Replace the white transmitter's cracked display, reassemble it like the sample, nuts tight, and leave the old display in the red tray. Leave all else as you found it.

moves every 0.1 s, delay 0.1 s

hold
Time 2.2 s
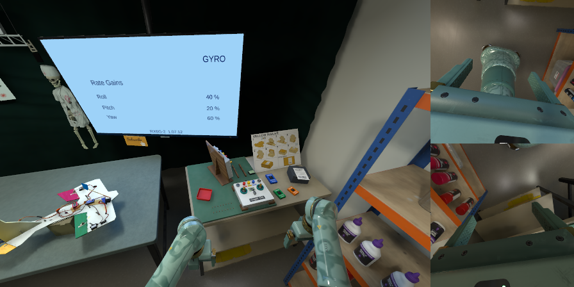C533 R584666323500600500400500494110e563618254 L484670309501600500600499506110e449618245

Le495500503
Le488499507
Le484499509
hold
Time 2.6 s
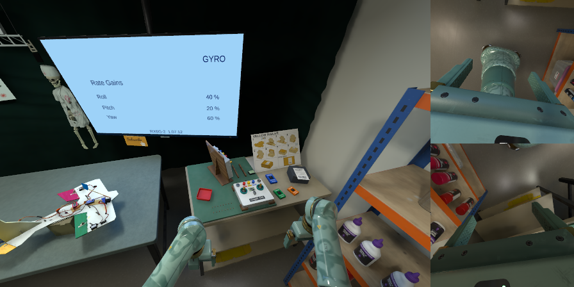C533 R584666323500600500400500494110e563618254 L484670309501600500600499506110e445618247

hold
hold
hold
B502499500
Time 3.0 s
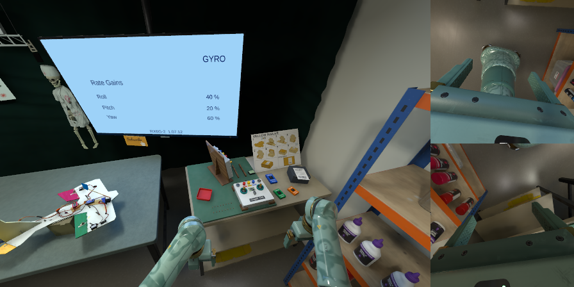C533 R584666323500600500400500494110e563618254 L484670309501600500600499506110e444618248

B505498500
B508497500
B511496499
R500500500 B514495499
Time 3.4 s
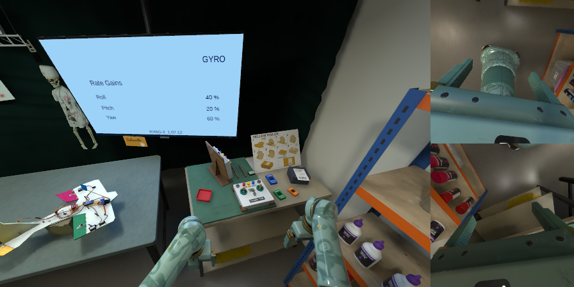C533 R584666323500600500400500494110e563618254 L484670309501600500600499506110e445618248

B517493499
B519492500
B522491500
B525491499
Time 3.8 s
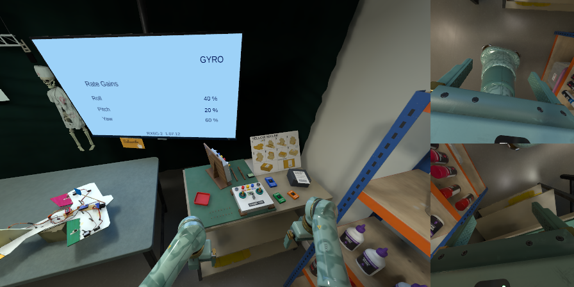C533 R584666323500600500400500494110e563618255 L484670309501600500600499506110e445618248

B527490499
B528489499
B530488499
B532488499
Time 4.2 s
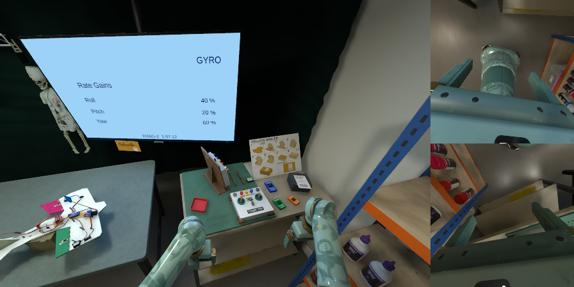C533 R584666323500600500400500494110e564618254 L484670309501600500600499506110e445618248

B533487499
B534487499
B535487499
B535487499
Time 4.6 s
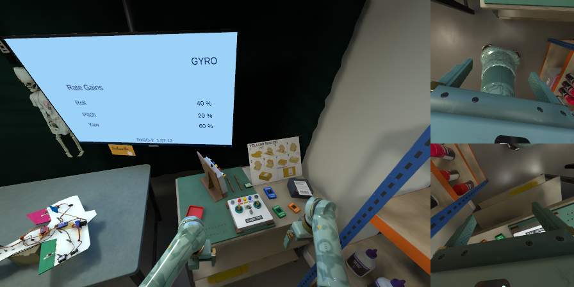C533 R584666323500600500400500494110e563618254 L484670309501600500600499506110e444618248

B535486499
B534486498
B534486498
B534487499
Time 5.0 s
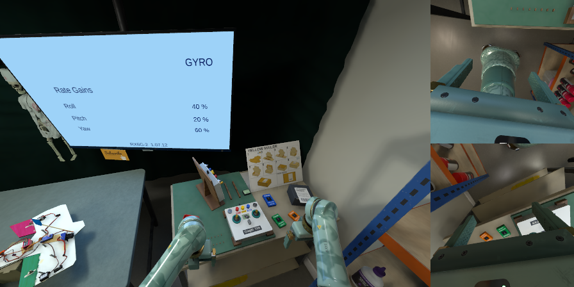C533 R584666323500600500400500494110e563618254 L484670309501600500600499506110e444618248

B533488499
B531488499
B530488499
B528489499
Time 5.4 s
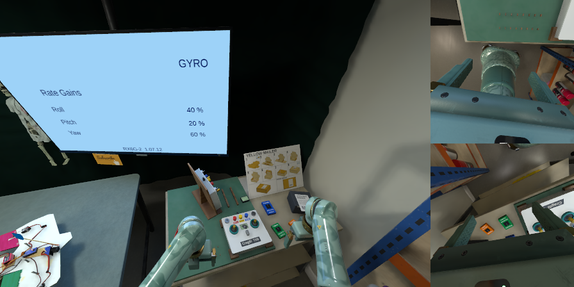C533 R584666323500600500400500494110e564618254 L484670309501600500600499506110e445618247

B526490499
B523491499
B521492500
B519493500
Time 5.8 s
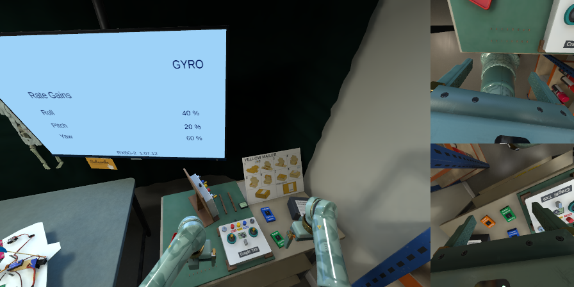C533 R584666323500600500400500494110e563618254 L484670309501600500600499506110e445618247

B516494499
B513495499
B510496500
B507497500
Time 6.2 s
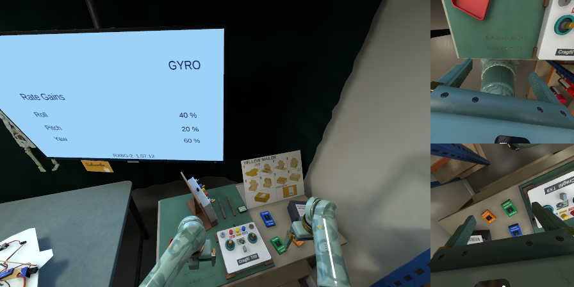C533 R584666323500600500400500494110e563618254 L484670308501600500600499506110e444618247

B504498500
hold
hold
hold
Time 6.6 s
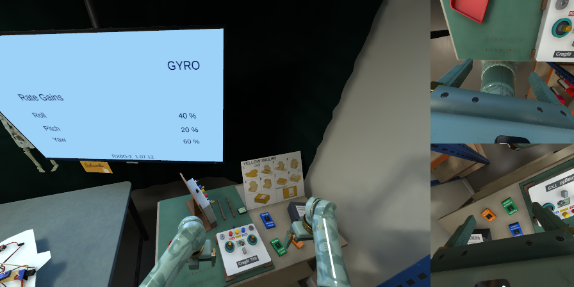C533 R584666323500600500400500494110e563618254 L484670309501600500600499506110e444618248

R493499509509479494460 L503495501502501500460
R486498519517458488460e490506479 L506491504504503499460
R482496524520450483460e493506472 L509487505506504499460
R481495523520451480461e497505471 L509486505506503499460
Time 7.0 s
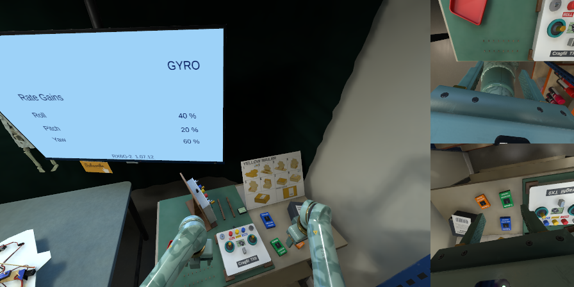C533 R580666329509597520414518452068e561620248 L486667310502600505600498502068e445618247

R481494523520453478500e499504470 L510485505505503499460
R480492522520454475500e504504470 L511485506505503499463
R480489521520457471500e510502472 L511484506506504499500
R479488519520459468500e515501474 L511484506506503499500
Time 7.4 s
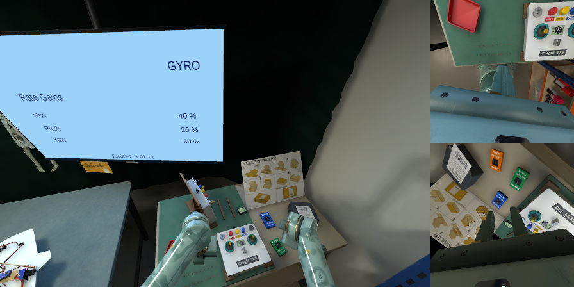C533 R572662338517582554471557423030e562621236 L491660312504599513600497498000e446618248

R478487518520460466500 L510485505505503499500
R477486516521461464500 L510485505505503499500
R475484515522461463500 L511484506506504499500
R474483513523461463500 L511484506506504499500
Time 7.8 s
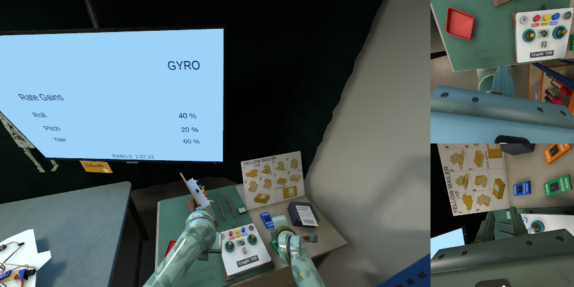C533 R563657345513553584544572447030e570621229 L495654315506598520600496493000e447617249

R473483511524461463500 L510485506505503499500
R471483508525460464500 L510485506505503499500
R469483506526459465500 L511485506506503499500
R469483503527459467500 L511484505506503499500
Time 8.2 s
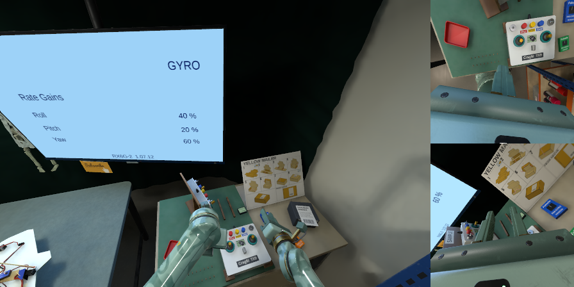C533 R551650349481522596589545508030e580619229 L499648317508596528599495488000e448617251

R470484501527462466500 L511484505505504499500
R472485500528466465500 L510485505505504499500
R474487501529471464500 L510485506505503499500
R475487501530474464500e504497526 L510484506506503499500
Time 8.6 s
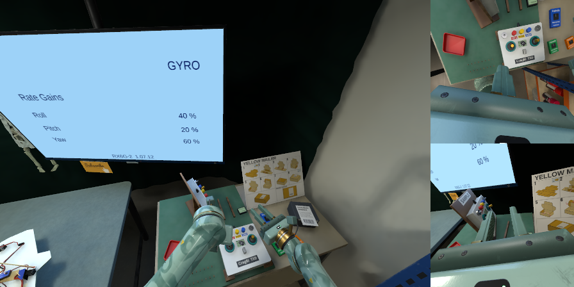C533 R539644350443506582581486557030e580619236 L504641319511593534598495482000e450616252

R476488501532475464500e506495528 L511484506506503499500
R478489501533476465500 L511485505505504499500
R478489501535476467500 L511484505505504499500
R479489501536475468500 L510484505506503499500
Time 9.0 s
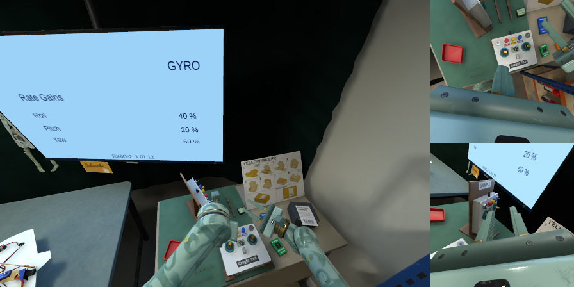C533 R530639350420506560537426556030e582617248 L508635322514590541597495477000e451615255

R480490500537475470500 L510484505506503499500e500497509
R481491499537474472500 L510484505505503499500
R482491499538473473500 L510484506505504499500
R483491498538472474500 L511484506505504499500
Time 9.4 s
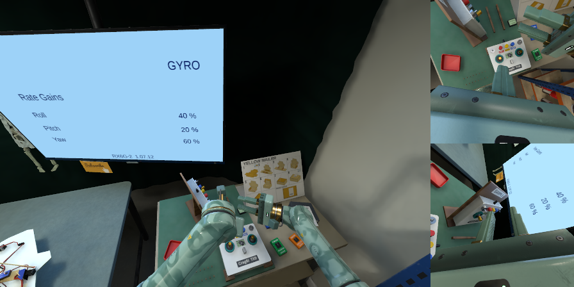C533 R522635350407517533486402511030e582613261 L513628324517587547596496472000e452613258

R485491497538470476500 L511484505506503499500
R487491497538468477500 L511484505506503499500
R490491497538467478500 L510484505506503499500
R492491497537465478500 L510484505505504498500
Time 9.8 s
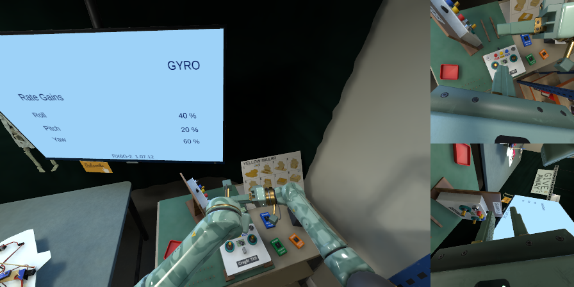C533 R516632349407537506465422448030e581606275 L517622326521582553595497468000e453612261

R494491496536463478500 L511484505505504498500
R497491497535462478500 L511484505506503499500
R500491497533461478500 L511484505506503499500
R501490498532460478500 L510484504505503499500
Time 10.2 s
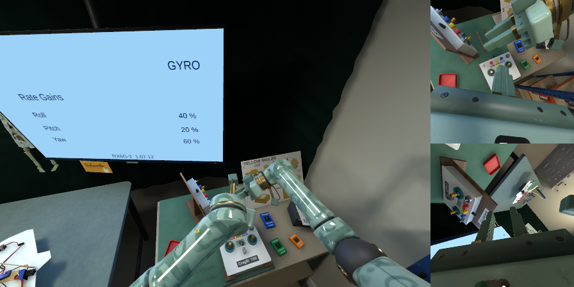C533 R515628348427567486490470405030e579596287 L522615328525577558593498463000e454610264

R502490498530458478500 L509485504505504499500
R504490499528457477500 L508488503505503499500
R504489501525457476500 L504493502504502500500e496496506
R505488502524456475500
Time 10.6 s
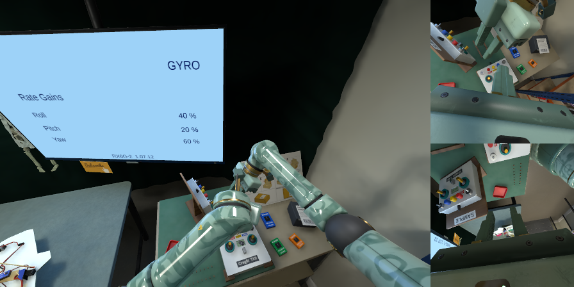C533 R516624348463592485546504411030e574588295 L525611330528573562591500459000e455608267

R506488503521456474500e483485513
R505488503518458475500
R503491503511473484500
R501496501504490494500
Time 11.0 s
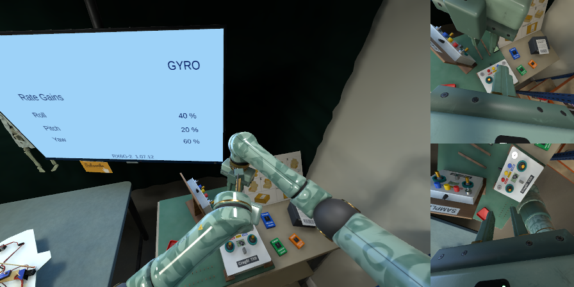C533 R519620349499600500587501450030e569582300 L525610330528573562591500459000e454608267

hold
hold
hold
R500503499 L499502500
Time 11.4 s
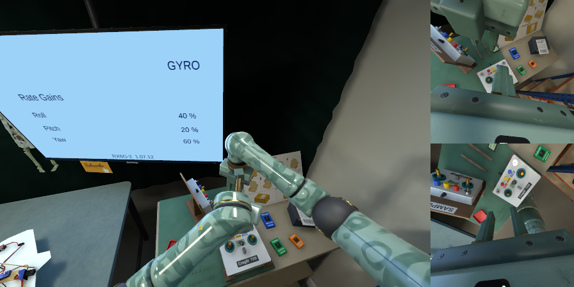C533 R519620349500600500587500451030e569582300 L525611330528573562591500459000e454608267

R500507499e504502502 L500506500e499506500
R500512499e507504505 L500512500e500513500
R500516500e507509505 L500516499e501519500
R500520500e505513504 L500520500e500521500
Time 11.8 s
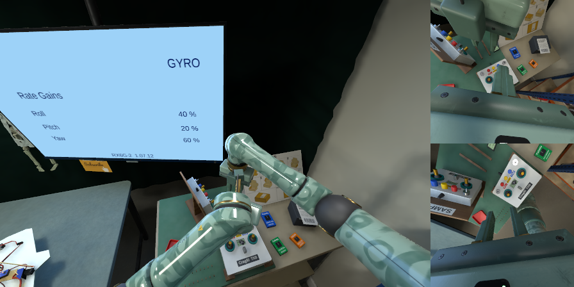C533 R519620349500600500587500451030e571580301 L525611330528573562591500459000e454608267

R500524500e505516503 L500524500e498522500
R500526500e504518502 L500527499e497523500
R500524499e503519503 L500524499e499523500
R500521499e503518503 L500521500e501523500
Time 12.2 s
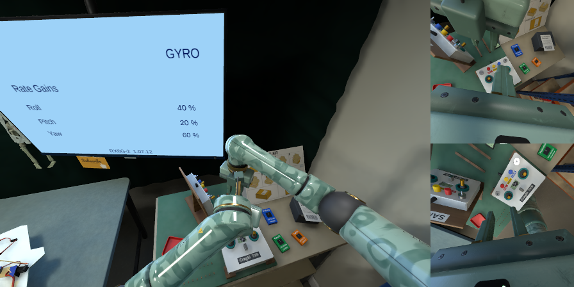C533 R519622348500600500587500451030e573579301 L525613329528573562591501459000e453609266

R500520500e503518503 L500520500e501522501
R500521500e503518503 L500521499e500522501
R500520500e503518503 L500520499e501522501
R500521499e503519503 L500521500e501523501
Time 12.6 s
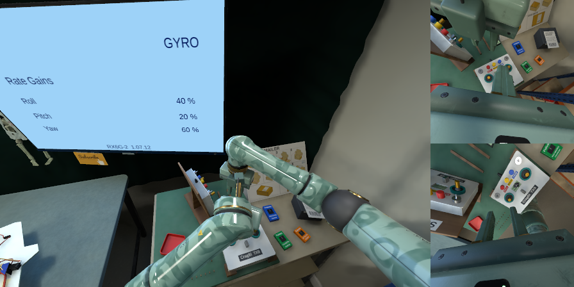C533 R519622347500600500587500451030e574577301 L525613328528573562591500459000e454609265

R499522499e502519503 L500522500e501523501
R499521500e502519504 L500521500e501523501
R500522500e503519504 L500522499499500499500e501524501
R500523499e503520504 L500522500e501524501
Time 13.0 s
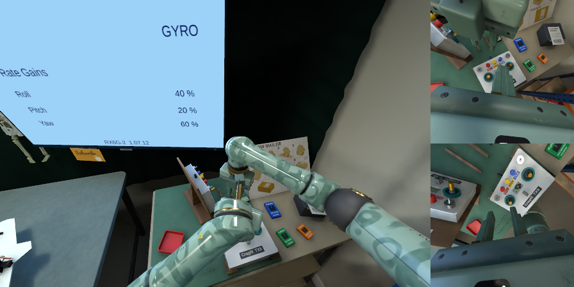C533 R519622346500600500587500451030e575576301 L525612326528573562591500459000e454609264

R500521499e503520504 L500521500500500500500e501523501
R500521500e503519504 L500521499e501523501
R500522500e503520504 L500522499e500524501
R500522500e503520504 L500522500e501524501
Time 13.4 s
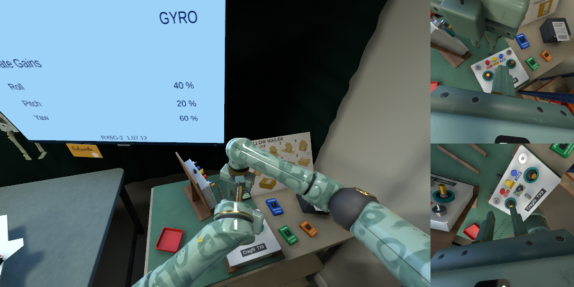C533 R519622344500600500587500451030e577575301 L525613324528573562591500459000e454610262

R500521500e503519505 L500522500e501524501
R500521500e503519505 L500522500e501524501
R500522499e503519505 L500522499e501524501
R500521499e504519505 L500521499e501524501
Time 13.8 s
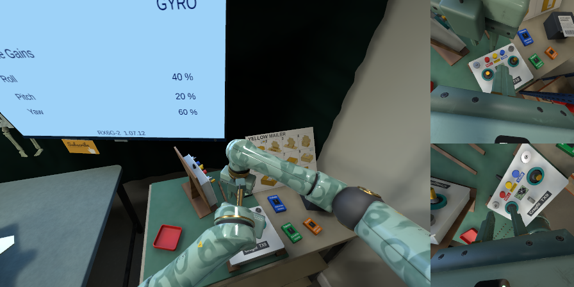C533 R519622342500600500587500451030e578574300 L525613322528573562591500459000e455611260

R500520499e504518506 L500520499e502524501
R500521499e504518506 L500520500e502524501
R500519500e504517506 L500519500e502524501
R500515500e504514507 L500516500e504523502
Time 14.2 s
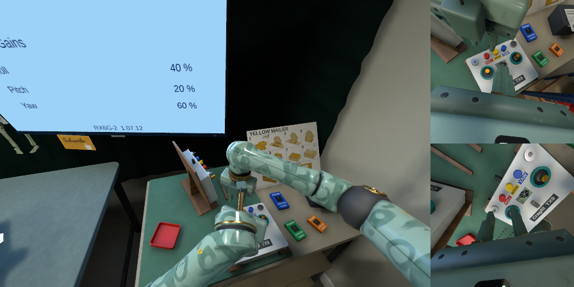C533 R519621339500600500587500451030e580572300 L525612319528573562591500459000e456611258

R500511500e504509507 L500511499e504518502
R500506499e503503505 L500506499e502511501
R500501499e502498502
L500500499
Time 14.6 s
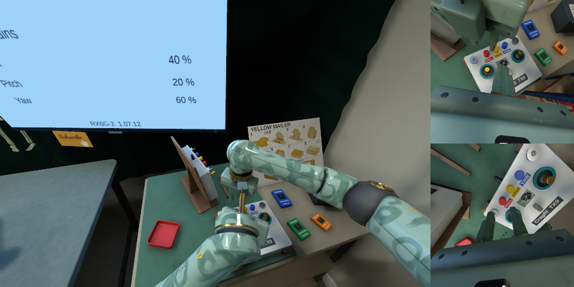C533 R519619337500600500587500451030e582569300 L525610318528573562591500459000e457612257

hold
hold
hold
R502520502 L503520503
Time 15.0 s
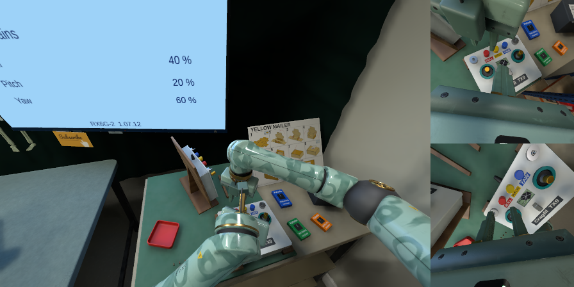C533 R519619337500600500587500451030e582569300 L525610318528573562591500459000e457612257

R503538503 L506540507
R503538502 L508551510501501500500
R501524501 L507548509
R500514500 L504535505e489499505
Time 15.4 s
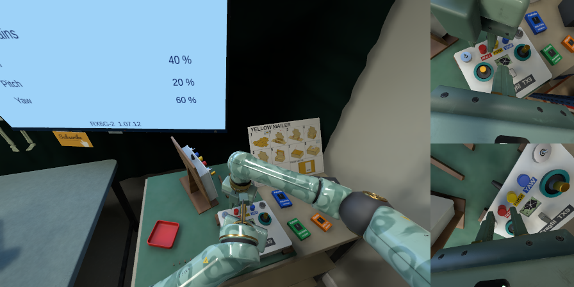C533 R520632338500600500587500451030e581577297 L528628321528573562591500458000e451612258

R500510499501500500469 L502521501
R500505500 L500514500
R500502499500500500500 L500512499
hold
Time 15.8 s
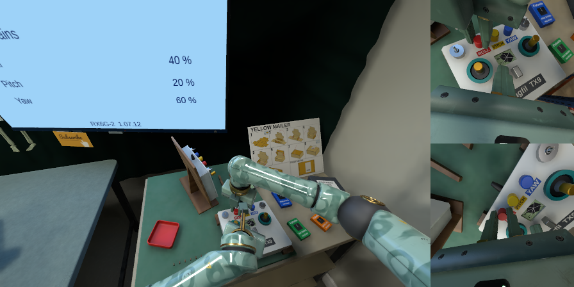C533 R520635338500600501587500451018e580578297 L529634322529572563591500458000e449612259

L499508499
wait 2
R500500499
R500498499
R500496499
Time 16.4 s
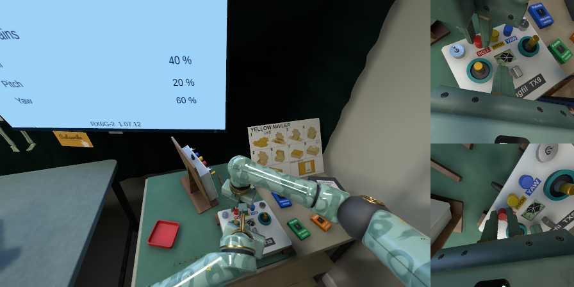C533 R520635338500600500587500451018e581578297 L529634322530572563591500458000e448612259

R500494499
R500493499
hold
hold
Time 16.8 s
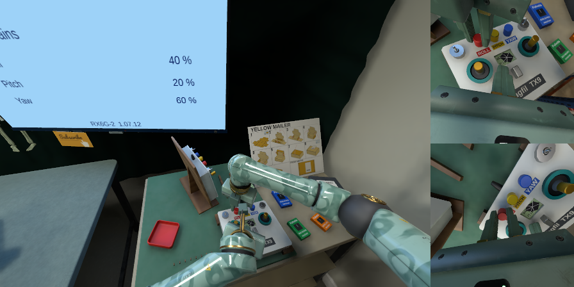C533 R520633338500600500587500451018e581577298 L529634322530572563591500458000e448612259

hold
R500495500
R500490502500498500500
R504489511500486500500
R506493521499472500500
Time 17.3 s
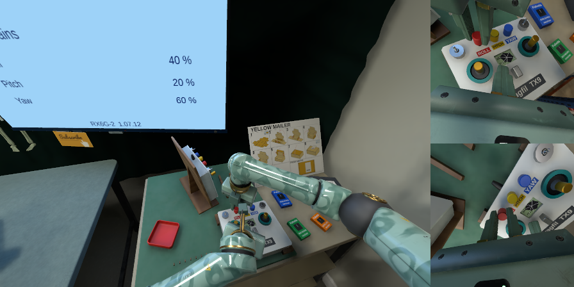C533 R520630339500600501588500453018e581575299 L529634322530571563591500458000e448612259

R500499526500465500500
R491505525501464500500
R483512516501464500500
R480518506501466500500
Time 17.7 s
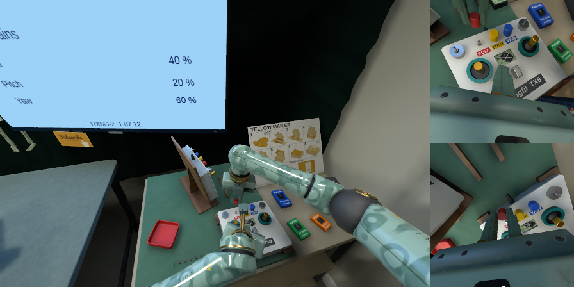C533 R519631348500600499600500501018e572576300 L529634322530572563591500458000e448612259

R486528501501478500500
R494535500
R500528500
R500517500501500500500
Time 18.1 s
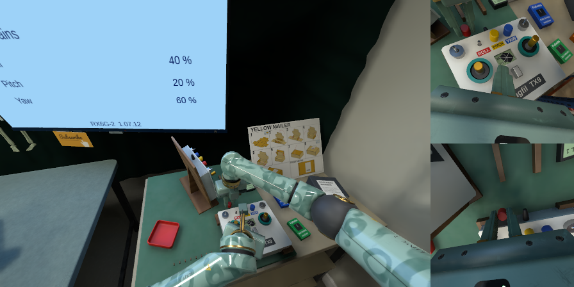C533 R515643349500600499596500526018e566581298 L529634322530572563591500458000e448612259

hold
R500503500
hold
hold
R500500500
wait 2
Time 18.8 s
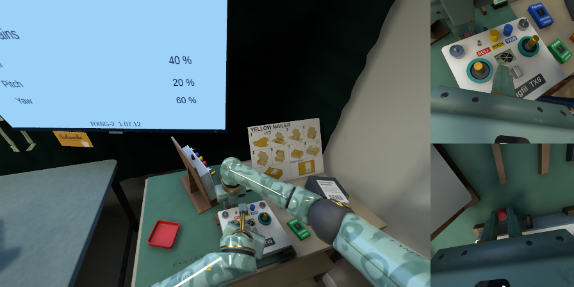C533 R514645349500600500596500526018e566582298 L529634322530571563591500458000e448612259

hold
R501500501500500500512
hold
R501501500
hold
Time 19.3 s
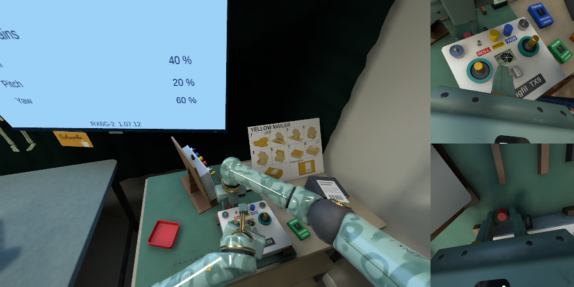C533 R515645349500600500596500526030e566582298 L529634322530572563591500458000e448612259

R500494500
R500476500
R501463499500505500500
R506465497499519500500
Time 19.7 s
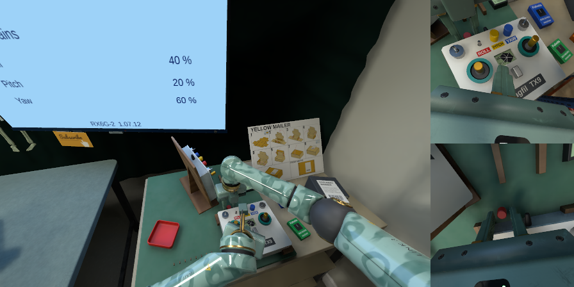C533 R515639349500600501597500526030e568579299 L529634322530572563591500458000e448612259

R513474492499531500500
R523482486499536500500
R529489482499536500500
R528498483499536500500
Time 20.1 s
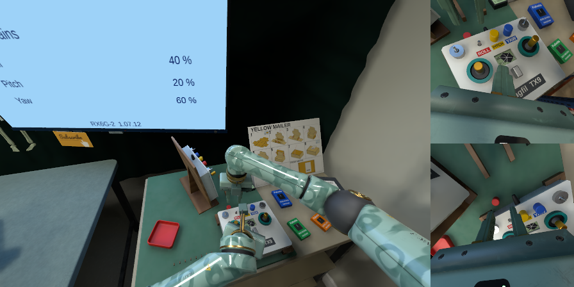C533 R521629345500600501599500484030e580575299 L529634322530571563591500458000e448612259

R521503487499532500500
R512504493499518500500
L499508500
hold
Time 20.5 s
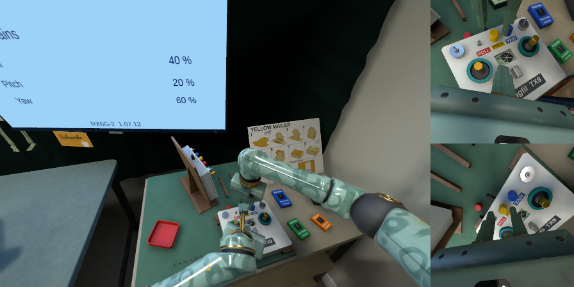C533 R529629340500600500587500451030e587575297 L529634322530572563591500458000e448612259

R499500500500500500500
hold
hold
R501508501
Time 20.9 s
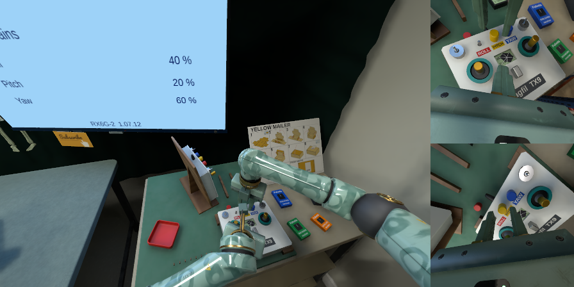C533 R528629340500600500587500450030e587575297 L529634322530572563591500458000e448612259

R501515500
R500516500
R500511500
hold
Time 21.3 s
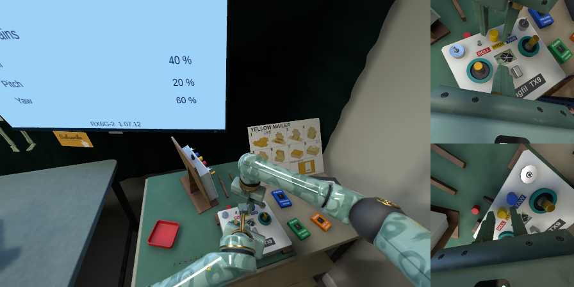C533 R529635340500600500587500450030e586578296 L529634322530572563591500458000e448612259

hold
R500500501
R500500501500500500470
hold
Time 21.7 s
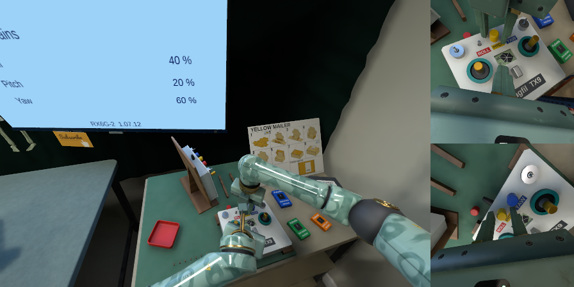C533 R528635340500600500587500450018e586578296 L529634322530572563591500458000e448612259

hold
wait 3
R500498500
R500496500
R500493500
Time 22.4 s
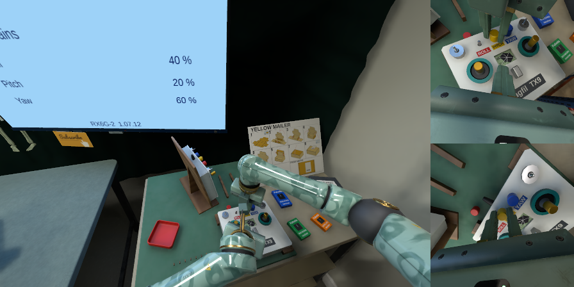C533 R528634340500600500587500451018e586578296 L529634322530572563591500458000e448612259

R500494500
hold
hold
hold
R501495501
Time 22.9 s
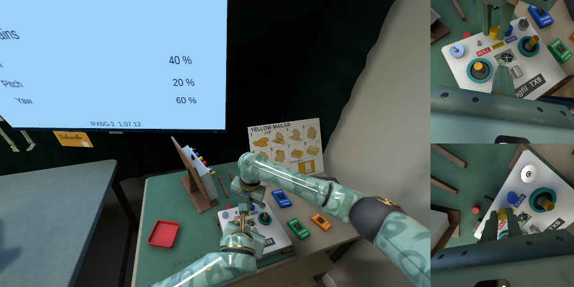C533 R528633340500600500587500451018e586577296 L529634322530572563591500458000e448612259

R501491502
R500490510
R499493521
R499499531
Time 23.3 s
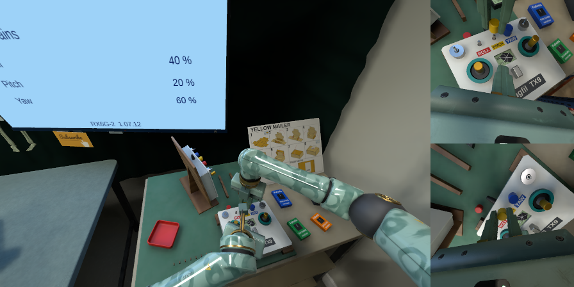C533 R528629344500600500587500451018e584575298 L529634322530572563591500458000e448612259

R499505535
R500512530
R500519521
R501530510
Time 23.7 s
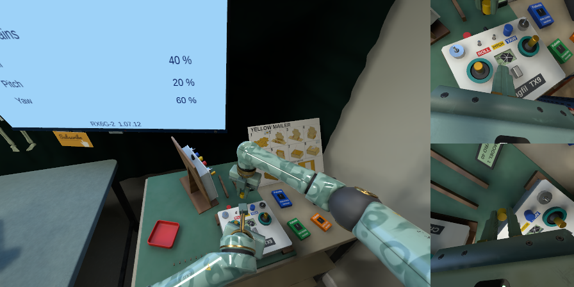C533 R528634356500600499587500450018e574575300 L529634322530572563591500458000e448612259

R500536504
R500529501
R500517500
R501507500
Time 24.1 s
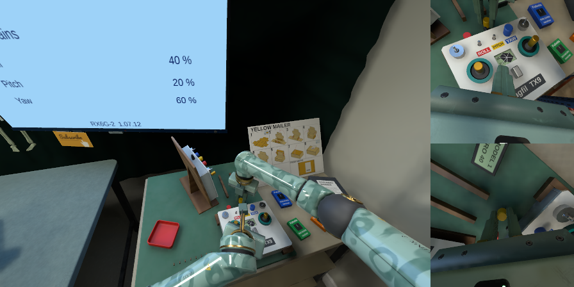C533 R528645357500600500587500450018e570579299 L529634322530572563591500458000e448612259

hold
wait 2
R500501500500500500512
hold
hold
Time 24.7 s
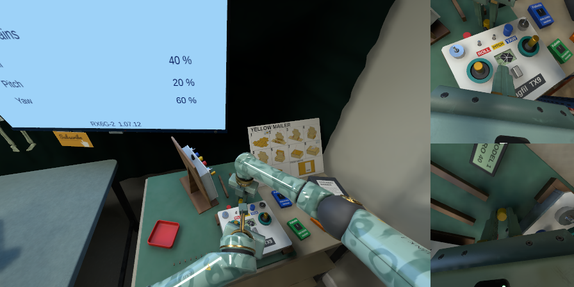C533 R528645357500600500587500451029e570579299 L529634322530572563591500458000e448612259

hold
R500497501
R500480501
R501464500
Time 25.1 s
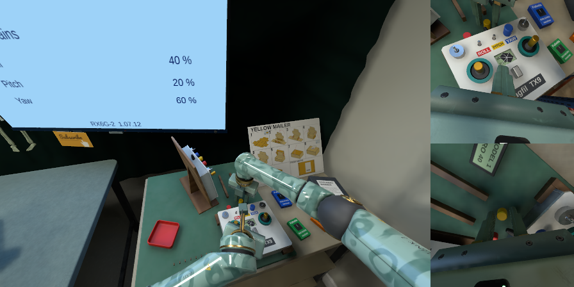C533 R528643357500600500587500450030e571578299 L529634322530572563591500458000e448612259

R503462496
R506470490
R512479480
R517486472
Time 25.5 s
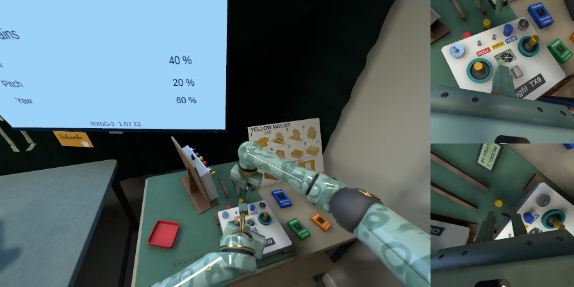C533 R531629353500600501587500450030e580574299 L529634322530572563591499458000e448612259

R518496470
R515503475
R509505485
hold
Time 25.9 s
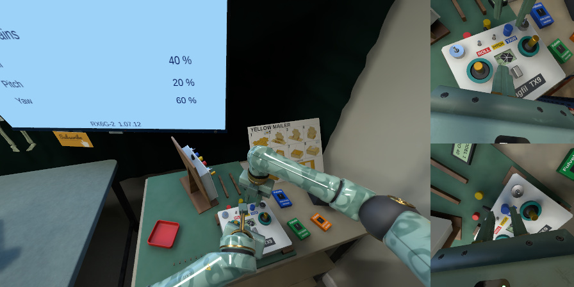C533 R537629343500600501587500450030e591575295 L529634322530572563591500458000e448612259

hold
hold
hold
hold
R501508501
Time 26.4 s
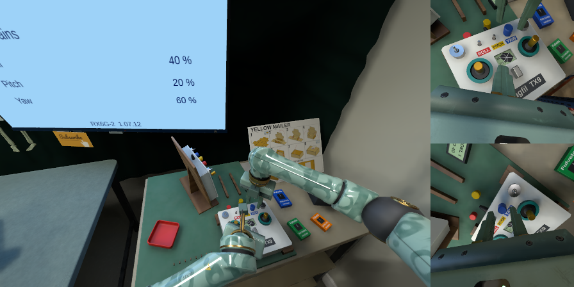C533 R537629343500600500587500451030e591575295 L529634322530572563591500458000e448612259

R501516501
R501516500
R500511500
hold
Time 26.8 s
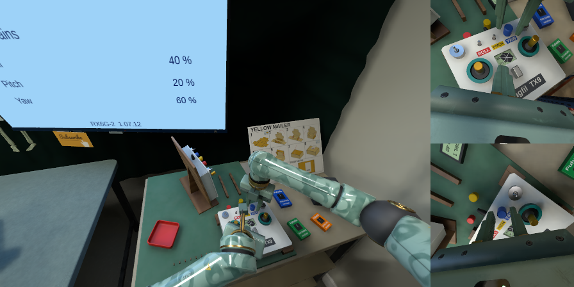C533 R537634343500600500587500451030e590578294 L529634322530572563591500458000e448612259

hold
R500500501
R500500501500500500470
hold
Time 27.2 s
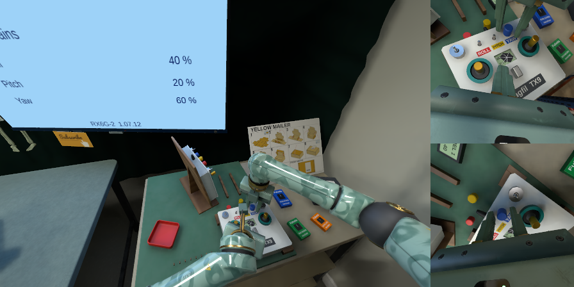C533 R537635343500600500587500451021e590578294 L529634322530572563591500458000e448612259

hold
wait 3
R501498500
R501496500
R501494500
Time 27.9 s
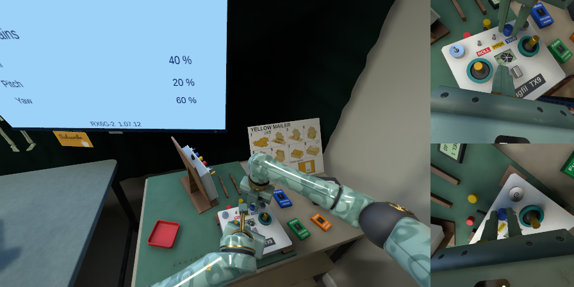C533 R537635342500600500587500451018e591578293 L529634321530572563591499458000e448612259

R500492500 L499508500
hold
R500499501
hold
hold
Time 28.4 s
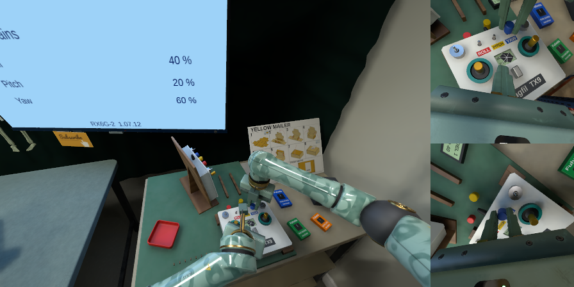C533 R537633343500600500587500451018e591577294 L529634322530572563591500458000e448612259

R500495500
R501491502500497500500
R502490509500485500500
R502494518499472500500
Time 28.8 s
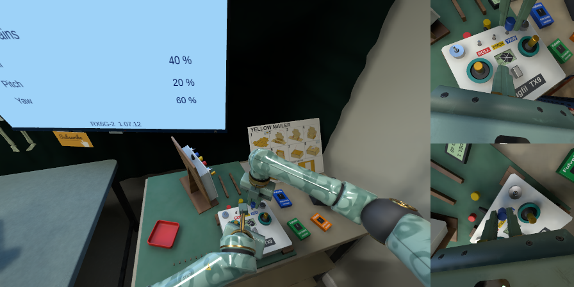C533 R537630344500600500591500458018e591576295 L529634322530572563591500458000e448612259

R503499526500465500500
R504505530500464500500
R504512525501464500500
R502519517501466500500
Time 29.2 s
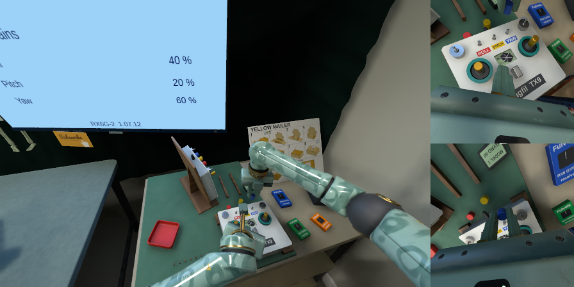C533 R538632354500600499600500508018e583576298 L529634322530572563591500458000e448612259

R501529509501478500500
R501535503
R501529501
R500517500501500500500
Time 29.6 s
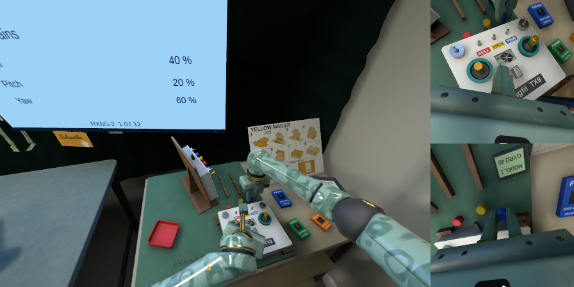C533 R539643357500600499596500527018e578581297 L529634322530572563591500458000e448612259

R500507500
R500503500
hold
hold
R501501500500500500512
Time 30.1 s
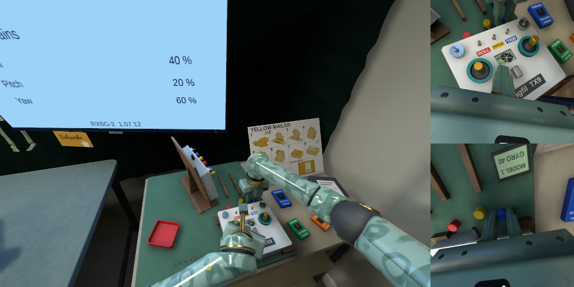C533 R539645357500600500596500527018e578581296 L529634322530572563591500458000e448612259

hold
R500500501
hold
R500489500 L499497500
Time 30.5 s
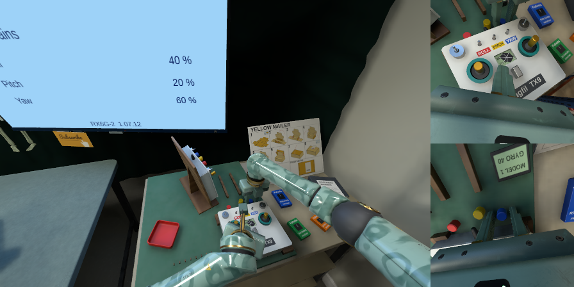C533 R539645357500600500596500527030e578581296 L529634322530572563591500458000e448612259

R500472500 L499476500
R500465500500511500503 L499464501497507505500
R500474499500531500500 L497472501495519511500e502487521
R501485498499546500500 L493486506493528516500
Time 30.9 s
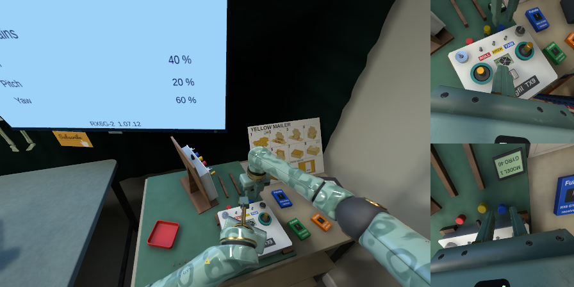C533 R538635356500600500599500517033e581577297 L528625322530575559588503452000e450610262

R502488497499551500500 L488494511492532518500
R504488494500551500500 L484497513492532518500
R506488492500552500500 L482498513492532517500
R507490491500551500500 L483500513492532517533
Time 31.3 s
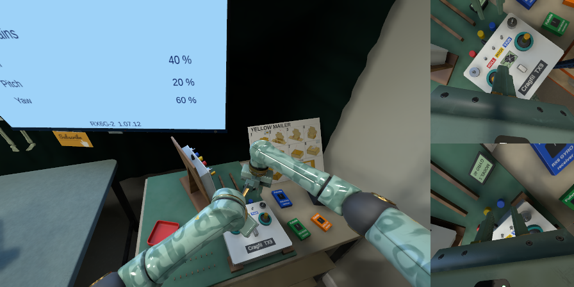C533 R540630355500600500585500447033e585575297 L523623326531588536555515418000e447601275

R508492490499552500500 L482502514492532517500
R508495489499552501500 L481504513492532518500
R509496488500552500500 L481506513492532518500
R509498488500551500500 L483508511492532518500
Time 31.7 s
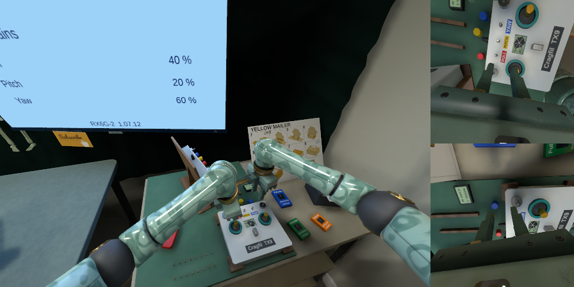C533 R543627351500600500527500404033e592572295 L516624332519597514509512401033e449590285

R509500488500551500500 L486511507492532518500
R508503489499552501500 L491509503494525514500
R507504491499552501500 L496504501497513507500
R504504494499541500500 L498501500
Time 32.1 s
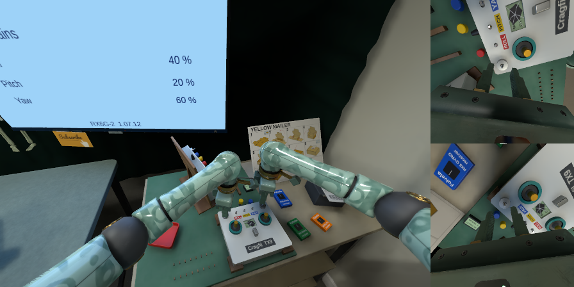C533 R547627346500600500455500411033e597570293 L511628335500600500468500405033e455582289

R501502497500520500500
R500501499500506500500
hold
hold
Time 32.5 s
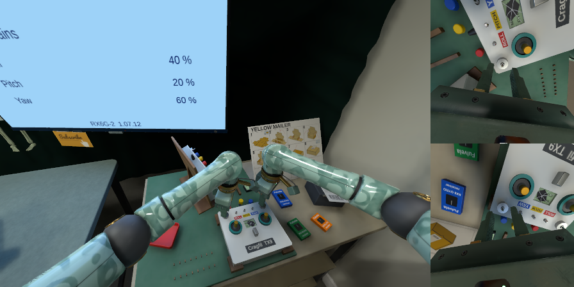C533 R547628345500600500432500426033e598570293 L511628335500600500467500406033e455582289

R499509500500499500497 L500510499500500500497
R499518499 L501519499500500500497
R500519499 L501519499
R500511500 L500511499
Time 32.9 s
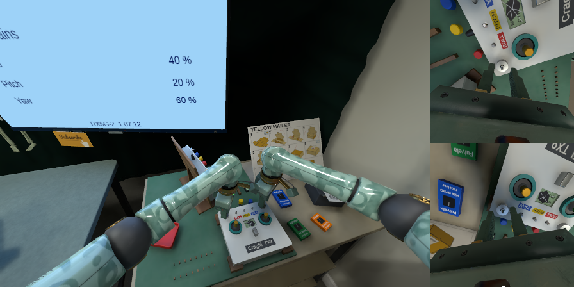C533 R547633345500600499433499426030e597573292 L511633335500600500467500405030e456584287

R500505499 L500504499
hold
hold
R500499500
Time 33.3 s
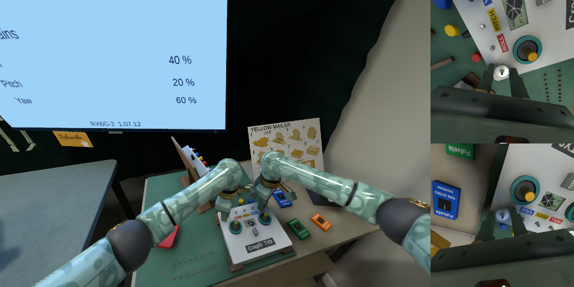C533 R547635345500600500433500426030e597574292 L511635335500600500467500405030e456585287

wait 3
R499499499
hold
hold
R500499500
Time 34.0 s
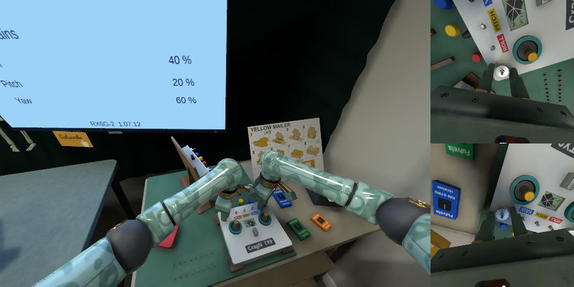C533 R547635345500600500433500426030e597574292 L511635335500600500467500405030e456584287

L500499499
R500499500500488500470 L500499499500487500470
R500499499500466500500 L499500499500465500500
R500499499500448499500 L500500499501449500500
R500499499500442499500 L500500499501442500500
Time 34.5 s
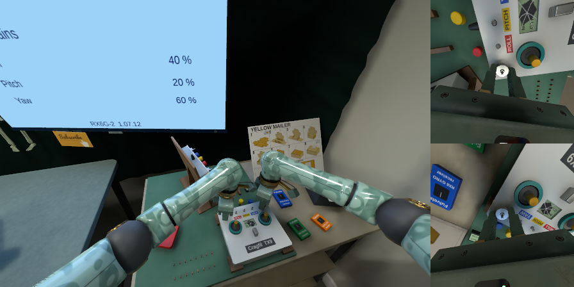C533 R547635345500600499468499405023e596574292 L511635334500600500508500400022e456585287

R500499500500442500500 L500500499501441499500
R500499500500442500500 L500500499500442499500
R501500500500441500500 L500500499500442499500
R501499500501442500500 L500500499500442500500
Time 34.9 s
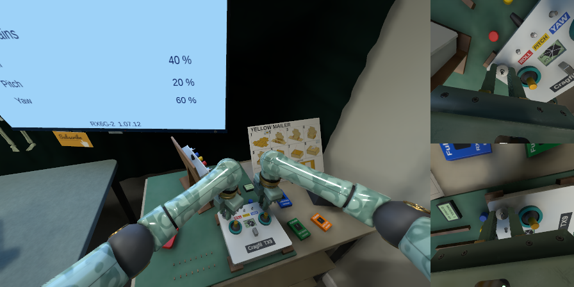C533 R547635345500600499549499413023e596576292 L511634335500600500580500439022e458586285

R501499500501442500500 L500500499500442500500
R500499500501442500500 L500500499501442500500
R500499500500441500500 L500500499501441500500
R500499500500442500500 L500500499501442500500
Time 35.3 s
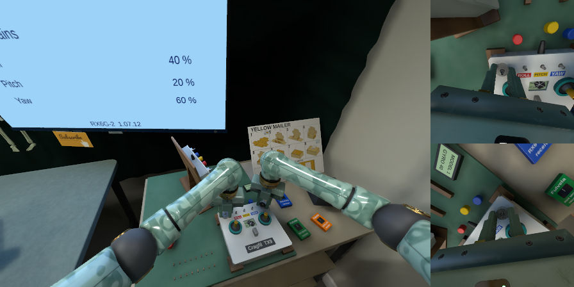C533 R547635345500600499597500478023e595577291 L511634335500600500598500518022e460588284

R500499500500442500500 L500500499500442499500
R500499500501442500500 L500500499500442499500
R500499500501466500510 L500500499500466500510
R500500500500510500508 L500500499500510500509
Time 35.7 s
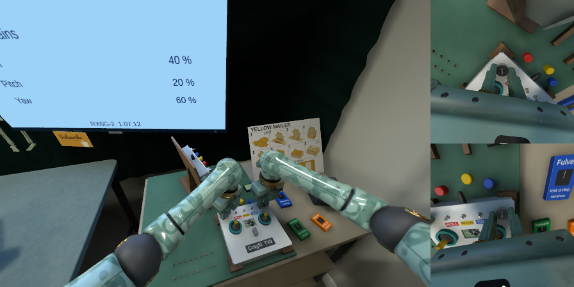C533 R547635345500600500588500547031e595579291 L511634335500600500562500578022e462589282

R500500499500545500500 L500500499500545500500
R500500499500557500500 L500499500500557500500
R500499499500559500500 L500499499500559500500
R500499499500558500500 L500499499500558500500
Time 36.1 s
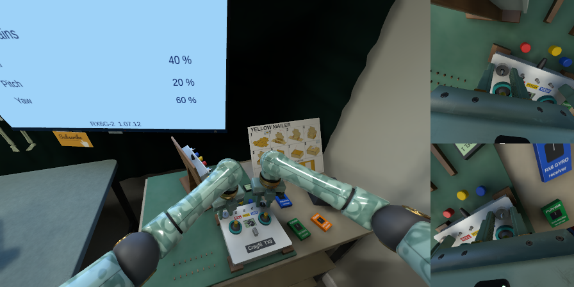C533 R547635345500600499597500478031e595577291 L511634334500600501598500518031e460589283

R500499500500558500500 L500499500499558500500
R500500500500558500500 L500500500499558500500
R500500500500559500500 L500500500499559500500
R500499499500558500500 L500499500500558500500
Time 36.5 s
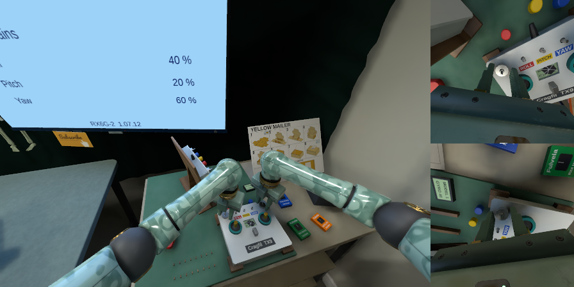C533 R547635345500600500549500413031e596576292 L511635334500600500580500440031e458587285

R500499499500559500500 L500499500500558500500
R500499500500559500500 L499500499500559501500
R500500500500545500500 L500499499500546501500
R500499499500524500500 L500499500500524500500
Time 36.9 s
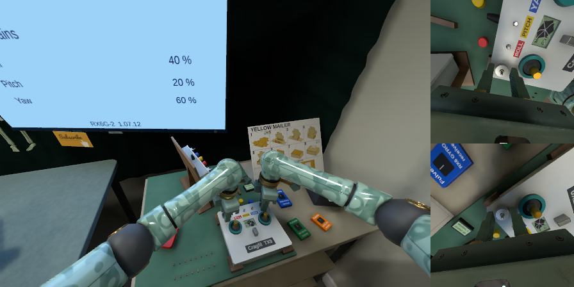C533 R547635345500600500474500403031e596574292 L511635334500600500514500401031e457586286

R500499499 L500499500
hold
hold
R499500500500476500469 L500500499500477500469
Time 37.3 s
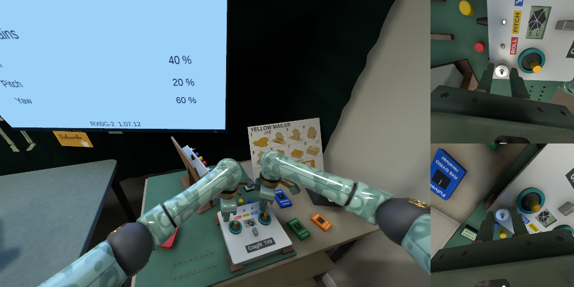C533 R547635345500600500468500405031e596574292 L511634334500600500509500400031e457586286

R500499499500453500500 L500500499500454500500
R500499499500442500500 L501499499500442500500
R500500499500441500500 L501499499500441499500
R499500499500441500500 L500500499501441499500
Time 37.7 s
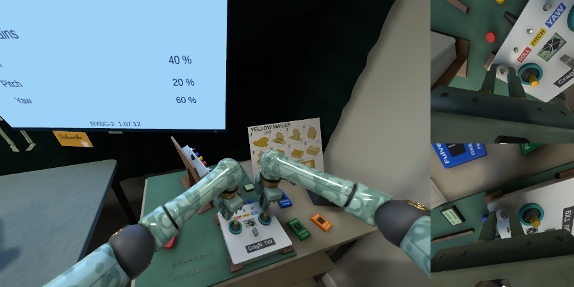C533 R547635345500600500539500408023e596575292 L511634334500600500572500431022e458587285

R499500499500441500500 L500500499501441500500e501502498
R500499499500442500500 L500500499500441500500
R500499499500442500500 L500500499500442500500
R500499499500442500500 L500500499501442500500
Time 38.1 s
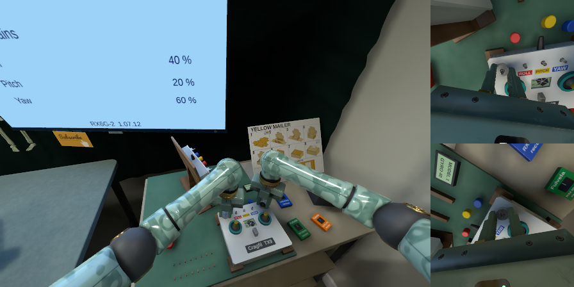C533 R547635345500600500595500468023e596577291 L511634334500600500600500508022e459588284

R500499499500442500500 L500500499501442500500
R500499499500442500500 L500500499501442499500
R500500499500449500510 L500500499501449499510
R500500499500487500508 L500500499500487500509
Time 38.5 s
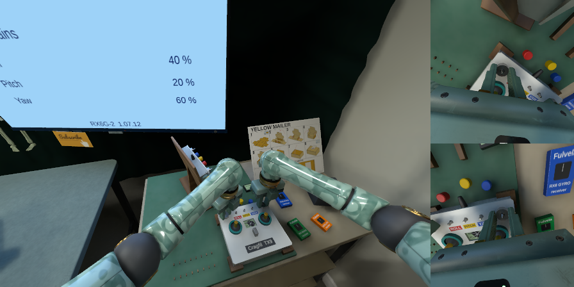C533 R547635345500600500589500545025e595578291 L511634334500600500564500577030e462589282

R500500499500530500500 L500500499500530500500
R500499500500553500500 L499499500500554500500
R500499499500558500500 L499499500500559500500
R500499499500559500500 L500499500499559500500
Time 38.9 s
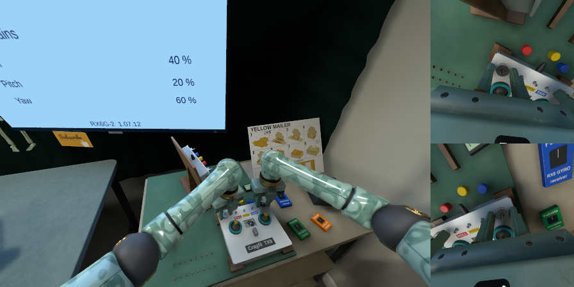C533 R547635345500600500599500489031e596577291 L511634334500600501596500528031e460589283

R500499500500559500500 L500499499499558500500
R500500500500559500500 L500499500500558500500
R500500499500558500500 L500499500500558500500
R500499499500558500500 L500500500500558501500
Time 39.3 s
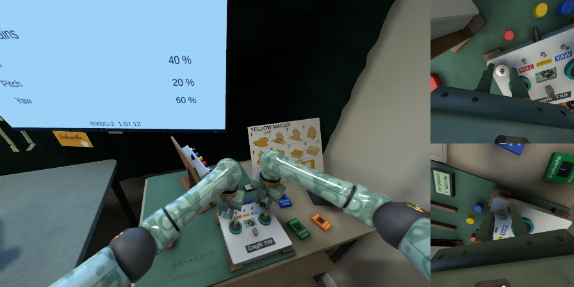C533 R547635345500600500558500418031e596575292 L511634334500600501585500448031e458587285

R500499500500558500500 L500500499499558501500
R500499500500558500500 L500500499499558500500
R500500499500558500500 L500499500499558500500
R500499499500558500500 L500499500500558500500
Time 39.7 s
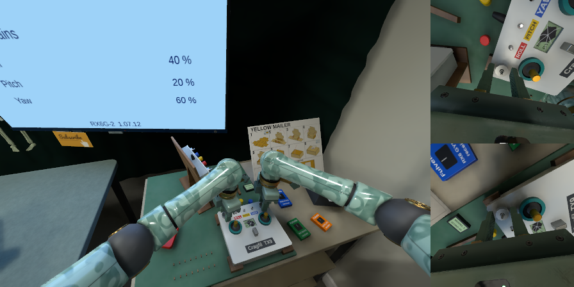C533 R547635345500600500478500402031e597574292 L511634334500600500519500402031e457586286

R500499500500554500500 L500499500500554500500
R500499500500536500500 L500499499500536500500
hold
R500500499500502501500
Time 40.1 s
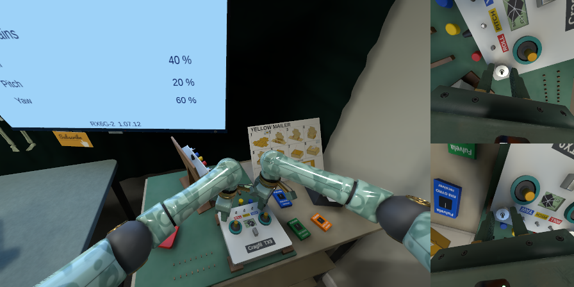C533 R547635345501600500433500426031e597572293 L511634334500600500468500405031e456585287

L500500500500500500500
hold
hold
R499499499500477500469 L500499499500477500469
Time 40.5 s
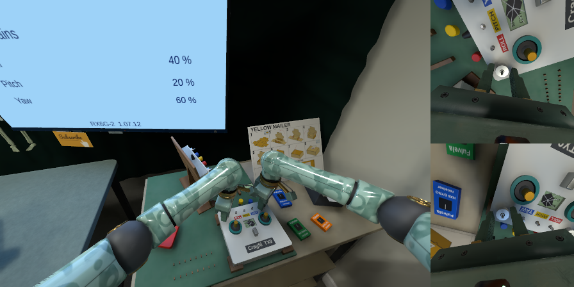C533 R547635345500600500433500426031e597573293 L511634335500600500467500405031e456585287

R499499499500454499500 L500499499500454500500
R500499500500443499500 L500500499501442500500
R500499500500441500500 L500500499501441500500
R500499499500441500500 L500500499500442499500
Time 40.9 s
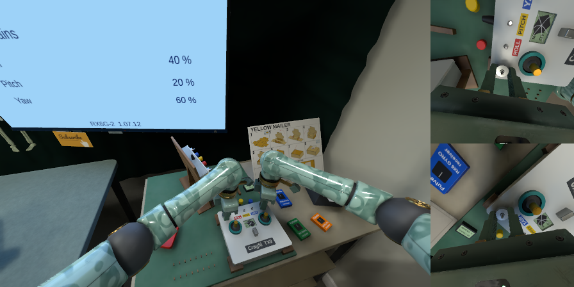C533 R547635345500600500499500400022e596574292 L511634335500600501539501408023e457586286

R500499499500442500500 L500500499500442499500
R500499499500442500500 L500500499500441500500e501502498
R500499499500441500500 L500500498501441500500
R500499499500441500500 L500500498501442500500
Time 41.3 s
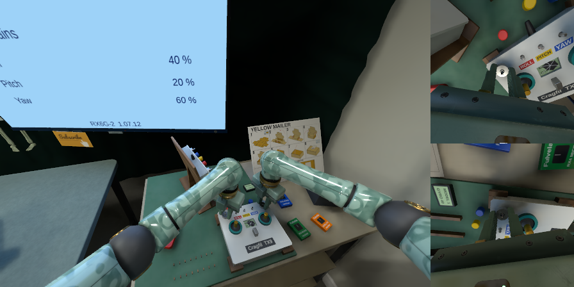C533 R547635345500600499574500432022e596576291 L511634334500600500594500467022e458587285

R500499499500442500500 L500500498500442500500
R500499499500442500500 L500500498500442499500
R500499499500442500500 L500500498500442499500
R500499499500442500500 L500500498500442499500
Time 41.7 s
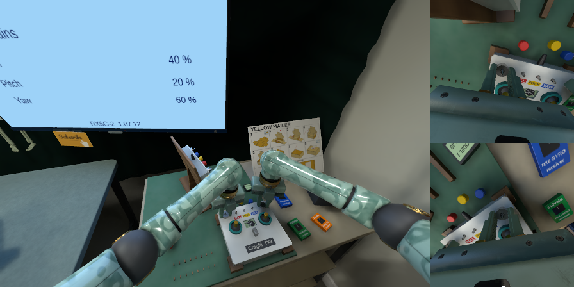C533 R547634345500600499600500509022e595577291 L511634334500600500588500548022e460588283

R500499499501450500510 L500500498500449500510
R500499499501488500509 L500500498500488500509
R500499499500530500500 L500500499500530500500
R500500500500553500500 L499499500500553500500e491495506
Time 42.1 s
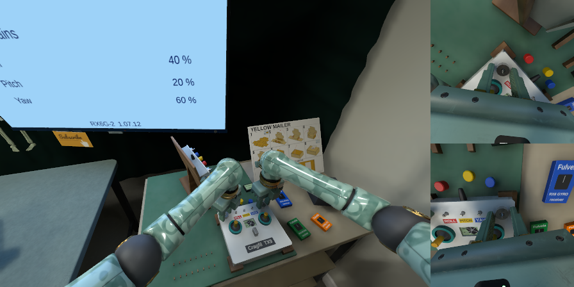C533 R547634345500600500596500529031e595578291 L511634334500600500576500565031e461589282

R500500500500558500500 L500499500500558500500
R500499500500559500500 L500499500500559500500
R500499499500559500500 L500500500499559500500
R500500499500558500500 L500499500499558500500
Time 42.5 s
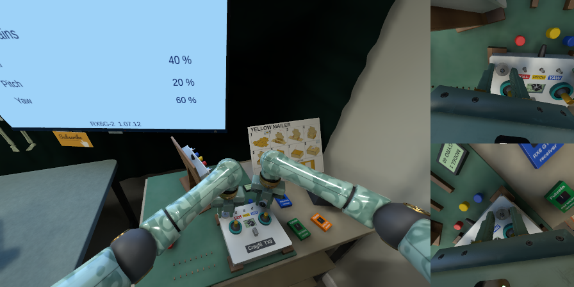C533 R547635345500600500586500448031e596576292 L511634334500600500599500487031e458587285

R500500500500558500500 L500499500499558500500
R500499500500558500500 L500499499500558500500
R500499500500559501500 L499500499500559500500
R500499499500558500500 L500499500500558500500
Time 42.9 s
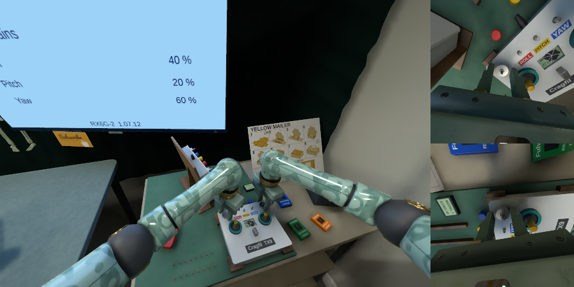C533 R547635345500600500520500402031e596574292 L511634334500600500557500418031e457586286

R500500499500558500500 L500499500500558501500
R499499499500558500500 L500499500500558501500
R500499499500555500500 L500500499499555500500
R500499500500536500500 L500500499499535500500
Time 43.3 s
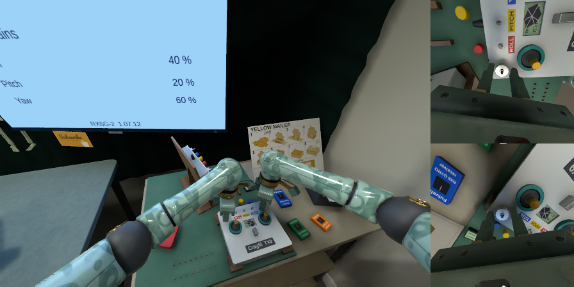C533 R547635345500600500442500419031e597572293 L511634334500600500479500402031e456585287

L500499500500513500500
L500499500
hold
R500499499500496501469 L500500499500496500469
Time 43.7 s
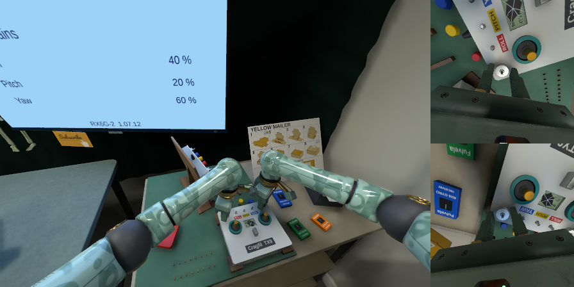C533 R547635345500600500433500426031e597572293 L511634334500600500468500405031e456585287

R500499499500477500500 L500500500500477500500
R500500499500456500500 L500499500501456500500
R500500499500444500500 L500499499501444500500
R500500499500442500500 L500499499500442500500
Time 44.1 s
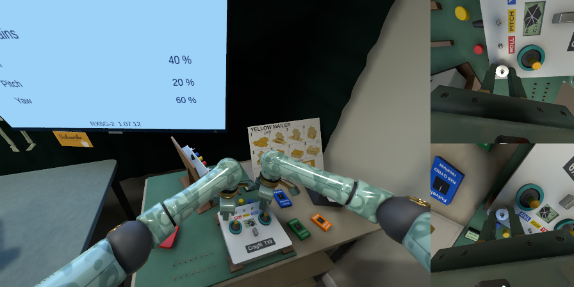C533 R547635345500600500478500403024e597573292 L511634335500600500519500402024e457585286

R500500499500441500500 L500499499500441499500
R500500499500442500500 L500499499501442499500
R500500499501441500500 L500499499501442500500
R500500499501442500500 L500500499500442500500
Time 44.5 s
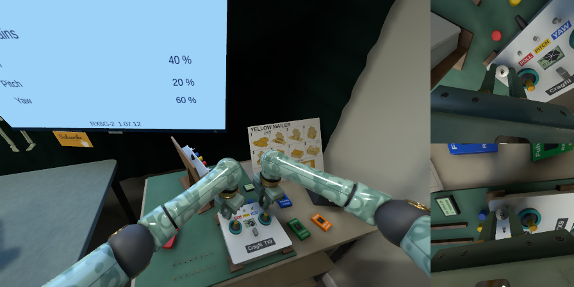C533 R547635345500600499558500418024e596575292 L511634335500600500585500448024e458587285

R500500499500442500500 L500500499500442500500
R500500499500441500500 L500500498500441500500
R500500499500441500500 L500500498501442500500
R500500499500442500500 L500500498501441500500e503503497
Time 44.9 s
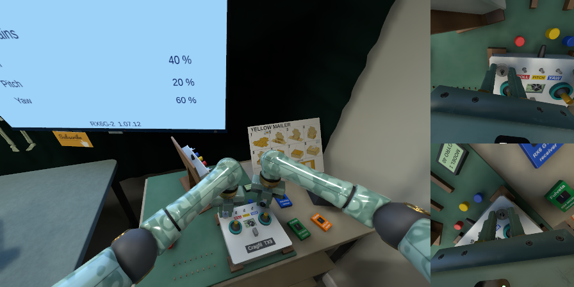C533 R547634345500600499599500488024e596577291 L511634335500600500596500528024e460588283

R500500499501442500500 L500500498500441500500
R500500499501449500510 L500500498500449499510
R500500499500487500507 L500500498500488499507
R500499500500530500500 L500499499500531500500
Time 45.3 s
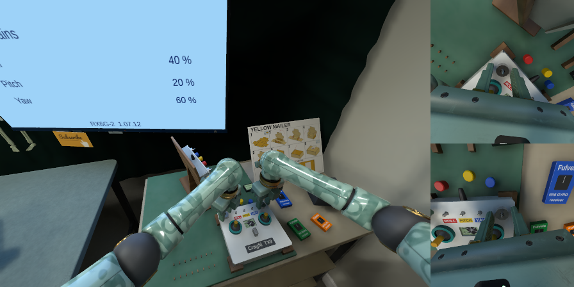C533 R547635345500600500589500545031e595578291 L511634334500600500564500577031e461589282

R500499500500554500500 L500499500499554500500
R500499500500559500500 L500499500499558500500
R500499500500559500500 L500499500500558500500
R500499500500558500500 L500500500500558500500
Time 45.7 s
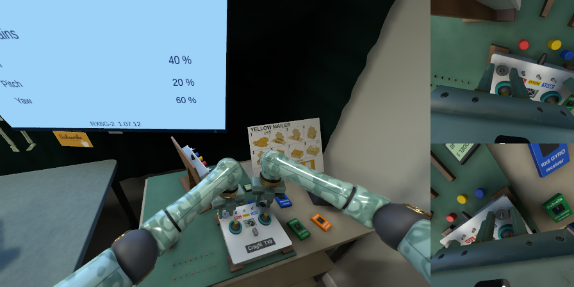C533 R547635345500600500595500468031e596576291 L511634334500600500600500508031e459588284

R500500499500558500500 L499500500500558500500
R500499499500558500500 L500499500500558500500
R500499500500559500500 L500499499500559500500
R500499500500558500500 L500500499499559501500
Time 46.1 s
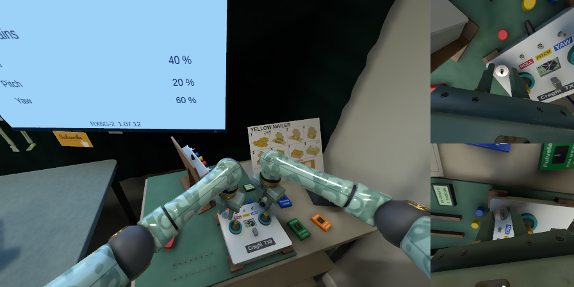C533 R547634345500600500540500408031e596574292 L511634334500600501573500431031e457587286

R500500499500558500500 L500500500499558501500
R500499499500559500500 L500499500500558500500
R500499500500558501500 L500499500500558500500
R499499500500554501500 L500499499500555500500
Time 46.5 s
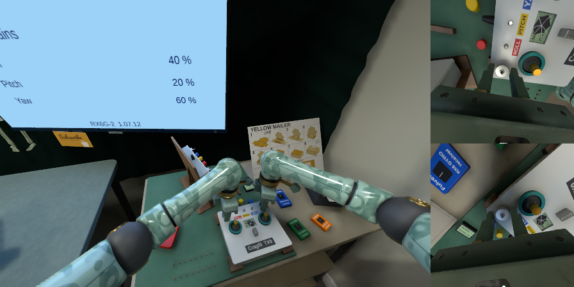C533 R547635345500600500459500409031e597573293 L511634335500600500499500400031e456585287

R499500499500535500500 L500499499500535500500
R500500499500514500500 L500499500500514500500
hold
R500499500500500500500
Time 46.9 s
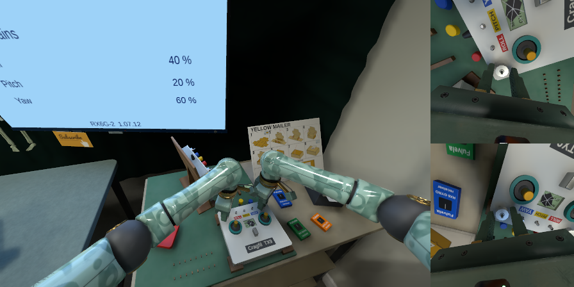C533 R547635345500600500433500426031e597572293 L511634335500600500467500406031e456585287

hold
hold
R500499499500477500469 L500500499500477500469
R500499499500454500500 L500500499500454500500
R500500499500442500500 L500500499501443500500
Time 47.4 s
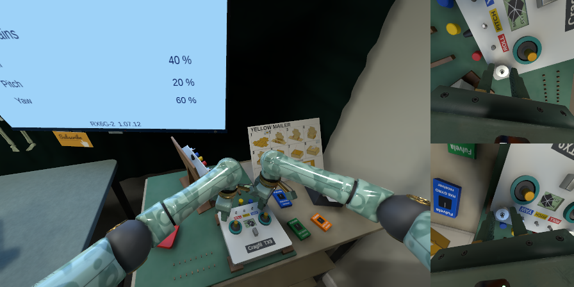C533 R547635345500600500449500414022e597573293 L511634335500600500488500401024e456585287

R500500500500442500500 L500500499501442500500
R500500499500442500500 L500499499500442500500
R500500499500441500500 L500499499500441499500
R500500499500441500500 L500499499501441499500
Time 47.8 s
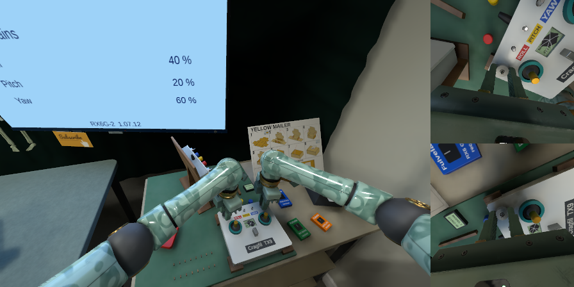C533 R547635345500600499530500405022e596574292 L511634335500600500565500424023e458586286

R500500499501442500500 L500500499501442500500
R500500499501442500500 L500500499500442500500
R500500499500442500500 L500500498500442499500e502502498
R500500499500441500500 L500500498500441499500
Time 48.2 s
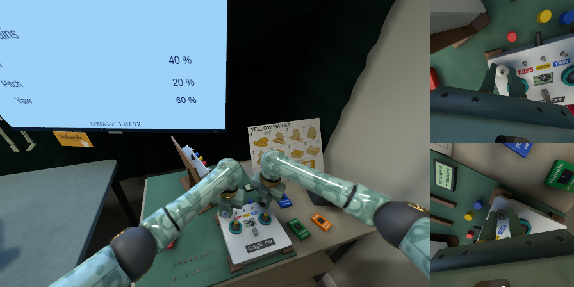C533 R547635345500600500591500458022e596576291 L511634335500600500600500497023e459587284

R500500499500442500500 L500500498500442499500
R500500499500442500500 L500500498500442500500
R500500499500449500510 L500500498500449500510
R500500499500487500509 L500500499500487500508
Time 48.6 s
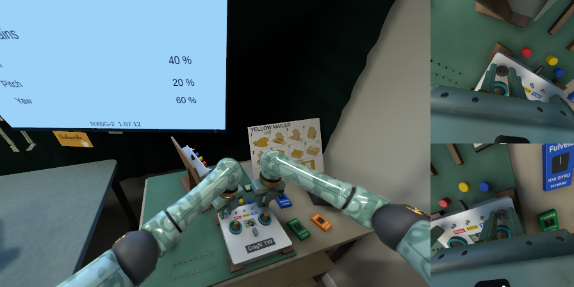C533 R547635345500600499592500538022e595578291 L511634335500600500570500572023e461589283

R500499499500530500500 L500500499500530500500
R500499500500554500500 L500499500500554500500
R500499500500558500500 L500499500500558500500
R500499500500559500500 L500499499499558500500
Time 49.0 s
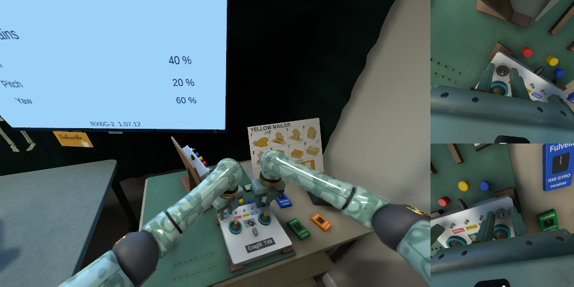C533 R547635345500600499600500499031e596577291 L511634335500600501592500538031e459588284

R500499500500559500500 L499500499499559500500
R500499500500558500500 L500499500499559500500
R500499499500558500500 L500499500500559500500
R500499499500559500500 L500499500500558500500
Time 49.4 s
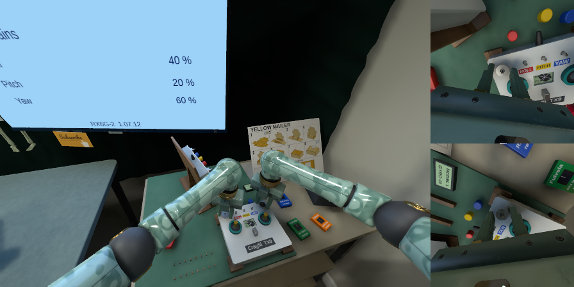C533 R547635345500600500566500425031e596575292 L511634335500600500590500457031e458587285

R500500499500558500500 L499500499500558501500
R500500500500558500500 L500500500500558501500
R500499500500559500500 L500499500499558500500
R500499500500558500500 L500499500499558500500
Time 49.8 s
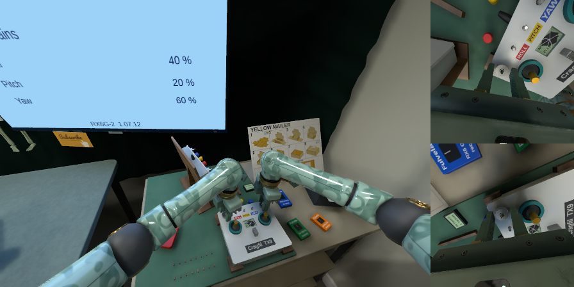C533 R547635345500600500489500401031e597573293 L511634335500600500529501404031e457585287

R499500499500554500500 L500500499500555500500
R499500499500535500500 L500500499500536500500
R500499499500514501500
hold
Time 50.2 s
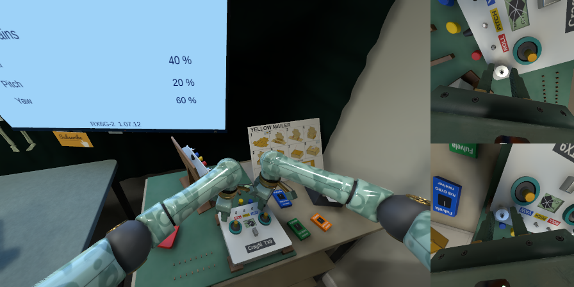C533 R547635345500600500433500426031e597572293 L511634334500600500468500405031e456585287

R500499500500500500500
hold
hold
R500500499500477500469 L500499500500477500469
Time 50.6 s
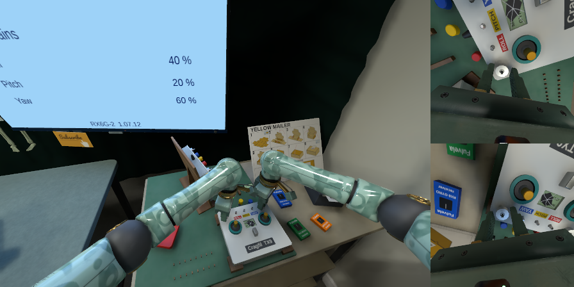C533 R547635345500600500432500426031e597572293 L511634335500600500468500405031e456585287

R500500499500453500500 L500499499501454500500
R500500499500442500500 L500499499501442500500
R500500499500442500500 L500499499500442500500
R500500499500442500500 L500499499500442500500
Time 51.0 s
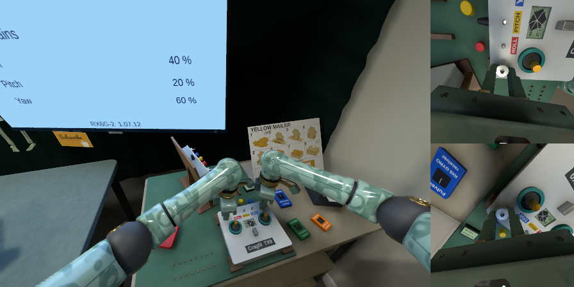C533 R547635345500600500489500401023e597573292 L511634335500600500529500404022e457586286

R500500499500442499500 L500499499501442500500
R500500499500442500500 L500499499501442499500
R500500499500441500500 L500499499501442499500e501503499
R500500499500442500500 L500500499500442500500
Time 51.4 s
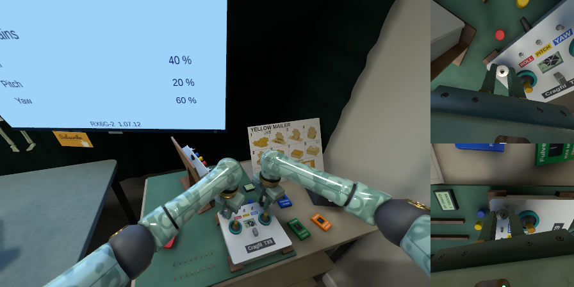C533 R547634345500600499566500424023e596575292 L511634335500600501590500457022e458587285

R500500499500441500500 L500500499500441500500
R500500499500442500500 L500500499500441500500
R500500499500442500500 L500500499501442500500
R500500499501442500500 L500500499501442499500
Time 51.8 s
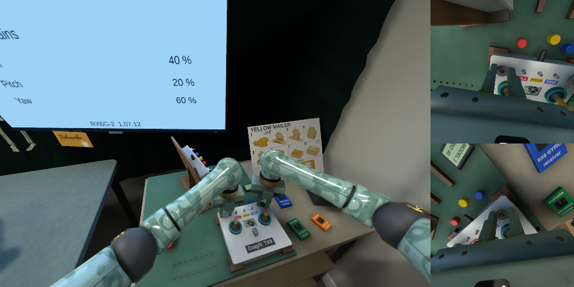C533 R547634345500600499600500498023e595577291 L511634335500600500592500538022e460588284

R500500499501449500510 L500500499501450499510
R500500499500487500507 L500500499500488500509
R500499500500530500500 L500500499500530500500
R500499500500554500500 L500499500500553500500
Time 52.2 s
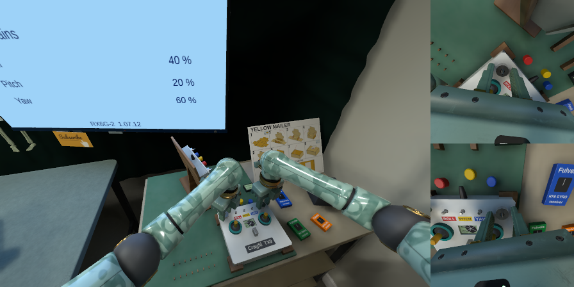C533 R547635345500600500592500539030e595577291 L511634334500600500570500572031e461589283

R500499500500559500500 L500499500500558500500
R500499500500558500500 L500499499499558500500
R500499500500559500500 L500499499499559500500
R500499500500558500500 L500499500500558500500
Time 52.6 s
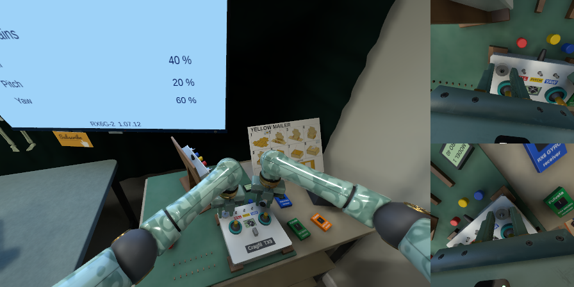C533 R547634345500600500591500459030e596575292 L511634334500600500600500498031e459587285

R500500499500559500500 L500499500500559500500
R500500499500559500500 L500500500500559500500
R500499499500558500500 L499500500500558501500
R500499500500558500500 L499500499499558501500
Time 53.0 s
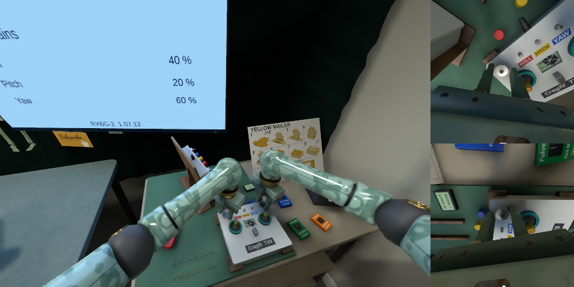C533 R547635345500600500530500405030e596574292 L511634335500600501565500424031e457586286

R500499500500558501500 L500499499499558500500
R500500499500559501500 L500499500500558500500
R500499499500554500500 L500499500500554500500
R499499499500535500500 L500500499500536500500
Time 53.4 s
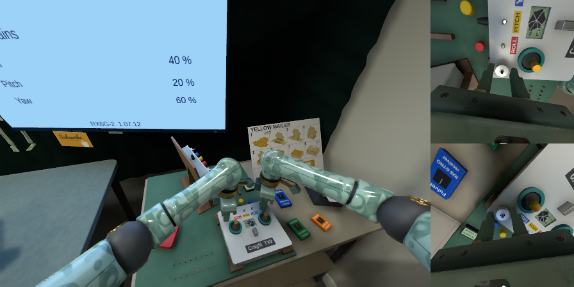C533 R547635345500600500449500414030e597572293 L511634334500600500488500401031e456585287

R500499500500514500500 L500500500500514500500
hold
hold
R499500499500476500469 L500499499500476500469
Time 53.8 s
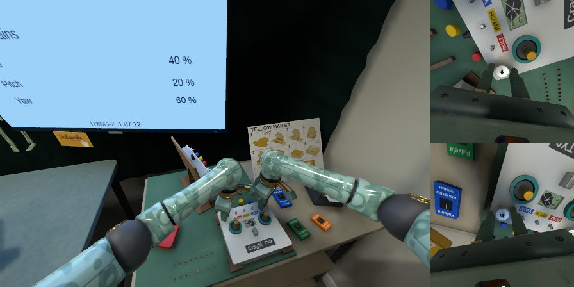C533 R547634345500600500432500427030e597571293 L511634335500600500467500406031e456585287

R499500499500453500500 L500499499500453500500
R500499500500443500500 L500499499500443500500
R500499500500442500500 L500499499501443500500
R500499499500442500500 L500499499501442500500
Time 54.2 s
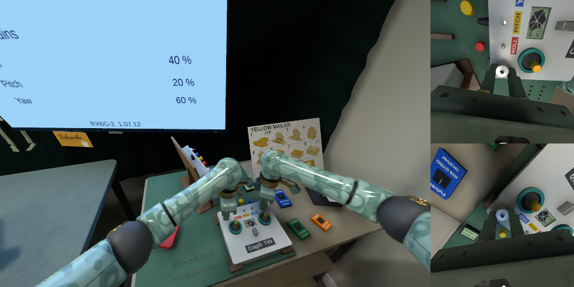C533 R547634345500600499488499401023e597573292 L511634335500600500529500404024e457585286

R500499499500441500500 L500499499501441499500
R500499499500441500500 L500499499501441500500e500502499
R500499499500441500500 L500499499500442500500
R500499499500442500500 L500499499500442500500
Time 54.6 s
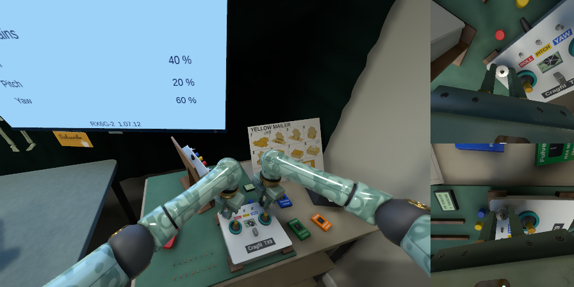C533 R547634345500600499566500425023e596575292 L511634334500600500590500457024e458586285

R500499499501442500500 L500499499501442500500
R500499499501441500500 L500499499501441499500
R500499499500441500500 L500500498501441499500
R500499499500442500500 L500500498500441500500
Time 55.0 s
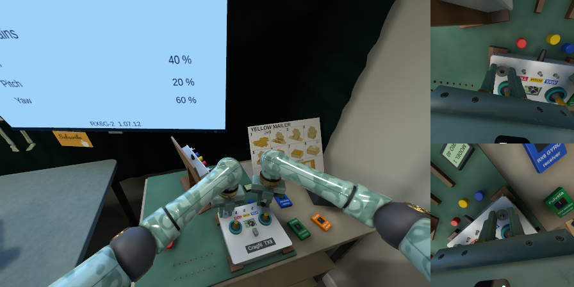C533 R547634345500600500600500498023e596577291 L511634334500600500593500538024e459588284

R500499499500449500510 L500500498500449500510
R500499499500488500508 L500500498500488500508
R500499499500531500500 L500499499500531500500
R500499499500554500500 L500499500500554500500
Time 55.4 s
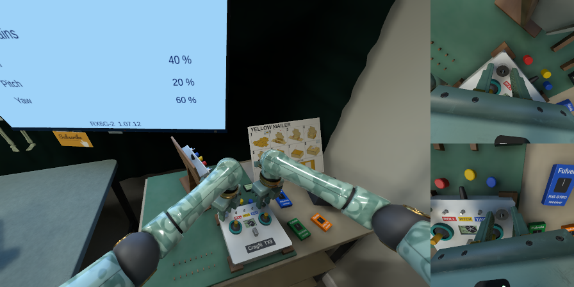C533 R547634345500600500592500538031e595577291 L511634334500600500570500572032e460588283

R500499500500558500500 L499500500499558500500
R500500500500558500500e500499500 L499500500499558500500
R500500499500558500500 L500499500499558500500
R500500499500558500500 L500499500500558500500
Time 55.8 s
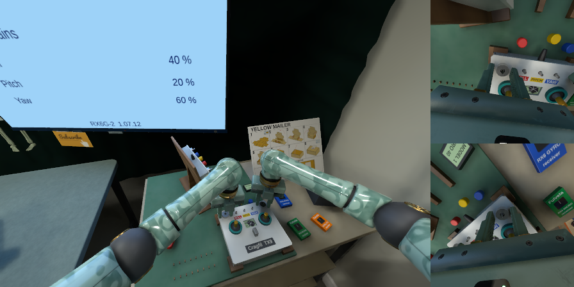C533 R547634345500600500591500458031e596576291 L511634334500600500600500498032e458587285

R500499500500559500500 L500499499500558500500
R500499500500558500500 L500500499500558500500
R500499499500558500500 L500500500500559501500
R500499499500558500500 L500499500500559501500
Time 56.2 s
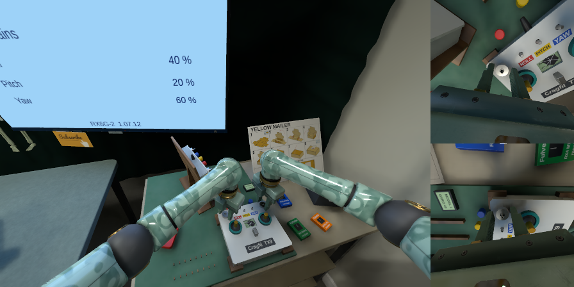C533 R547634345500600500530500405031e596574292 L511634334500600500565500424032e457586286

R500500500500558500500 L500499500499558500500
R500499500500558501500 L500499499499558500500
R500499499500555501500 L500500499500554500500
R500499499500536500500 L500499499500535500500
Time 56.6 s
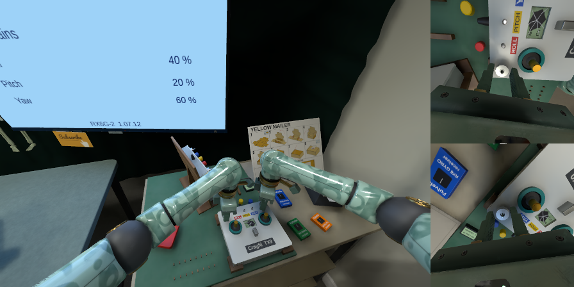C533 R547634345500600500450500413031e597572292 L511634334500600500488500401032e456585287

L500499500500514500500
R499500500500502500500
hold
R500499499500496500468 L500500499500496500468
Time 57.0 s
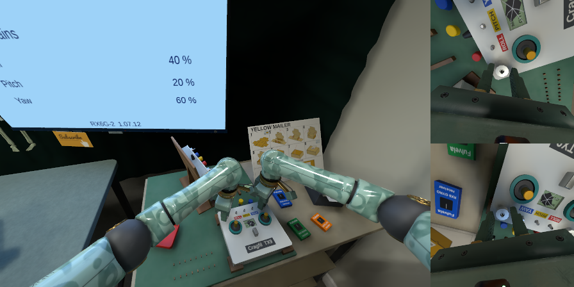C533 R547634345500600500432500426031e597572293 L511634334500600500467500406032e456584287

R500499499500478500500 L500500499500477500500
R500499500500458500500 L500499499500457500500
R500499500500447500500 L500499499500447500500
R500499500500445500500 L500499499501445500500
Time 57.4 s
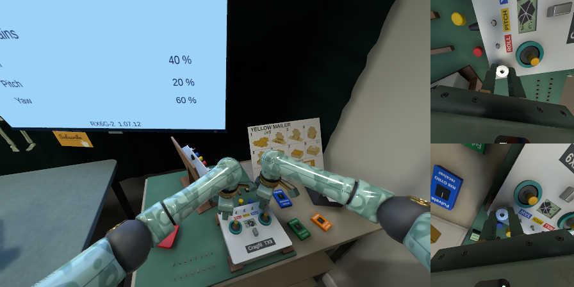C533 R547634345500600500466500406022e597573292 L511634334500600500507500400022e456585287

R500499499500445500500 L500499499501445500500
R500499499500445500500 L500499499500445500500
R500499499500444500500 L500499499500444499500
R500500499500444500500 L500499499501444499500
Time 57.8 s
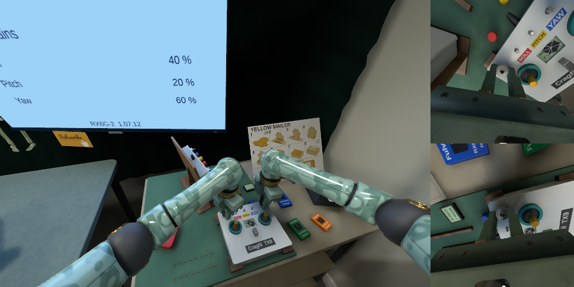C533 R547634345500600499543500410022e596575292 L511634334500600500575500434022e457586286

R500500500501445500500 L500500499501445500500
R500499500501445500500 L500500499500445500500
R500499499500445500500 L500500499500445500500e502501499
R500499499500445499500 L500499499500445500500
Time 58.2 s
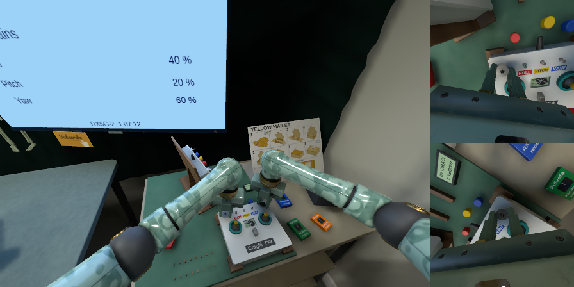C533 R547634345500600500595500467022e596576291 L511634334500600500600500508022e459587285

R500500499500445500500 L500499499500445500500
R500499500500448500500 L500499499501448499500
R500496500500466500500 L500497499501466500500
R500494499501486500500 L500495499
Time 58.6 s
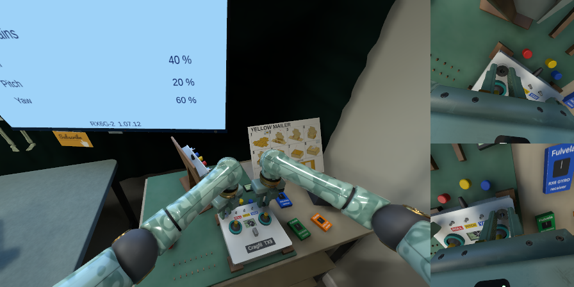C533 R547634345500600499592500540022e595578291 L511633334500600500568500573022e460588283

R500495499 L500495499500498500500
hold
hold
hold
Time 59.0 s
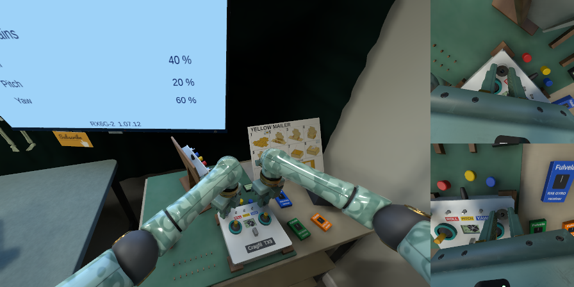C533 R547633345500600500589500545022e596577291 L511632334500600500564500576022e460588283

R500495500 L500495499
R500491500 L500491499
R500486499 L500486499
R500484500500501500500 L498484499500499500500e496494505
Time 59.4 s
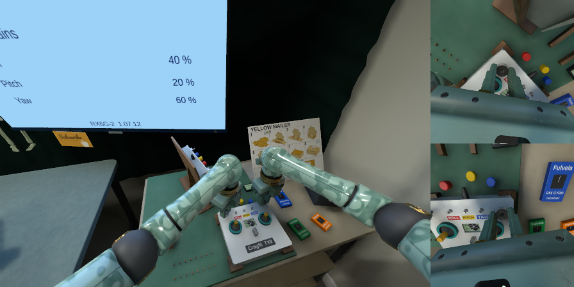C533 R547629345500600500589500545022e596576291 L511629334500600501565500576022e460588284

R501487510499504500500 L490486494500496500500e483498506
R502492521499507500500 L480492488500494500500e469504505
R502503529500508500500 L471503482499492500500e460511500
R503511532501509500500 L468512480499492500500e464518491
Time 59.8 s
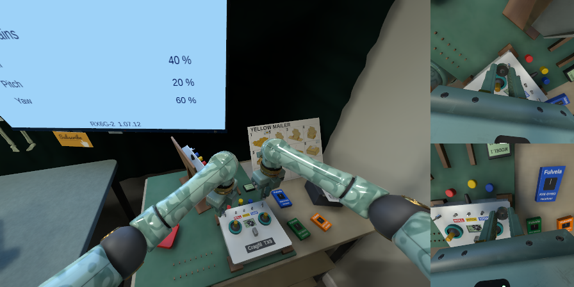C533 R548627353500600499593501537022e592573295 L504626330500600501559499581022e449589285

R503519525501509500500 L474520483499491500500e476521485
R502524515501508499500 L484526488499492500500e488520484
R501533506501505499500 L493533494
R501537501 L497537498500498500500
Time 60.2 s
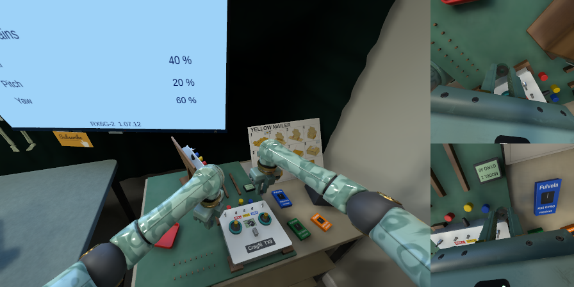C533 R549637360500600499596500527022e583576297 L496636325500600500550500586022e442597279

R500529500 L499529500
R500517499501500500500 L500516499
L501505499
R500502499
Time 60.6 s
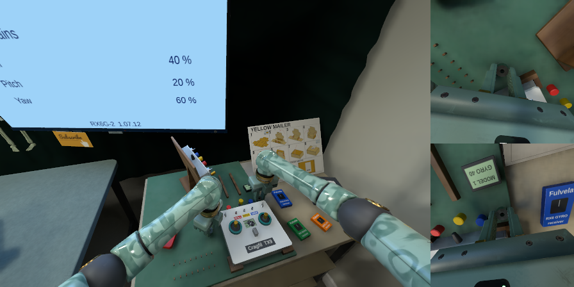C533 R549645360500600500596500527022e581579296 L496645325500600500550500587022e443600277

L500500500
hold
R500500500500500500512 L500500500500500500512
hold
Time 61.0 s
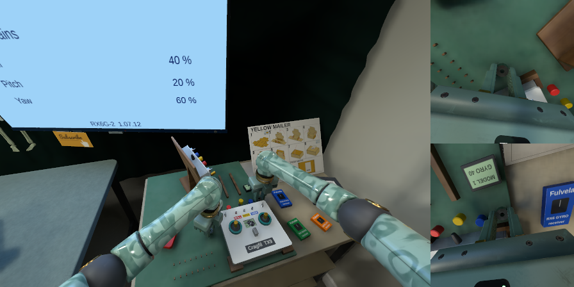C533 R549645360500600500596500527034e581579296 L496645325500600500550500587034e443600277

hold
hold
R500495499 L500495499
R500479499 L500479499
R500462498500500500494 L499462499500501500500
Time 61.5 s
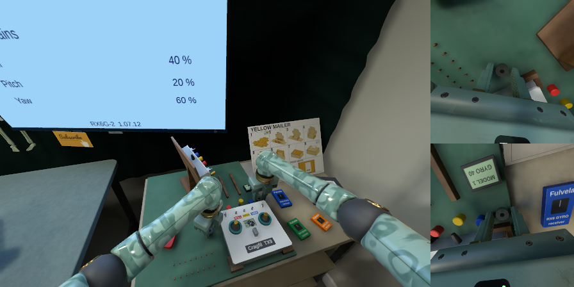C533 R549644360500600499596500527034e582578296 L496643325500600500550500587034e443599277

R497458493 L492459496500509500500e483483516
R494464484 L483466491500516500500e466478518
R489472471 L470474484500520501500e449475516
R485478458 L460479478499521500500e440472510
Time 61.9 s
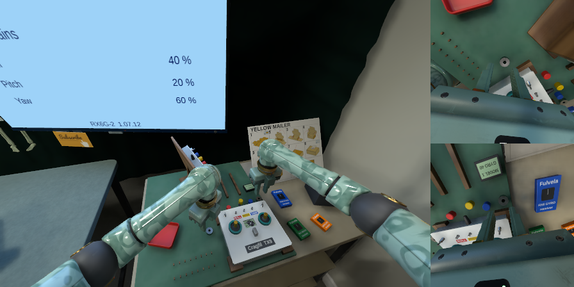C533 R547629356500600500596500527028e590574296 L492629323500600501562499578034e430591284

R483486450 L454484474499522500500e436471502
R482492447 L452488473499522500500e441476493
R482498446 L452491472498522501500e447486484
R482502448 L452493472498521501500e452494476
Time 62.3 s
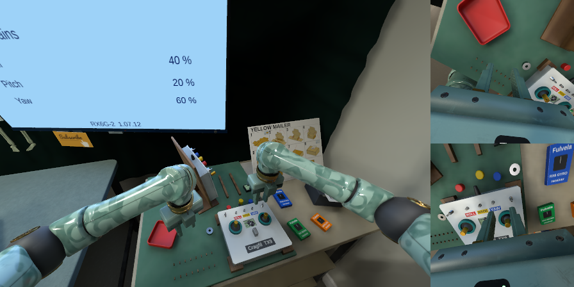C533 R540623336500600501596499527028e598574291 L473622313500600501583499556034e406582281

R484507455 L452495472499521501500e455497470
R487511464 L451496473499521500500e457497465
R493508478 L451497473499522500500e458496461
L451498473499522501500e461494457
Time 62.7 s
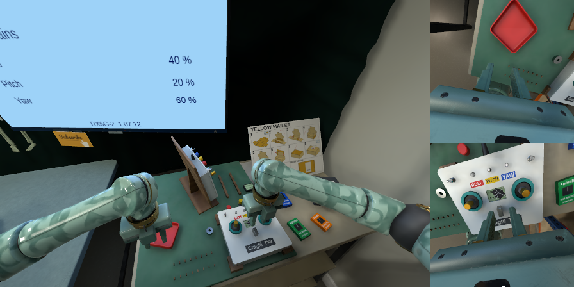C533 R534626320500600500596500527028e600576289 L453620302501600501596499529034e388581267

R500500499 L451500472499522501500e463492453
L452501473499521501500e466489451
L457504476499521501500e472488454
L465504481500520501500e479487461
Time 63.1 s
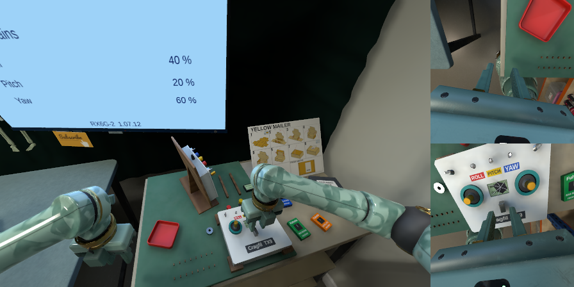C533 R534626319500600500596500527028e600576289 L434620291501600500600499498034e374577248

L480503488500513501500
L492501495
L499500500
hold
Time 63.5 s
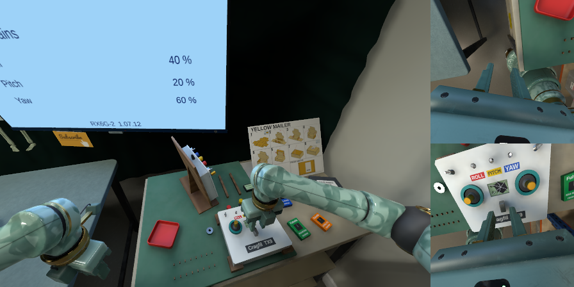C533 R534626319500600500596500527028e600576289 L427621287500600501599500483034e371575241

hold
hold
R500513501
R500524502
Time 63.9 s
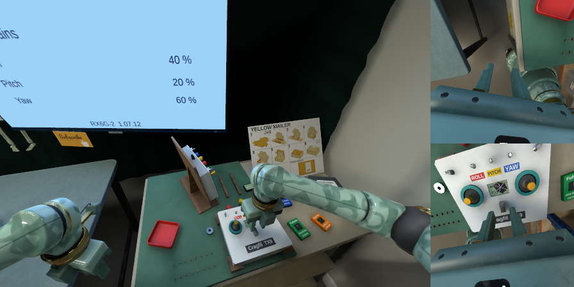C533 R534626319500600500596500527028e600577289 L427621287500600500599500483034e371575242

R500523501
R500512500
R500505500
hold
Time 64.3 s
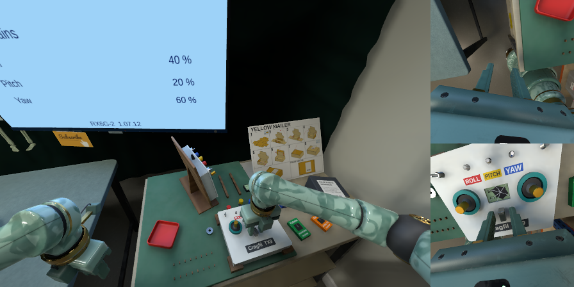C533 R534635319500600499596500527028e599581287 L427621287500600500599500483034e371575242

hold
R500499499501500500472
hold
L500500499500501500500
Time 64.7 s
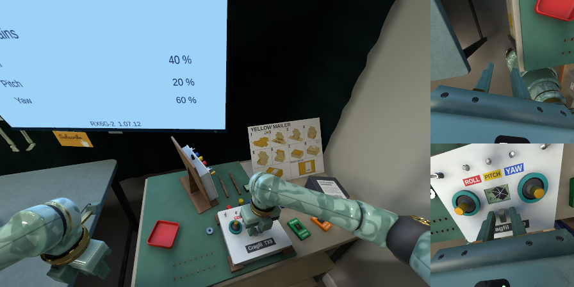C533 R534635319500600500596500527012e599581287 L427621287500600500599500483034e371575242

R500500500
hold
hold
R500498500
R500495500
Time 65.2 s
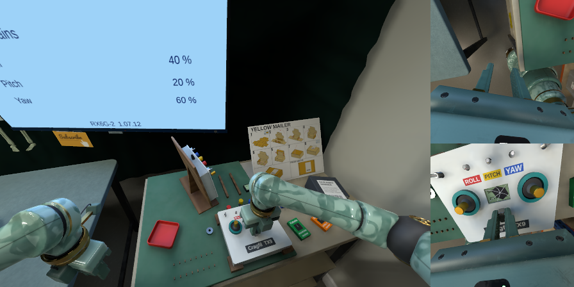C533 R534635319500600500596500527011e599581287 L427621287500600500598500482034e371575241

R500490500
R500485499
R500480499
R501476500
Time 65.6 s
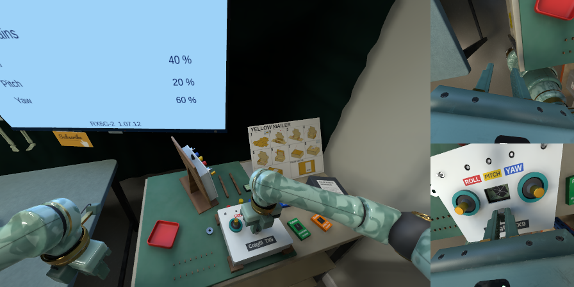C533 R534629319500600500596500527011e600577288 L427621287500600500598500482034e371575241

R500472500
R498471499
R488478493
R477487486
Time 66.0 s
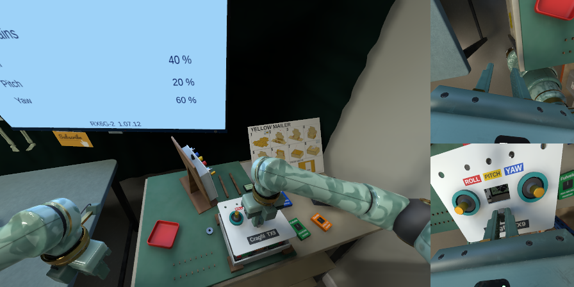C533 R532619318500600501596500527011e600571292 L427621287500600500598500482034e371575241

R465494479
R458496475499500501500
R455498474
R456499474e462503513
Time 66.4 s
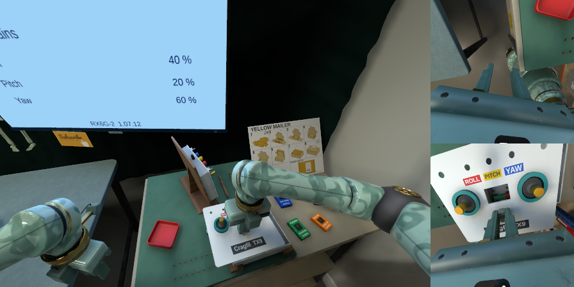C533 R516617309500600500596500527011e588570298 L427621287500600500598500482034e371575241

R456500474e459504511
R456501473
R456502474
R457504475
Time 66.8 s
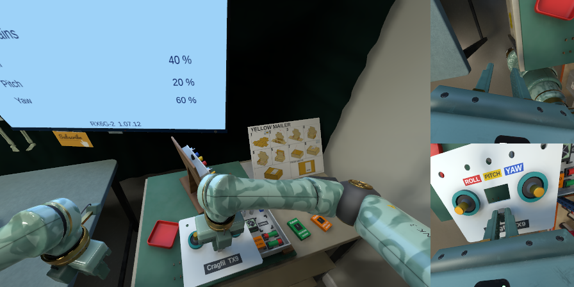C533 R498618298500600500596500527011e570571302 L427621287500600500598500482034e371575241

R462507478
R471512483
R484523490e484522490
R495534496
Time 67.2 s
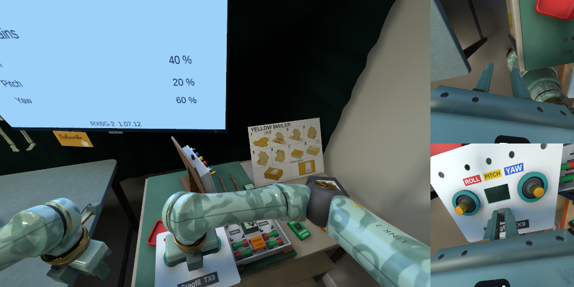C533 R486624291500600500596500527011e558575301 L427622287500600500598500482034e371575241

R501533499
R502526501
R501517501
R501512500
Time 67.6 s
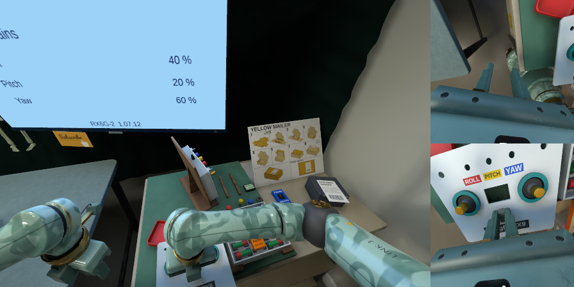C533 R486635291500600500596500527011e558584297 L427622287500600500598500482034e371575241

hold
R501502500500500500500
hold
hold
R500499500500500500500
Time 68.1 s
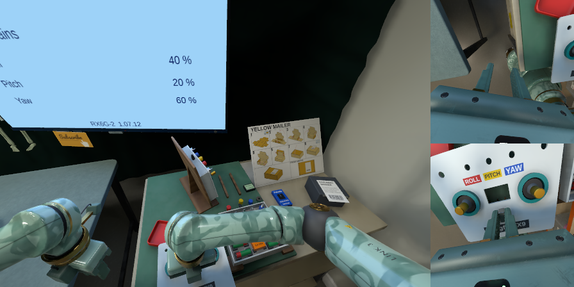C533 R486636291500600500596500527011e558584297 L427622287500600500598500482034e371575242

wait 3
R501500500500500500517
R501501500
R501502499
hold
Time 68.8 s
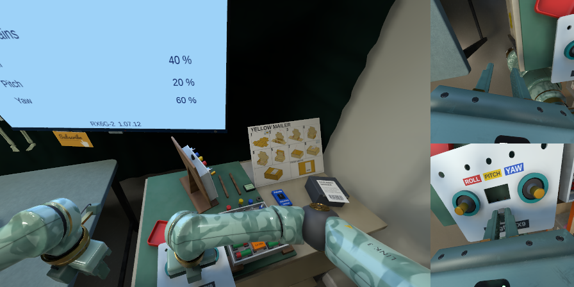C533 R486636291500600500596500527011e558584296 L427622287500600500598500482034e371575241

hold
hold
R500499500 L501499500
R500488500 L511498504502502499500
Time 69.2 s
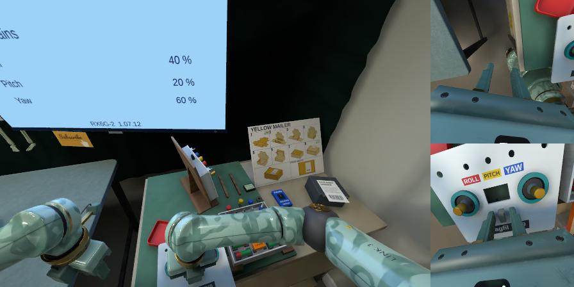C533 R486637291500600500596500527028e558585296 L427621287500600500598500482034e371575242

R501473500500501500522 L525497510506505497466
R508470506500511500500 L539496515509507496500
R519480515500524500500 L547496519510507495500
R530489524500533500500 L551497520509508495500e532529529
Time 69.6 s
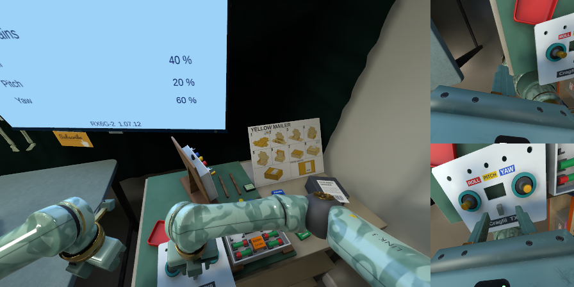C533 R489627294500600501599500511050e562577301 L441620293505599511597498474000e378583250

R537494529499536500500 L552498520509508496500e537529528
R541496532499537500500 L553498520510508496500e539527526
R542497533500536500500 L553498520510508495500e540524522
R542498533500536500500 L553499520510508495500e542523518
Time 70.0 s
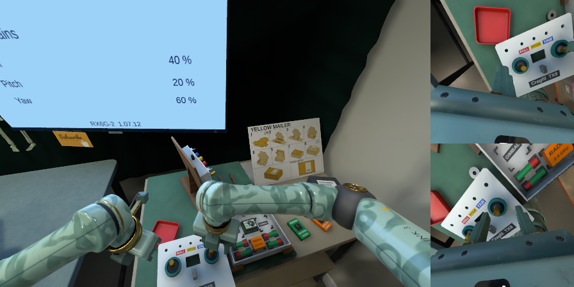C533 R505625307499600500591501460050e578572301 L462620301513597522593496462000e394594261

R542499533500536500500 L552499520510508495500e543521515
R542501533500536499500 L552499519510507495500e543520512
R542501533500536500500 L552500519510507495500e543517509
R538502530500536500500 L552500520510508496500e541514507
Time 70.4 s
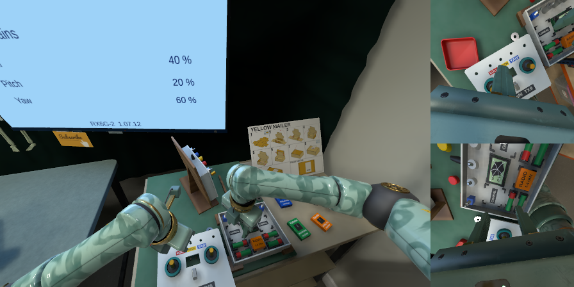C533 R523626321499600500559500419050e592568297 L484619310522592533588496452000e412601267

R532504525500536500500 L552501519510508496500
R521504516500526500500 L552501519510508495500
R509501507 L551501519510508495500
R501500501500502499500 L547502518510508495500
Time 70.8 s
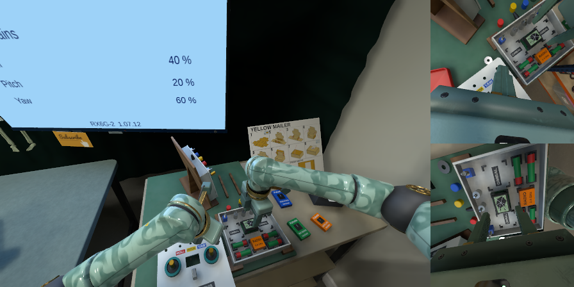C533 R532627328499600500526500404050e597567295 L506620318532585542582498442000e427604270

L540504515510508495500
L525504510507506496500
L510502505504503498500
L501501501
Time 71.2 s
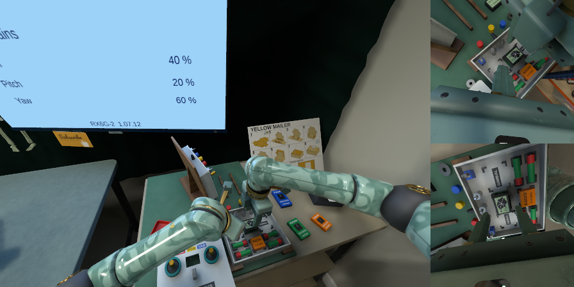C533 R532627328500600500526500404050e596567295 L517621322539579547577500436000e433604271

hold
hold
hold
R500510500 L501516501
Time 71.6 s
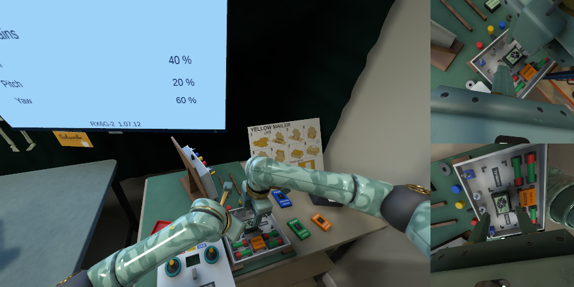C533 R532627328500600500527500404050e596567295 L517621322540579547577500436000e432604271

R500521500 L502533502
R500525499 L502542503
R500521500501500500500 L502539502
R500515499 L501529501
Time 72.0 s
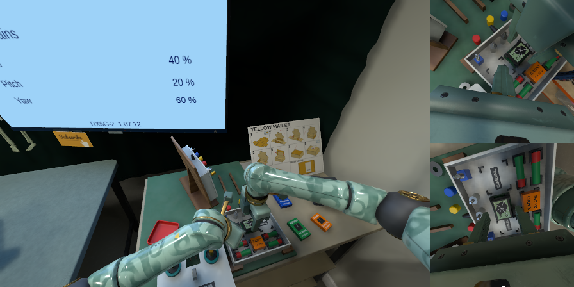C533 R532636328500600500527500404050e595572294 L518636323539579547577500436000e432607267

R500510499501500500460 L500519499
R500505499500500500460 L499512500
R500501500500500500460 L500509499
R500501500500500500490 L500506500
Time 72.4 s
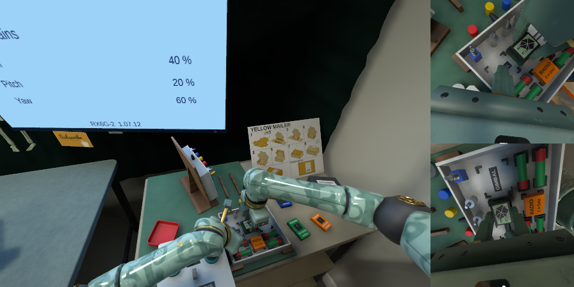C533 R532639328500600500527500404035e595574294 L519641324540578548577500436000e432608266

R500501500500500500490
R500501500500500500490
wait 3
R500499500
R500497500
R500494500
R500492500
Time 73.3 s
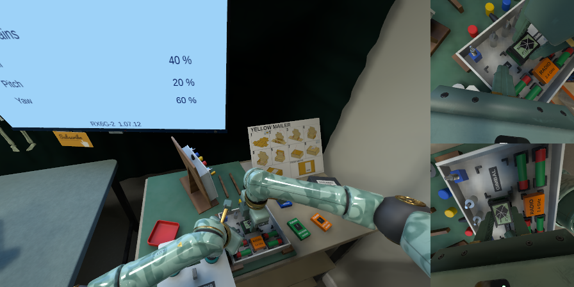C533 R532638328500600501527501404035e595573293 L519641324540578548577500436000e432608266

hold
hold
R500500500
hold
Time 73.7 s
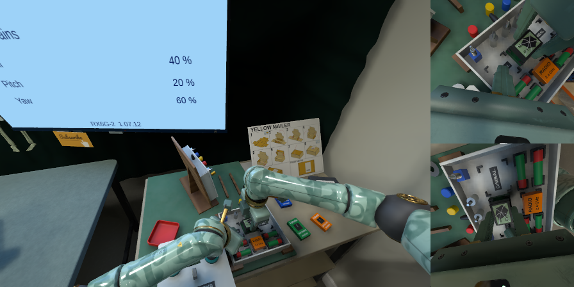C533 R532636328500600501527501404035e595573294 L519641324540578548577500436000e432608266

hold
hold
hold
R501501501
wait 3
R500493500 L500489500
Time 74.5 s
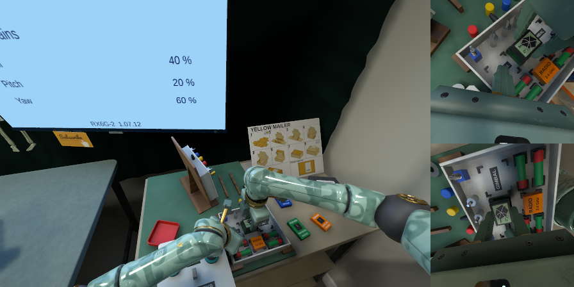C533 R532637328500600501527501404035e595573294 L519641324540578548577500436000e432608266

R500486500 L500471500
R500479500 L501456501e504491513
R498477498 L498456499499499501500e503490514
R490479493500498500500 L484467494496496502500
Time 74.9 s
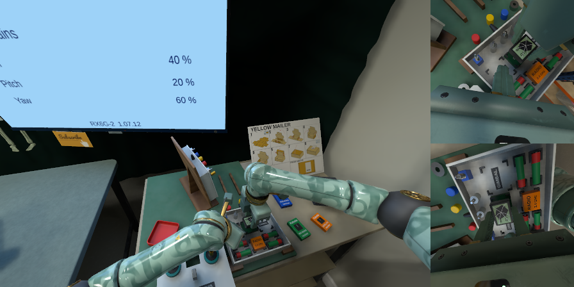C533 R532631328500600501527501404035e596568295 L518629323540579547577500436000e433605270

R479483487499496500500 L467479488492494503500
R468487480499495500500 L452489482491492504500
R460488475500494500500 L443493478490492505500
R458489473500494500500 L440497477490492505500
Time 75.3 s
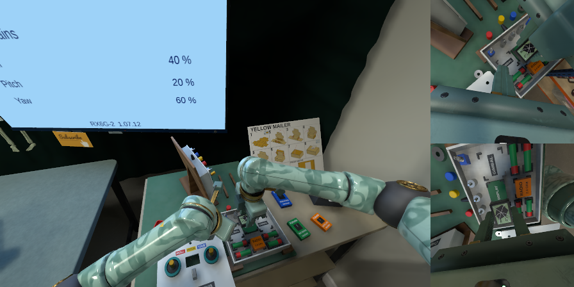C533 R522624322500600500532500405035e589566299 L504621318532585542582497443000e424605268

R458491473500495500500e468499511 L440499477490492505500
R463492476500495500500e470501509 L442500477490492505500
R470494480500495501500e474500507 L442500477490492505500
R483497488 L444501478490492505500
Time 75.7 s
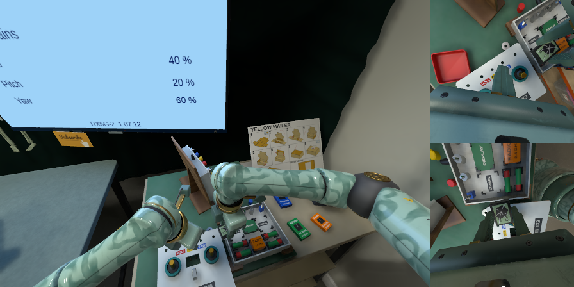C533 R506620312500600501539501408035e577565303 L480620309522592533588496452000e407602262

R493499495499499500500 L445501478490492505500
L447501478490492505500
L448502478489492505500
L449502479489492505500
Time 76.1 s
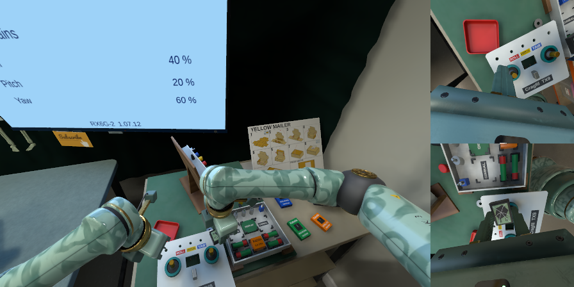C533 R503620310500600500541500409035e575565304 L458620300513596523593496463000e389592255

L450502479490492505500
L451502479490492504500e469474472
L454501480490492504500e474475474
L460501482490492505500
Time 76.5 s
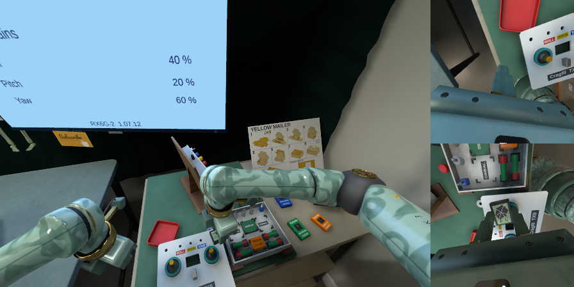C533 R503620310500600500541500409035e575565304 L438621292506599510597497474000e375582245

L468501486491492505500
L482501491494495503500
hold
L499500499
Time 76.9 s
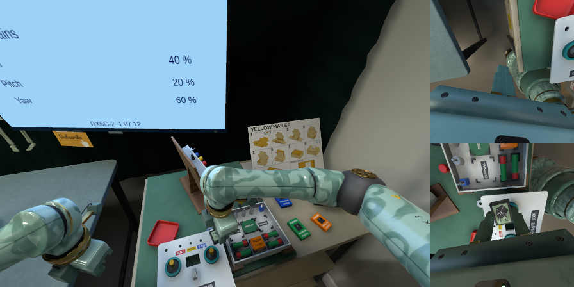C533 R503620310500600500541500409035e575565304 L427622287500600500598500483000e371576241

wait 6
R500499499
hold
hold
hold
B501498505
B502492519
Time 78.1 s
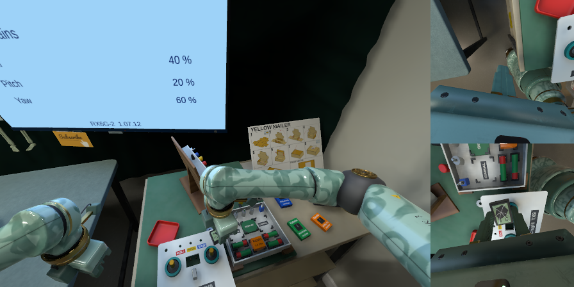C533 R503620310500600500541500409035e575564304 L427622287500600500598500483000e371576241

B505484537
B507479551
B507478553
B506482545
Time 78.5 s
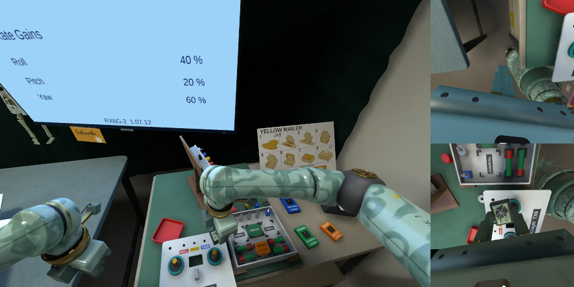C533 R503620310500600500541500409035e575564305 L426622287500600500598500483000e371576239

B503489527
hold
hold
hold
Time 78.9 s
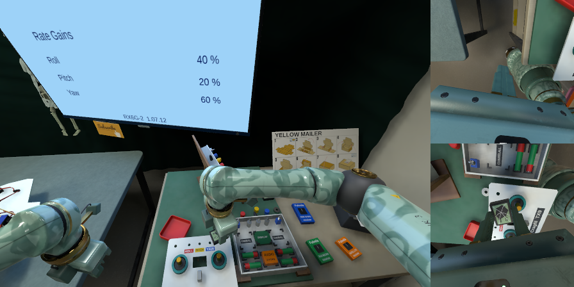C533 R503620310500600500541500409035e575564304 L426622287500600500598500483000e371576241

hold
hold
R488504505500498500500
R475508510500496500500
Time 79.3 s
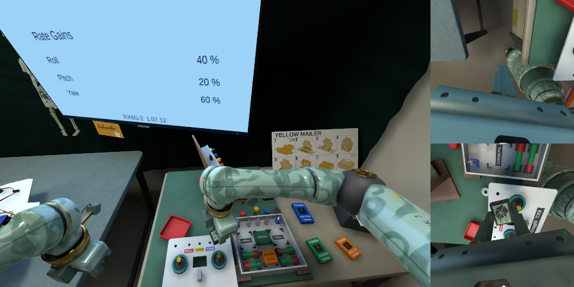C533 R503620310500600500541500409035e574565304 L426622287500600500598500483000e371576241

R463511515500494500500
R458513517501494500500
R456513518501495501500
R456513518501495501500
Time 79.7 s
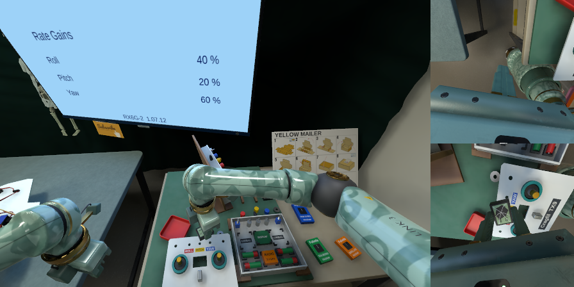C533 R488625316501600499548499412035e556568304 L427622287500600500598500483000e371576241

R456514519501494501500
R457514518501494501500
R463516515501495501500
R472517511501495501500
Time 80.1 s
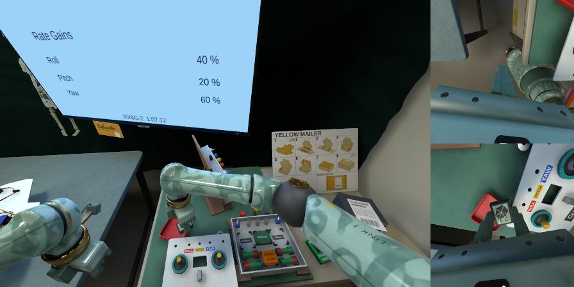C533 R470631324500600499555499416035e536571299 L427622287500600500598500483000e371576241

R484511507
hold
R500500500501500500500
hold
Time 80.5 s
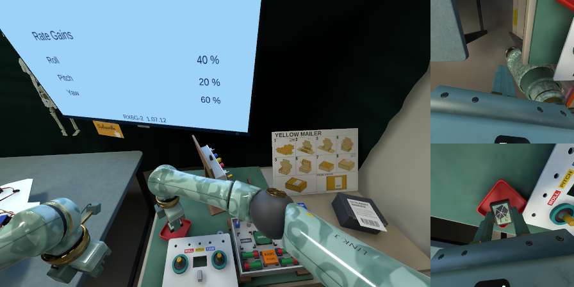C533 R464635326500600500558500418035e530571296 L427622287500600500598500483000e371576241

hold
R500504500
R501509500
R501514499
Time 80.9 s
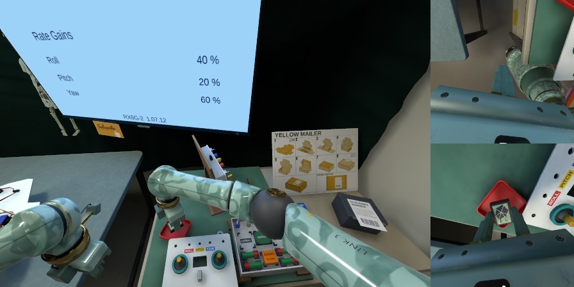C533 R464636326500600500558500418035e530572296 L427622287500600500598500483000e371576241

R500517500
R500516500
R500512500
hold
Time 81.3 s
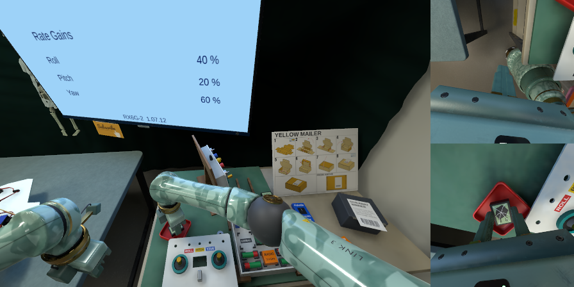C533 R465642326500600500558500418035e528575294 L427622287500600500598500483000e371576241

R501502499
hold
hold
R500500500
hold
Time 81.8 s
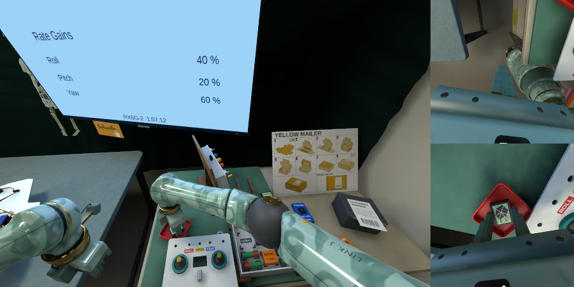C533 R464643326500600500558500418035e528575294 L427622287500600500598500483000e371576241

hold
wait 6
R500500499500500500510
R501501499500500500507
hold
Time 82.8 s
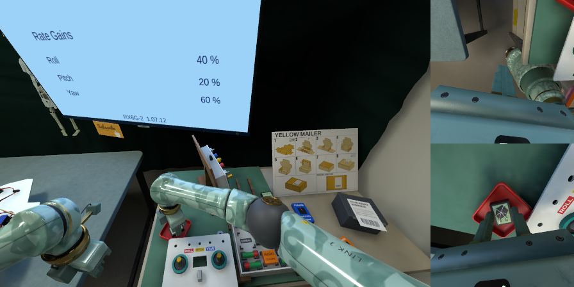C533 R464643326500600500558500418043e528575294 L427622287500600500598500483000e371576241

hold
R500496499
R500491499
R500484500
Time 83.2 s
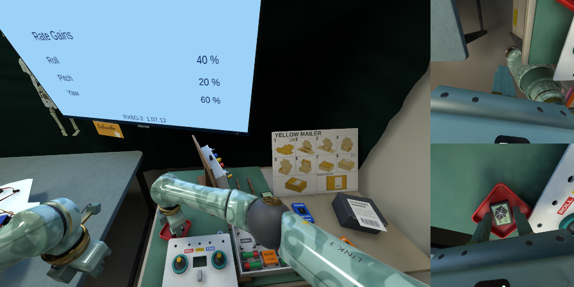C533 R465642326500600500558500418042e529574294 L427622287500600500598500483000e371576241

R500477500
R504473496500501500500
R510473488500503500500
R521475482500504500500
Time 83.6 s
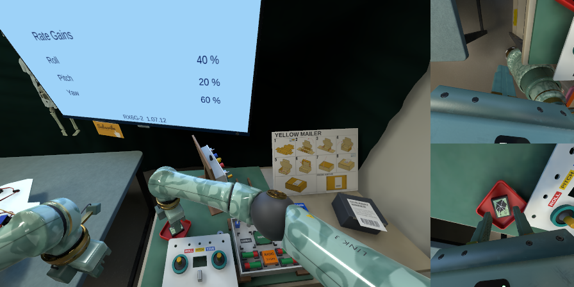C533 R466633325500600500557500418042e534571298 L427622287500600500598500483000e371576241

R533477479500505500500
R543481481499505500500
R548485486499505499500
R551490491499505499500
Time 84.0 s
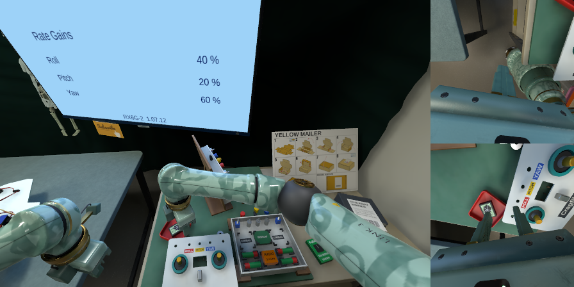C533 R479624317499600501551501414042e554569303 L427622287500600500598500483000e371576241

R552492496499505499500
R553495502499505499500
R553497507499505500500
R552498512499505500510
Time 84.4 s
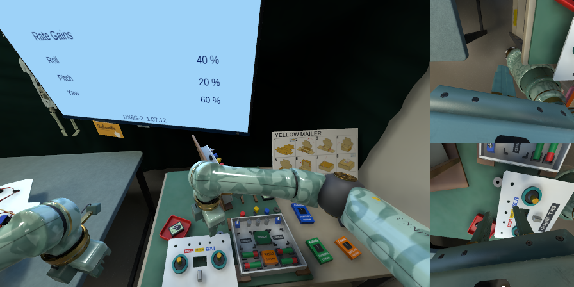C533 R501621317500600501545501411042e575567303 L427622287500600500598500483000e371576241

R551500515499505499500
R549501519499505499500
R548502523500505500500
R546503526500505500500
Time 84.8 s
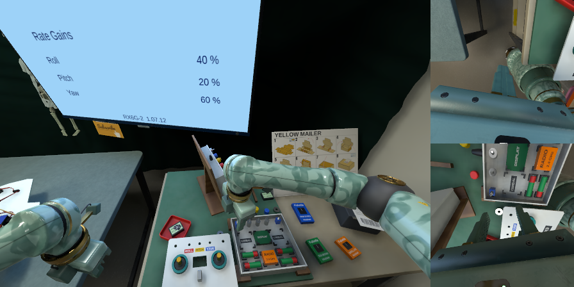C533 R521621324500600500538500408052e592566298 L427622287500600500598500483000e371576241

R544504529500505499500
R541505532500505499500
R539506534500505500500
R537508536500505500500
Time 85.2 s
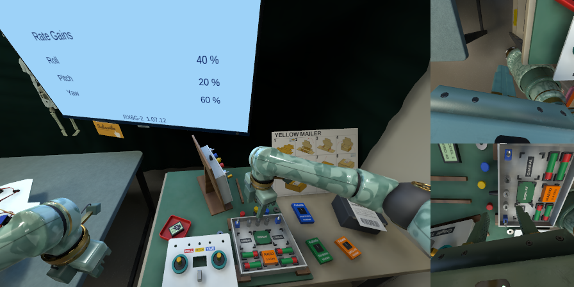C533 R539623336500600500532500405052e599566294 L427622287500600500598500483000e371576241

R534509538501505500500
R530511541501505499500
R527513542501505499500
R522517539501505500500
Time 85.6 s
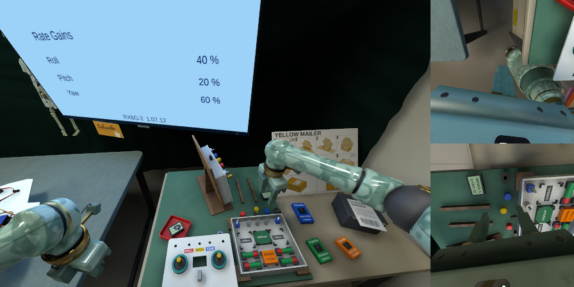C533 R553627353500600499525499403052e596567296 L426622287500600500598500483000e371576241

R515520532501505500500
R508517522501504500500
R502509511
hold
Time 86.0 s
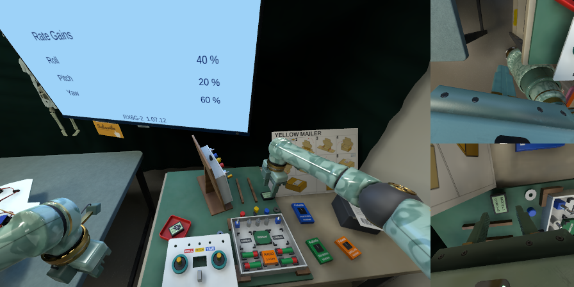C533 R559635364499600499519499402052e588569299 L427622287500600500598500483000e371576241

hold
hold
R500514499500503499500
R500527499500504499500
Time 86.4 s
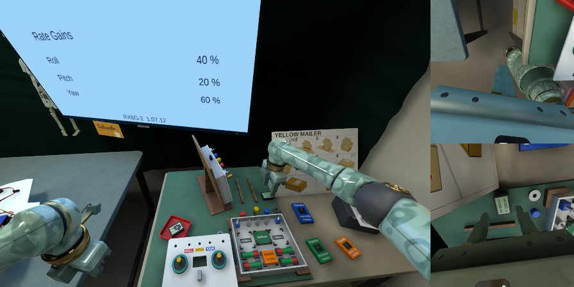C533 R559635365500600500518500402052e587570299 L427622287500600500598500483000e371576241

R500525499501503500500
R500514499
R501505499
hold
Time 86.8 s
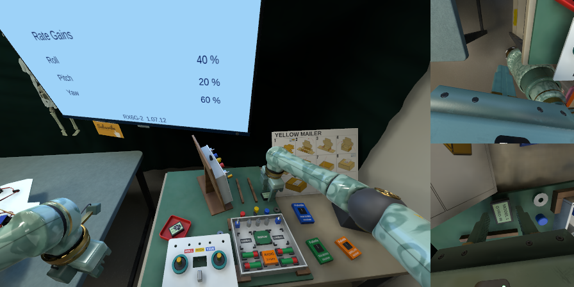C533 R559644364500600501515501401052e585573298 L427622287500600500598500483000e371576241

hold
R500499500500500500460
R500499500500500500460
R500499500500500500460
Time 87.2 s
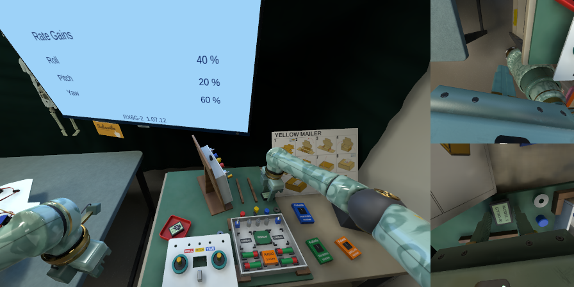C533 R559644364500600501515501401035e585573298 L427622287500600500598500483000e371576241

R500500500500500500490
R500500500500500500490
R500500499500500500490
hold
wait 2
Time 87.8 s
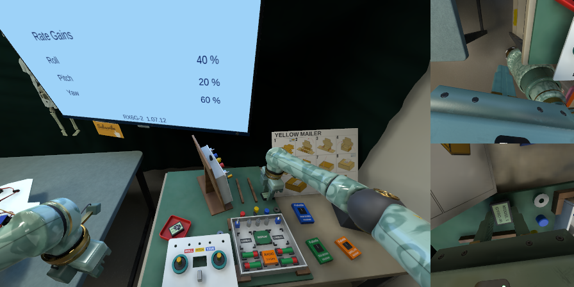C533 R559644364500600501515501401035e585573298 L427622287500600500598500483000e371576241

hold
R500486500
R500474498500497500500
R499469492500479500500
R498472484499459499500
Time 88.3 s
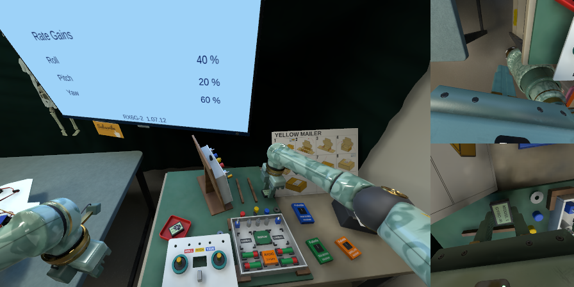C533 R559636363500600501526501403035e589570297 L427622287500600500598500483000e371576241

R497470478499449499500
R496466473499446500500
R494466469499446500500
R492467467499445500500
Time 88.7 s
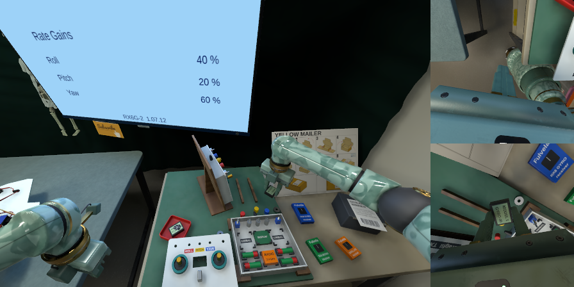C533 R557623353500600501585500447035e599567293 L426622287500600500598500483000e371576241

R489471465499445500500
R487477463499446500500
R484485460499447500500
R482492459499446500500
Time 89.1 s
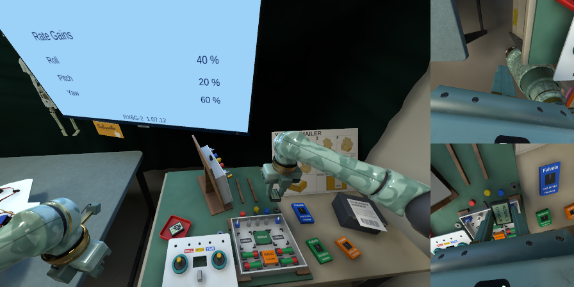C533 R552613338500600501598500521035e606565289 L427622287500600500598500483000e371576241

R480503460499446499500
R480514462499446499500
R481526468499446500500
R485532476499446500500
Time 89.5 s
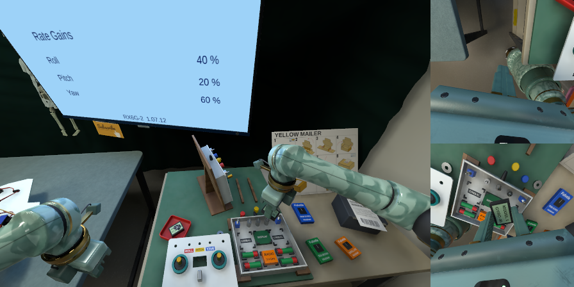C533 R544618323501600501555499584035e606572286 L427622287500600500598500483000e371576241

R490534485499446500500
R494532492500450500500
R498527496500468500500
R500520498500487500500
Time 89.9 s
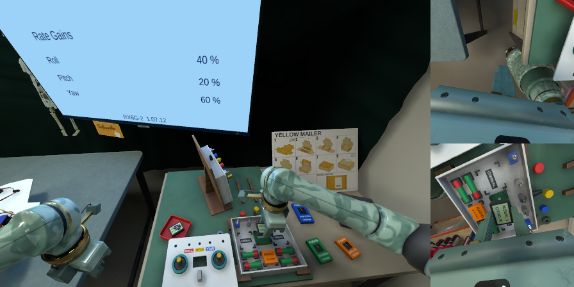C533 R541632318500600500492500600035e603583282 L427622287500600500598500483000e371576241

R500510500
R500504500
R500500500
hold
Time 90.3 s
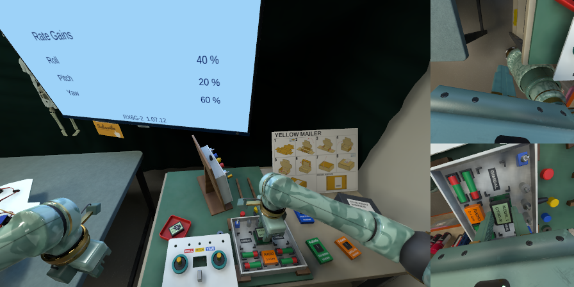C533 R541635318500600500490500600035e603585281 L427622287500600500598500483000e371576241

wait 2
R500503500
R501506500
R501507500
R500505499e498507496
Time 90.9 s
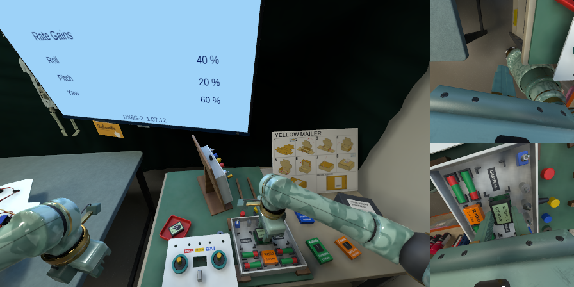C533 R541636318500600500490500600035e603586280 L427622287500600500598500483000e371576241

R500504499e497508495
R500504500e496510494
R499504500e492517491
R499506500e486526485
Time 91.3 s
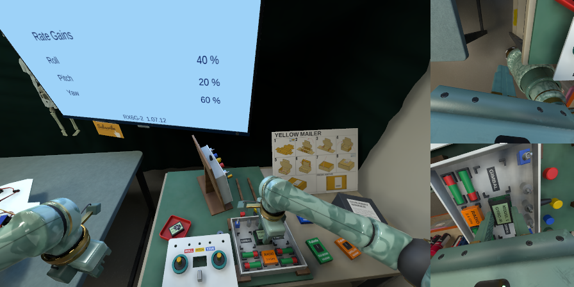C533 R541638319500600500490500600035e601590278 L426622288500600500598500483000e371576241

R498507500501499500500e479533480
R500509500500500500500e476534477
Re482525483
R501508499
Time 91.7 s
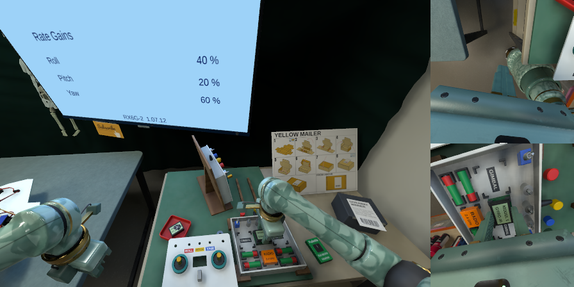C533 R541639319500600500490500600035e593601272 L427622288500600500598500483000e371576242

hold
hold
R500503499
R500499499
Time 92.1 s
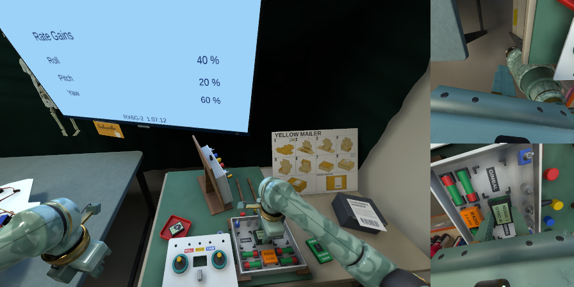C533 R541639319500600500490500600035e593601271 L427622287500600500598500483000e371576242

hold
hold
hold
hold
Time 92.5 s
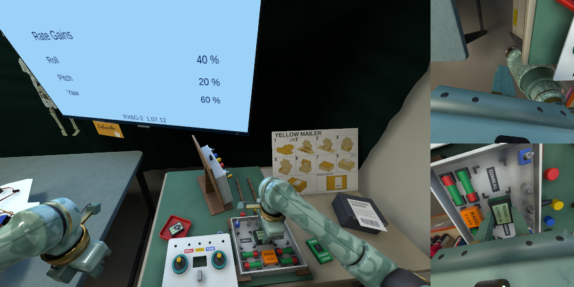C533 R541638318500600500490500600035e593601271 L427621287500600500598500483000e371576241

R500499500500500500510
hold
hold
hold
R500497499
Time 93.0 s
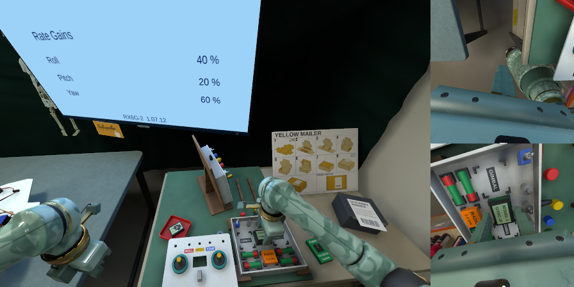C533 R541638318500600500490500600045e593601271 L427621287500600500598500483000e371576241

R500480499
R498463499500502500483
R488466494500515500500
R476479486500528500500
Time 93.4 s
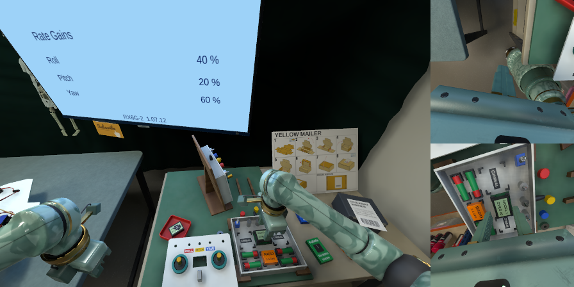C533 R539628317500600500498500600028e597593278 L426621287500600500598500483000e371576241

R464490479500535501500
R456494476500537501500e479491520
R453496474499537501500e472493521
R453497474499536500500e468493521
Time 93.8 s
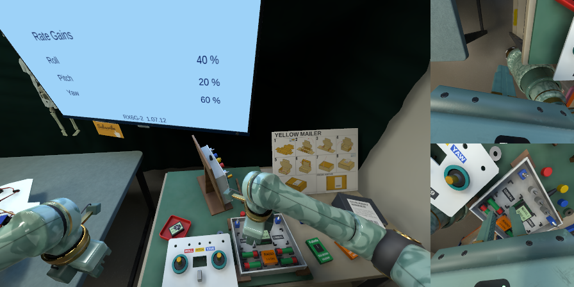C533 R523625308500600500547500588028e589589287 L426622287500600500598500483000e371576241

R453499474500536500500
R453500474500537501500
R453501474500537501500
R454503475500537501500
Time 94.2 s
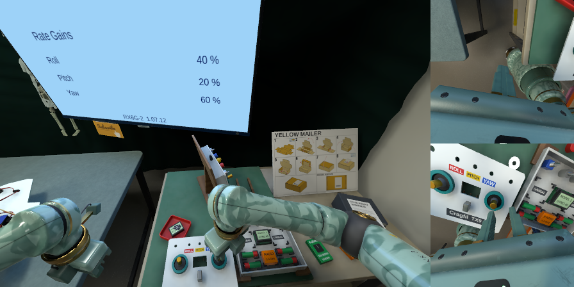C533 R503625298500600500585499553028e574585295 L427622287500600500598500483000e371576241

R459505478500537501500e461499506
R467507482500535501500e468502501
R481505489500522501500
R493502496500509501500
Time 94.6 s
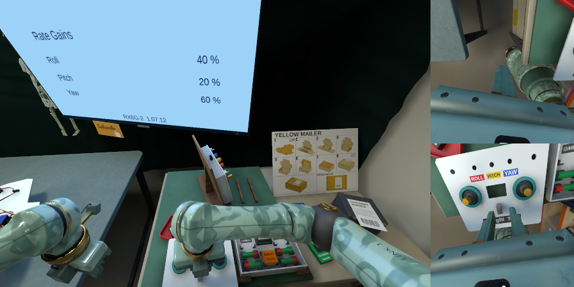C533 R490627290500600501599500511028e561585296 L427622287500600500598500483000e371576241

R500500499
hold
R501502500
R500513500
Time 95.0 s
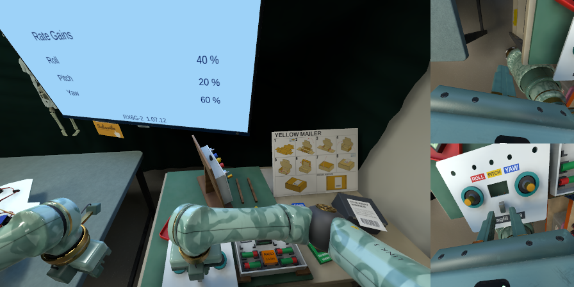C533 R489628290500600500600500509028e561585296 L427622287500600500598500483000e371576241

R501524500499499500500
R501523499
R501514500
R500505500
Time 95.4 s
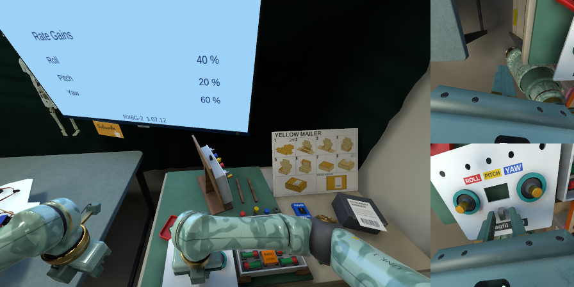C533 R490636290500600499599500510028e562591292 L427622287500600500598500483000e371576241

hold
hold
R500500499500500500472
hold
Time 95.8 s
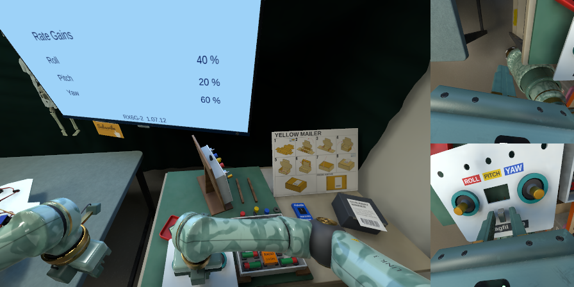C533 R490636290500600499599500510011e562591292 L427622287500600500598500483000e371576241

hold
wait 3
R500494500
R500487500
R500476500e497485510
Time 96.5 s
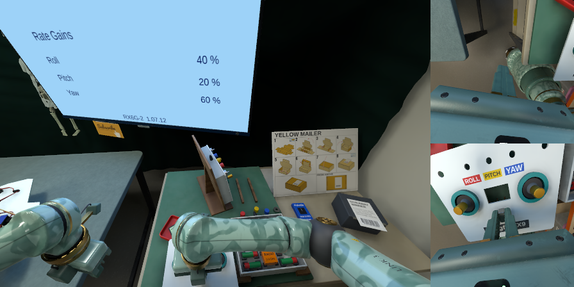C533 R490635290500600499600500510011e562589293 L427622287500600500598500483000e371576241

R501469500e498480513
R509469504
R521474507
R534480512
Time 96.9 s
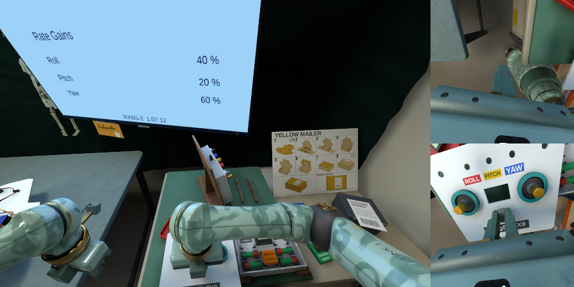C533 R492624291500600499599500510011e565581298 L427622287500600500598500483000e371576241

R544485516
R549490518e547493494
R550493518e548496489
R550496518e547497485
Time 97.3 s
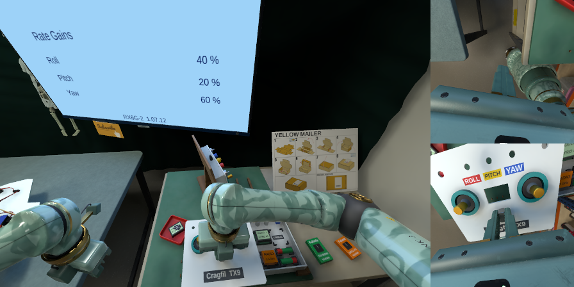C533 R510618298499600499599501510011e584578296 L427622287500600500598500483000e371576241

R551497518e546497481
R551500518
R549502518
R543506516501501499500
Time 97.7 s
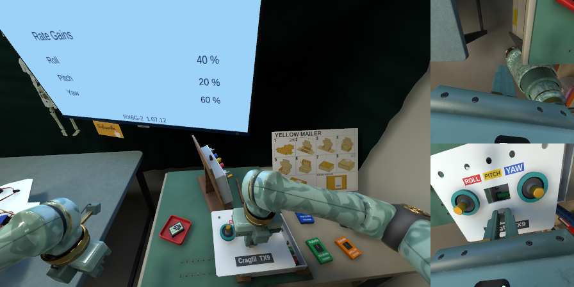C533 R530618305499600499599501510011e602577287 L426622287500600500598500483000e371576241

R535509513
R520514507
R507517502
R500515500
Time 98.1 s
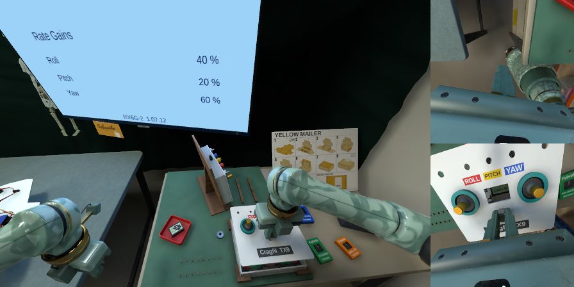C533 R542623310500600499600500509011e608579281 L426622287500600500598500483000e371576241

R499510500
R500505499
hold
hold
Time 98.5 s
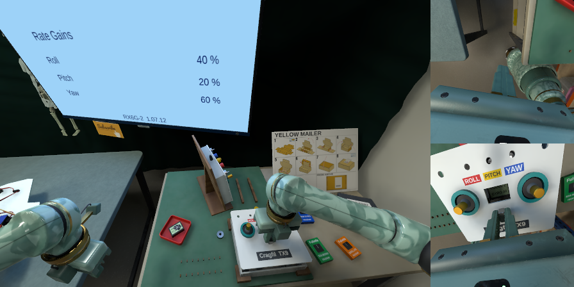C533 R542627309500600500600500509011e607581280 L426622287500600500598500483000e371576241

R500499500
hold
R500502500
R500505499
R500507499500499501500
R500506499e499508495
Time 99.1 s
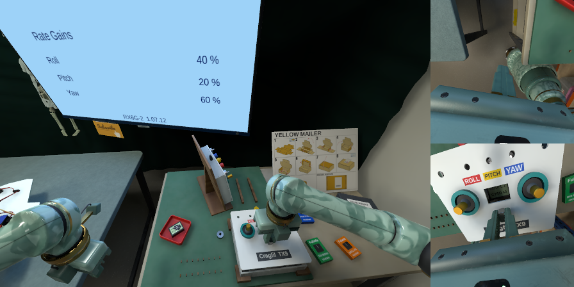C533 R542628309500600499600500509011e607582279 L427622287500600500598500483000e371576241

R500503500501500500500
hold
hold
hold
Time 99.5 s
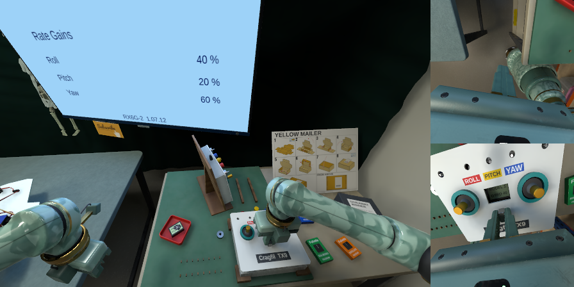C533 R542630309500600500600500510011e607584278 L427621287500600500598500483000e371575241

hold
R500501499
R500503499
R500504499
R500504500
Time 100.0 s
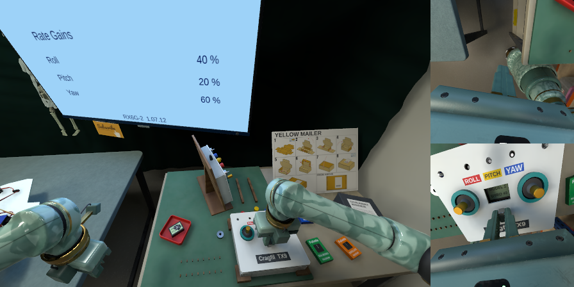C533 R542631309500600500600500510011e607585277 L427621287500600500598500483000e371575241

R500505500
R500505500
R500505499
R500505499
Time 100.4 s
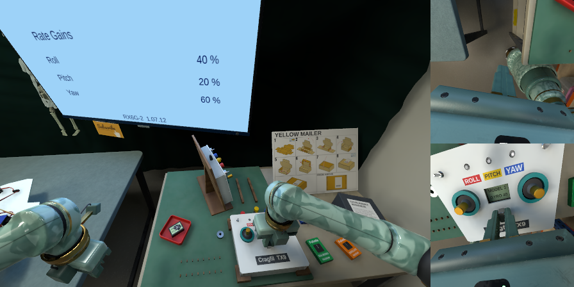C533 R542634309500600500600500510011e607586277 L427621287500600500598500483000e371575241

R500505500
R500503500
R500502500500500500500
hold
R500499500
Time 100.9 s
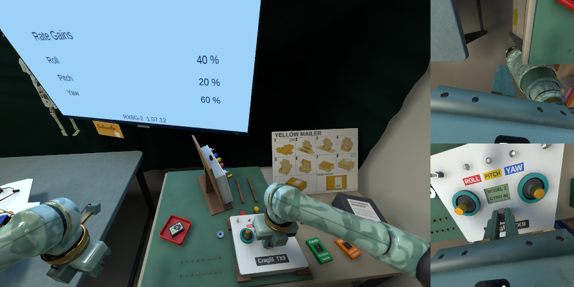C533 R542635310500600500600500510011e606587277 L427621287500600500598500483000e371576241

hold
hold
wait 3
R500500499500500500517
hold
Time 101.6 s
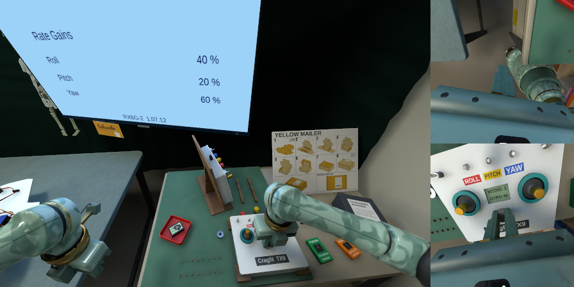C533 R542635309500600499600500510011e606586276 L427621287500600500598500483000e371575241

hold
hold
R500491500 L507498503500497500539
R500476500 L520496508500490500500
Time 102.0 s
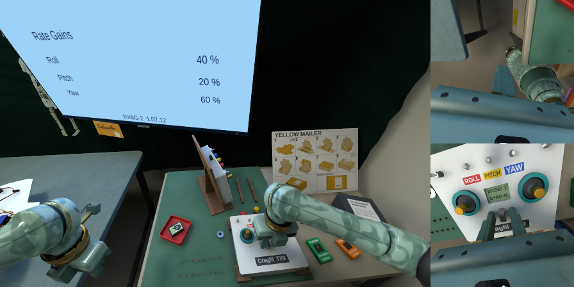C533 R542635309500600499600500510028e606586277 L427621287500600500599500483000e372576242

R504471506500500500511 L533495514500485500500
R511479518 L542497518500484500500
R518490530 L546499521500484500500
R523497539 L548499521500484500500e536510545
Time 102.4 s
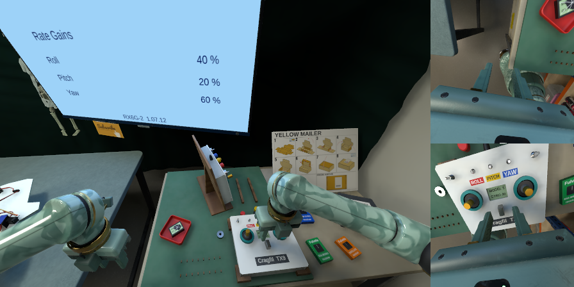C533 R545625314500600500600500510039e608580280 L441620294500600500600500503039e382580260

R526501544 L549500521501484499500
R526503545 L549501521501484499500
R526507544501501500500 L547502520500484499500
R526511543 L547503520500483499500e542503530
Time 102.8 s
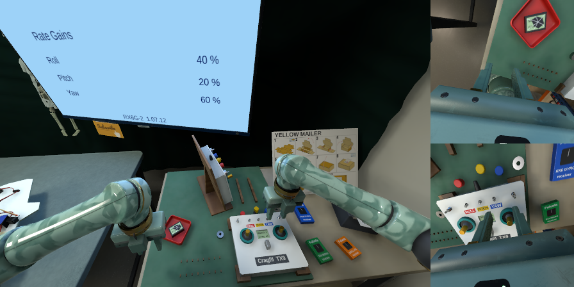C533 R555626332499600499600501510039e606579282 L461621302499600500597501525039e398582276

R522517538 L548504521501483499500e545505526
R516522529 L548506521501484499500e546505522
R510520517 L547507520501484499500e546503518
R505510507 L547508520500484499500e547504514
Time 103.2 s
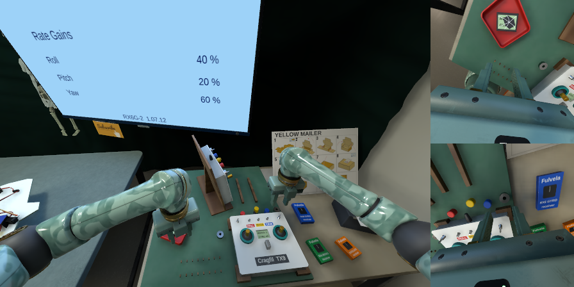C533 R563633346499600499600501509039e601582284 L480623311499600500588501547039e417583286

L546511520500484499500e548505509
L545515519501484499500e548506505
L539520516501484499500e543508500
L530524512501484499500e534511495
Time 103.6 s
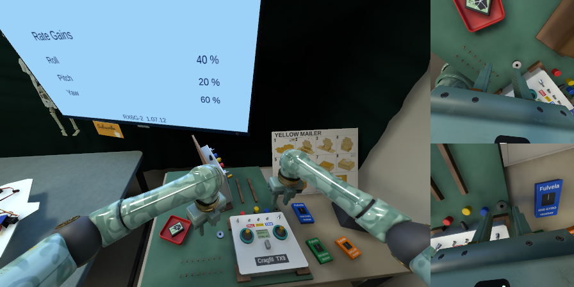C533 R564635347500600499600500509039e601583284 L499628319499600499575501566039e437585289

L517521507501487499500
L507512503
hold
hold
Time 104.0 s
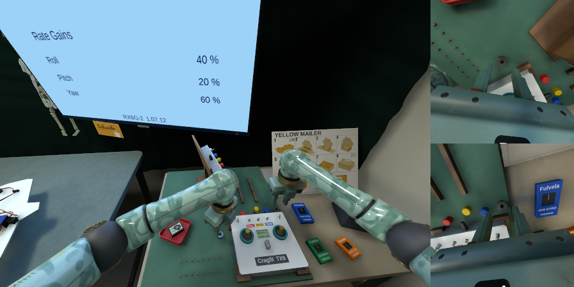C533 R564635347500600500600500509039e600583284 L506634322499600500565501576039e443587287

hold
R500516499 L499515500
R499529499 L498528500
R499527499 L498527499
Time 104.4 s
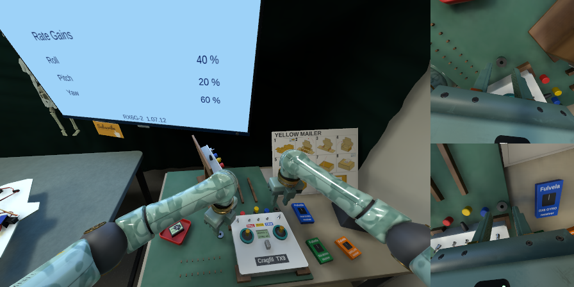C533 R564639347500600499600501509039e599585284 L506638322500600500565500576039e443590286

R500515499 L499515500
R500506499 L500506499
hold
hold
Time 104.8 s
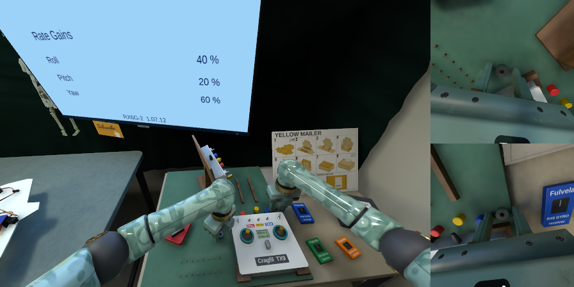C533 R564645347500600499600501509039e598587283 L505644322500600500565500576039e443591284

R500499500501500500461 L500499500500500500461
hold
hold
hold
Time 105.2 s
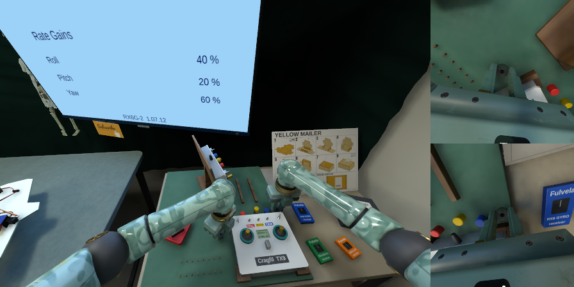C533 R564645347500600500600500509022e598587283 L506644322500600500565500576022e443591284

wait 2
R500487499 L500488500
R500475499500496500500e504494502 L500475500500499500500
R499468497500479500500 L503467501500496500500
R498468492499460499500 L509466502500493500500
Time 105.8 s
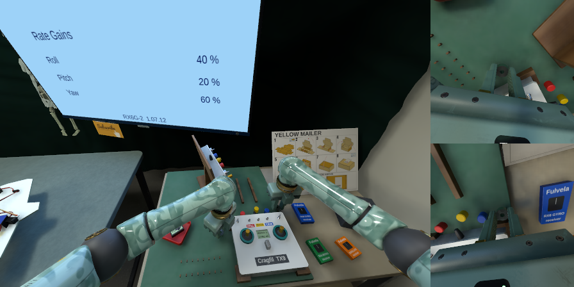C533 R564639347499600501599501514022e600585283 L506638322500600500564500577022e442588287

R495468482499450499500 L521467508500491500500
R492472473499448500500 L532473512500491500500
R491485468500448500500 L535486513500491500500
R492499471499452500500 L531499511500491500500
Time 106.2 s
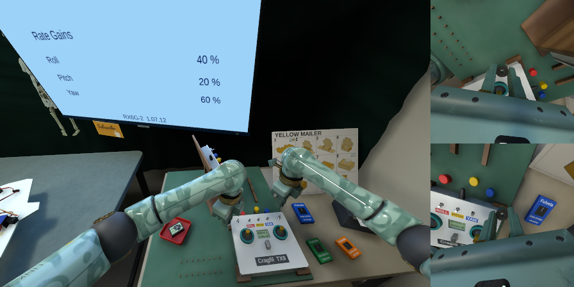C533 R561626339500600501567500575022e606582281 L515626326500600500554500584022e454579291

R494504481499468499500 L518503507
L506502503
R499500499 L500501501501500499500
hold
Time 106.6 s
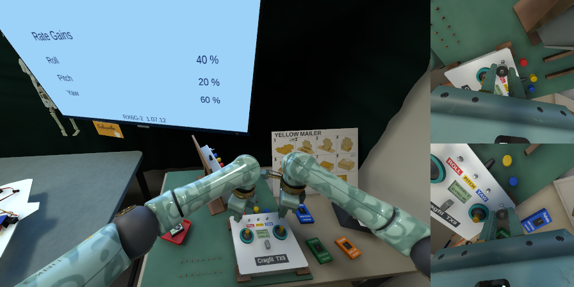C533 R559627332501600500535500594022e607583279 L522627328500600500549500587022e460577290

hold
hold
hold
R499502499 L499502500
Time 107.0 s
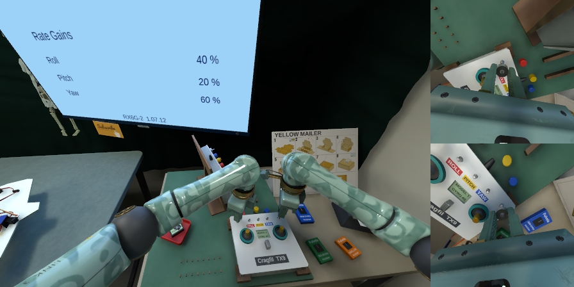C533 R560627333500600500535500594022e607583279 L522627328500600500549500587022e460577290

R499505499 L498505501
R500507499 L498507501
R500507500 L499508500
R500506500 L500507499
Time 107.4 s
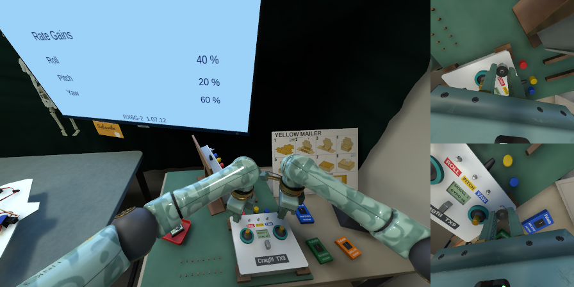C533 R559630333500600500535500594022e606584278 L521630329500600500549500587022e460578290

R500505499 L501505499
R500504499 L500503500
R500503500 L500502500
R500503500e498505497 L499503500
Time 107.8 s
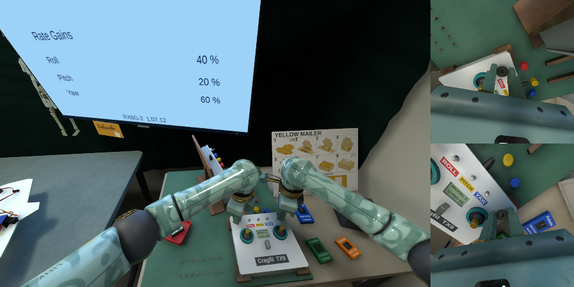C533 R559632333500600500535500594022e606585278 L521631329500600500549500587022e460579289

R500504499 L500504499
R500503499
L500501500
hold
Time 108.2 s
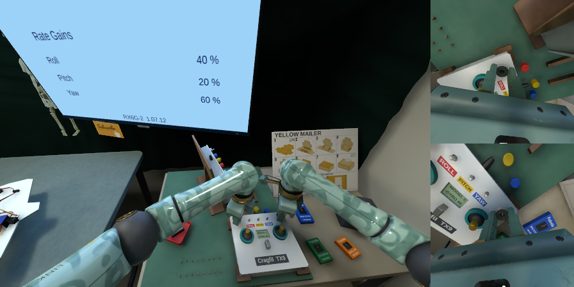C533 R559633332500600500535500594022e605587277 L521633329500600500549500587022e460579289

hold
R500502500 L500502500
R500504500 L499504500
L499504499
R500501499
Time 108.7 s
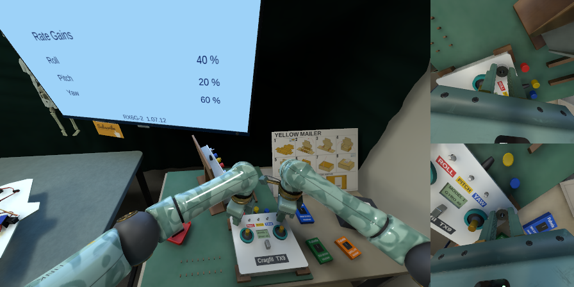C533 R559634333500600500535500594022e605587277 L521634329500600500549500587022e461580289

hold
hold
R500501500500521500500 L499502500500521500500
R500501500500543501500 L499502500500543501500
R500501500500554501500 L500502500500554501500
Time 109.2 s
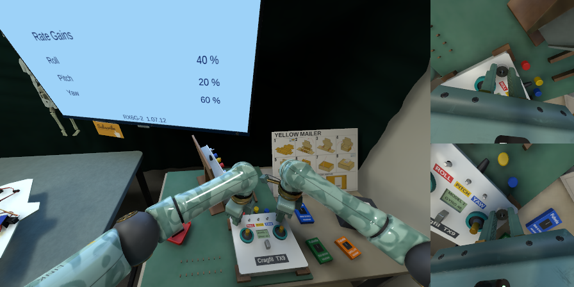C533 R559634333500600500560500580022e606586277 L521634329500600500571500570022e461580289

R500501500500555500500 L500502500500555501500
R500501500500556500500e501498501 L500501500500556500500
R500501500500556500500 L500501500500556501500
R500501500500556500500 L499501500500555501500
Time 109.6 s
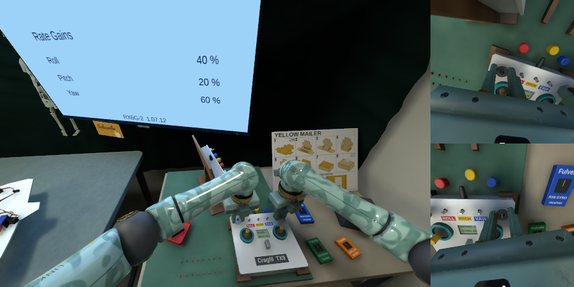C533 R559634333500600500599500514022e606585278 L522634329500600501600500499022e461579289

R500501500500556501500 L499501499499555501500
R500501500500555500500 L499501499499555501500
R500501500500555500500 L499501499500555501500
R501501500500556500500e502499500 L499501499500555501500
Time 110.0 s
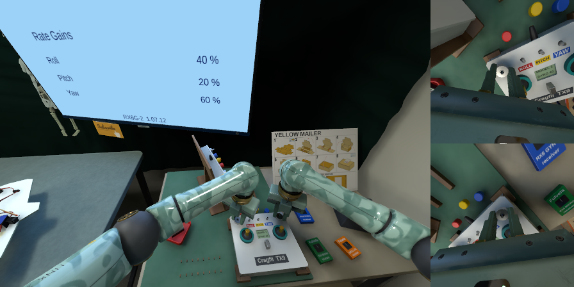C533 R559634333500600500580500440022e607583279 L522634329501600500570500429022e461579289

R501501500500556500500 L499501499500555501500
R501501500500555500500 L499501499500555501500
R501501500501555500500 L499501500500555501500
R501500500501555500500 L499501500500555501500
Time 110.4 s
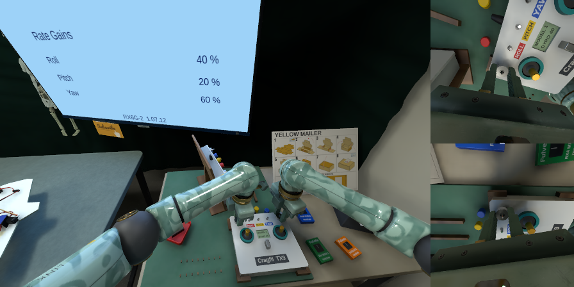C533 R559634333500600500514500401022e608581279 L522633329501600500499500400022e461579289

R501501499500548500510 L499501500500547501510
R501500500500511500509 L499500500500510501509
R500500500500469500500 L499500500500469501500
R499499500500446500500e497506497 L499500500500447500500
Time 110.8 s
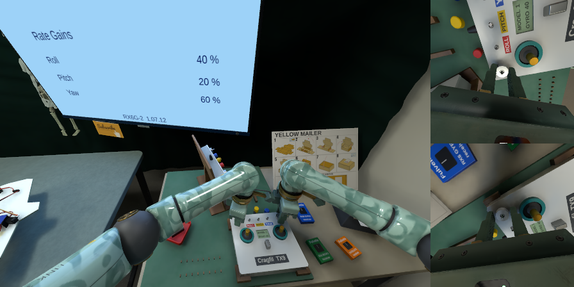C533 R560634333500600500496500400031e609580279 L522633329500600500481500402022e461579289

R499499499500442500500 L499500500501442500500
R500499499500442500500 L499499499501441500500
R500499499500442500500 L500500499500441500500
R500500500500441500500 L500500500500441500500
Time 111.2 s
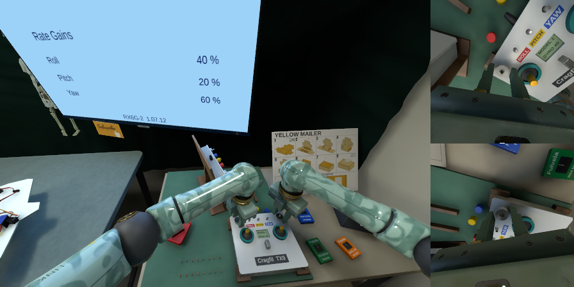C533 R560634332500600500571500430031e608582278 L522634329500600500560500420031e461580289

R500499500501441500500 L500499500500442500500
R500499500501441500500e497507497 L499499500500442500500
R500499499500442499500 L499499499500442499500
R499500499500442499500 L499499499500441499500
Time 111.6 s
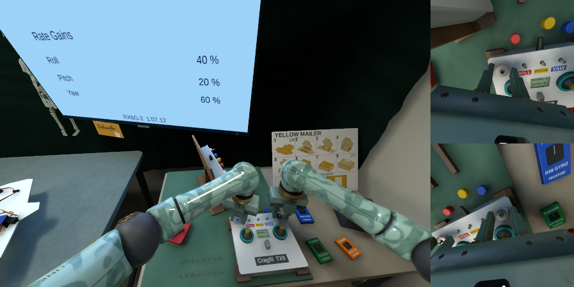C533 R560634332500600500600500506031e607585278 L521634329500600500600500490031e461580288

R499499500500445500500 L499499500500445500500e498499502
R500499500500465500500 L500500500500465500500
R500499500500486500500
L500499499500498500500
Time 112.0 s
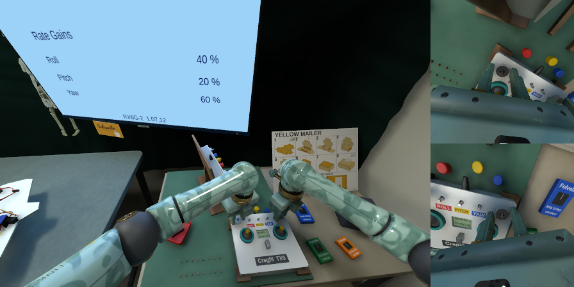C533 R559634332500600500583500555031e606585277 L521633329500600500591500542031e461580289

R500500499 L500499499
hold
R500500499500504500469 L500500500500504500469
R500499500500523500500 L500500500500523500500
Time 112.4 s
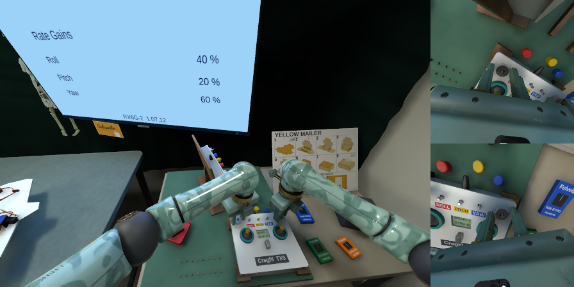C533 R559634332500600500585500553031e606585277 L521633329500600500592500540026e461580289

R500499500500544500500 L500500499500544500500
R500499500500556500500e501497500 L500499499500556500500
R500499500500559500500 L499499499500558500500
R500499500501559500500 L499499499500559500500
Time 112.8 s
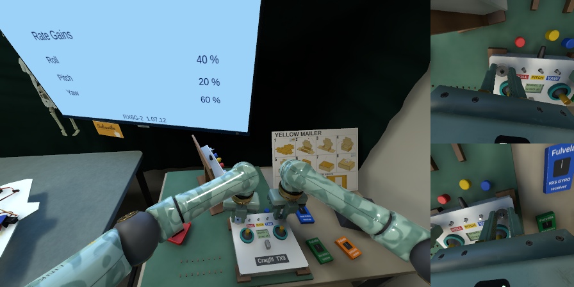C533 R559634332500600500599500485022e607584278 L522634329500600500596500471023e461580289

R500499500501559500500 L499499500500559500500
R501499500500558500500 L499499500500558501500
R501499500500558500500 L499499500500558501500
R501499500500558500500 L499499500500559501500
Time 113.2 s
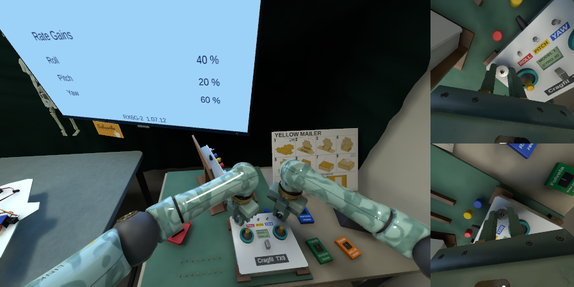C533 R559634332500600500556500417022e608582279 L522634329501600500543500410023e461580289

R501499500500559500500e502498500 L499499500500559501500
R501499500500558500500 L499499500500558501500
R501499499500551500510 L499499500500550501510
R501499499500512500509 L499499500500512500508
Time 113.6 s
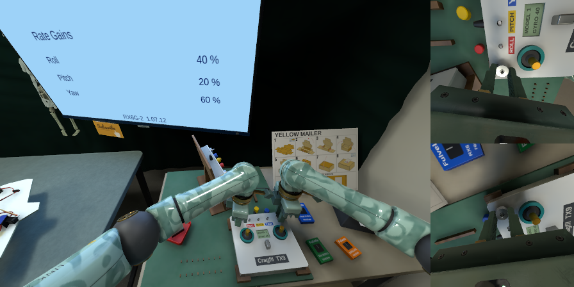C533 R559634332500600500479500402022e609580279 L522634329500600500465500406034e461579289

R500499500500470500500 L499500499500470500500
R500499500500447500500 L499500499500447500500
R500499500500442500500 L500500500500442500500
R500499500501442500500 L500499500500442500500
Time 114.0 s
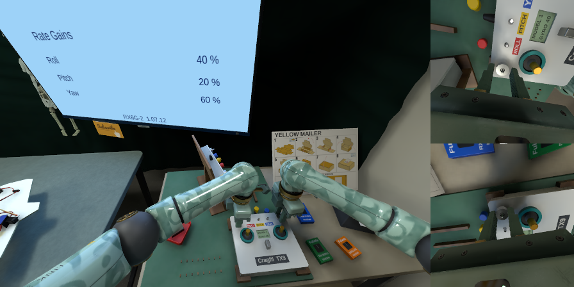C533 R560634333500600500537500407031e608581279 L521634329500600500523500403031e461580289

R500500499500442500500e497507497 L500499499500442500500
R500500499500441499500 L500499499501441500500
R499500499500441499500 L500500500501441500500
R499499500501442500500 L500500500500442500500
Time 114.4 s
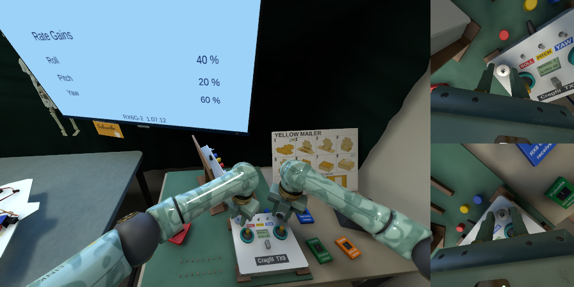C533 R560634333500600500594500465031e607584278 L521634329500600500588500452031e461580288

R499500499500442500500 L500500499500442499500e499498502
R500500499500442500500 L500499499500442499500
R500499500500446500500e497506498 L499499500500446500500
R500499500500465500500 L500500500500465500500
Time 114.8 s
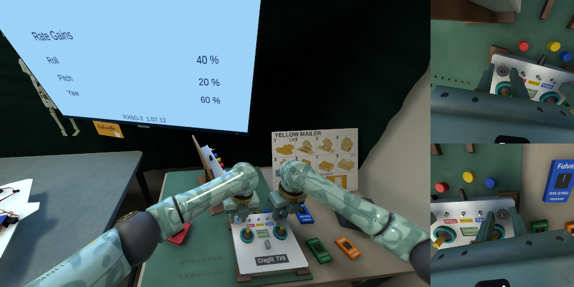C533 R560634333500600500590500544031e606585277 L521634329500600500595500530031e461580289

R500500499500486500500
L500499499
L499499499500500500500
R500499500
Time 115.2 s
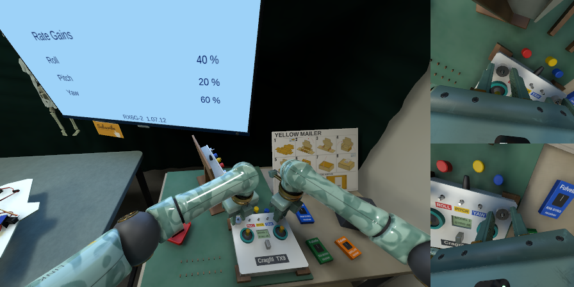C533 R559634332500600500583500555031e606586277 L521634329500600500591500542031e461580289

R500499500500504500469 L500500500500504500469
R500499500500523500500 L500500500500523500500
R500500500500544500500 L500500499500544500500
R500500500500556500500 L500500499500556500500
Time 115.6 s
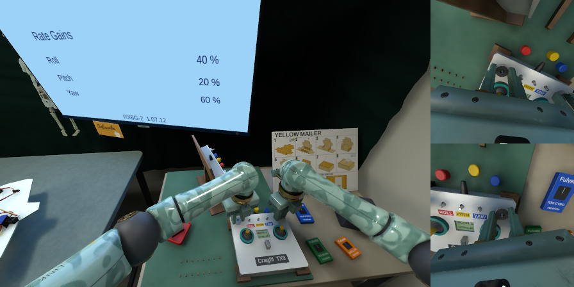C533 R559634332500600500596500527023e607585278 L522634329500600500599500512024e461580289

R500499500500558500500 L499500499500559500500
R500499500500559500500e502498501 L499500499500559500500
R500500500500559500500 L499500499500558501500
R501500500500558500500 L499500500500558501500
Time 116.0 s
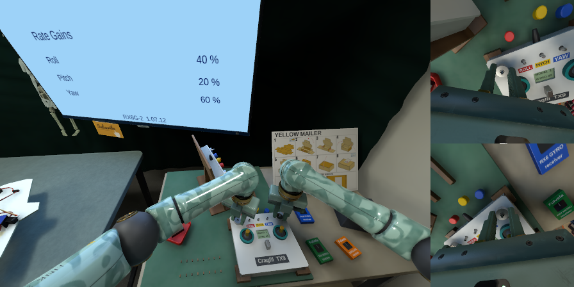C533 R559634332500600500584500446023e607583278 L522633329501600500576500435024e460580289

R501500500500558500500 L499500500500558501500
R501500500500558500500 L498500500500559501500
R501500500501559500500 L498500500500559501500
R501500500500558500500 L498500500500558501500
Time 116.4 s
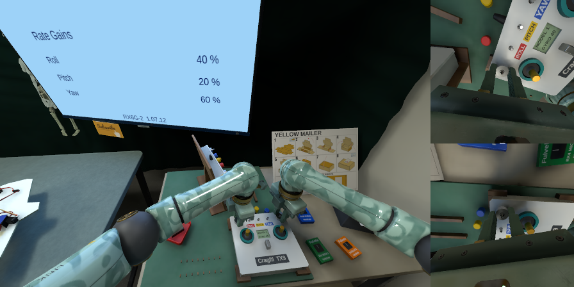C533 R559634332500600500517500401023e609581279 L522633328501600500502500400024e460580289

R501500500500551500510e500499500 L498500501500551501510
R501499499500512500507 L498499501500512501507
R500499499500470499500 L499499500500470501500
R499499499500446499500 L500499499501447500500
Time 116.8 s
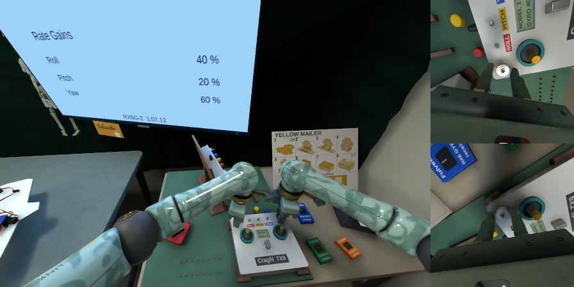C533 R560634332500600500495500400030e609581279 L521634329500600500481500402031e461579289

R499500500500441500500 L500500499501441500500
R500500500500441500500 L500500499500441500500
R500500500500442500500 L500500500500441500500
R500499499500442500500e497507497 L500499500500442500500
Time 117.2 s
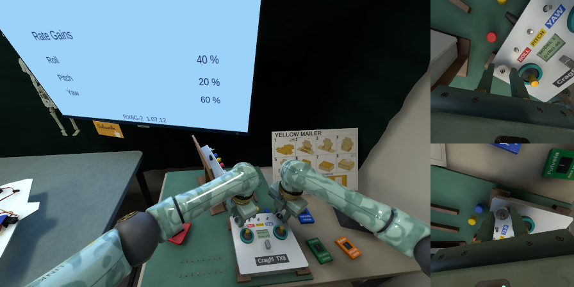C533 R559634333500600500571500430030e608582279 L521634329500600500560500420031e461580288

R500500499500441500500 L500499499500442499500
R500500500501441500500 L500499499500441499500
R500500500501442500500 L499500500501441500500
R499499499500442499500 L500500500500442500500e499498501
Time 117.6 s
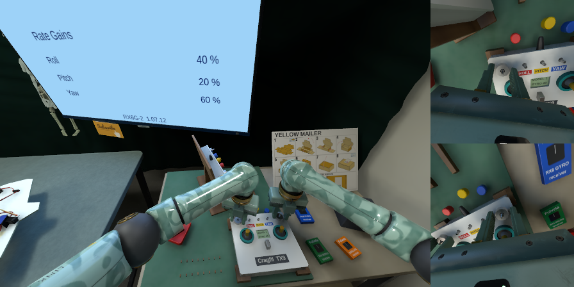C533 R560634333500600500600500506030e607585277 L521634329500600500600500491031e461580288

R499499499500445499500 L500499499500446500500
R500499500500465500500 L499499500500465500500
hold
R500500499500498500500 L500500499500498500500
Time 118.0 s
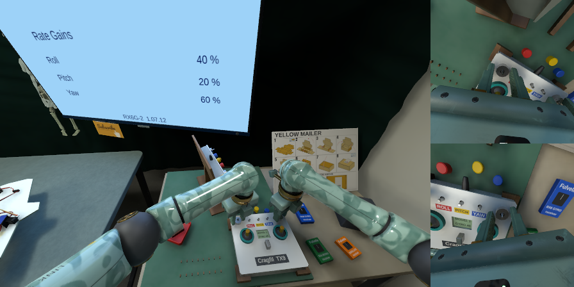C533 R560634333500600500584500555030e606585277 L521634329500600500591500542031e461580289

hold
hold
R500499500500523500469 L500499500500523500469
R500499500500547500500 L500499500500546500500
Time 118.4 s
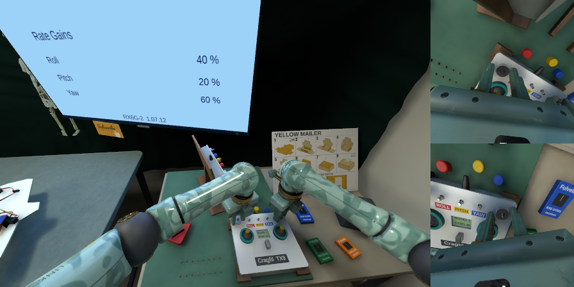C533 R559634332500600500589500546023e606585278 L521634329500600500595500532031e461580289

R500499500500558500500e502498500 L500500500500558500500
R500499500501558500500 L499500499500559500500
R500499500501558500500 L499500499500558500500
R500499500500558501500 L499500500500558501500
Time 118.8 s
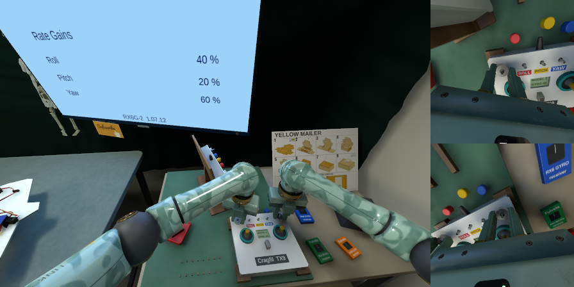C533 R559634332500600500594500465023e607584278 L522634329500600500588500452024e460580289

R500499500500559501500 L499500500500558501500
R500499499500558500500 L499500500500558501500
R500499499500559500500 L499500500500559501500
R500499499500558500500e501498500 L499500500500558501500
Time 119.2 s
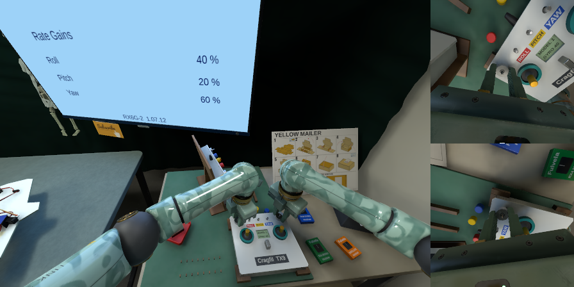C533 R559634332500600500537500407022e608581279 L522634329500600500523500403024e461580289

R500499500500558501500 L499500500500558500500
R500499500500551501510 L499500500500551500510
R500499500500512500509 L499500500500512500507
R500499500500470500500 L499500500500469500500
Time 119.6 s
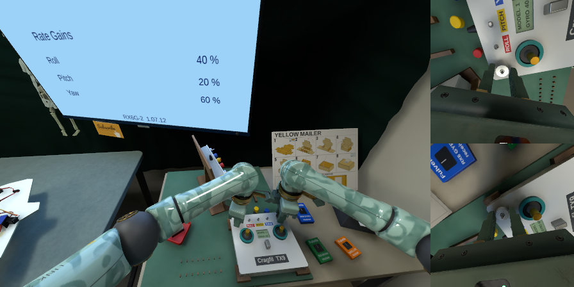C533 R560634333500600500479500402031e609581279 L522634329500600500465500406031e461580289

R499500499500446500500 L500499499500446500500
R500500499500441500500 L500499499500442500500
R500499499500441499500 L500499500500442500500
R500499500500442499500e497507498 L500500500500441500500
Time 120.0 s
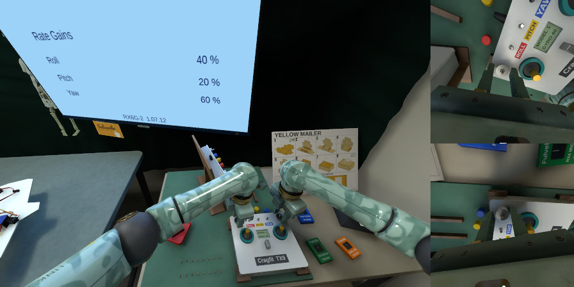C533 R560634332500600500556500417031e608582279 L521634329500600500542500409031e461580289

R499500500500442500500 L500500500500442500500
R500500499500442500500 L500500499500442500500
R500499499500441500500 L500499499501441500500e499498501
R500500499500441500500 L500499499501441500500
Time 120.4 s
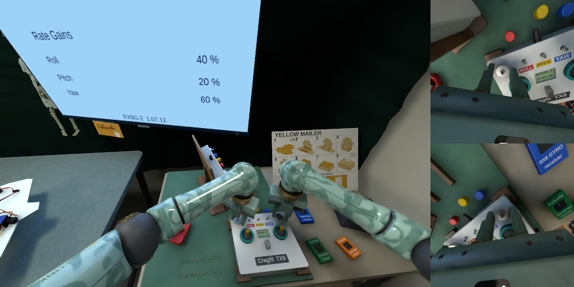C533 R559634332500600500599500485031e607584278 L522634329500600500596500471031e461580288

R500500500500442500500 L499499500500442500500
R500500500501442500500 L499500500500442499500
R500499500501442500500e497507498 L500499500500442500500
R500499499500446500500 L500499499500446500500
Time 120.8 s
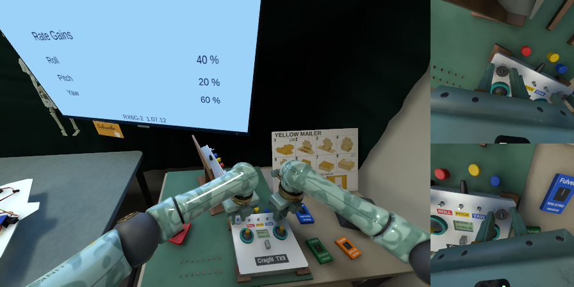C533 R560634333500600500578500563031e606586277 L521634329500600500586500551031e461580288

R500500499500465499500 L500499499500465500500
R500499500500486500500 L500500500501486500500
hold
R499499500500500500500 L500500499500500500500
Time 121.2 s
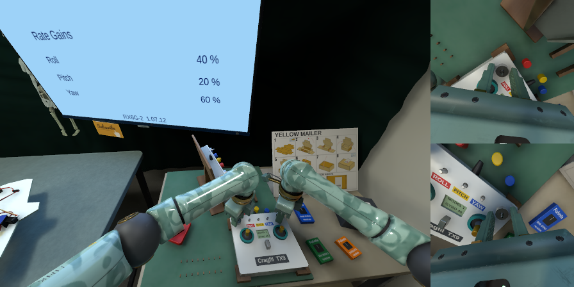C533 R560634332500600500554500584031e606586277 L521634329500600500566500575031e461580288

hold
R500500499500504500469 L500499499500504500469
R500500499500523500500 L500499500500523500500
R500500500500544500500 L500499500500544500500
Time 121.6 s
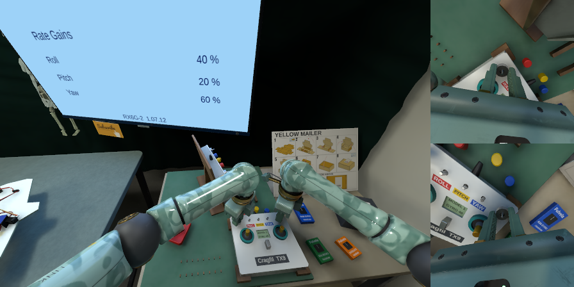C533 R559634332500600500564500577024e606586277 L522634329500600500575500566022e461580288

R500500500500556500500 L500499500500556500500
R500500500500559500500e502497500 L500499500500559500500
R500500500500559500500 L500499500499559500500
R500500500500558500500 L499499499499558501500
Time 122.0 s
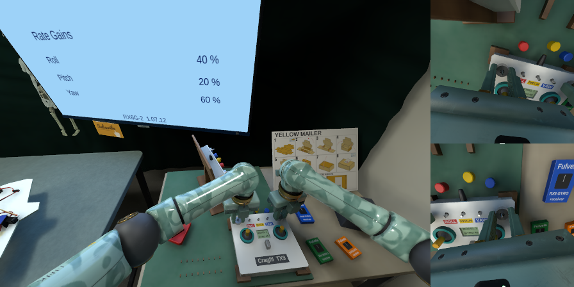C533 R559634333500600500600500506024e607585278 L522634329500600500600500491022e461580288

R500500499500558500500 L499499499500558501500
R500500499500558500500 L499499500500558500500
R500500500501559500500e502498500 L499499500500558500500
R500500500501559500500 L499499500500559501500
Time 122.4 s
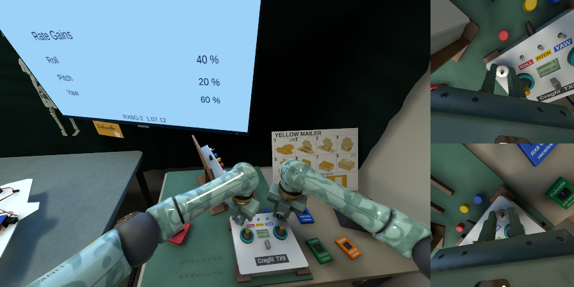C533 R559634332500600500572500430024e607582279 L522634329501600500561500420022e461580289

R500500500500558501500 L499499500500559501500
R500500500500558501500 L499499500500558501500
R500500500501559500500 L499499500500558500500
R500500499501551500510 L499499500500550500510
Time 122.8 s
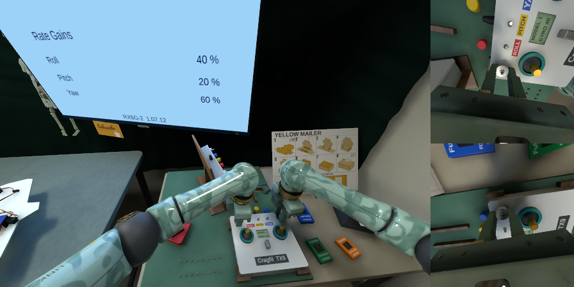C533 R559634332500600500496500400024e608581279 L522634329500600500482500402022e461580289

R500500499500512500507 L499499500500512500509
R500499500500469500500e498505498 L499499500500470501500
R500499500500446500500 L500500499500447500500
R500500499500442500500 L500500499501442500500
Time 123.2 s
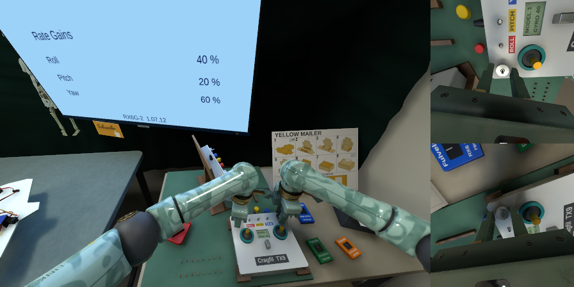C533 R559634332500600500517500401031e608581279 L522634329500600500502500400032e461580289

R500499499501442499500 L500500499500442500500
R500499500501441499500 L500499500500441500500e500498501
R500500500500441500500 L500499500500441500500
R499500500500442500500 L499499500501441500500
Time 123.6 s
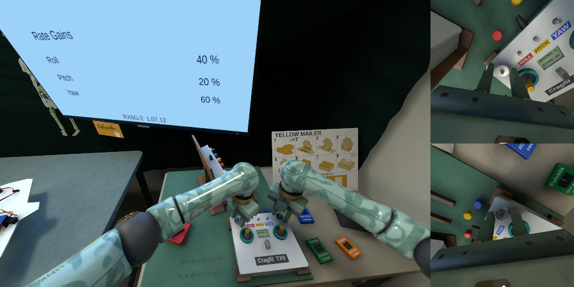C533 R560634332500600500584500446031e608583278 L522634329500600500575500434031e461579289

R500499500500442500500e496506498 L500500499500442499500
R500499499500442499500 L500500499500442499500
R500500499500442500500 L500500499500442500500
R500500500500441500500 L500500500500442500500
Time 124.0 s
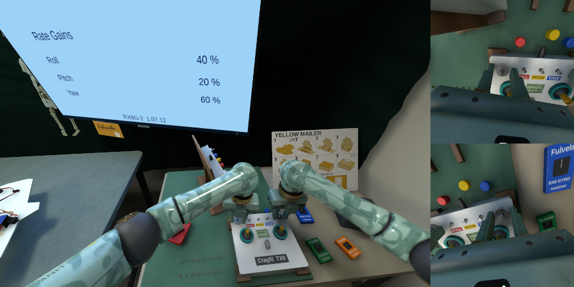C533 R560635332500600500596500526031e607585277 L522634329500600500599500512031e461580288

R500499500500442500500 L500499500501442500500
R499499499500446500500 L499499500501445500500
R500500499500465500500e497505498 L500499499500465500500
R500500499
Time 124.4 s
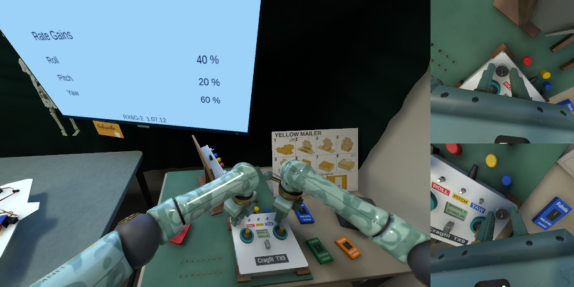C533 R560635332500600500556500583031e606586277 L521634329500600500567500574031e461580288

L500499499500498500500
hold
L500500500
hold
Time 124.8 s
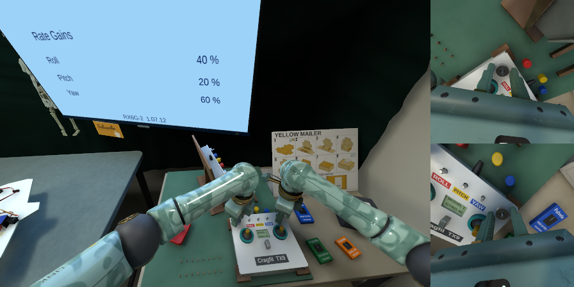C533 R559635332500600500554500584031e605587277 L521634329500600500566500575031e462580288

hold
R500499500500523500469 L500499499500523500469
R500499500500546500500 L500499499500546500500
R500499500501557500500 L499500500500558500500
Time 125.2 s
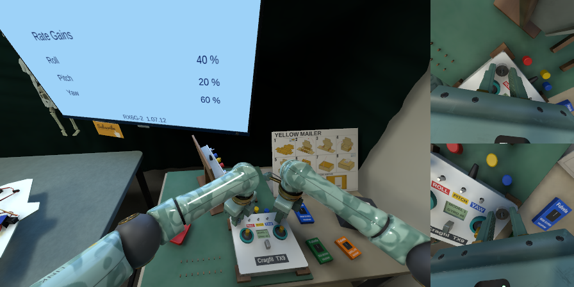C533 R559635332500600500577500563022e606586277 L522634329500600500586500551024e461580288

R500500500500558500500 L499500500500559500500
R500500500500559500500 L499500500500558500500
R500500500500559500500e502498501 L499500500500558500500
R500500500500559500500 L499500500500559501500
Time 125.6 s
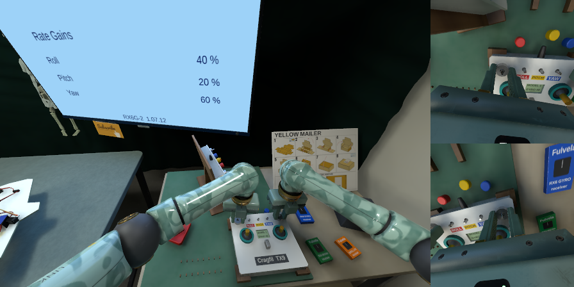C533 R559635333500600500599500485022e607584278 L522634329500600500596500471024e461580288

R501500500500558500500 L499500500500559501500
R501500500500558500500 L499500500500558501500
R501500500500558500500 L499500500500558501500
R501500500500558500500e501498500 L499500500500558501500
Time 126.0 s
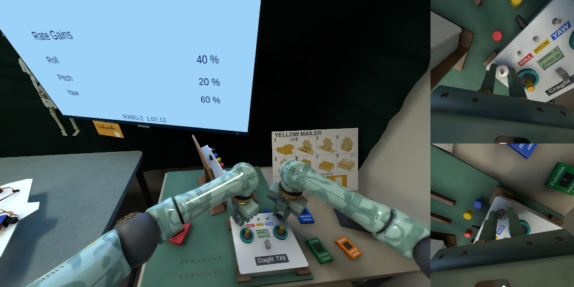C533 R559634332500600500555500417022e608582279 L522634329501600500542500409024e461580289

R501500500500558500500 L499499500500558501500
R501500500500559500500 L499499500500558501500
R501500499500551500510 L499499500500550501510
R501499499500512500509 L499499500500512501508
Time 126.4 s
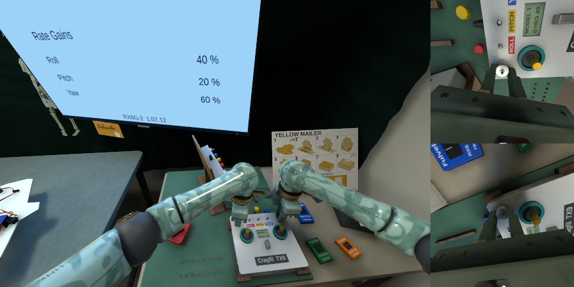C533 R560635332500600500479500402032e609581279 L522634329500600500465500406025e461580289

R500499500500469500500 L499499500500470500500
R499500500500446500500 L500500499500446500500
R499500500500442500500 L500500499500442500500
R500499499501441500500e497507497 L500500499501442500500e500498501
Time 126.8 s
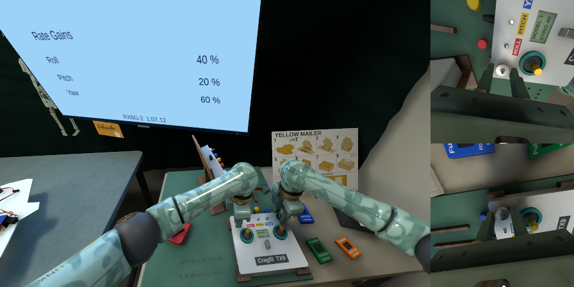C533 R559635333500600500537500407031e608581279 L521634329500600500522500403032e461580288

R500499499501441500500 L500499500501441500500
R500500499500442499500 L500499500500441500500
R500500500500442499500 L500500499500442499500
R500500500500442500500 L500500499500442499500
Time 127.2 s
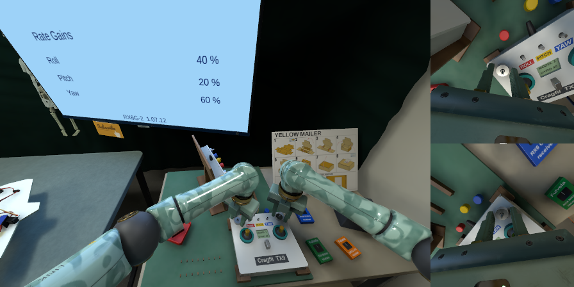C533 R560635333500600500594500465031e607584278 L521634329500600500588500452032e461580288

R500499499500442500500 L500500500500442500500
R499499499500442500500e497507498 L500499500500442500500
R499499500500442500500 L500499499501442500500
R500500500500442500500 L500500499501442500500
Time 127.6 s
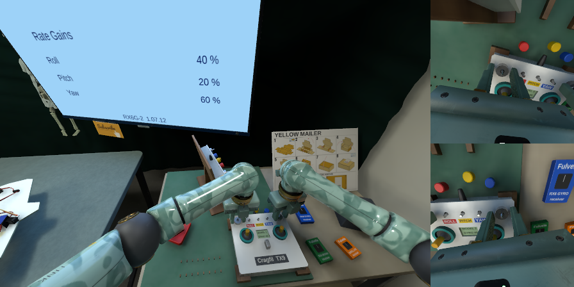C533 R559634332500600500589500546031e606586277 L521634329500600500595500532032e461580288

R500499500500445499500 L500500500500445500500
R500500499500465499500 L500499499500465499500
R500499499500486500500 L500499499500486499500
hold
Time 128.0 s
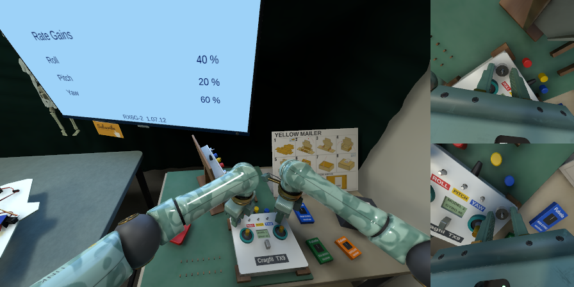C533 R559634332500600500554500584031e606586277 L521634329500600500566500575032e461581288

R500499500
R500500500501504500469 L500499500500504500469
R500500500501523500500 L500499500500523500500
R500500500500545500500 L500500500500545501500
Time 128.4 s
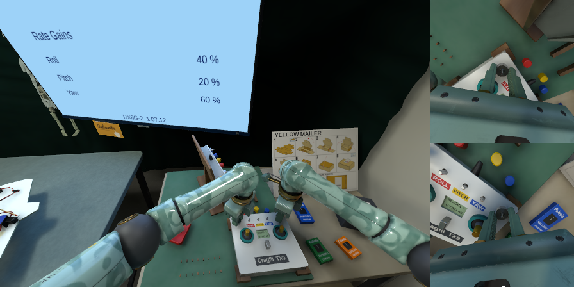C533 R559634332500600500564500577024e606586277 L521634329500600500575500567022e461581288

R500500500500556500500e501498501 L500500500500556500500
R500500500500558501500 L500499500500558500500
R500500500500559501500 L499499499500559500500
R500500500500559500500 L499499499500559501500
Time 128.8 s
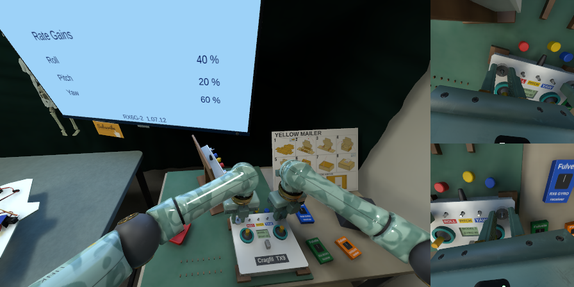C533 R559634332500600500600500506024e607584278 L522634329501600500600499491022e461580288

R500500500500559500500 L499499499500559501500
R501500500500558500500 L499499500500558501500
R501500500500558500500e501498500 L499499500500558501500
R501500500500558500500 L499499500500558501500
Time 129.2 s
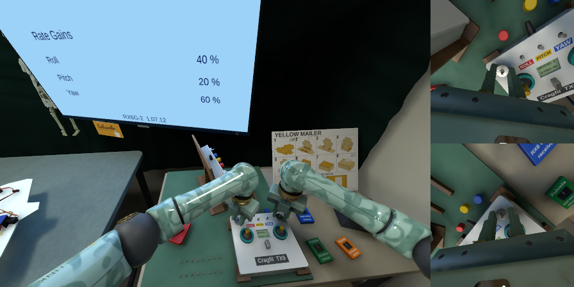C533 R559635332500600500572500430024e608583278 L522634329501600500560500420022e461580288

R501500500501558500500 L499499500500558501500
R501500500501558500500 L499499500500558501500
R501500500500558500500 L499499500500558501500
R501500500500551500510 L499499500500551501510
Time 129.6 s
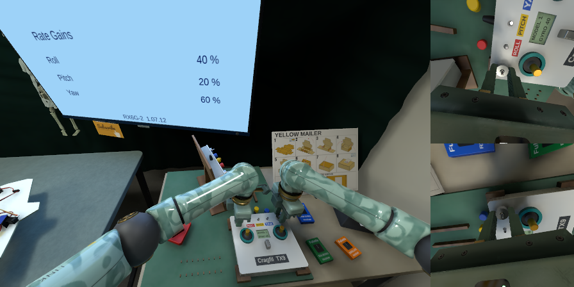C533 R559635333500600500496500400024e608581279 L522634329501600500481500402022e461580288

R501500499500512500507 L499499500500512501509
R500500499500470500500e499505498 L499499500500469500500
R499499499500447500500 L499499500501446500500e499498501
R499499500500441500500 L499499500501441500500
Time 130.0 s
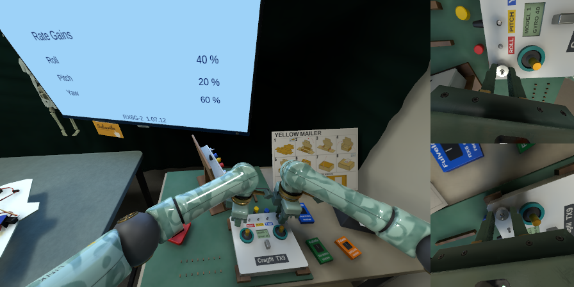C533 R559635332500600500517500401031e608582278 L522634329500600500502500400027e461580289

R500499500500441499500 L499500500500442500500
R500500499500441499500 L500501499500442500500
R500500500500442500500 L500500499500442500500
R500500499500442500500e498507497 L500499499500441500500
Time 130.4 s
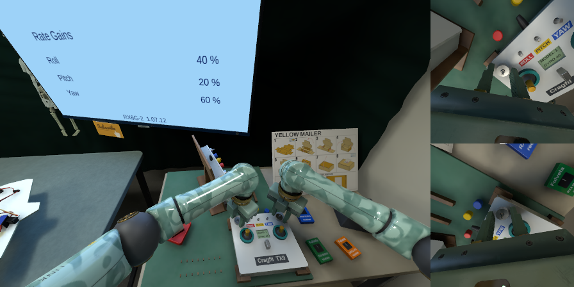C533 R559635333500600500584500446031e607583278 L521635329500600500575500434031e461580288

R500499499501442500500 L500499499500441499500
R500499499501442500500 L500499500500442499500
R500499500500441500500 L500500500500442500500
R499500500500442499500 L500500499500442500500e500498501
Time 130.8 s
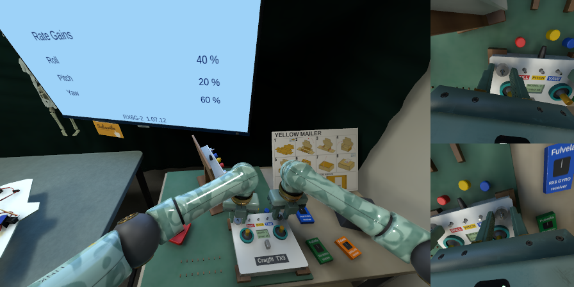C533 R560635332500600500596500527031e607585277 L521634329500600500599500512031e461580288

R500500500500442499500 L500499499501442500500
R500499500500445500500e497506498 L499499500501445500500
R500499499500465500500 L500500500500465500500
R500500499500486500500 L500500499500486500500
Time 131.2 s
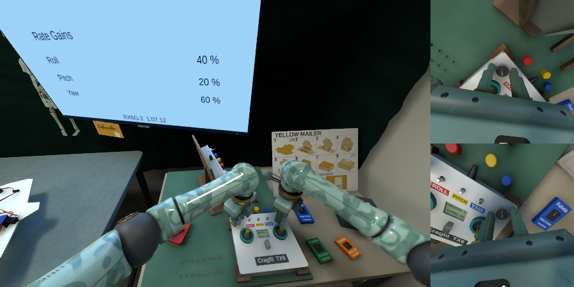C533 R560635332500600500556500583031e606587277 L521634329500600500568500574031e461580288

hold
hold
R499499500500524500469 L500499500500524500469
R500500500500547500500 L500499500500547500500
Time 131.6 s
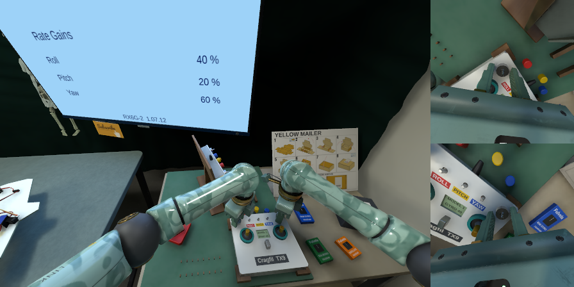C533 R559635332500600500563500578023e606586277 L521634329500600500574500567026e461580288

R500500500500558500500 L500499500500558500500
R500499500500558500500 L500500500499558500500
R500499500500558500500e502498500 L499499500499558500500
R500499500500557500500 L499499500500556500500
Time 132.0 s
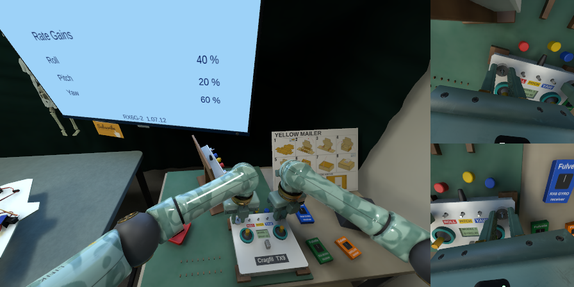C533 R559635332500600500600500506022e607584278 L522634329500600500600500491022e461580288

R500499500501548500500 L499499500500547500500
R500499500501538500500 L499499500500538501500
R501499500500533500500 L499499500500533501500
R501499500500530500500 L499499500500531501500
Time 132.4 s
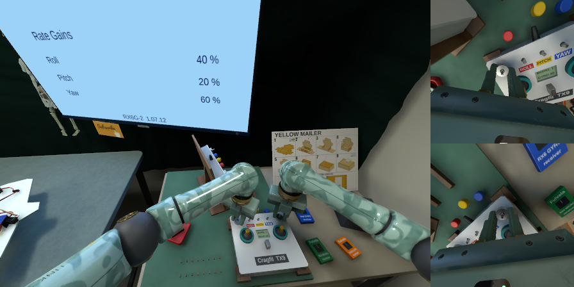C533 R559635332500600500586500449022e607583278 L522634329500600500578500437022e461580289

R500499500500494500500 L500500500500494500500
hold
L499499500
hold
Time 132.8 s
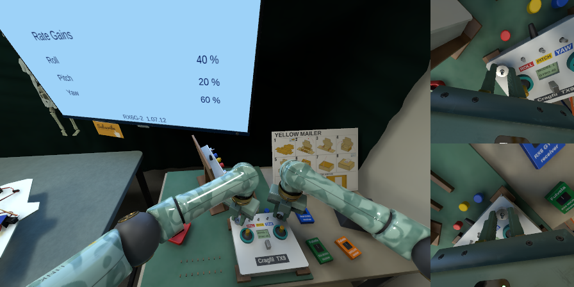C533 R559635333500600500588500453022e607583278 L522634329500600499580499440022e461580288

hold
R499499499500505500500 L499499500500505500500
R499499499500511500500 L499499500500511500500
R500500500500510500500 L499499500500510500500
hold
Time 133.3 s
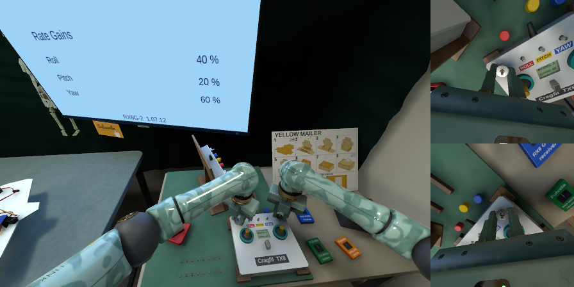C533 R559635332500600500584500446022e607583278 L522634329500600499575499434022e461580288

hold
R499499500501502500510 L499499500500502500510
R499499500501502500509 L499499500500502500509
R500500499500501500500 L500499499500501500500
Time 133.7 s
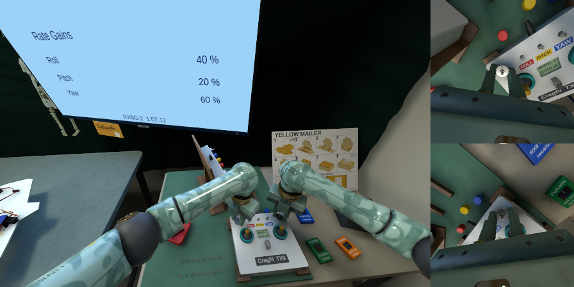C533 R559635333500600500583500444032e607583278 L521634329501600499574499432032e461580289

R500500499
R500498499 L501498499
R500486500 L500487499
R498476500500499500500 L499475499
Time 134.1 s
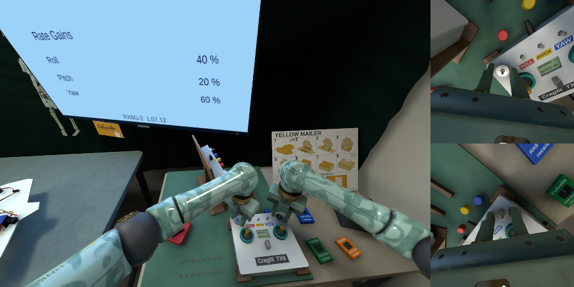C533 R559634332500600500583500444031e608582279 L522634329500600499573499432031e461579289

R487477503500491500500 L494470496
R473487507500481500500 L487472491500499500500
R460495511500476500500 L476477484
R452500513500476500500 L467481478500499500500
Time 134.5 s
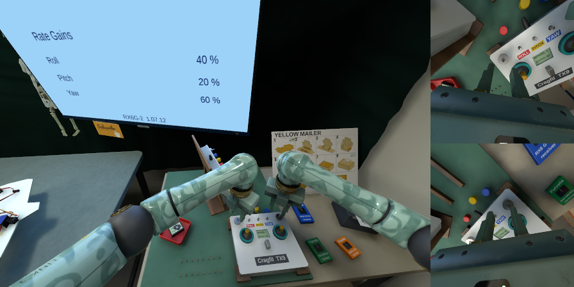C533 R552627335500600500591500459031e601580285 L518622326501600500574499433031e452577292

R450505514500476499500e455511520 L462486474
R453510513501476500500 L461490472
R462517510501476500500 L461494471
R474521507501478500500 L461496472499499501500
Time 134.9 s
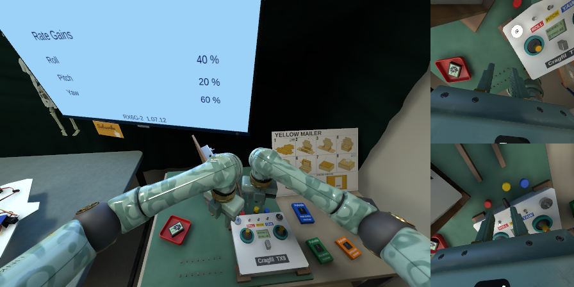C533 R533630340500600500600500492031e584585292 L503617316501600501574500433031e433577293

R486515504500486500500 L460498472
L461500472
R500500500501499501500 L465503474e464503487
L473505480499499501500
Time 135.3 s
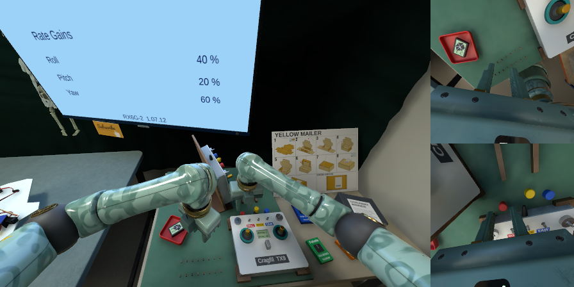C533 R527634342500600500600500509031e580587292 L487616305501600501575500433031e415577289

L484505488
L494502495
L499500498500500500500
hold
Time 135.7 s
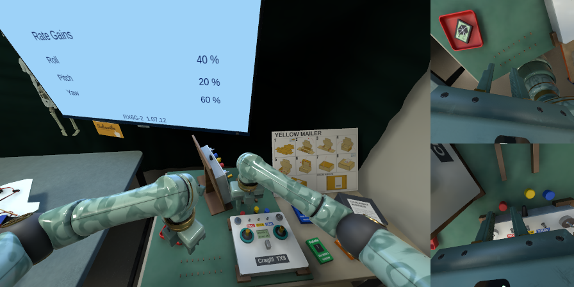C533 R527635342500600500600500510031e580587292 L481618301500600500575500434031e411577287

hold
R501515499 L500500500
R502529498
R501528498
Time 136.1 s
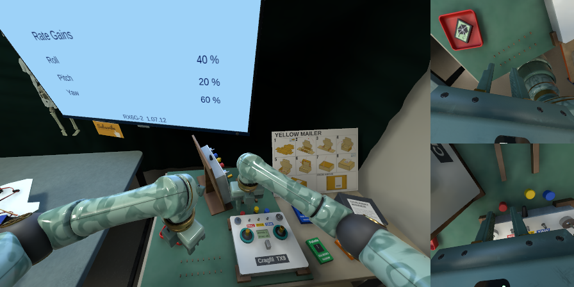C533 R528639341500600500600500510031e579589290 L481618301500600500575500434031e411578287

R500515499
R500505500
hold
hold
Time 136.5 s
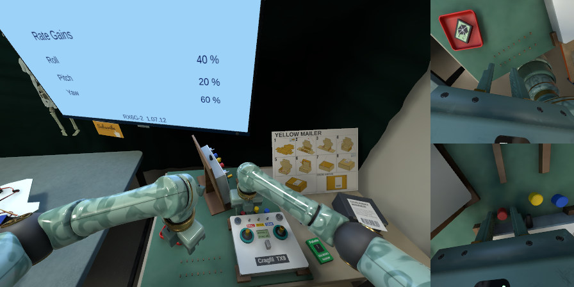C533 R528645341500600500600500510031e579591289 L481618301500600500575500434031e411578287

R500500499500500500469
hold
hold
hold
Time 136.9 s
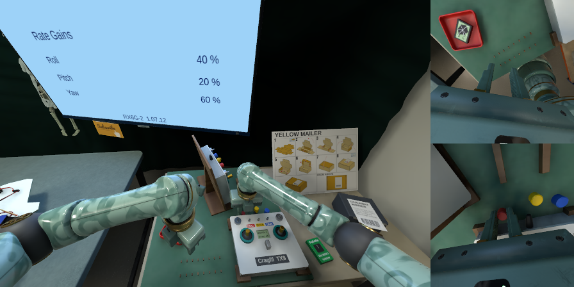C533 R528645341500600500600500510018e579591289 L481618301500600500575500434031e411578287

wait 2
R500488500
R502476500500502500500
R509469500500515500500
R515471498499528500500
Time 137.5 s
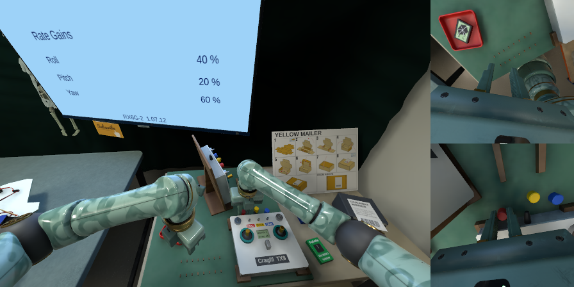C533 R529638341500600501600500506018e582588291 L481618301500600500575500434031e411578287

R515473489499535500500
R510476479499536500500
R500488472499537500500
R493501473499534500500e508500496
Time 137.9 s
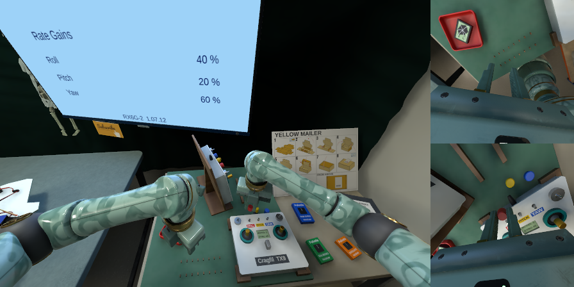C533 R534628336500600501591500458018e590583290 L481618301500600500575500434031e411578287

R493505482499522499500e501504497
Re499502499
R499500498
hold
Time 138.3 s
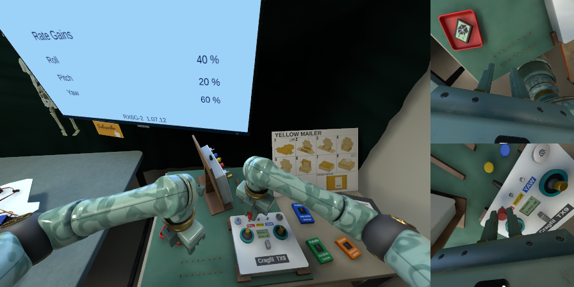C533 R532629330501600500577499436018e591584290 L481618301500600500575500434031e411578287

hold
R500502500
R500504500
R500504500
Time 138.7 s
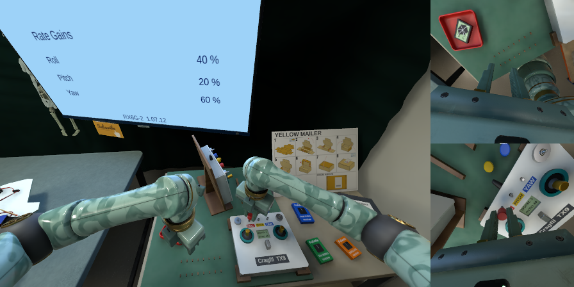C533 R531630330501600500577499436018e590584289 L481618301500600500575500434031e411578287

R500502500
R500502499
R500503499
R500504499
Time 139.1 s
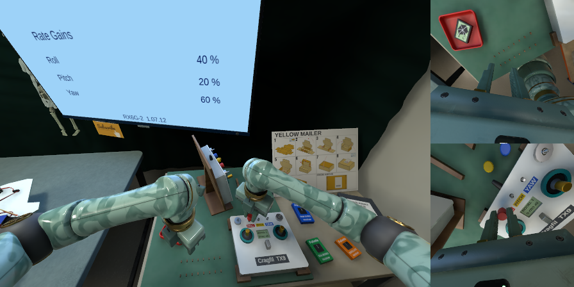C533 R531632330501600500577499437018e590585289 L481618301500600500575500434031e411578287

R500504500
hold
hold
hold
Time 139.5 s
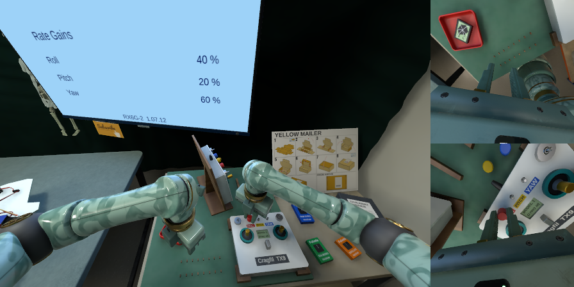C533 R531633330501600500577499436018e590586289 L481618301500600500575500434031e411578287

R500503499
R500507499
R500508500
R500507500
hold
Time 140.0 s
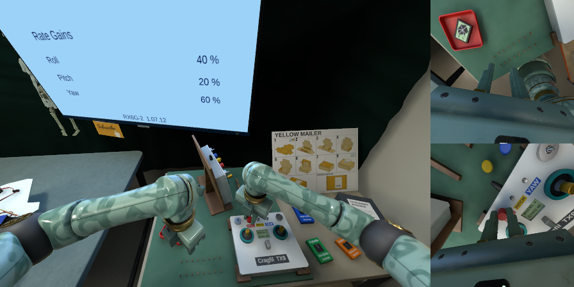C533 R531635330501600500577499437018e590587288 L481618301500600500575500434031e411578287

hold
hold
R500502499
R500498499
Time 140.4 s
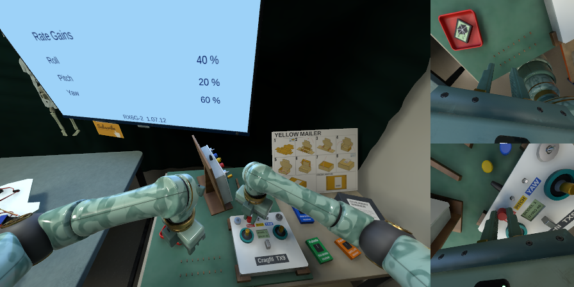C533 R531635330501600500577499437018e590587288 L481618301500600500575500434031e411578287

hold
hold
hold
R499498500500500500513
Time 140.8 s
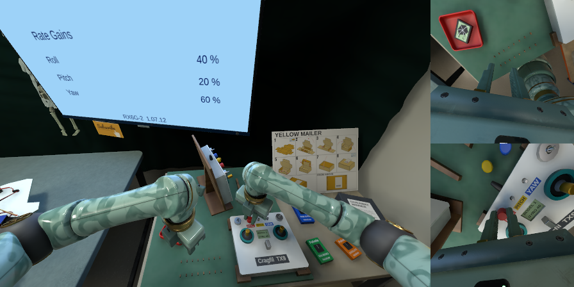C533 R531635330501600500577499437018e590587288 L481618301500600500575500434031e411578287

hold
hold
hold
R501495499
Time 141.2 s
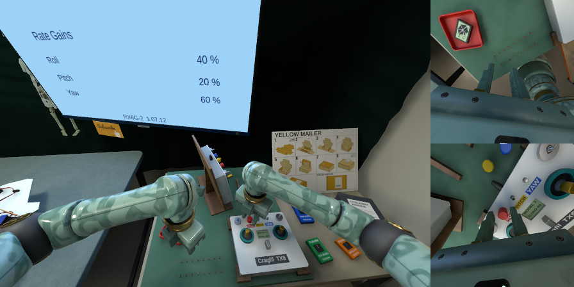C533 R531634330501600500577499437031e590586288 L481618301500600500575500434031e411578287

R501485499
R504481505
R510484515
R517493526500500501500
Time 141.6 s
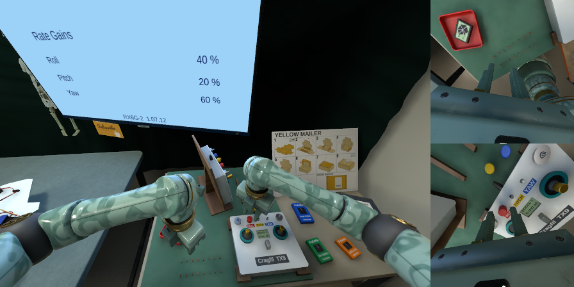C533 R533628333501600500577499437031e591583290 L481618301500600500575500434031e411578287

R522502535
R522511534
R516518526
R510518515
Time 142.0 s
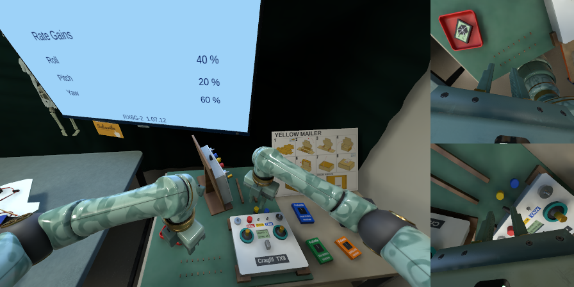C533 R541632345500600499577500437031e589583291 L481618301500600500575500434031e411578287

R504510506
hold
hold
R501515499
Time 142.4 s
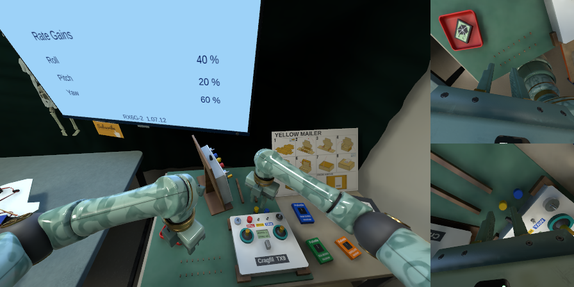C533 R542635347500600500577500437031e588584291 L481618301500600500575500434031e411578287

R502529499
R501528499
R500515500
R499505499
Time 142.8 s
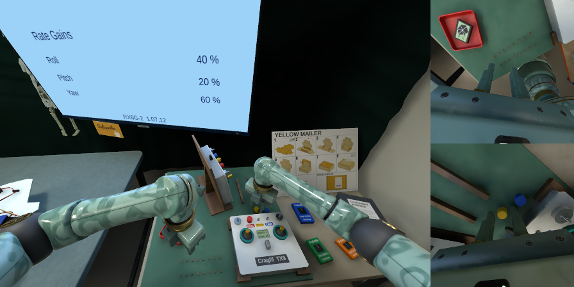C533 R543644347500600500577500437031e586588289 L481618301500600500575500434031e411578287

R500501499
hold
R501500500500500500469
hold
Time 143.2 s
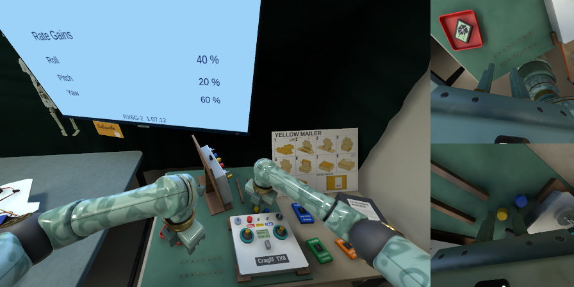C533 R543645347500600500577500437018e586588289 L481618301500600500575500434031e411578287

hold
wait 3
R500487499
R499475499
R499468496
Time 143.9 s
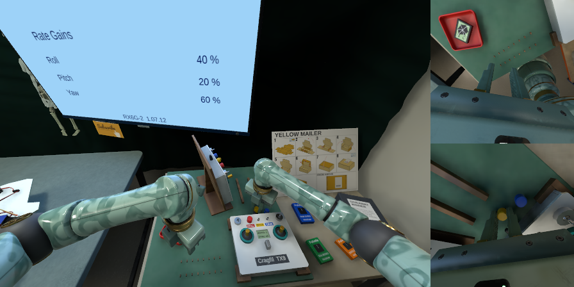C533 R543641347500600500577500436018e588586289 L481618301500600500575500434031e411578287

R498470490500501500500e509492501
R496472478
R494478467
R494491465
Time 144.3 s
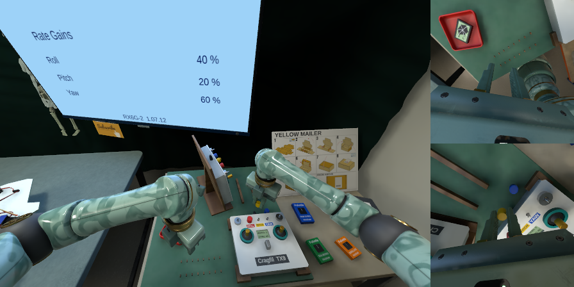C533 R542630341500600501577501436018e594583289 L481618301500600500575500434031e411578287

R495502469
R497505481
hold
hold
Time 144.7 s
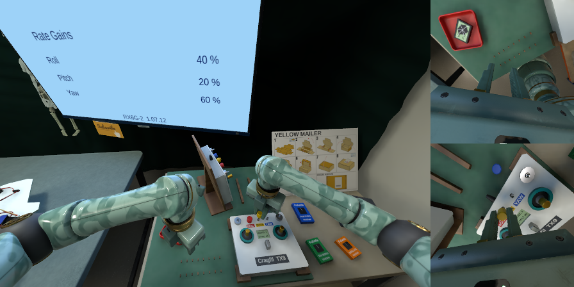C533 R540629331500600501577501436018e597584286 L481618301500600500575500434031e411578287

hold
R499503499
R499505499
R500505499
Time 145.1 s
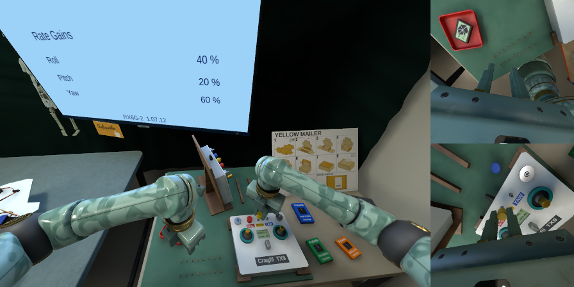C533 R540630331500600500577500436018e597584286 L481618301500600500575500434031e411578287

R500503500
R500503500
R500503500
R500503499
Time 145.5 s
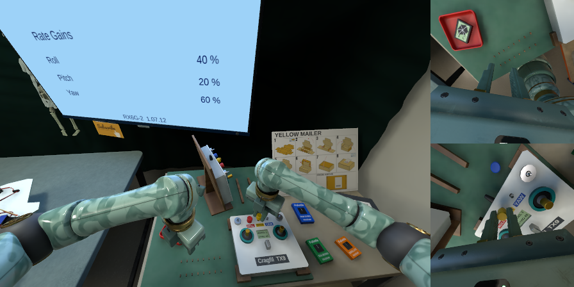C533 R540632331500600500577500436018e596585285 L481618301500600500575500434031e411578287

R500504499
hold
hold
hold
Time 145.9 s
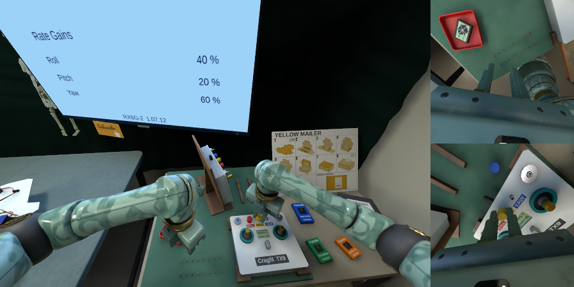C533 R540633331500600500577500436018e596586285 L481618301500600500575500434031e411578287

R500503500
R500506500
R500508499
R500507499
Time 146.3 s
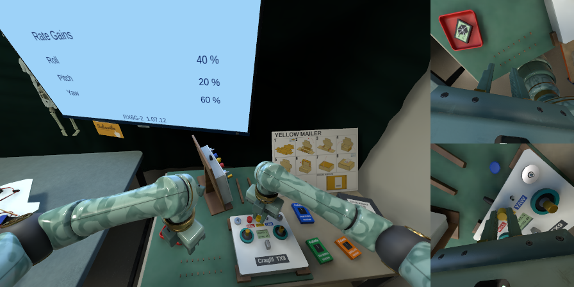C533 R540635331500600500577500436018e596586285 L481618301500600500575500434031e411578287

R499507499
hold
hold
R500503499
R500499499
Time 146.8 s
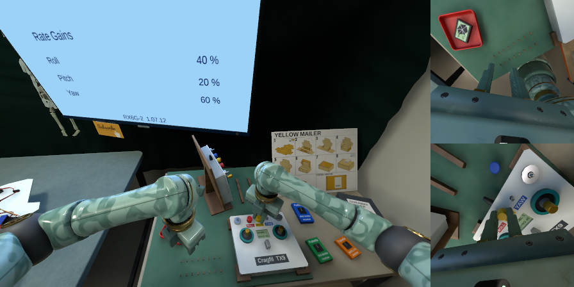C533 R540635331500600501577501436018e596586285 L481618301500600500575500434031e411578287

R499498499
hold
hold
R499498499500500500513
R499499499
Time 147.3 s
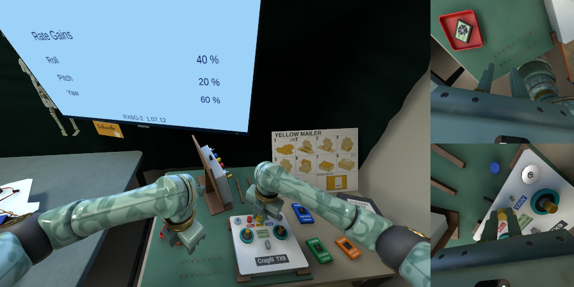C533 R540635331500600500577500436023e596586285 L481618301500600500575500434031e411578287

hold
hold
R501494500
R500485500
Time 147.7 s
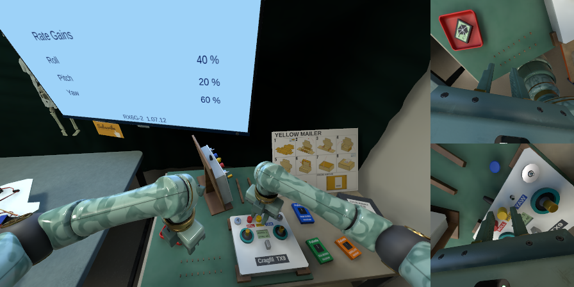C533 R540634330500600500577500436031e596586285 L481618301500600500575500434031e411578287

R504481504500492500500
R512484513500478500500e502495503
R521493522500468500500e499500501
R526502529500464500500e497503500
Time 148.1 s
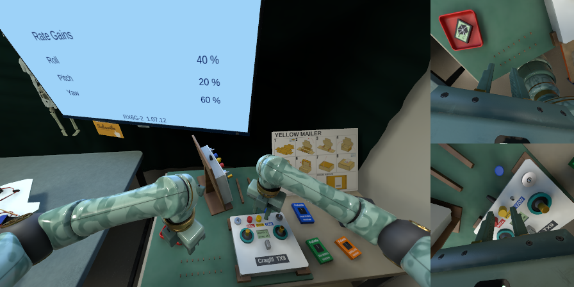C533 R543628334500600500588500452031e597583286 L481618301500600500575500434031e411578287

R525510528500463499500e494506499
R519518521500463499500
R511518512501471499500
R505510505501485500500
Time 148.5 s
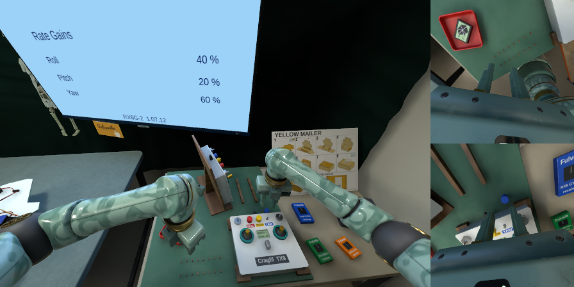C533 R552633344500600499600500502031e594586286 L481618301500600500575500434031e411578287

hold
hold
R501516499
R502529499
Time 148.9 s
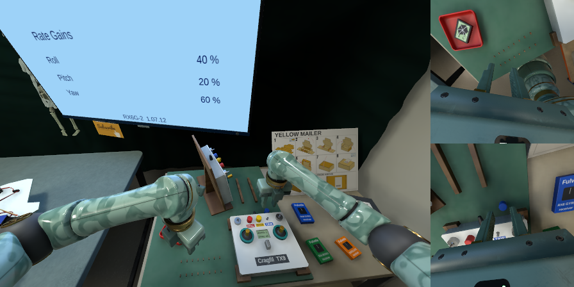C533 R553635345500600500600500510031e594588285 L481618301500600500575500434031e411578287

R501528499
R500515500
R499506500
hold
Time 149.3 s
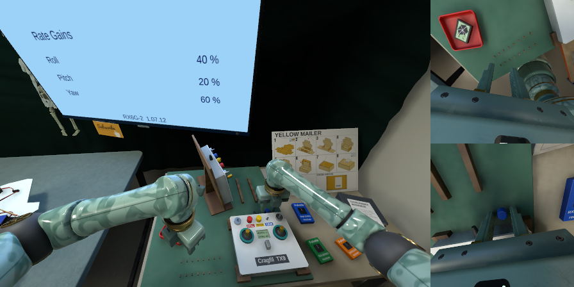C533 R553645345500600500600500509031e592591284 L481618301500600500575500434031e411578287

hold
R501499499500500500469
hold
hold
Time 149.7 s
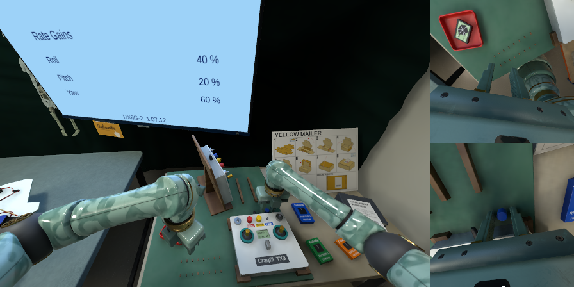C533 R553645345500600500600500509018e592591283 L481618301500600500575500434031e411578287

hold
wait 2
R499488500
R499475499500502500500
R499469497500514500500
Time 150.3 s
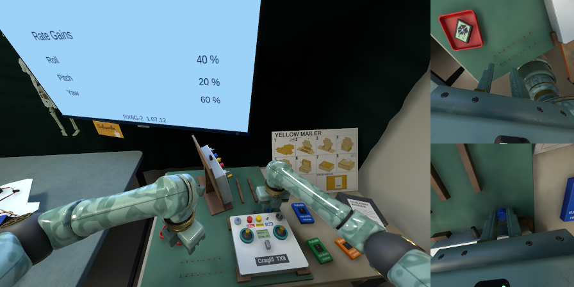C533 R553642345500600500600500509018e593589284 L481618301500600500575500434031e411578287

R498470492500528500500
R494473482500535500500
R491477473500537500500
R490490471499537500500
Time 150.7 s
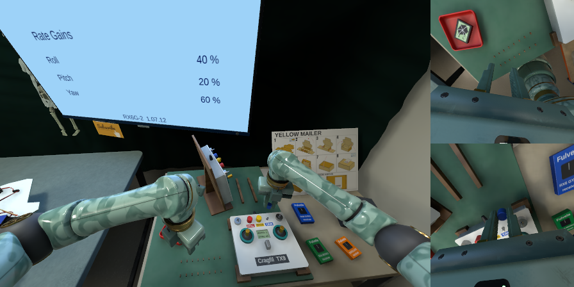C533 R551630340500600501596500471018e599584284 L481618301500600500575500434031e411578287

R491501474499534501500
R494505484499522501500
hold
hold
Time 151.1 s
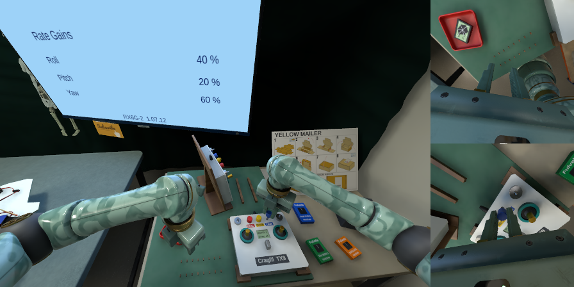C533 R548629331500600500577500436018e602583283 L481618301500600500575500434031e411578287

hold
R500502500
R500504499
R500504499
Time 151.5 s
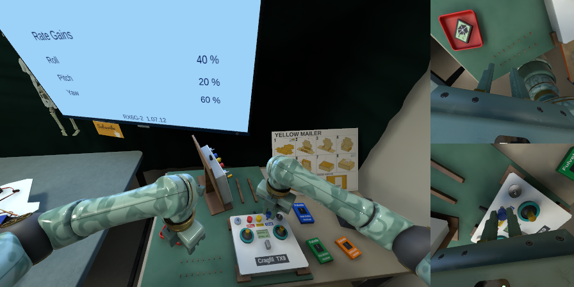C533 R548630332500600500577500436018e602584283 L481618301500600500575500434031e411578287

R500503500
R500502500
R500503500e498505498
R500503500
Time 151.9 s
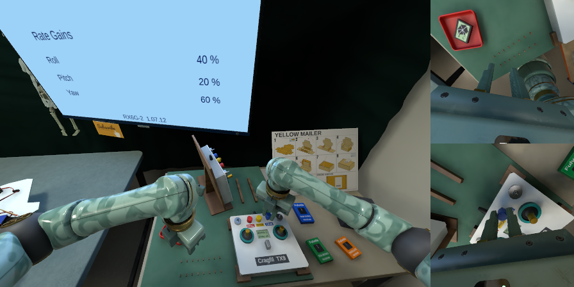C533 R548631331500600500577500436018e601585282 L481618301500600500575500434031e411578287

R500504499
hold
hold
hold
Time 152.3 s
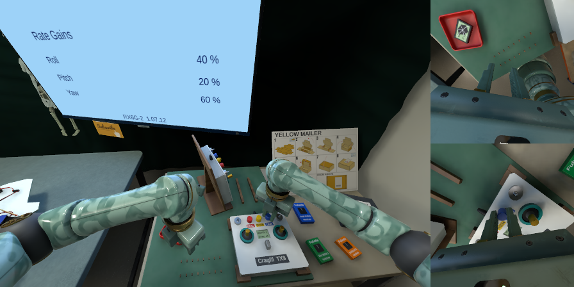C533 R548633331500600500577500436018e601586282 L481618301500600500575500434031e411578287

R500504500
R500507500
R500508500
R499507499
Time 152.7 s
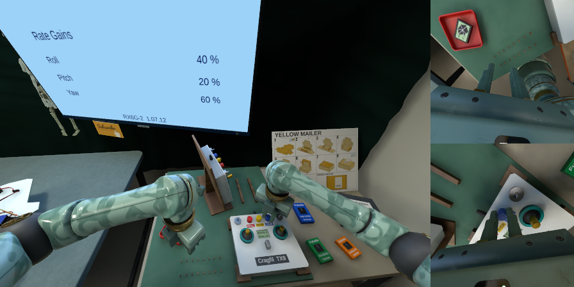C533 R548634332500600500577500436018e601587282 L481618301500600500575500434031e411578287

hold
R500506499500500500500
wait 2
R500502499
R499499499
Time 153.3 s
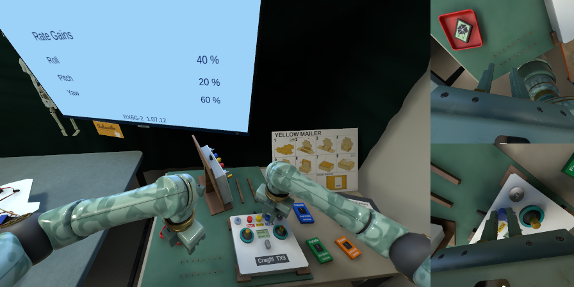C533 R549635332500600501577500436018e601587281 L481618301500600500575500434031e411578287

R499498499
hold
hold
R499498499500500500513
R499499499
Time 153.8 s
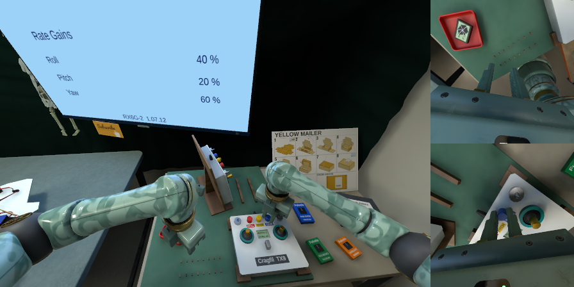C533 R548635331500600500577500436018e601586281 L481617301500600500575500434031e411577287

hold
hold
R501494500
R501485500
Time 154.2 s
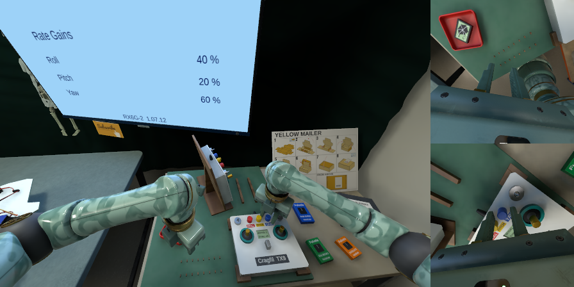C533 R548634331500600500577500436031e601586282 L481618301500600500575500434031e411578287

R499476496
R497470490
R495467479
R492468466
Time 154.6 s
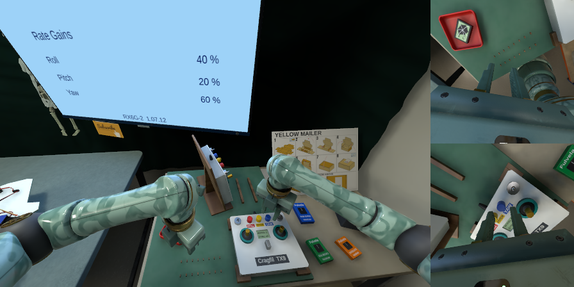C533 R547624329500600501577500436031e604579284 L481618301500600500575500434031e411578287

R489469457499500500500
R489469455
R491467462
R493465474e504475508
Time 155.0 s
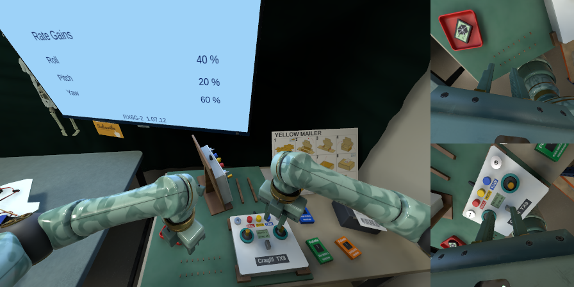C533 R543611312500600501577500436031e609569285 L481618301500600500575500434031e411578287

R496472486
R498485494
R500496498
hold
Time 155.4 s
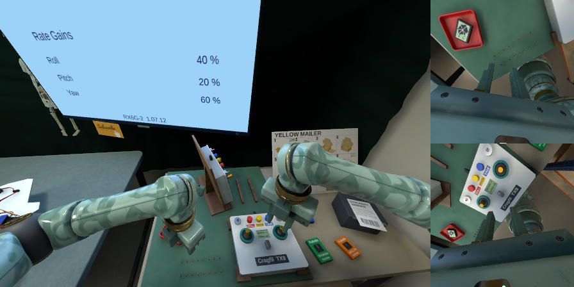C533 R542602307500600501577500436031e610564287 L481618301500600500575500434031e411578287

hold
hold
hold
hold
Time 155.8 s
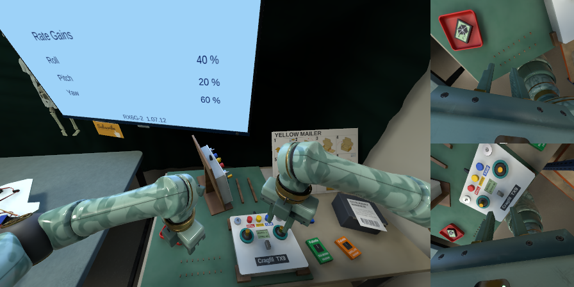C533 R542602307500600500577500436031e610564287 L481618301500600500575500434031e411578287

hold
hold
hold
hold
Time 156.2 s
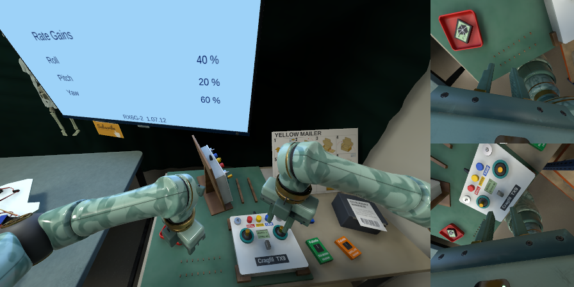C533 R542602307500600500577500436031e610564287 L481618301500600500575500434031e411578287

done
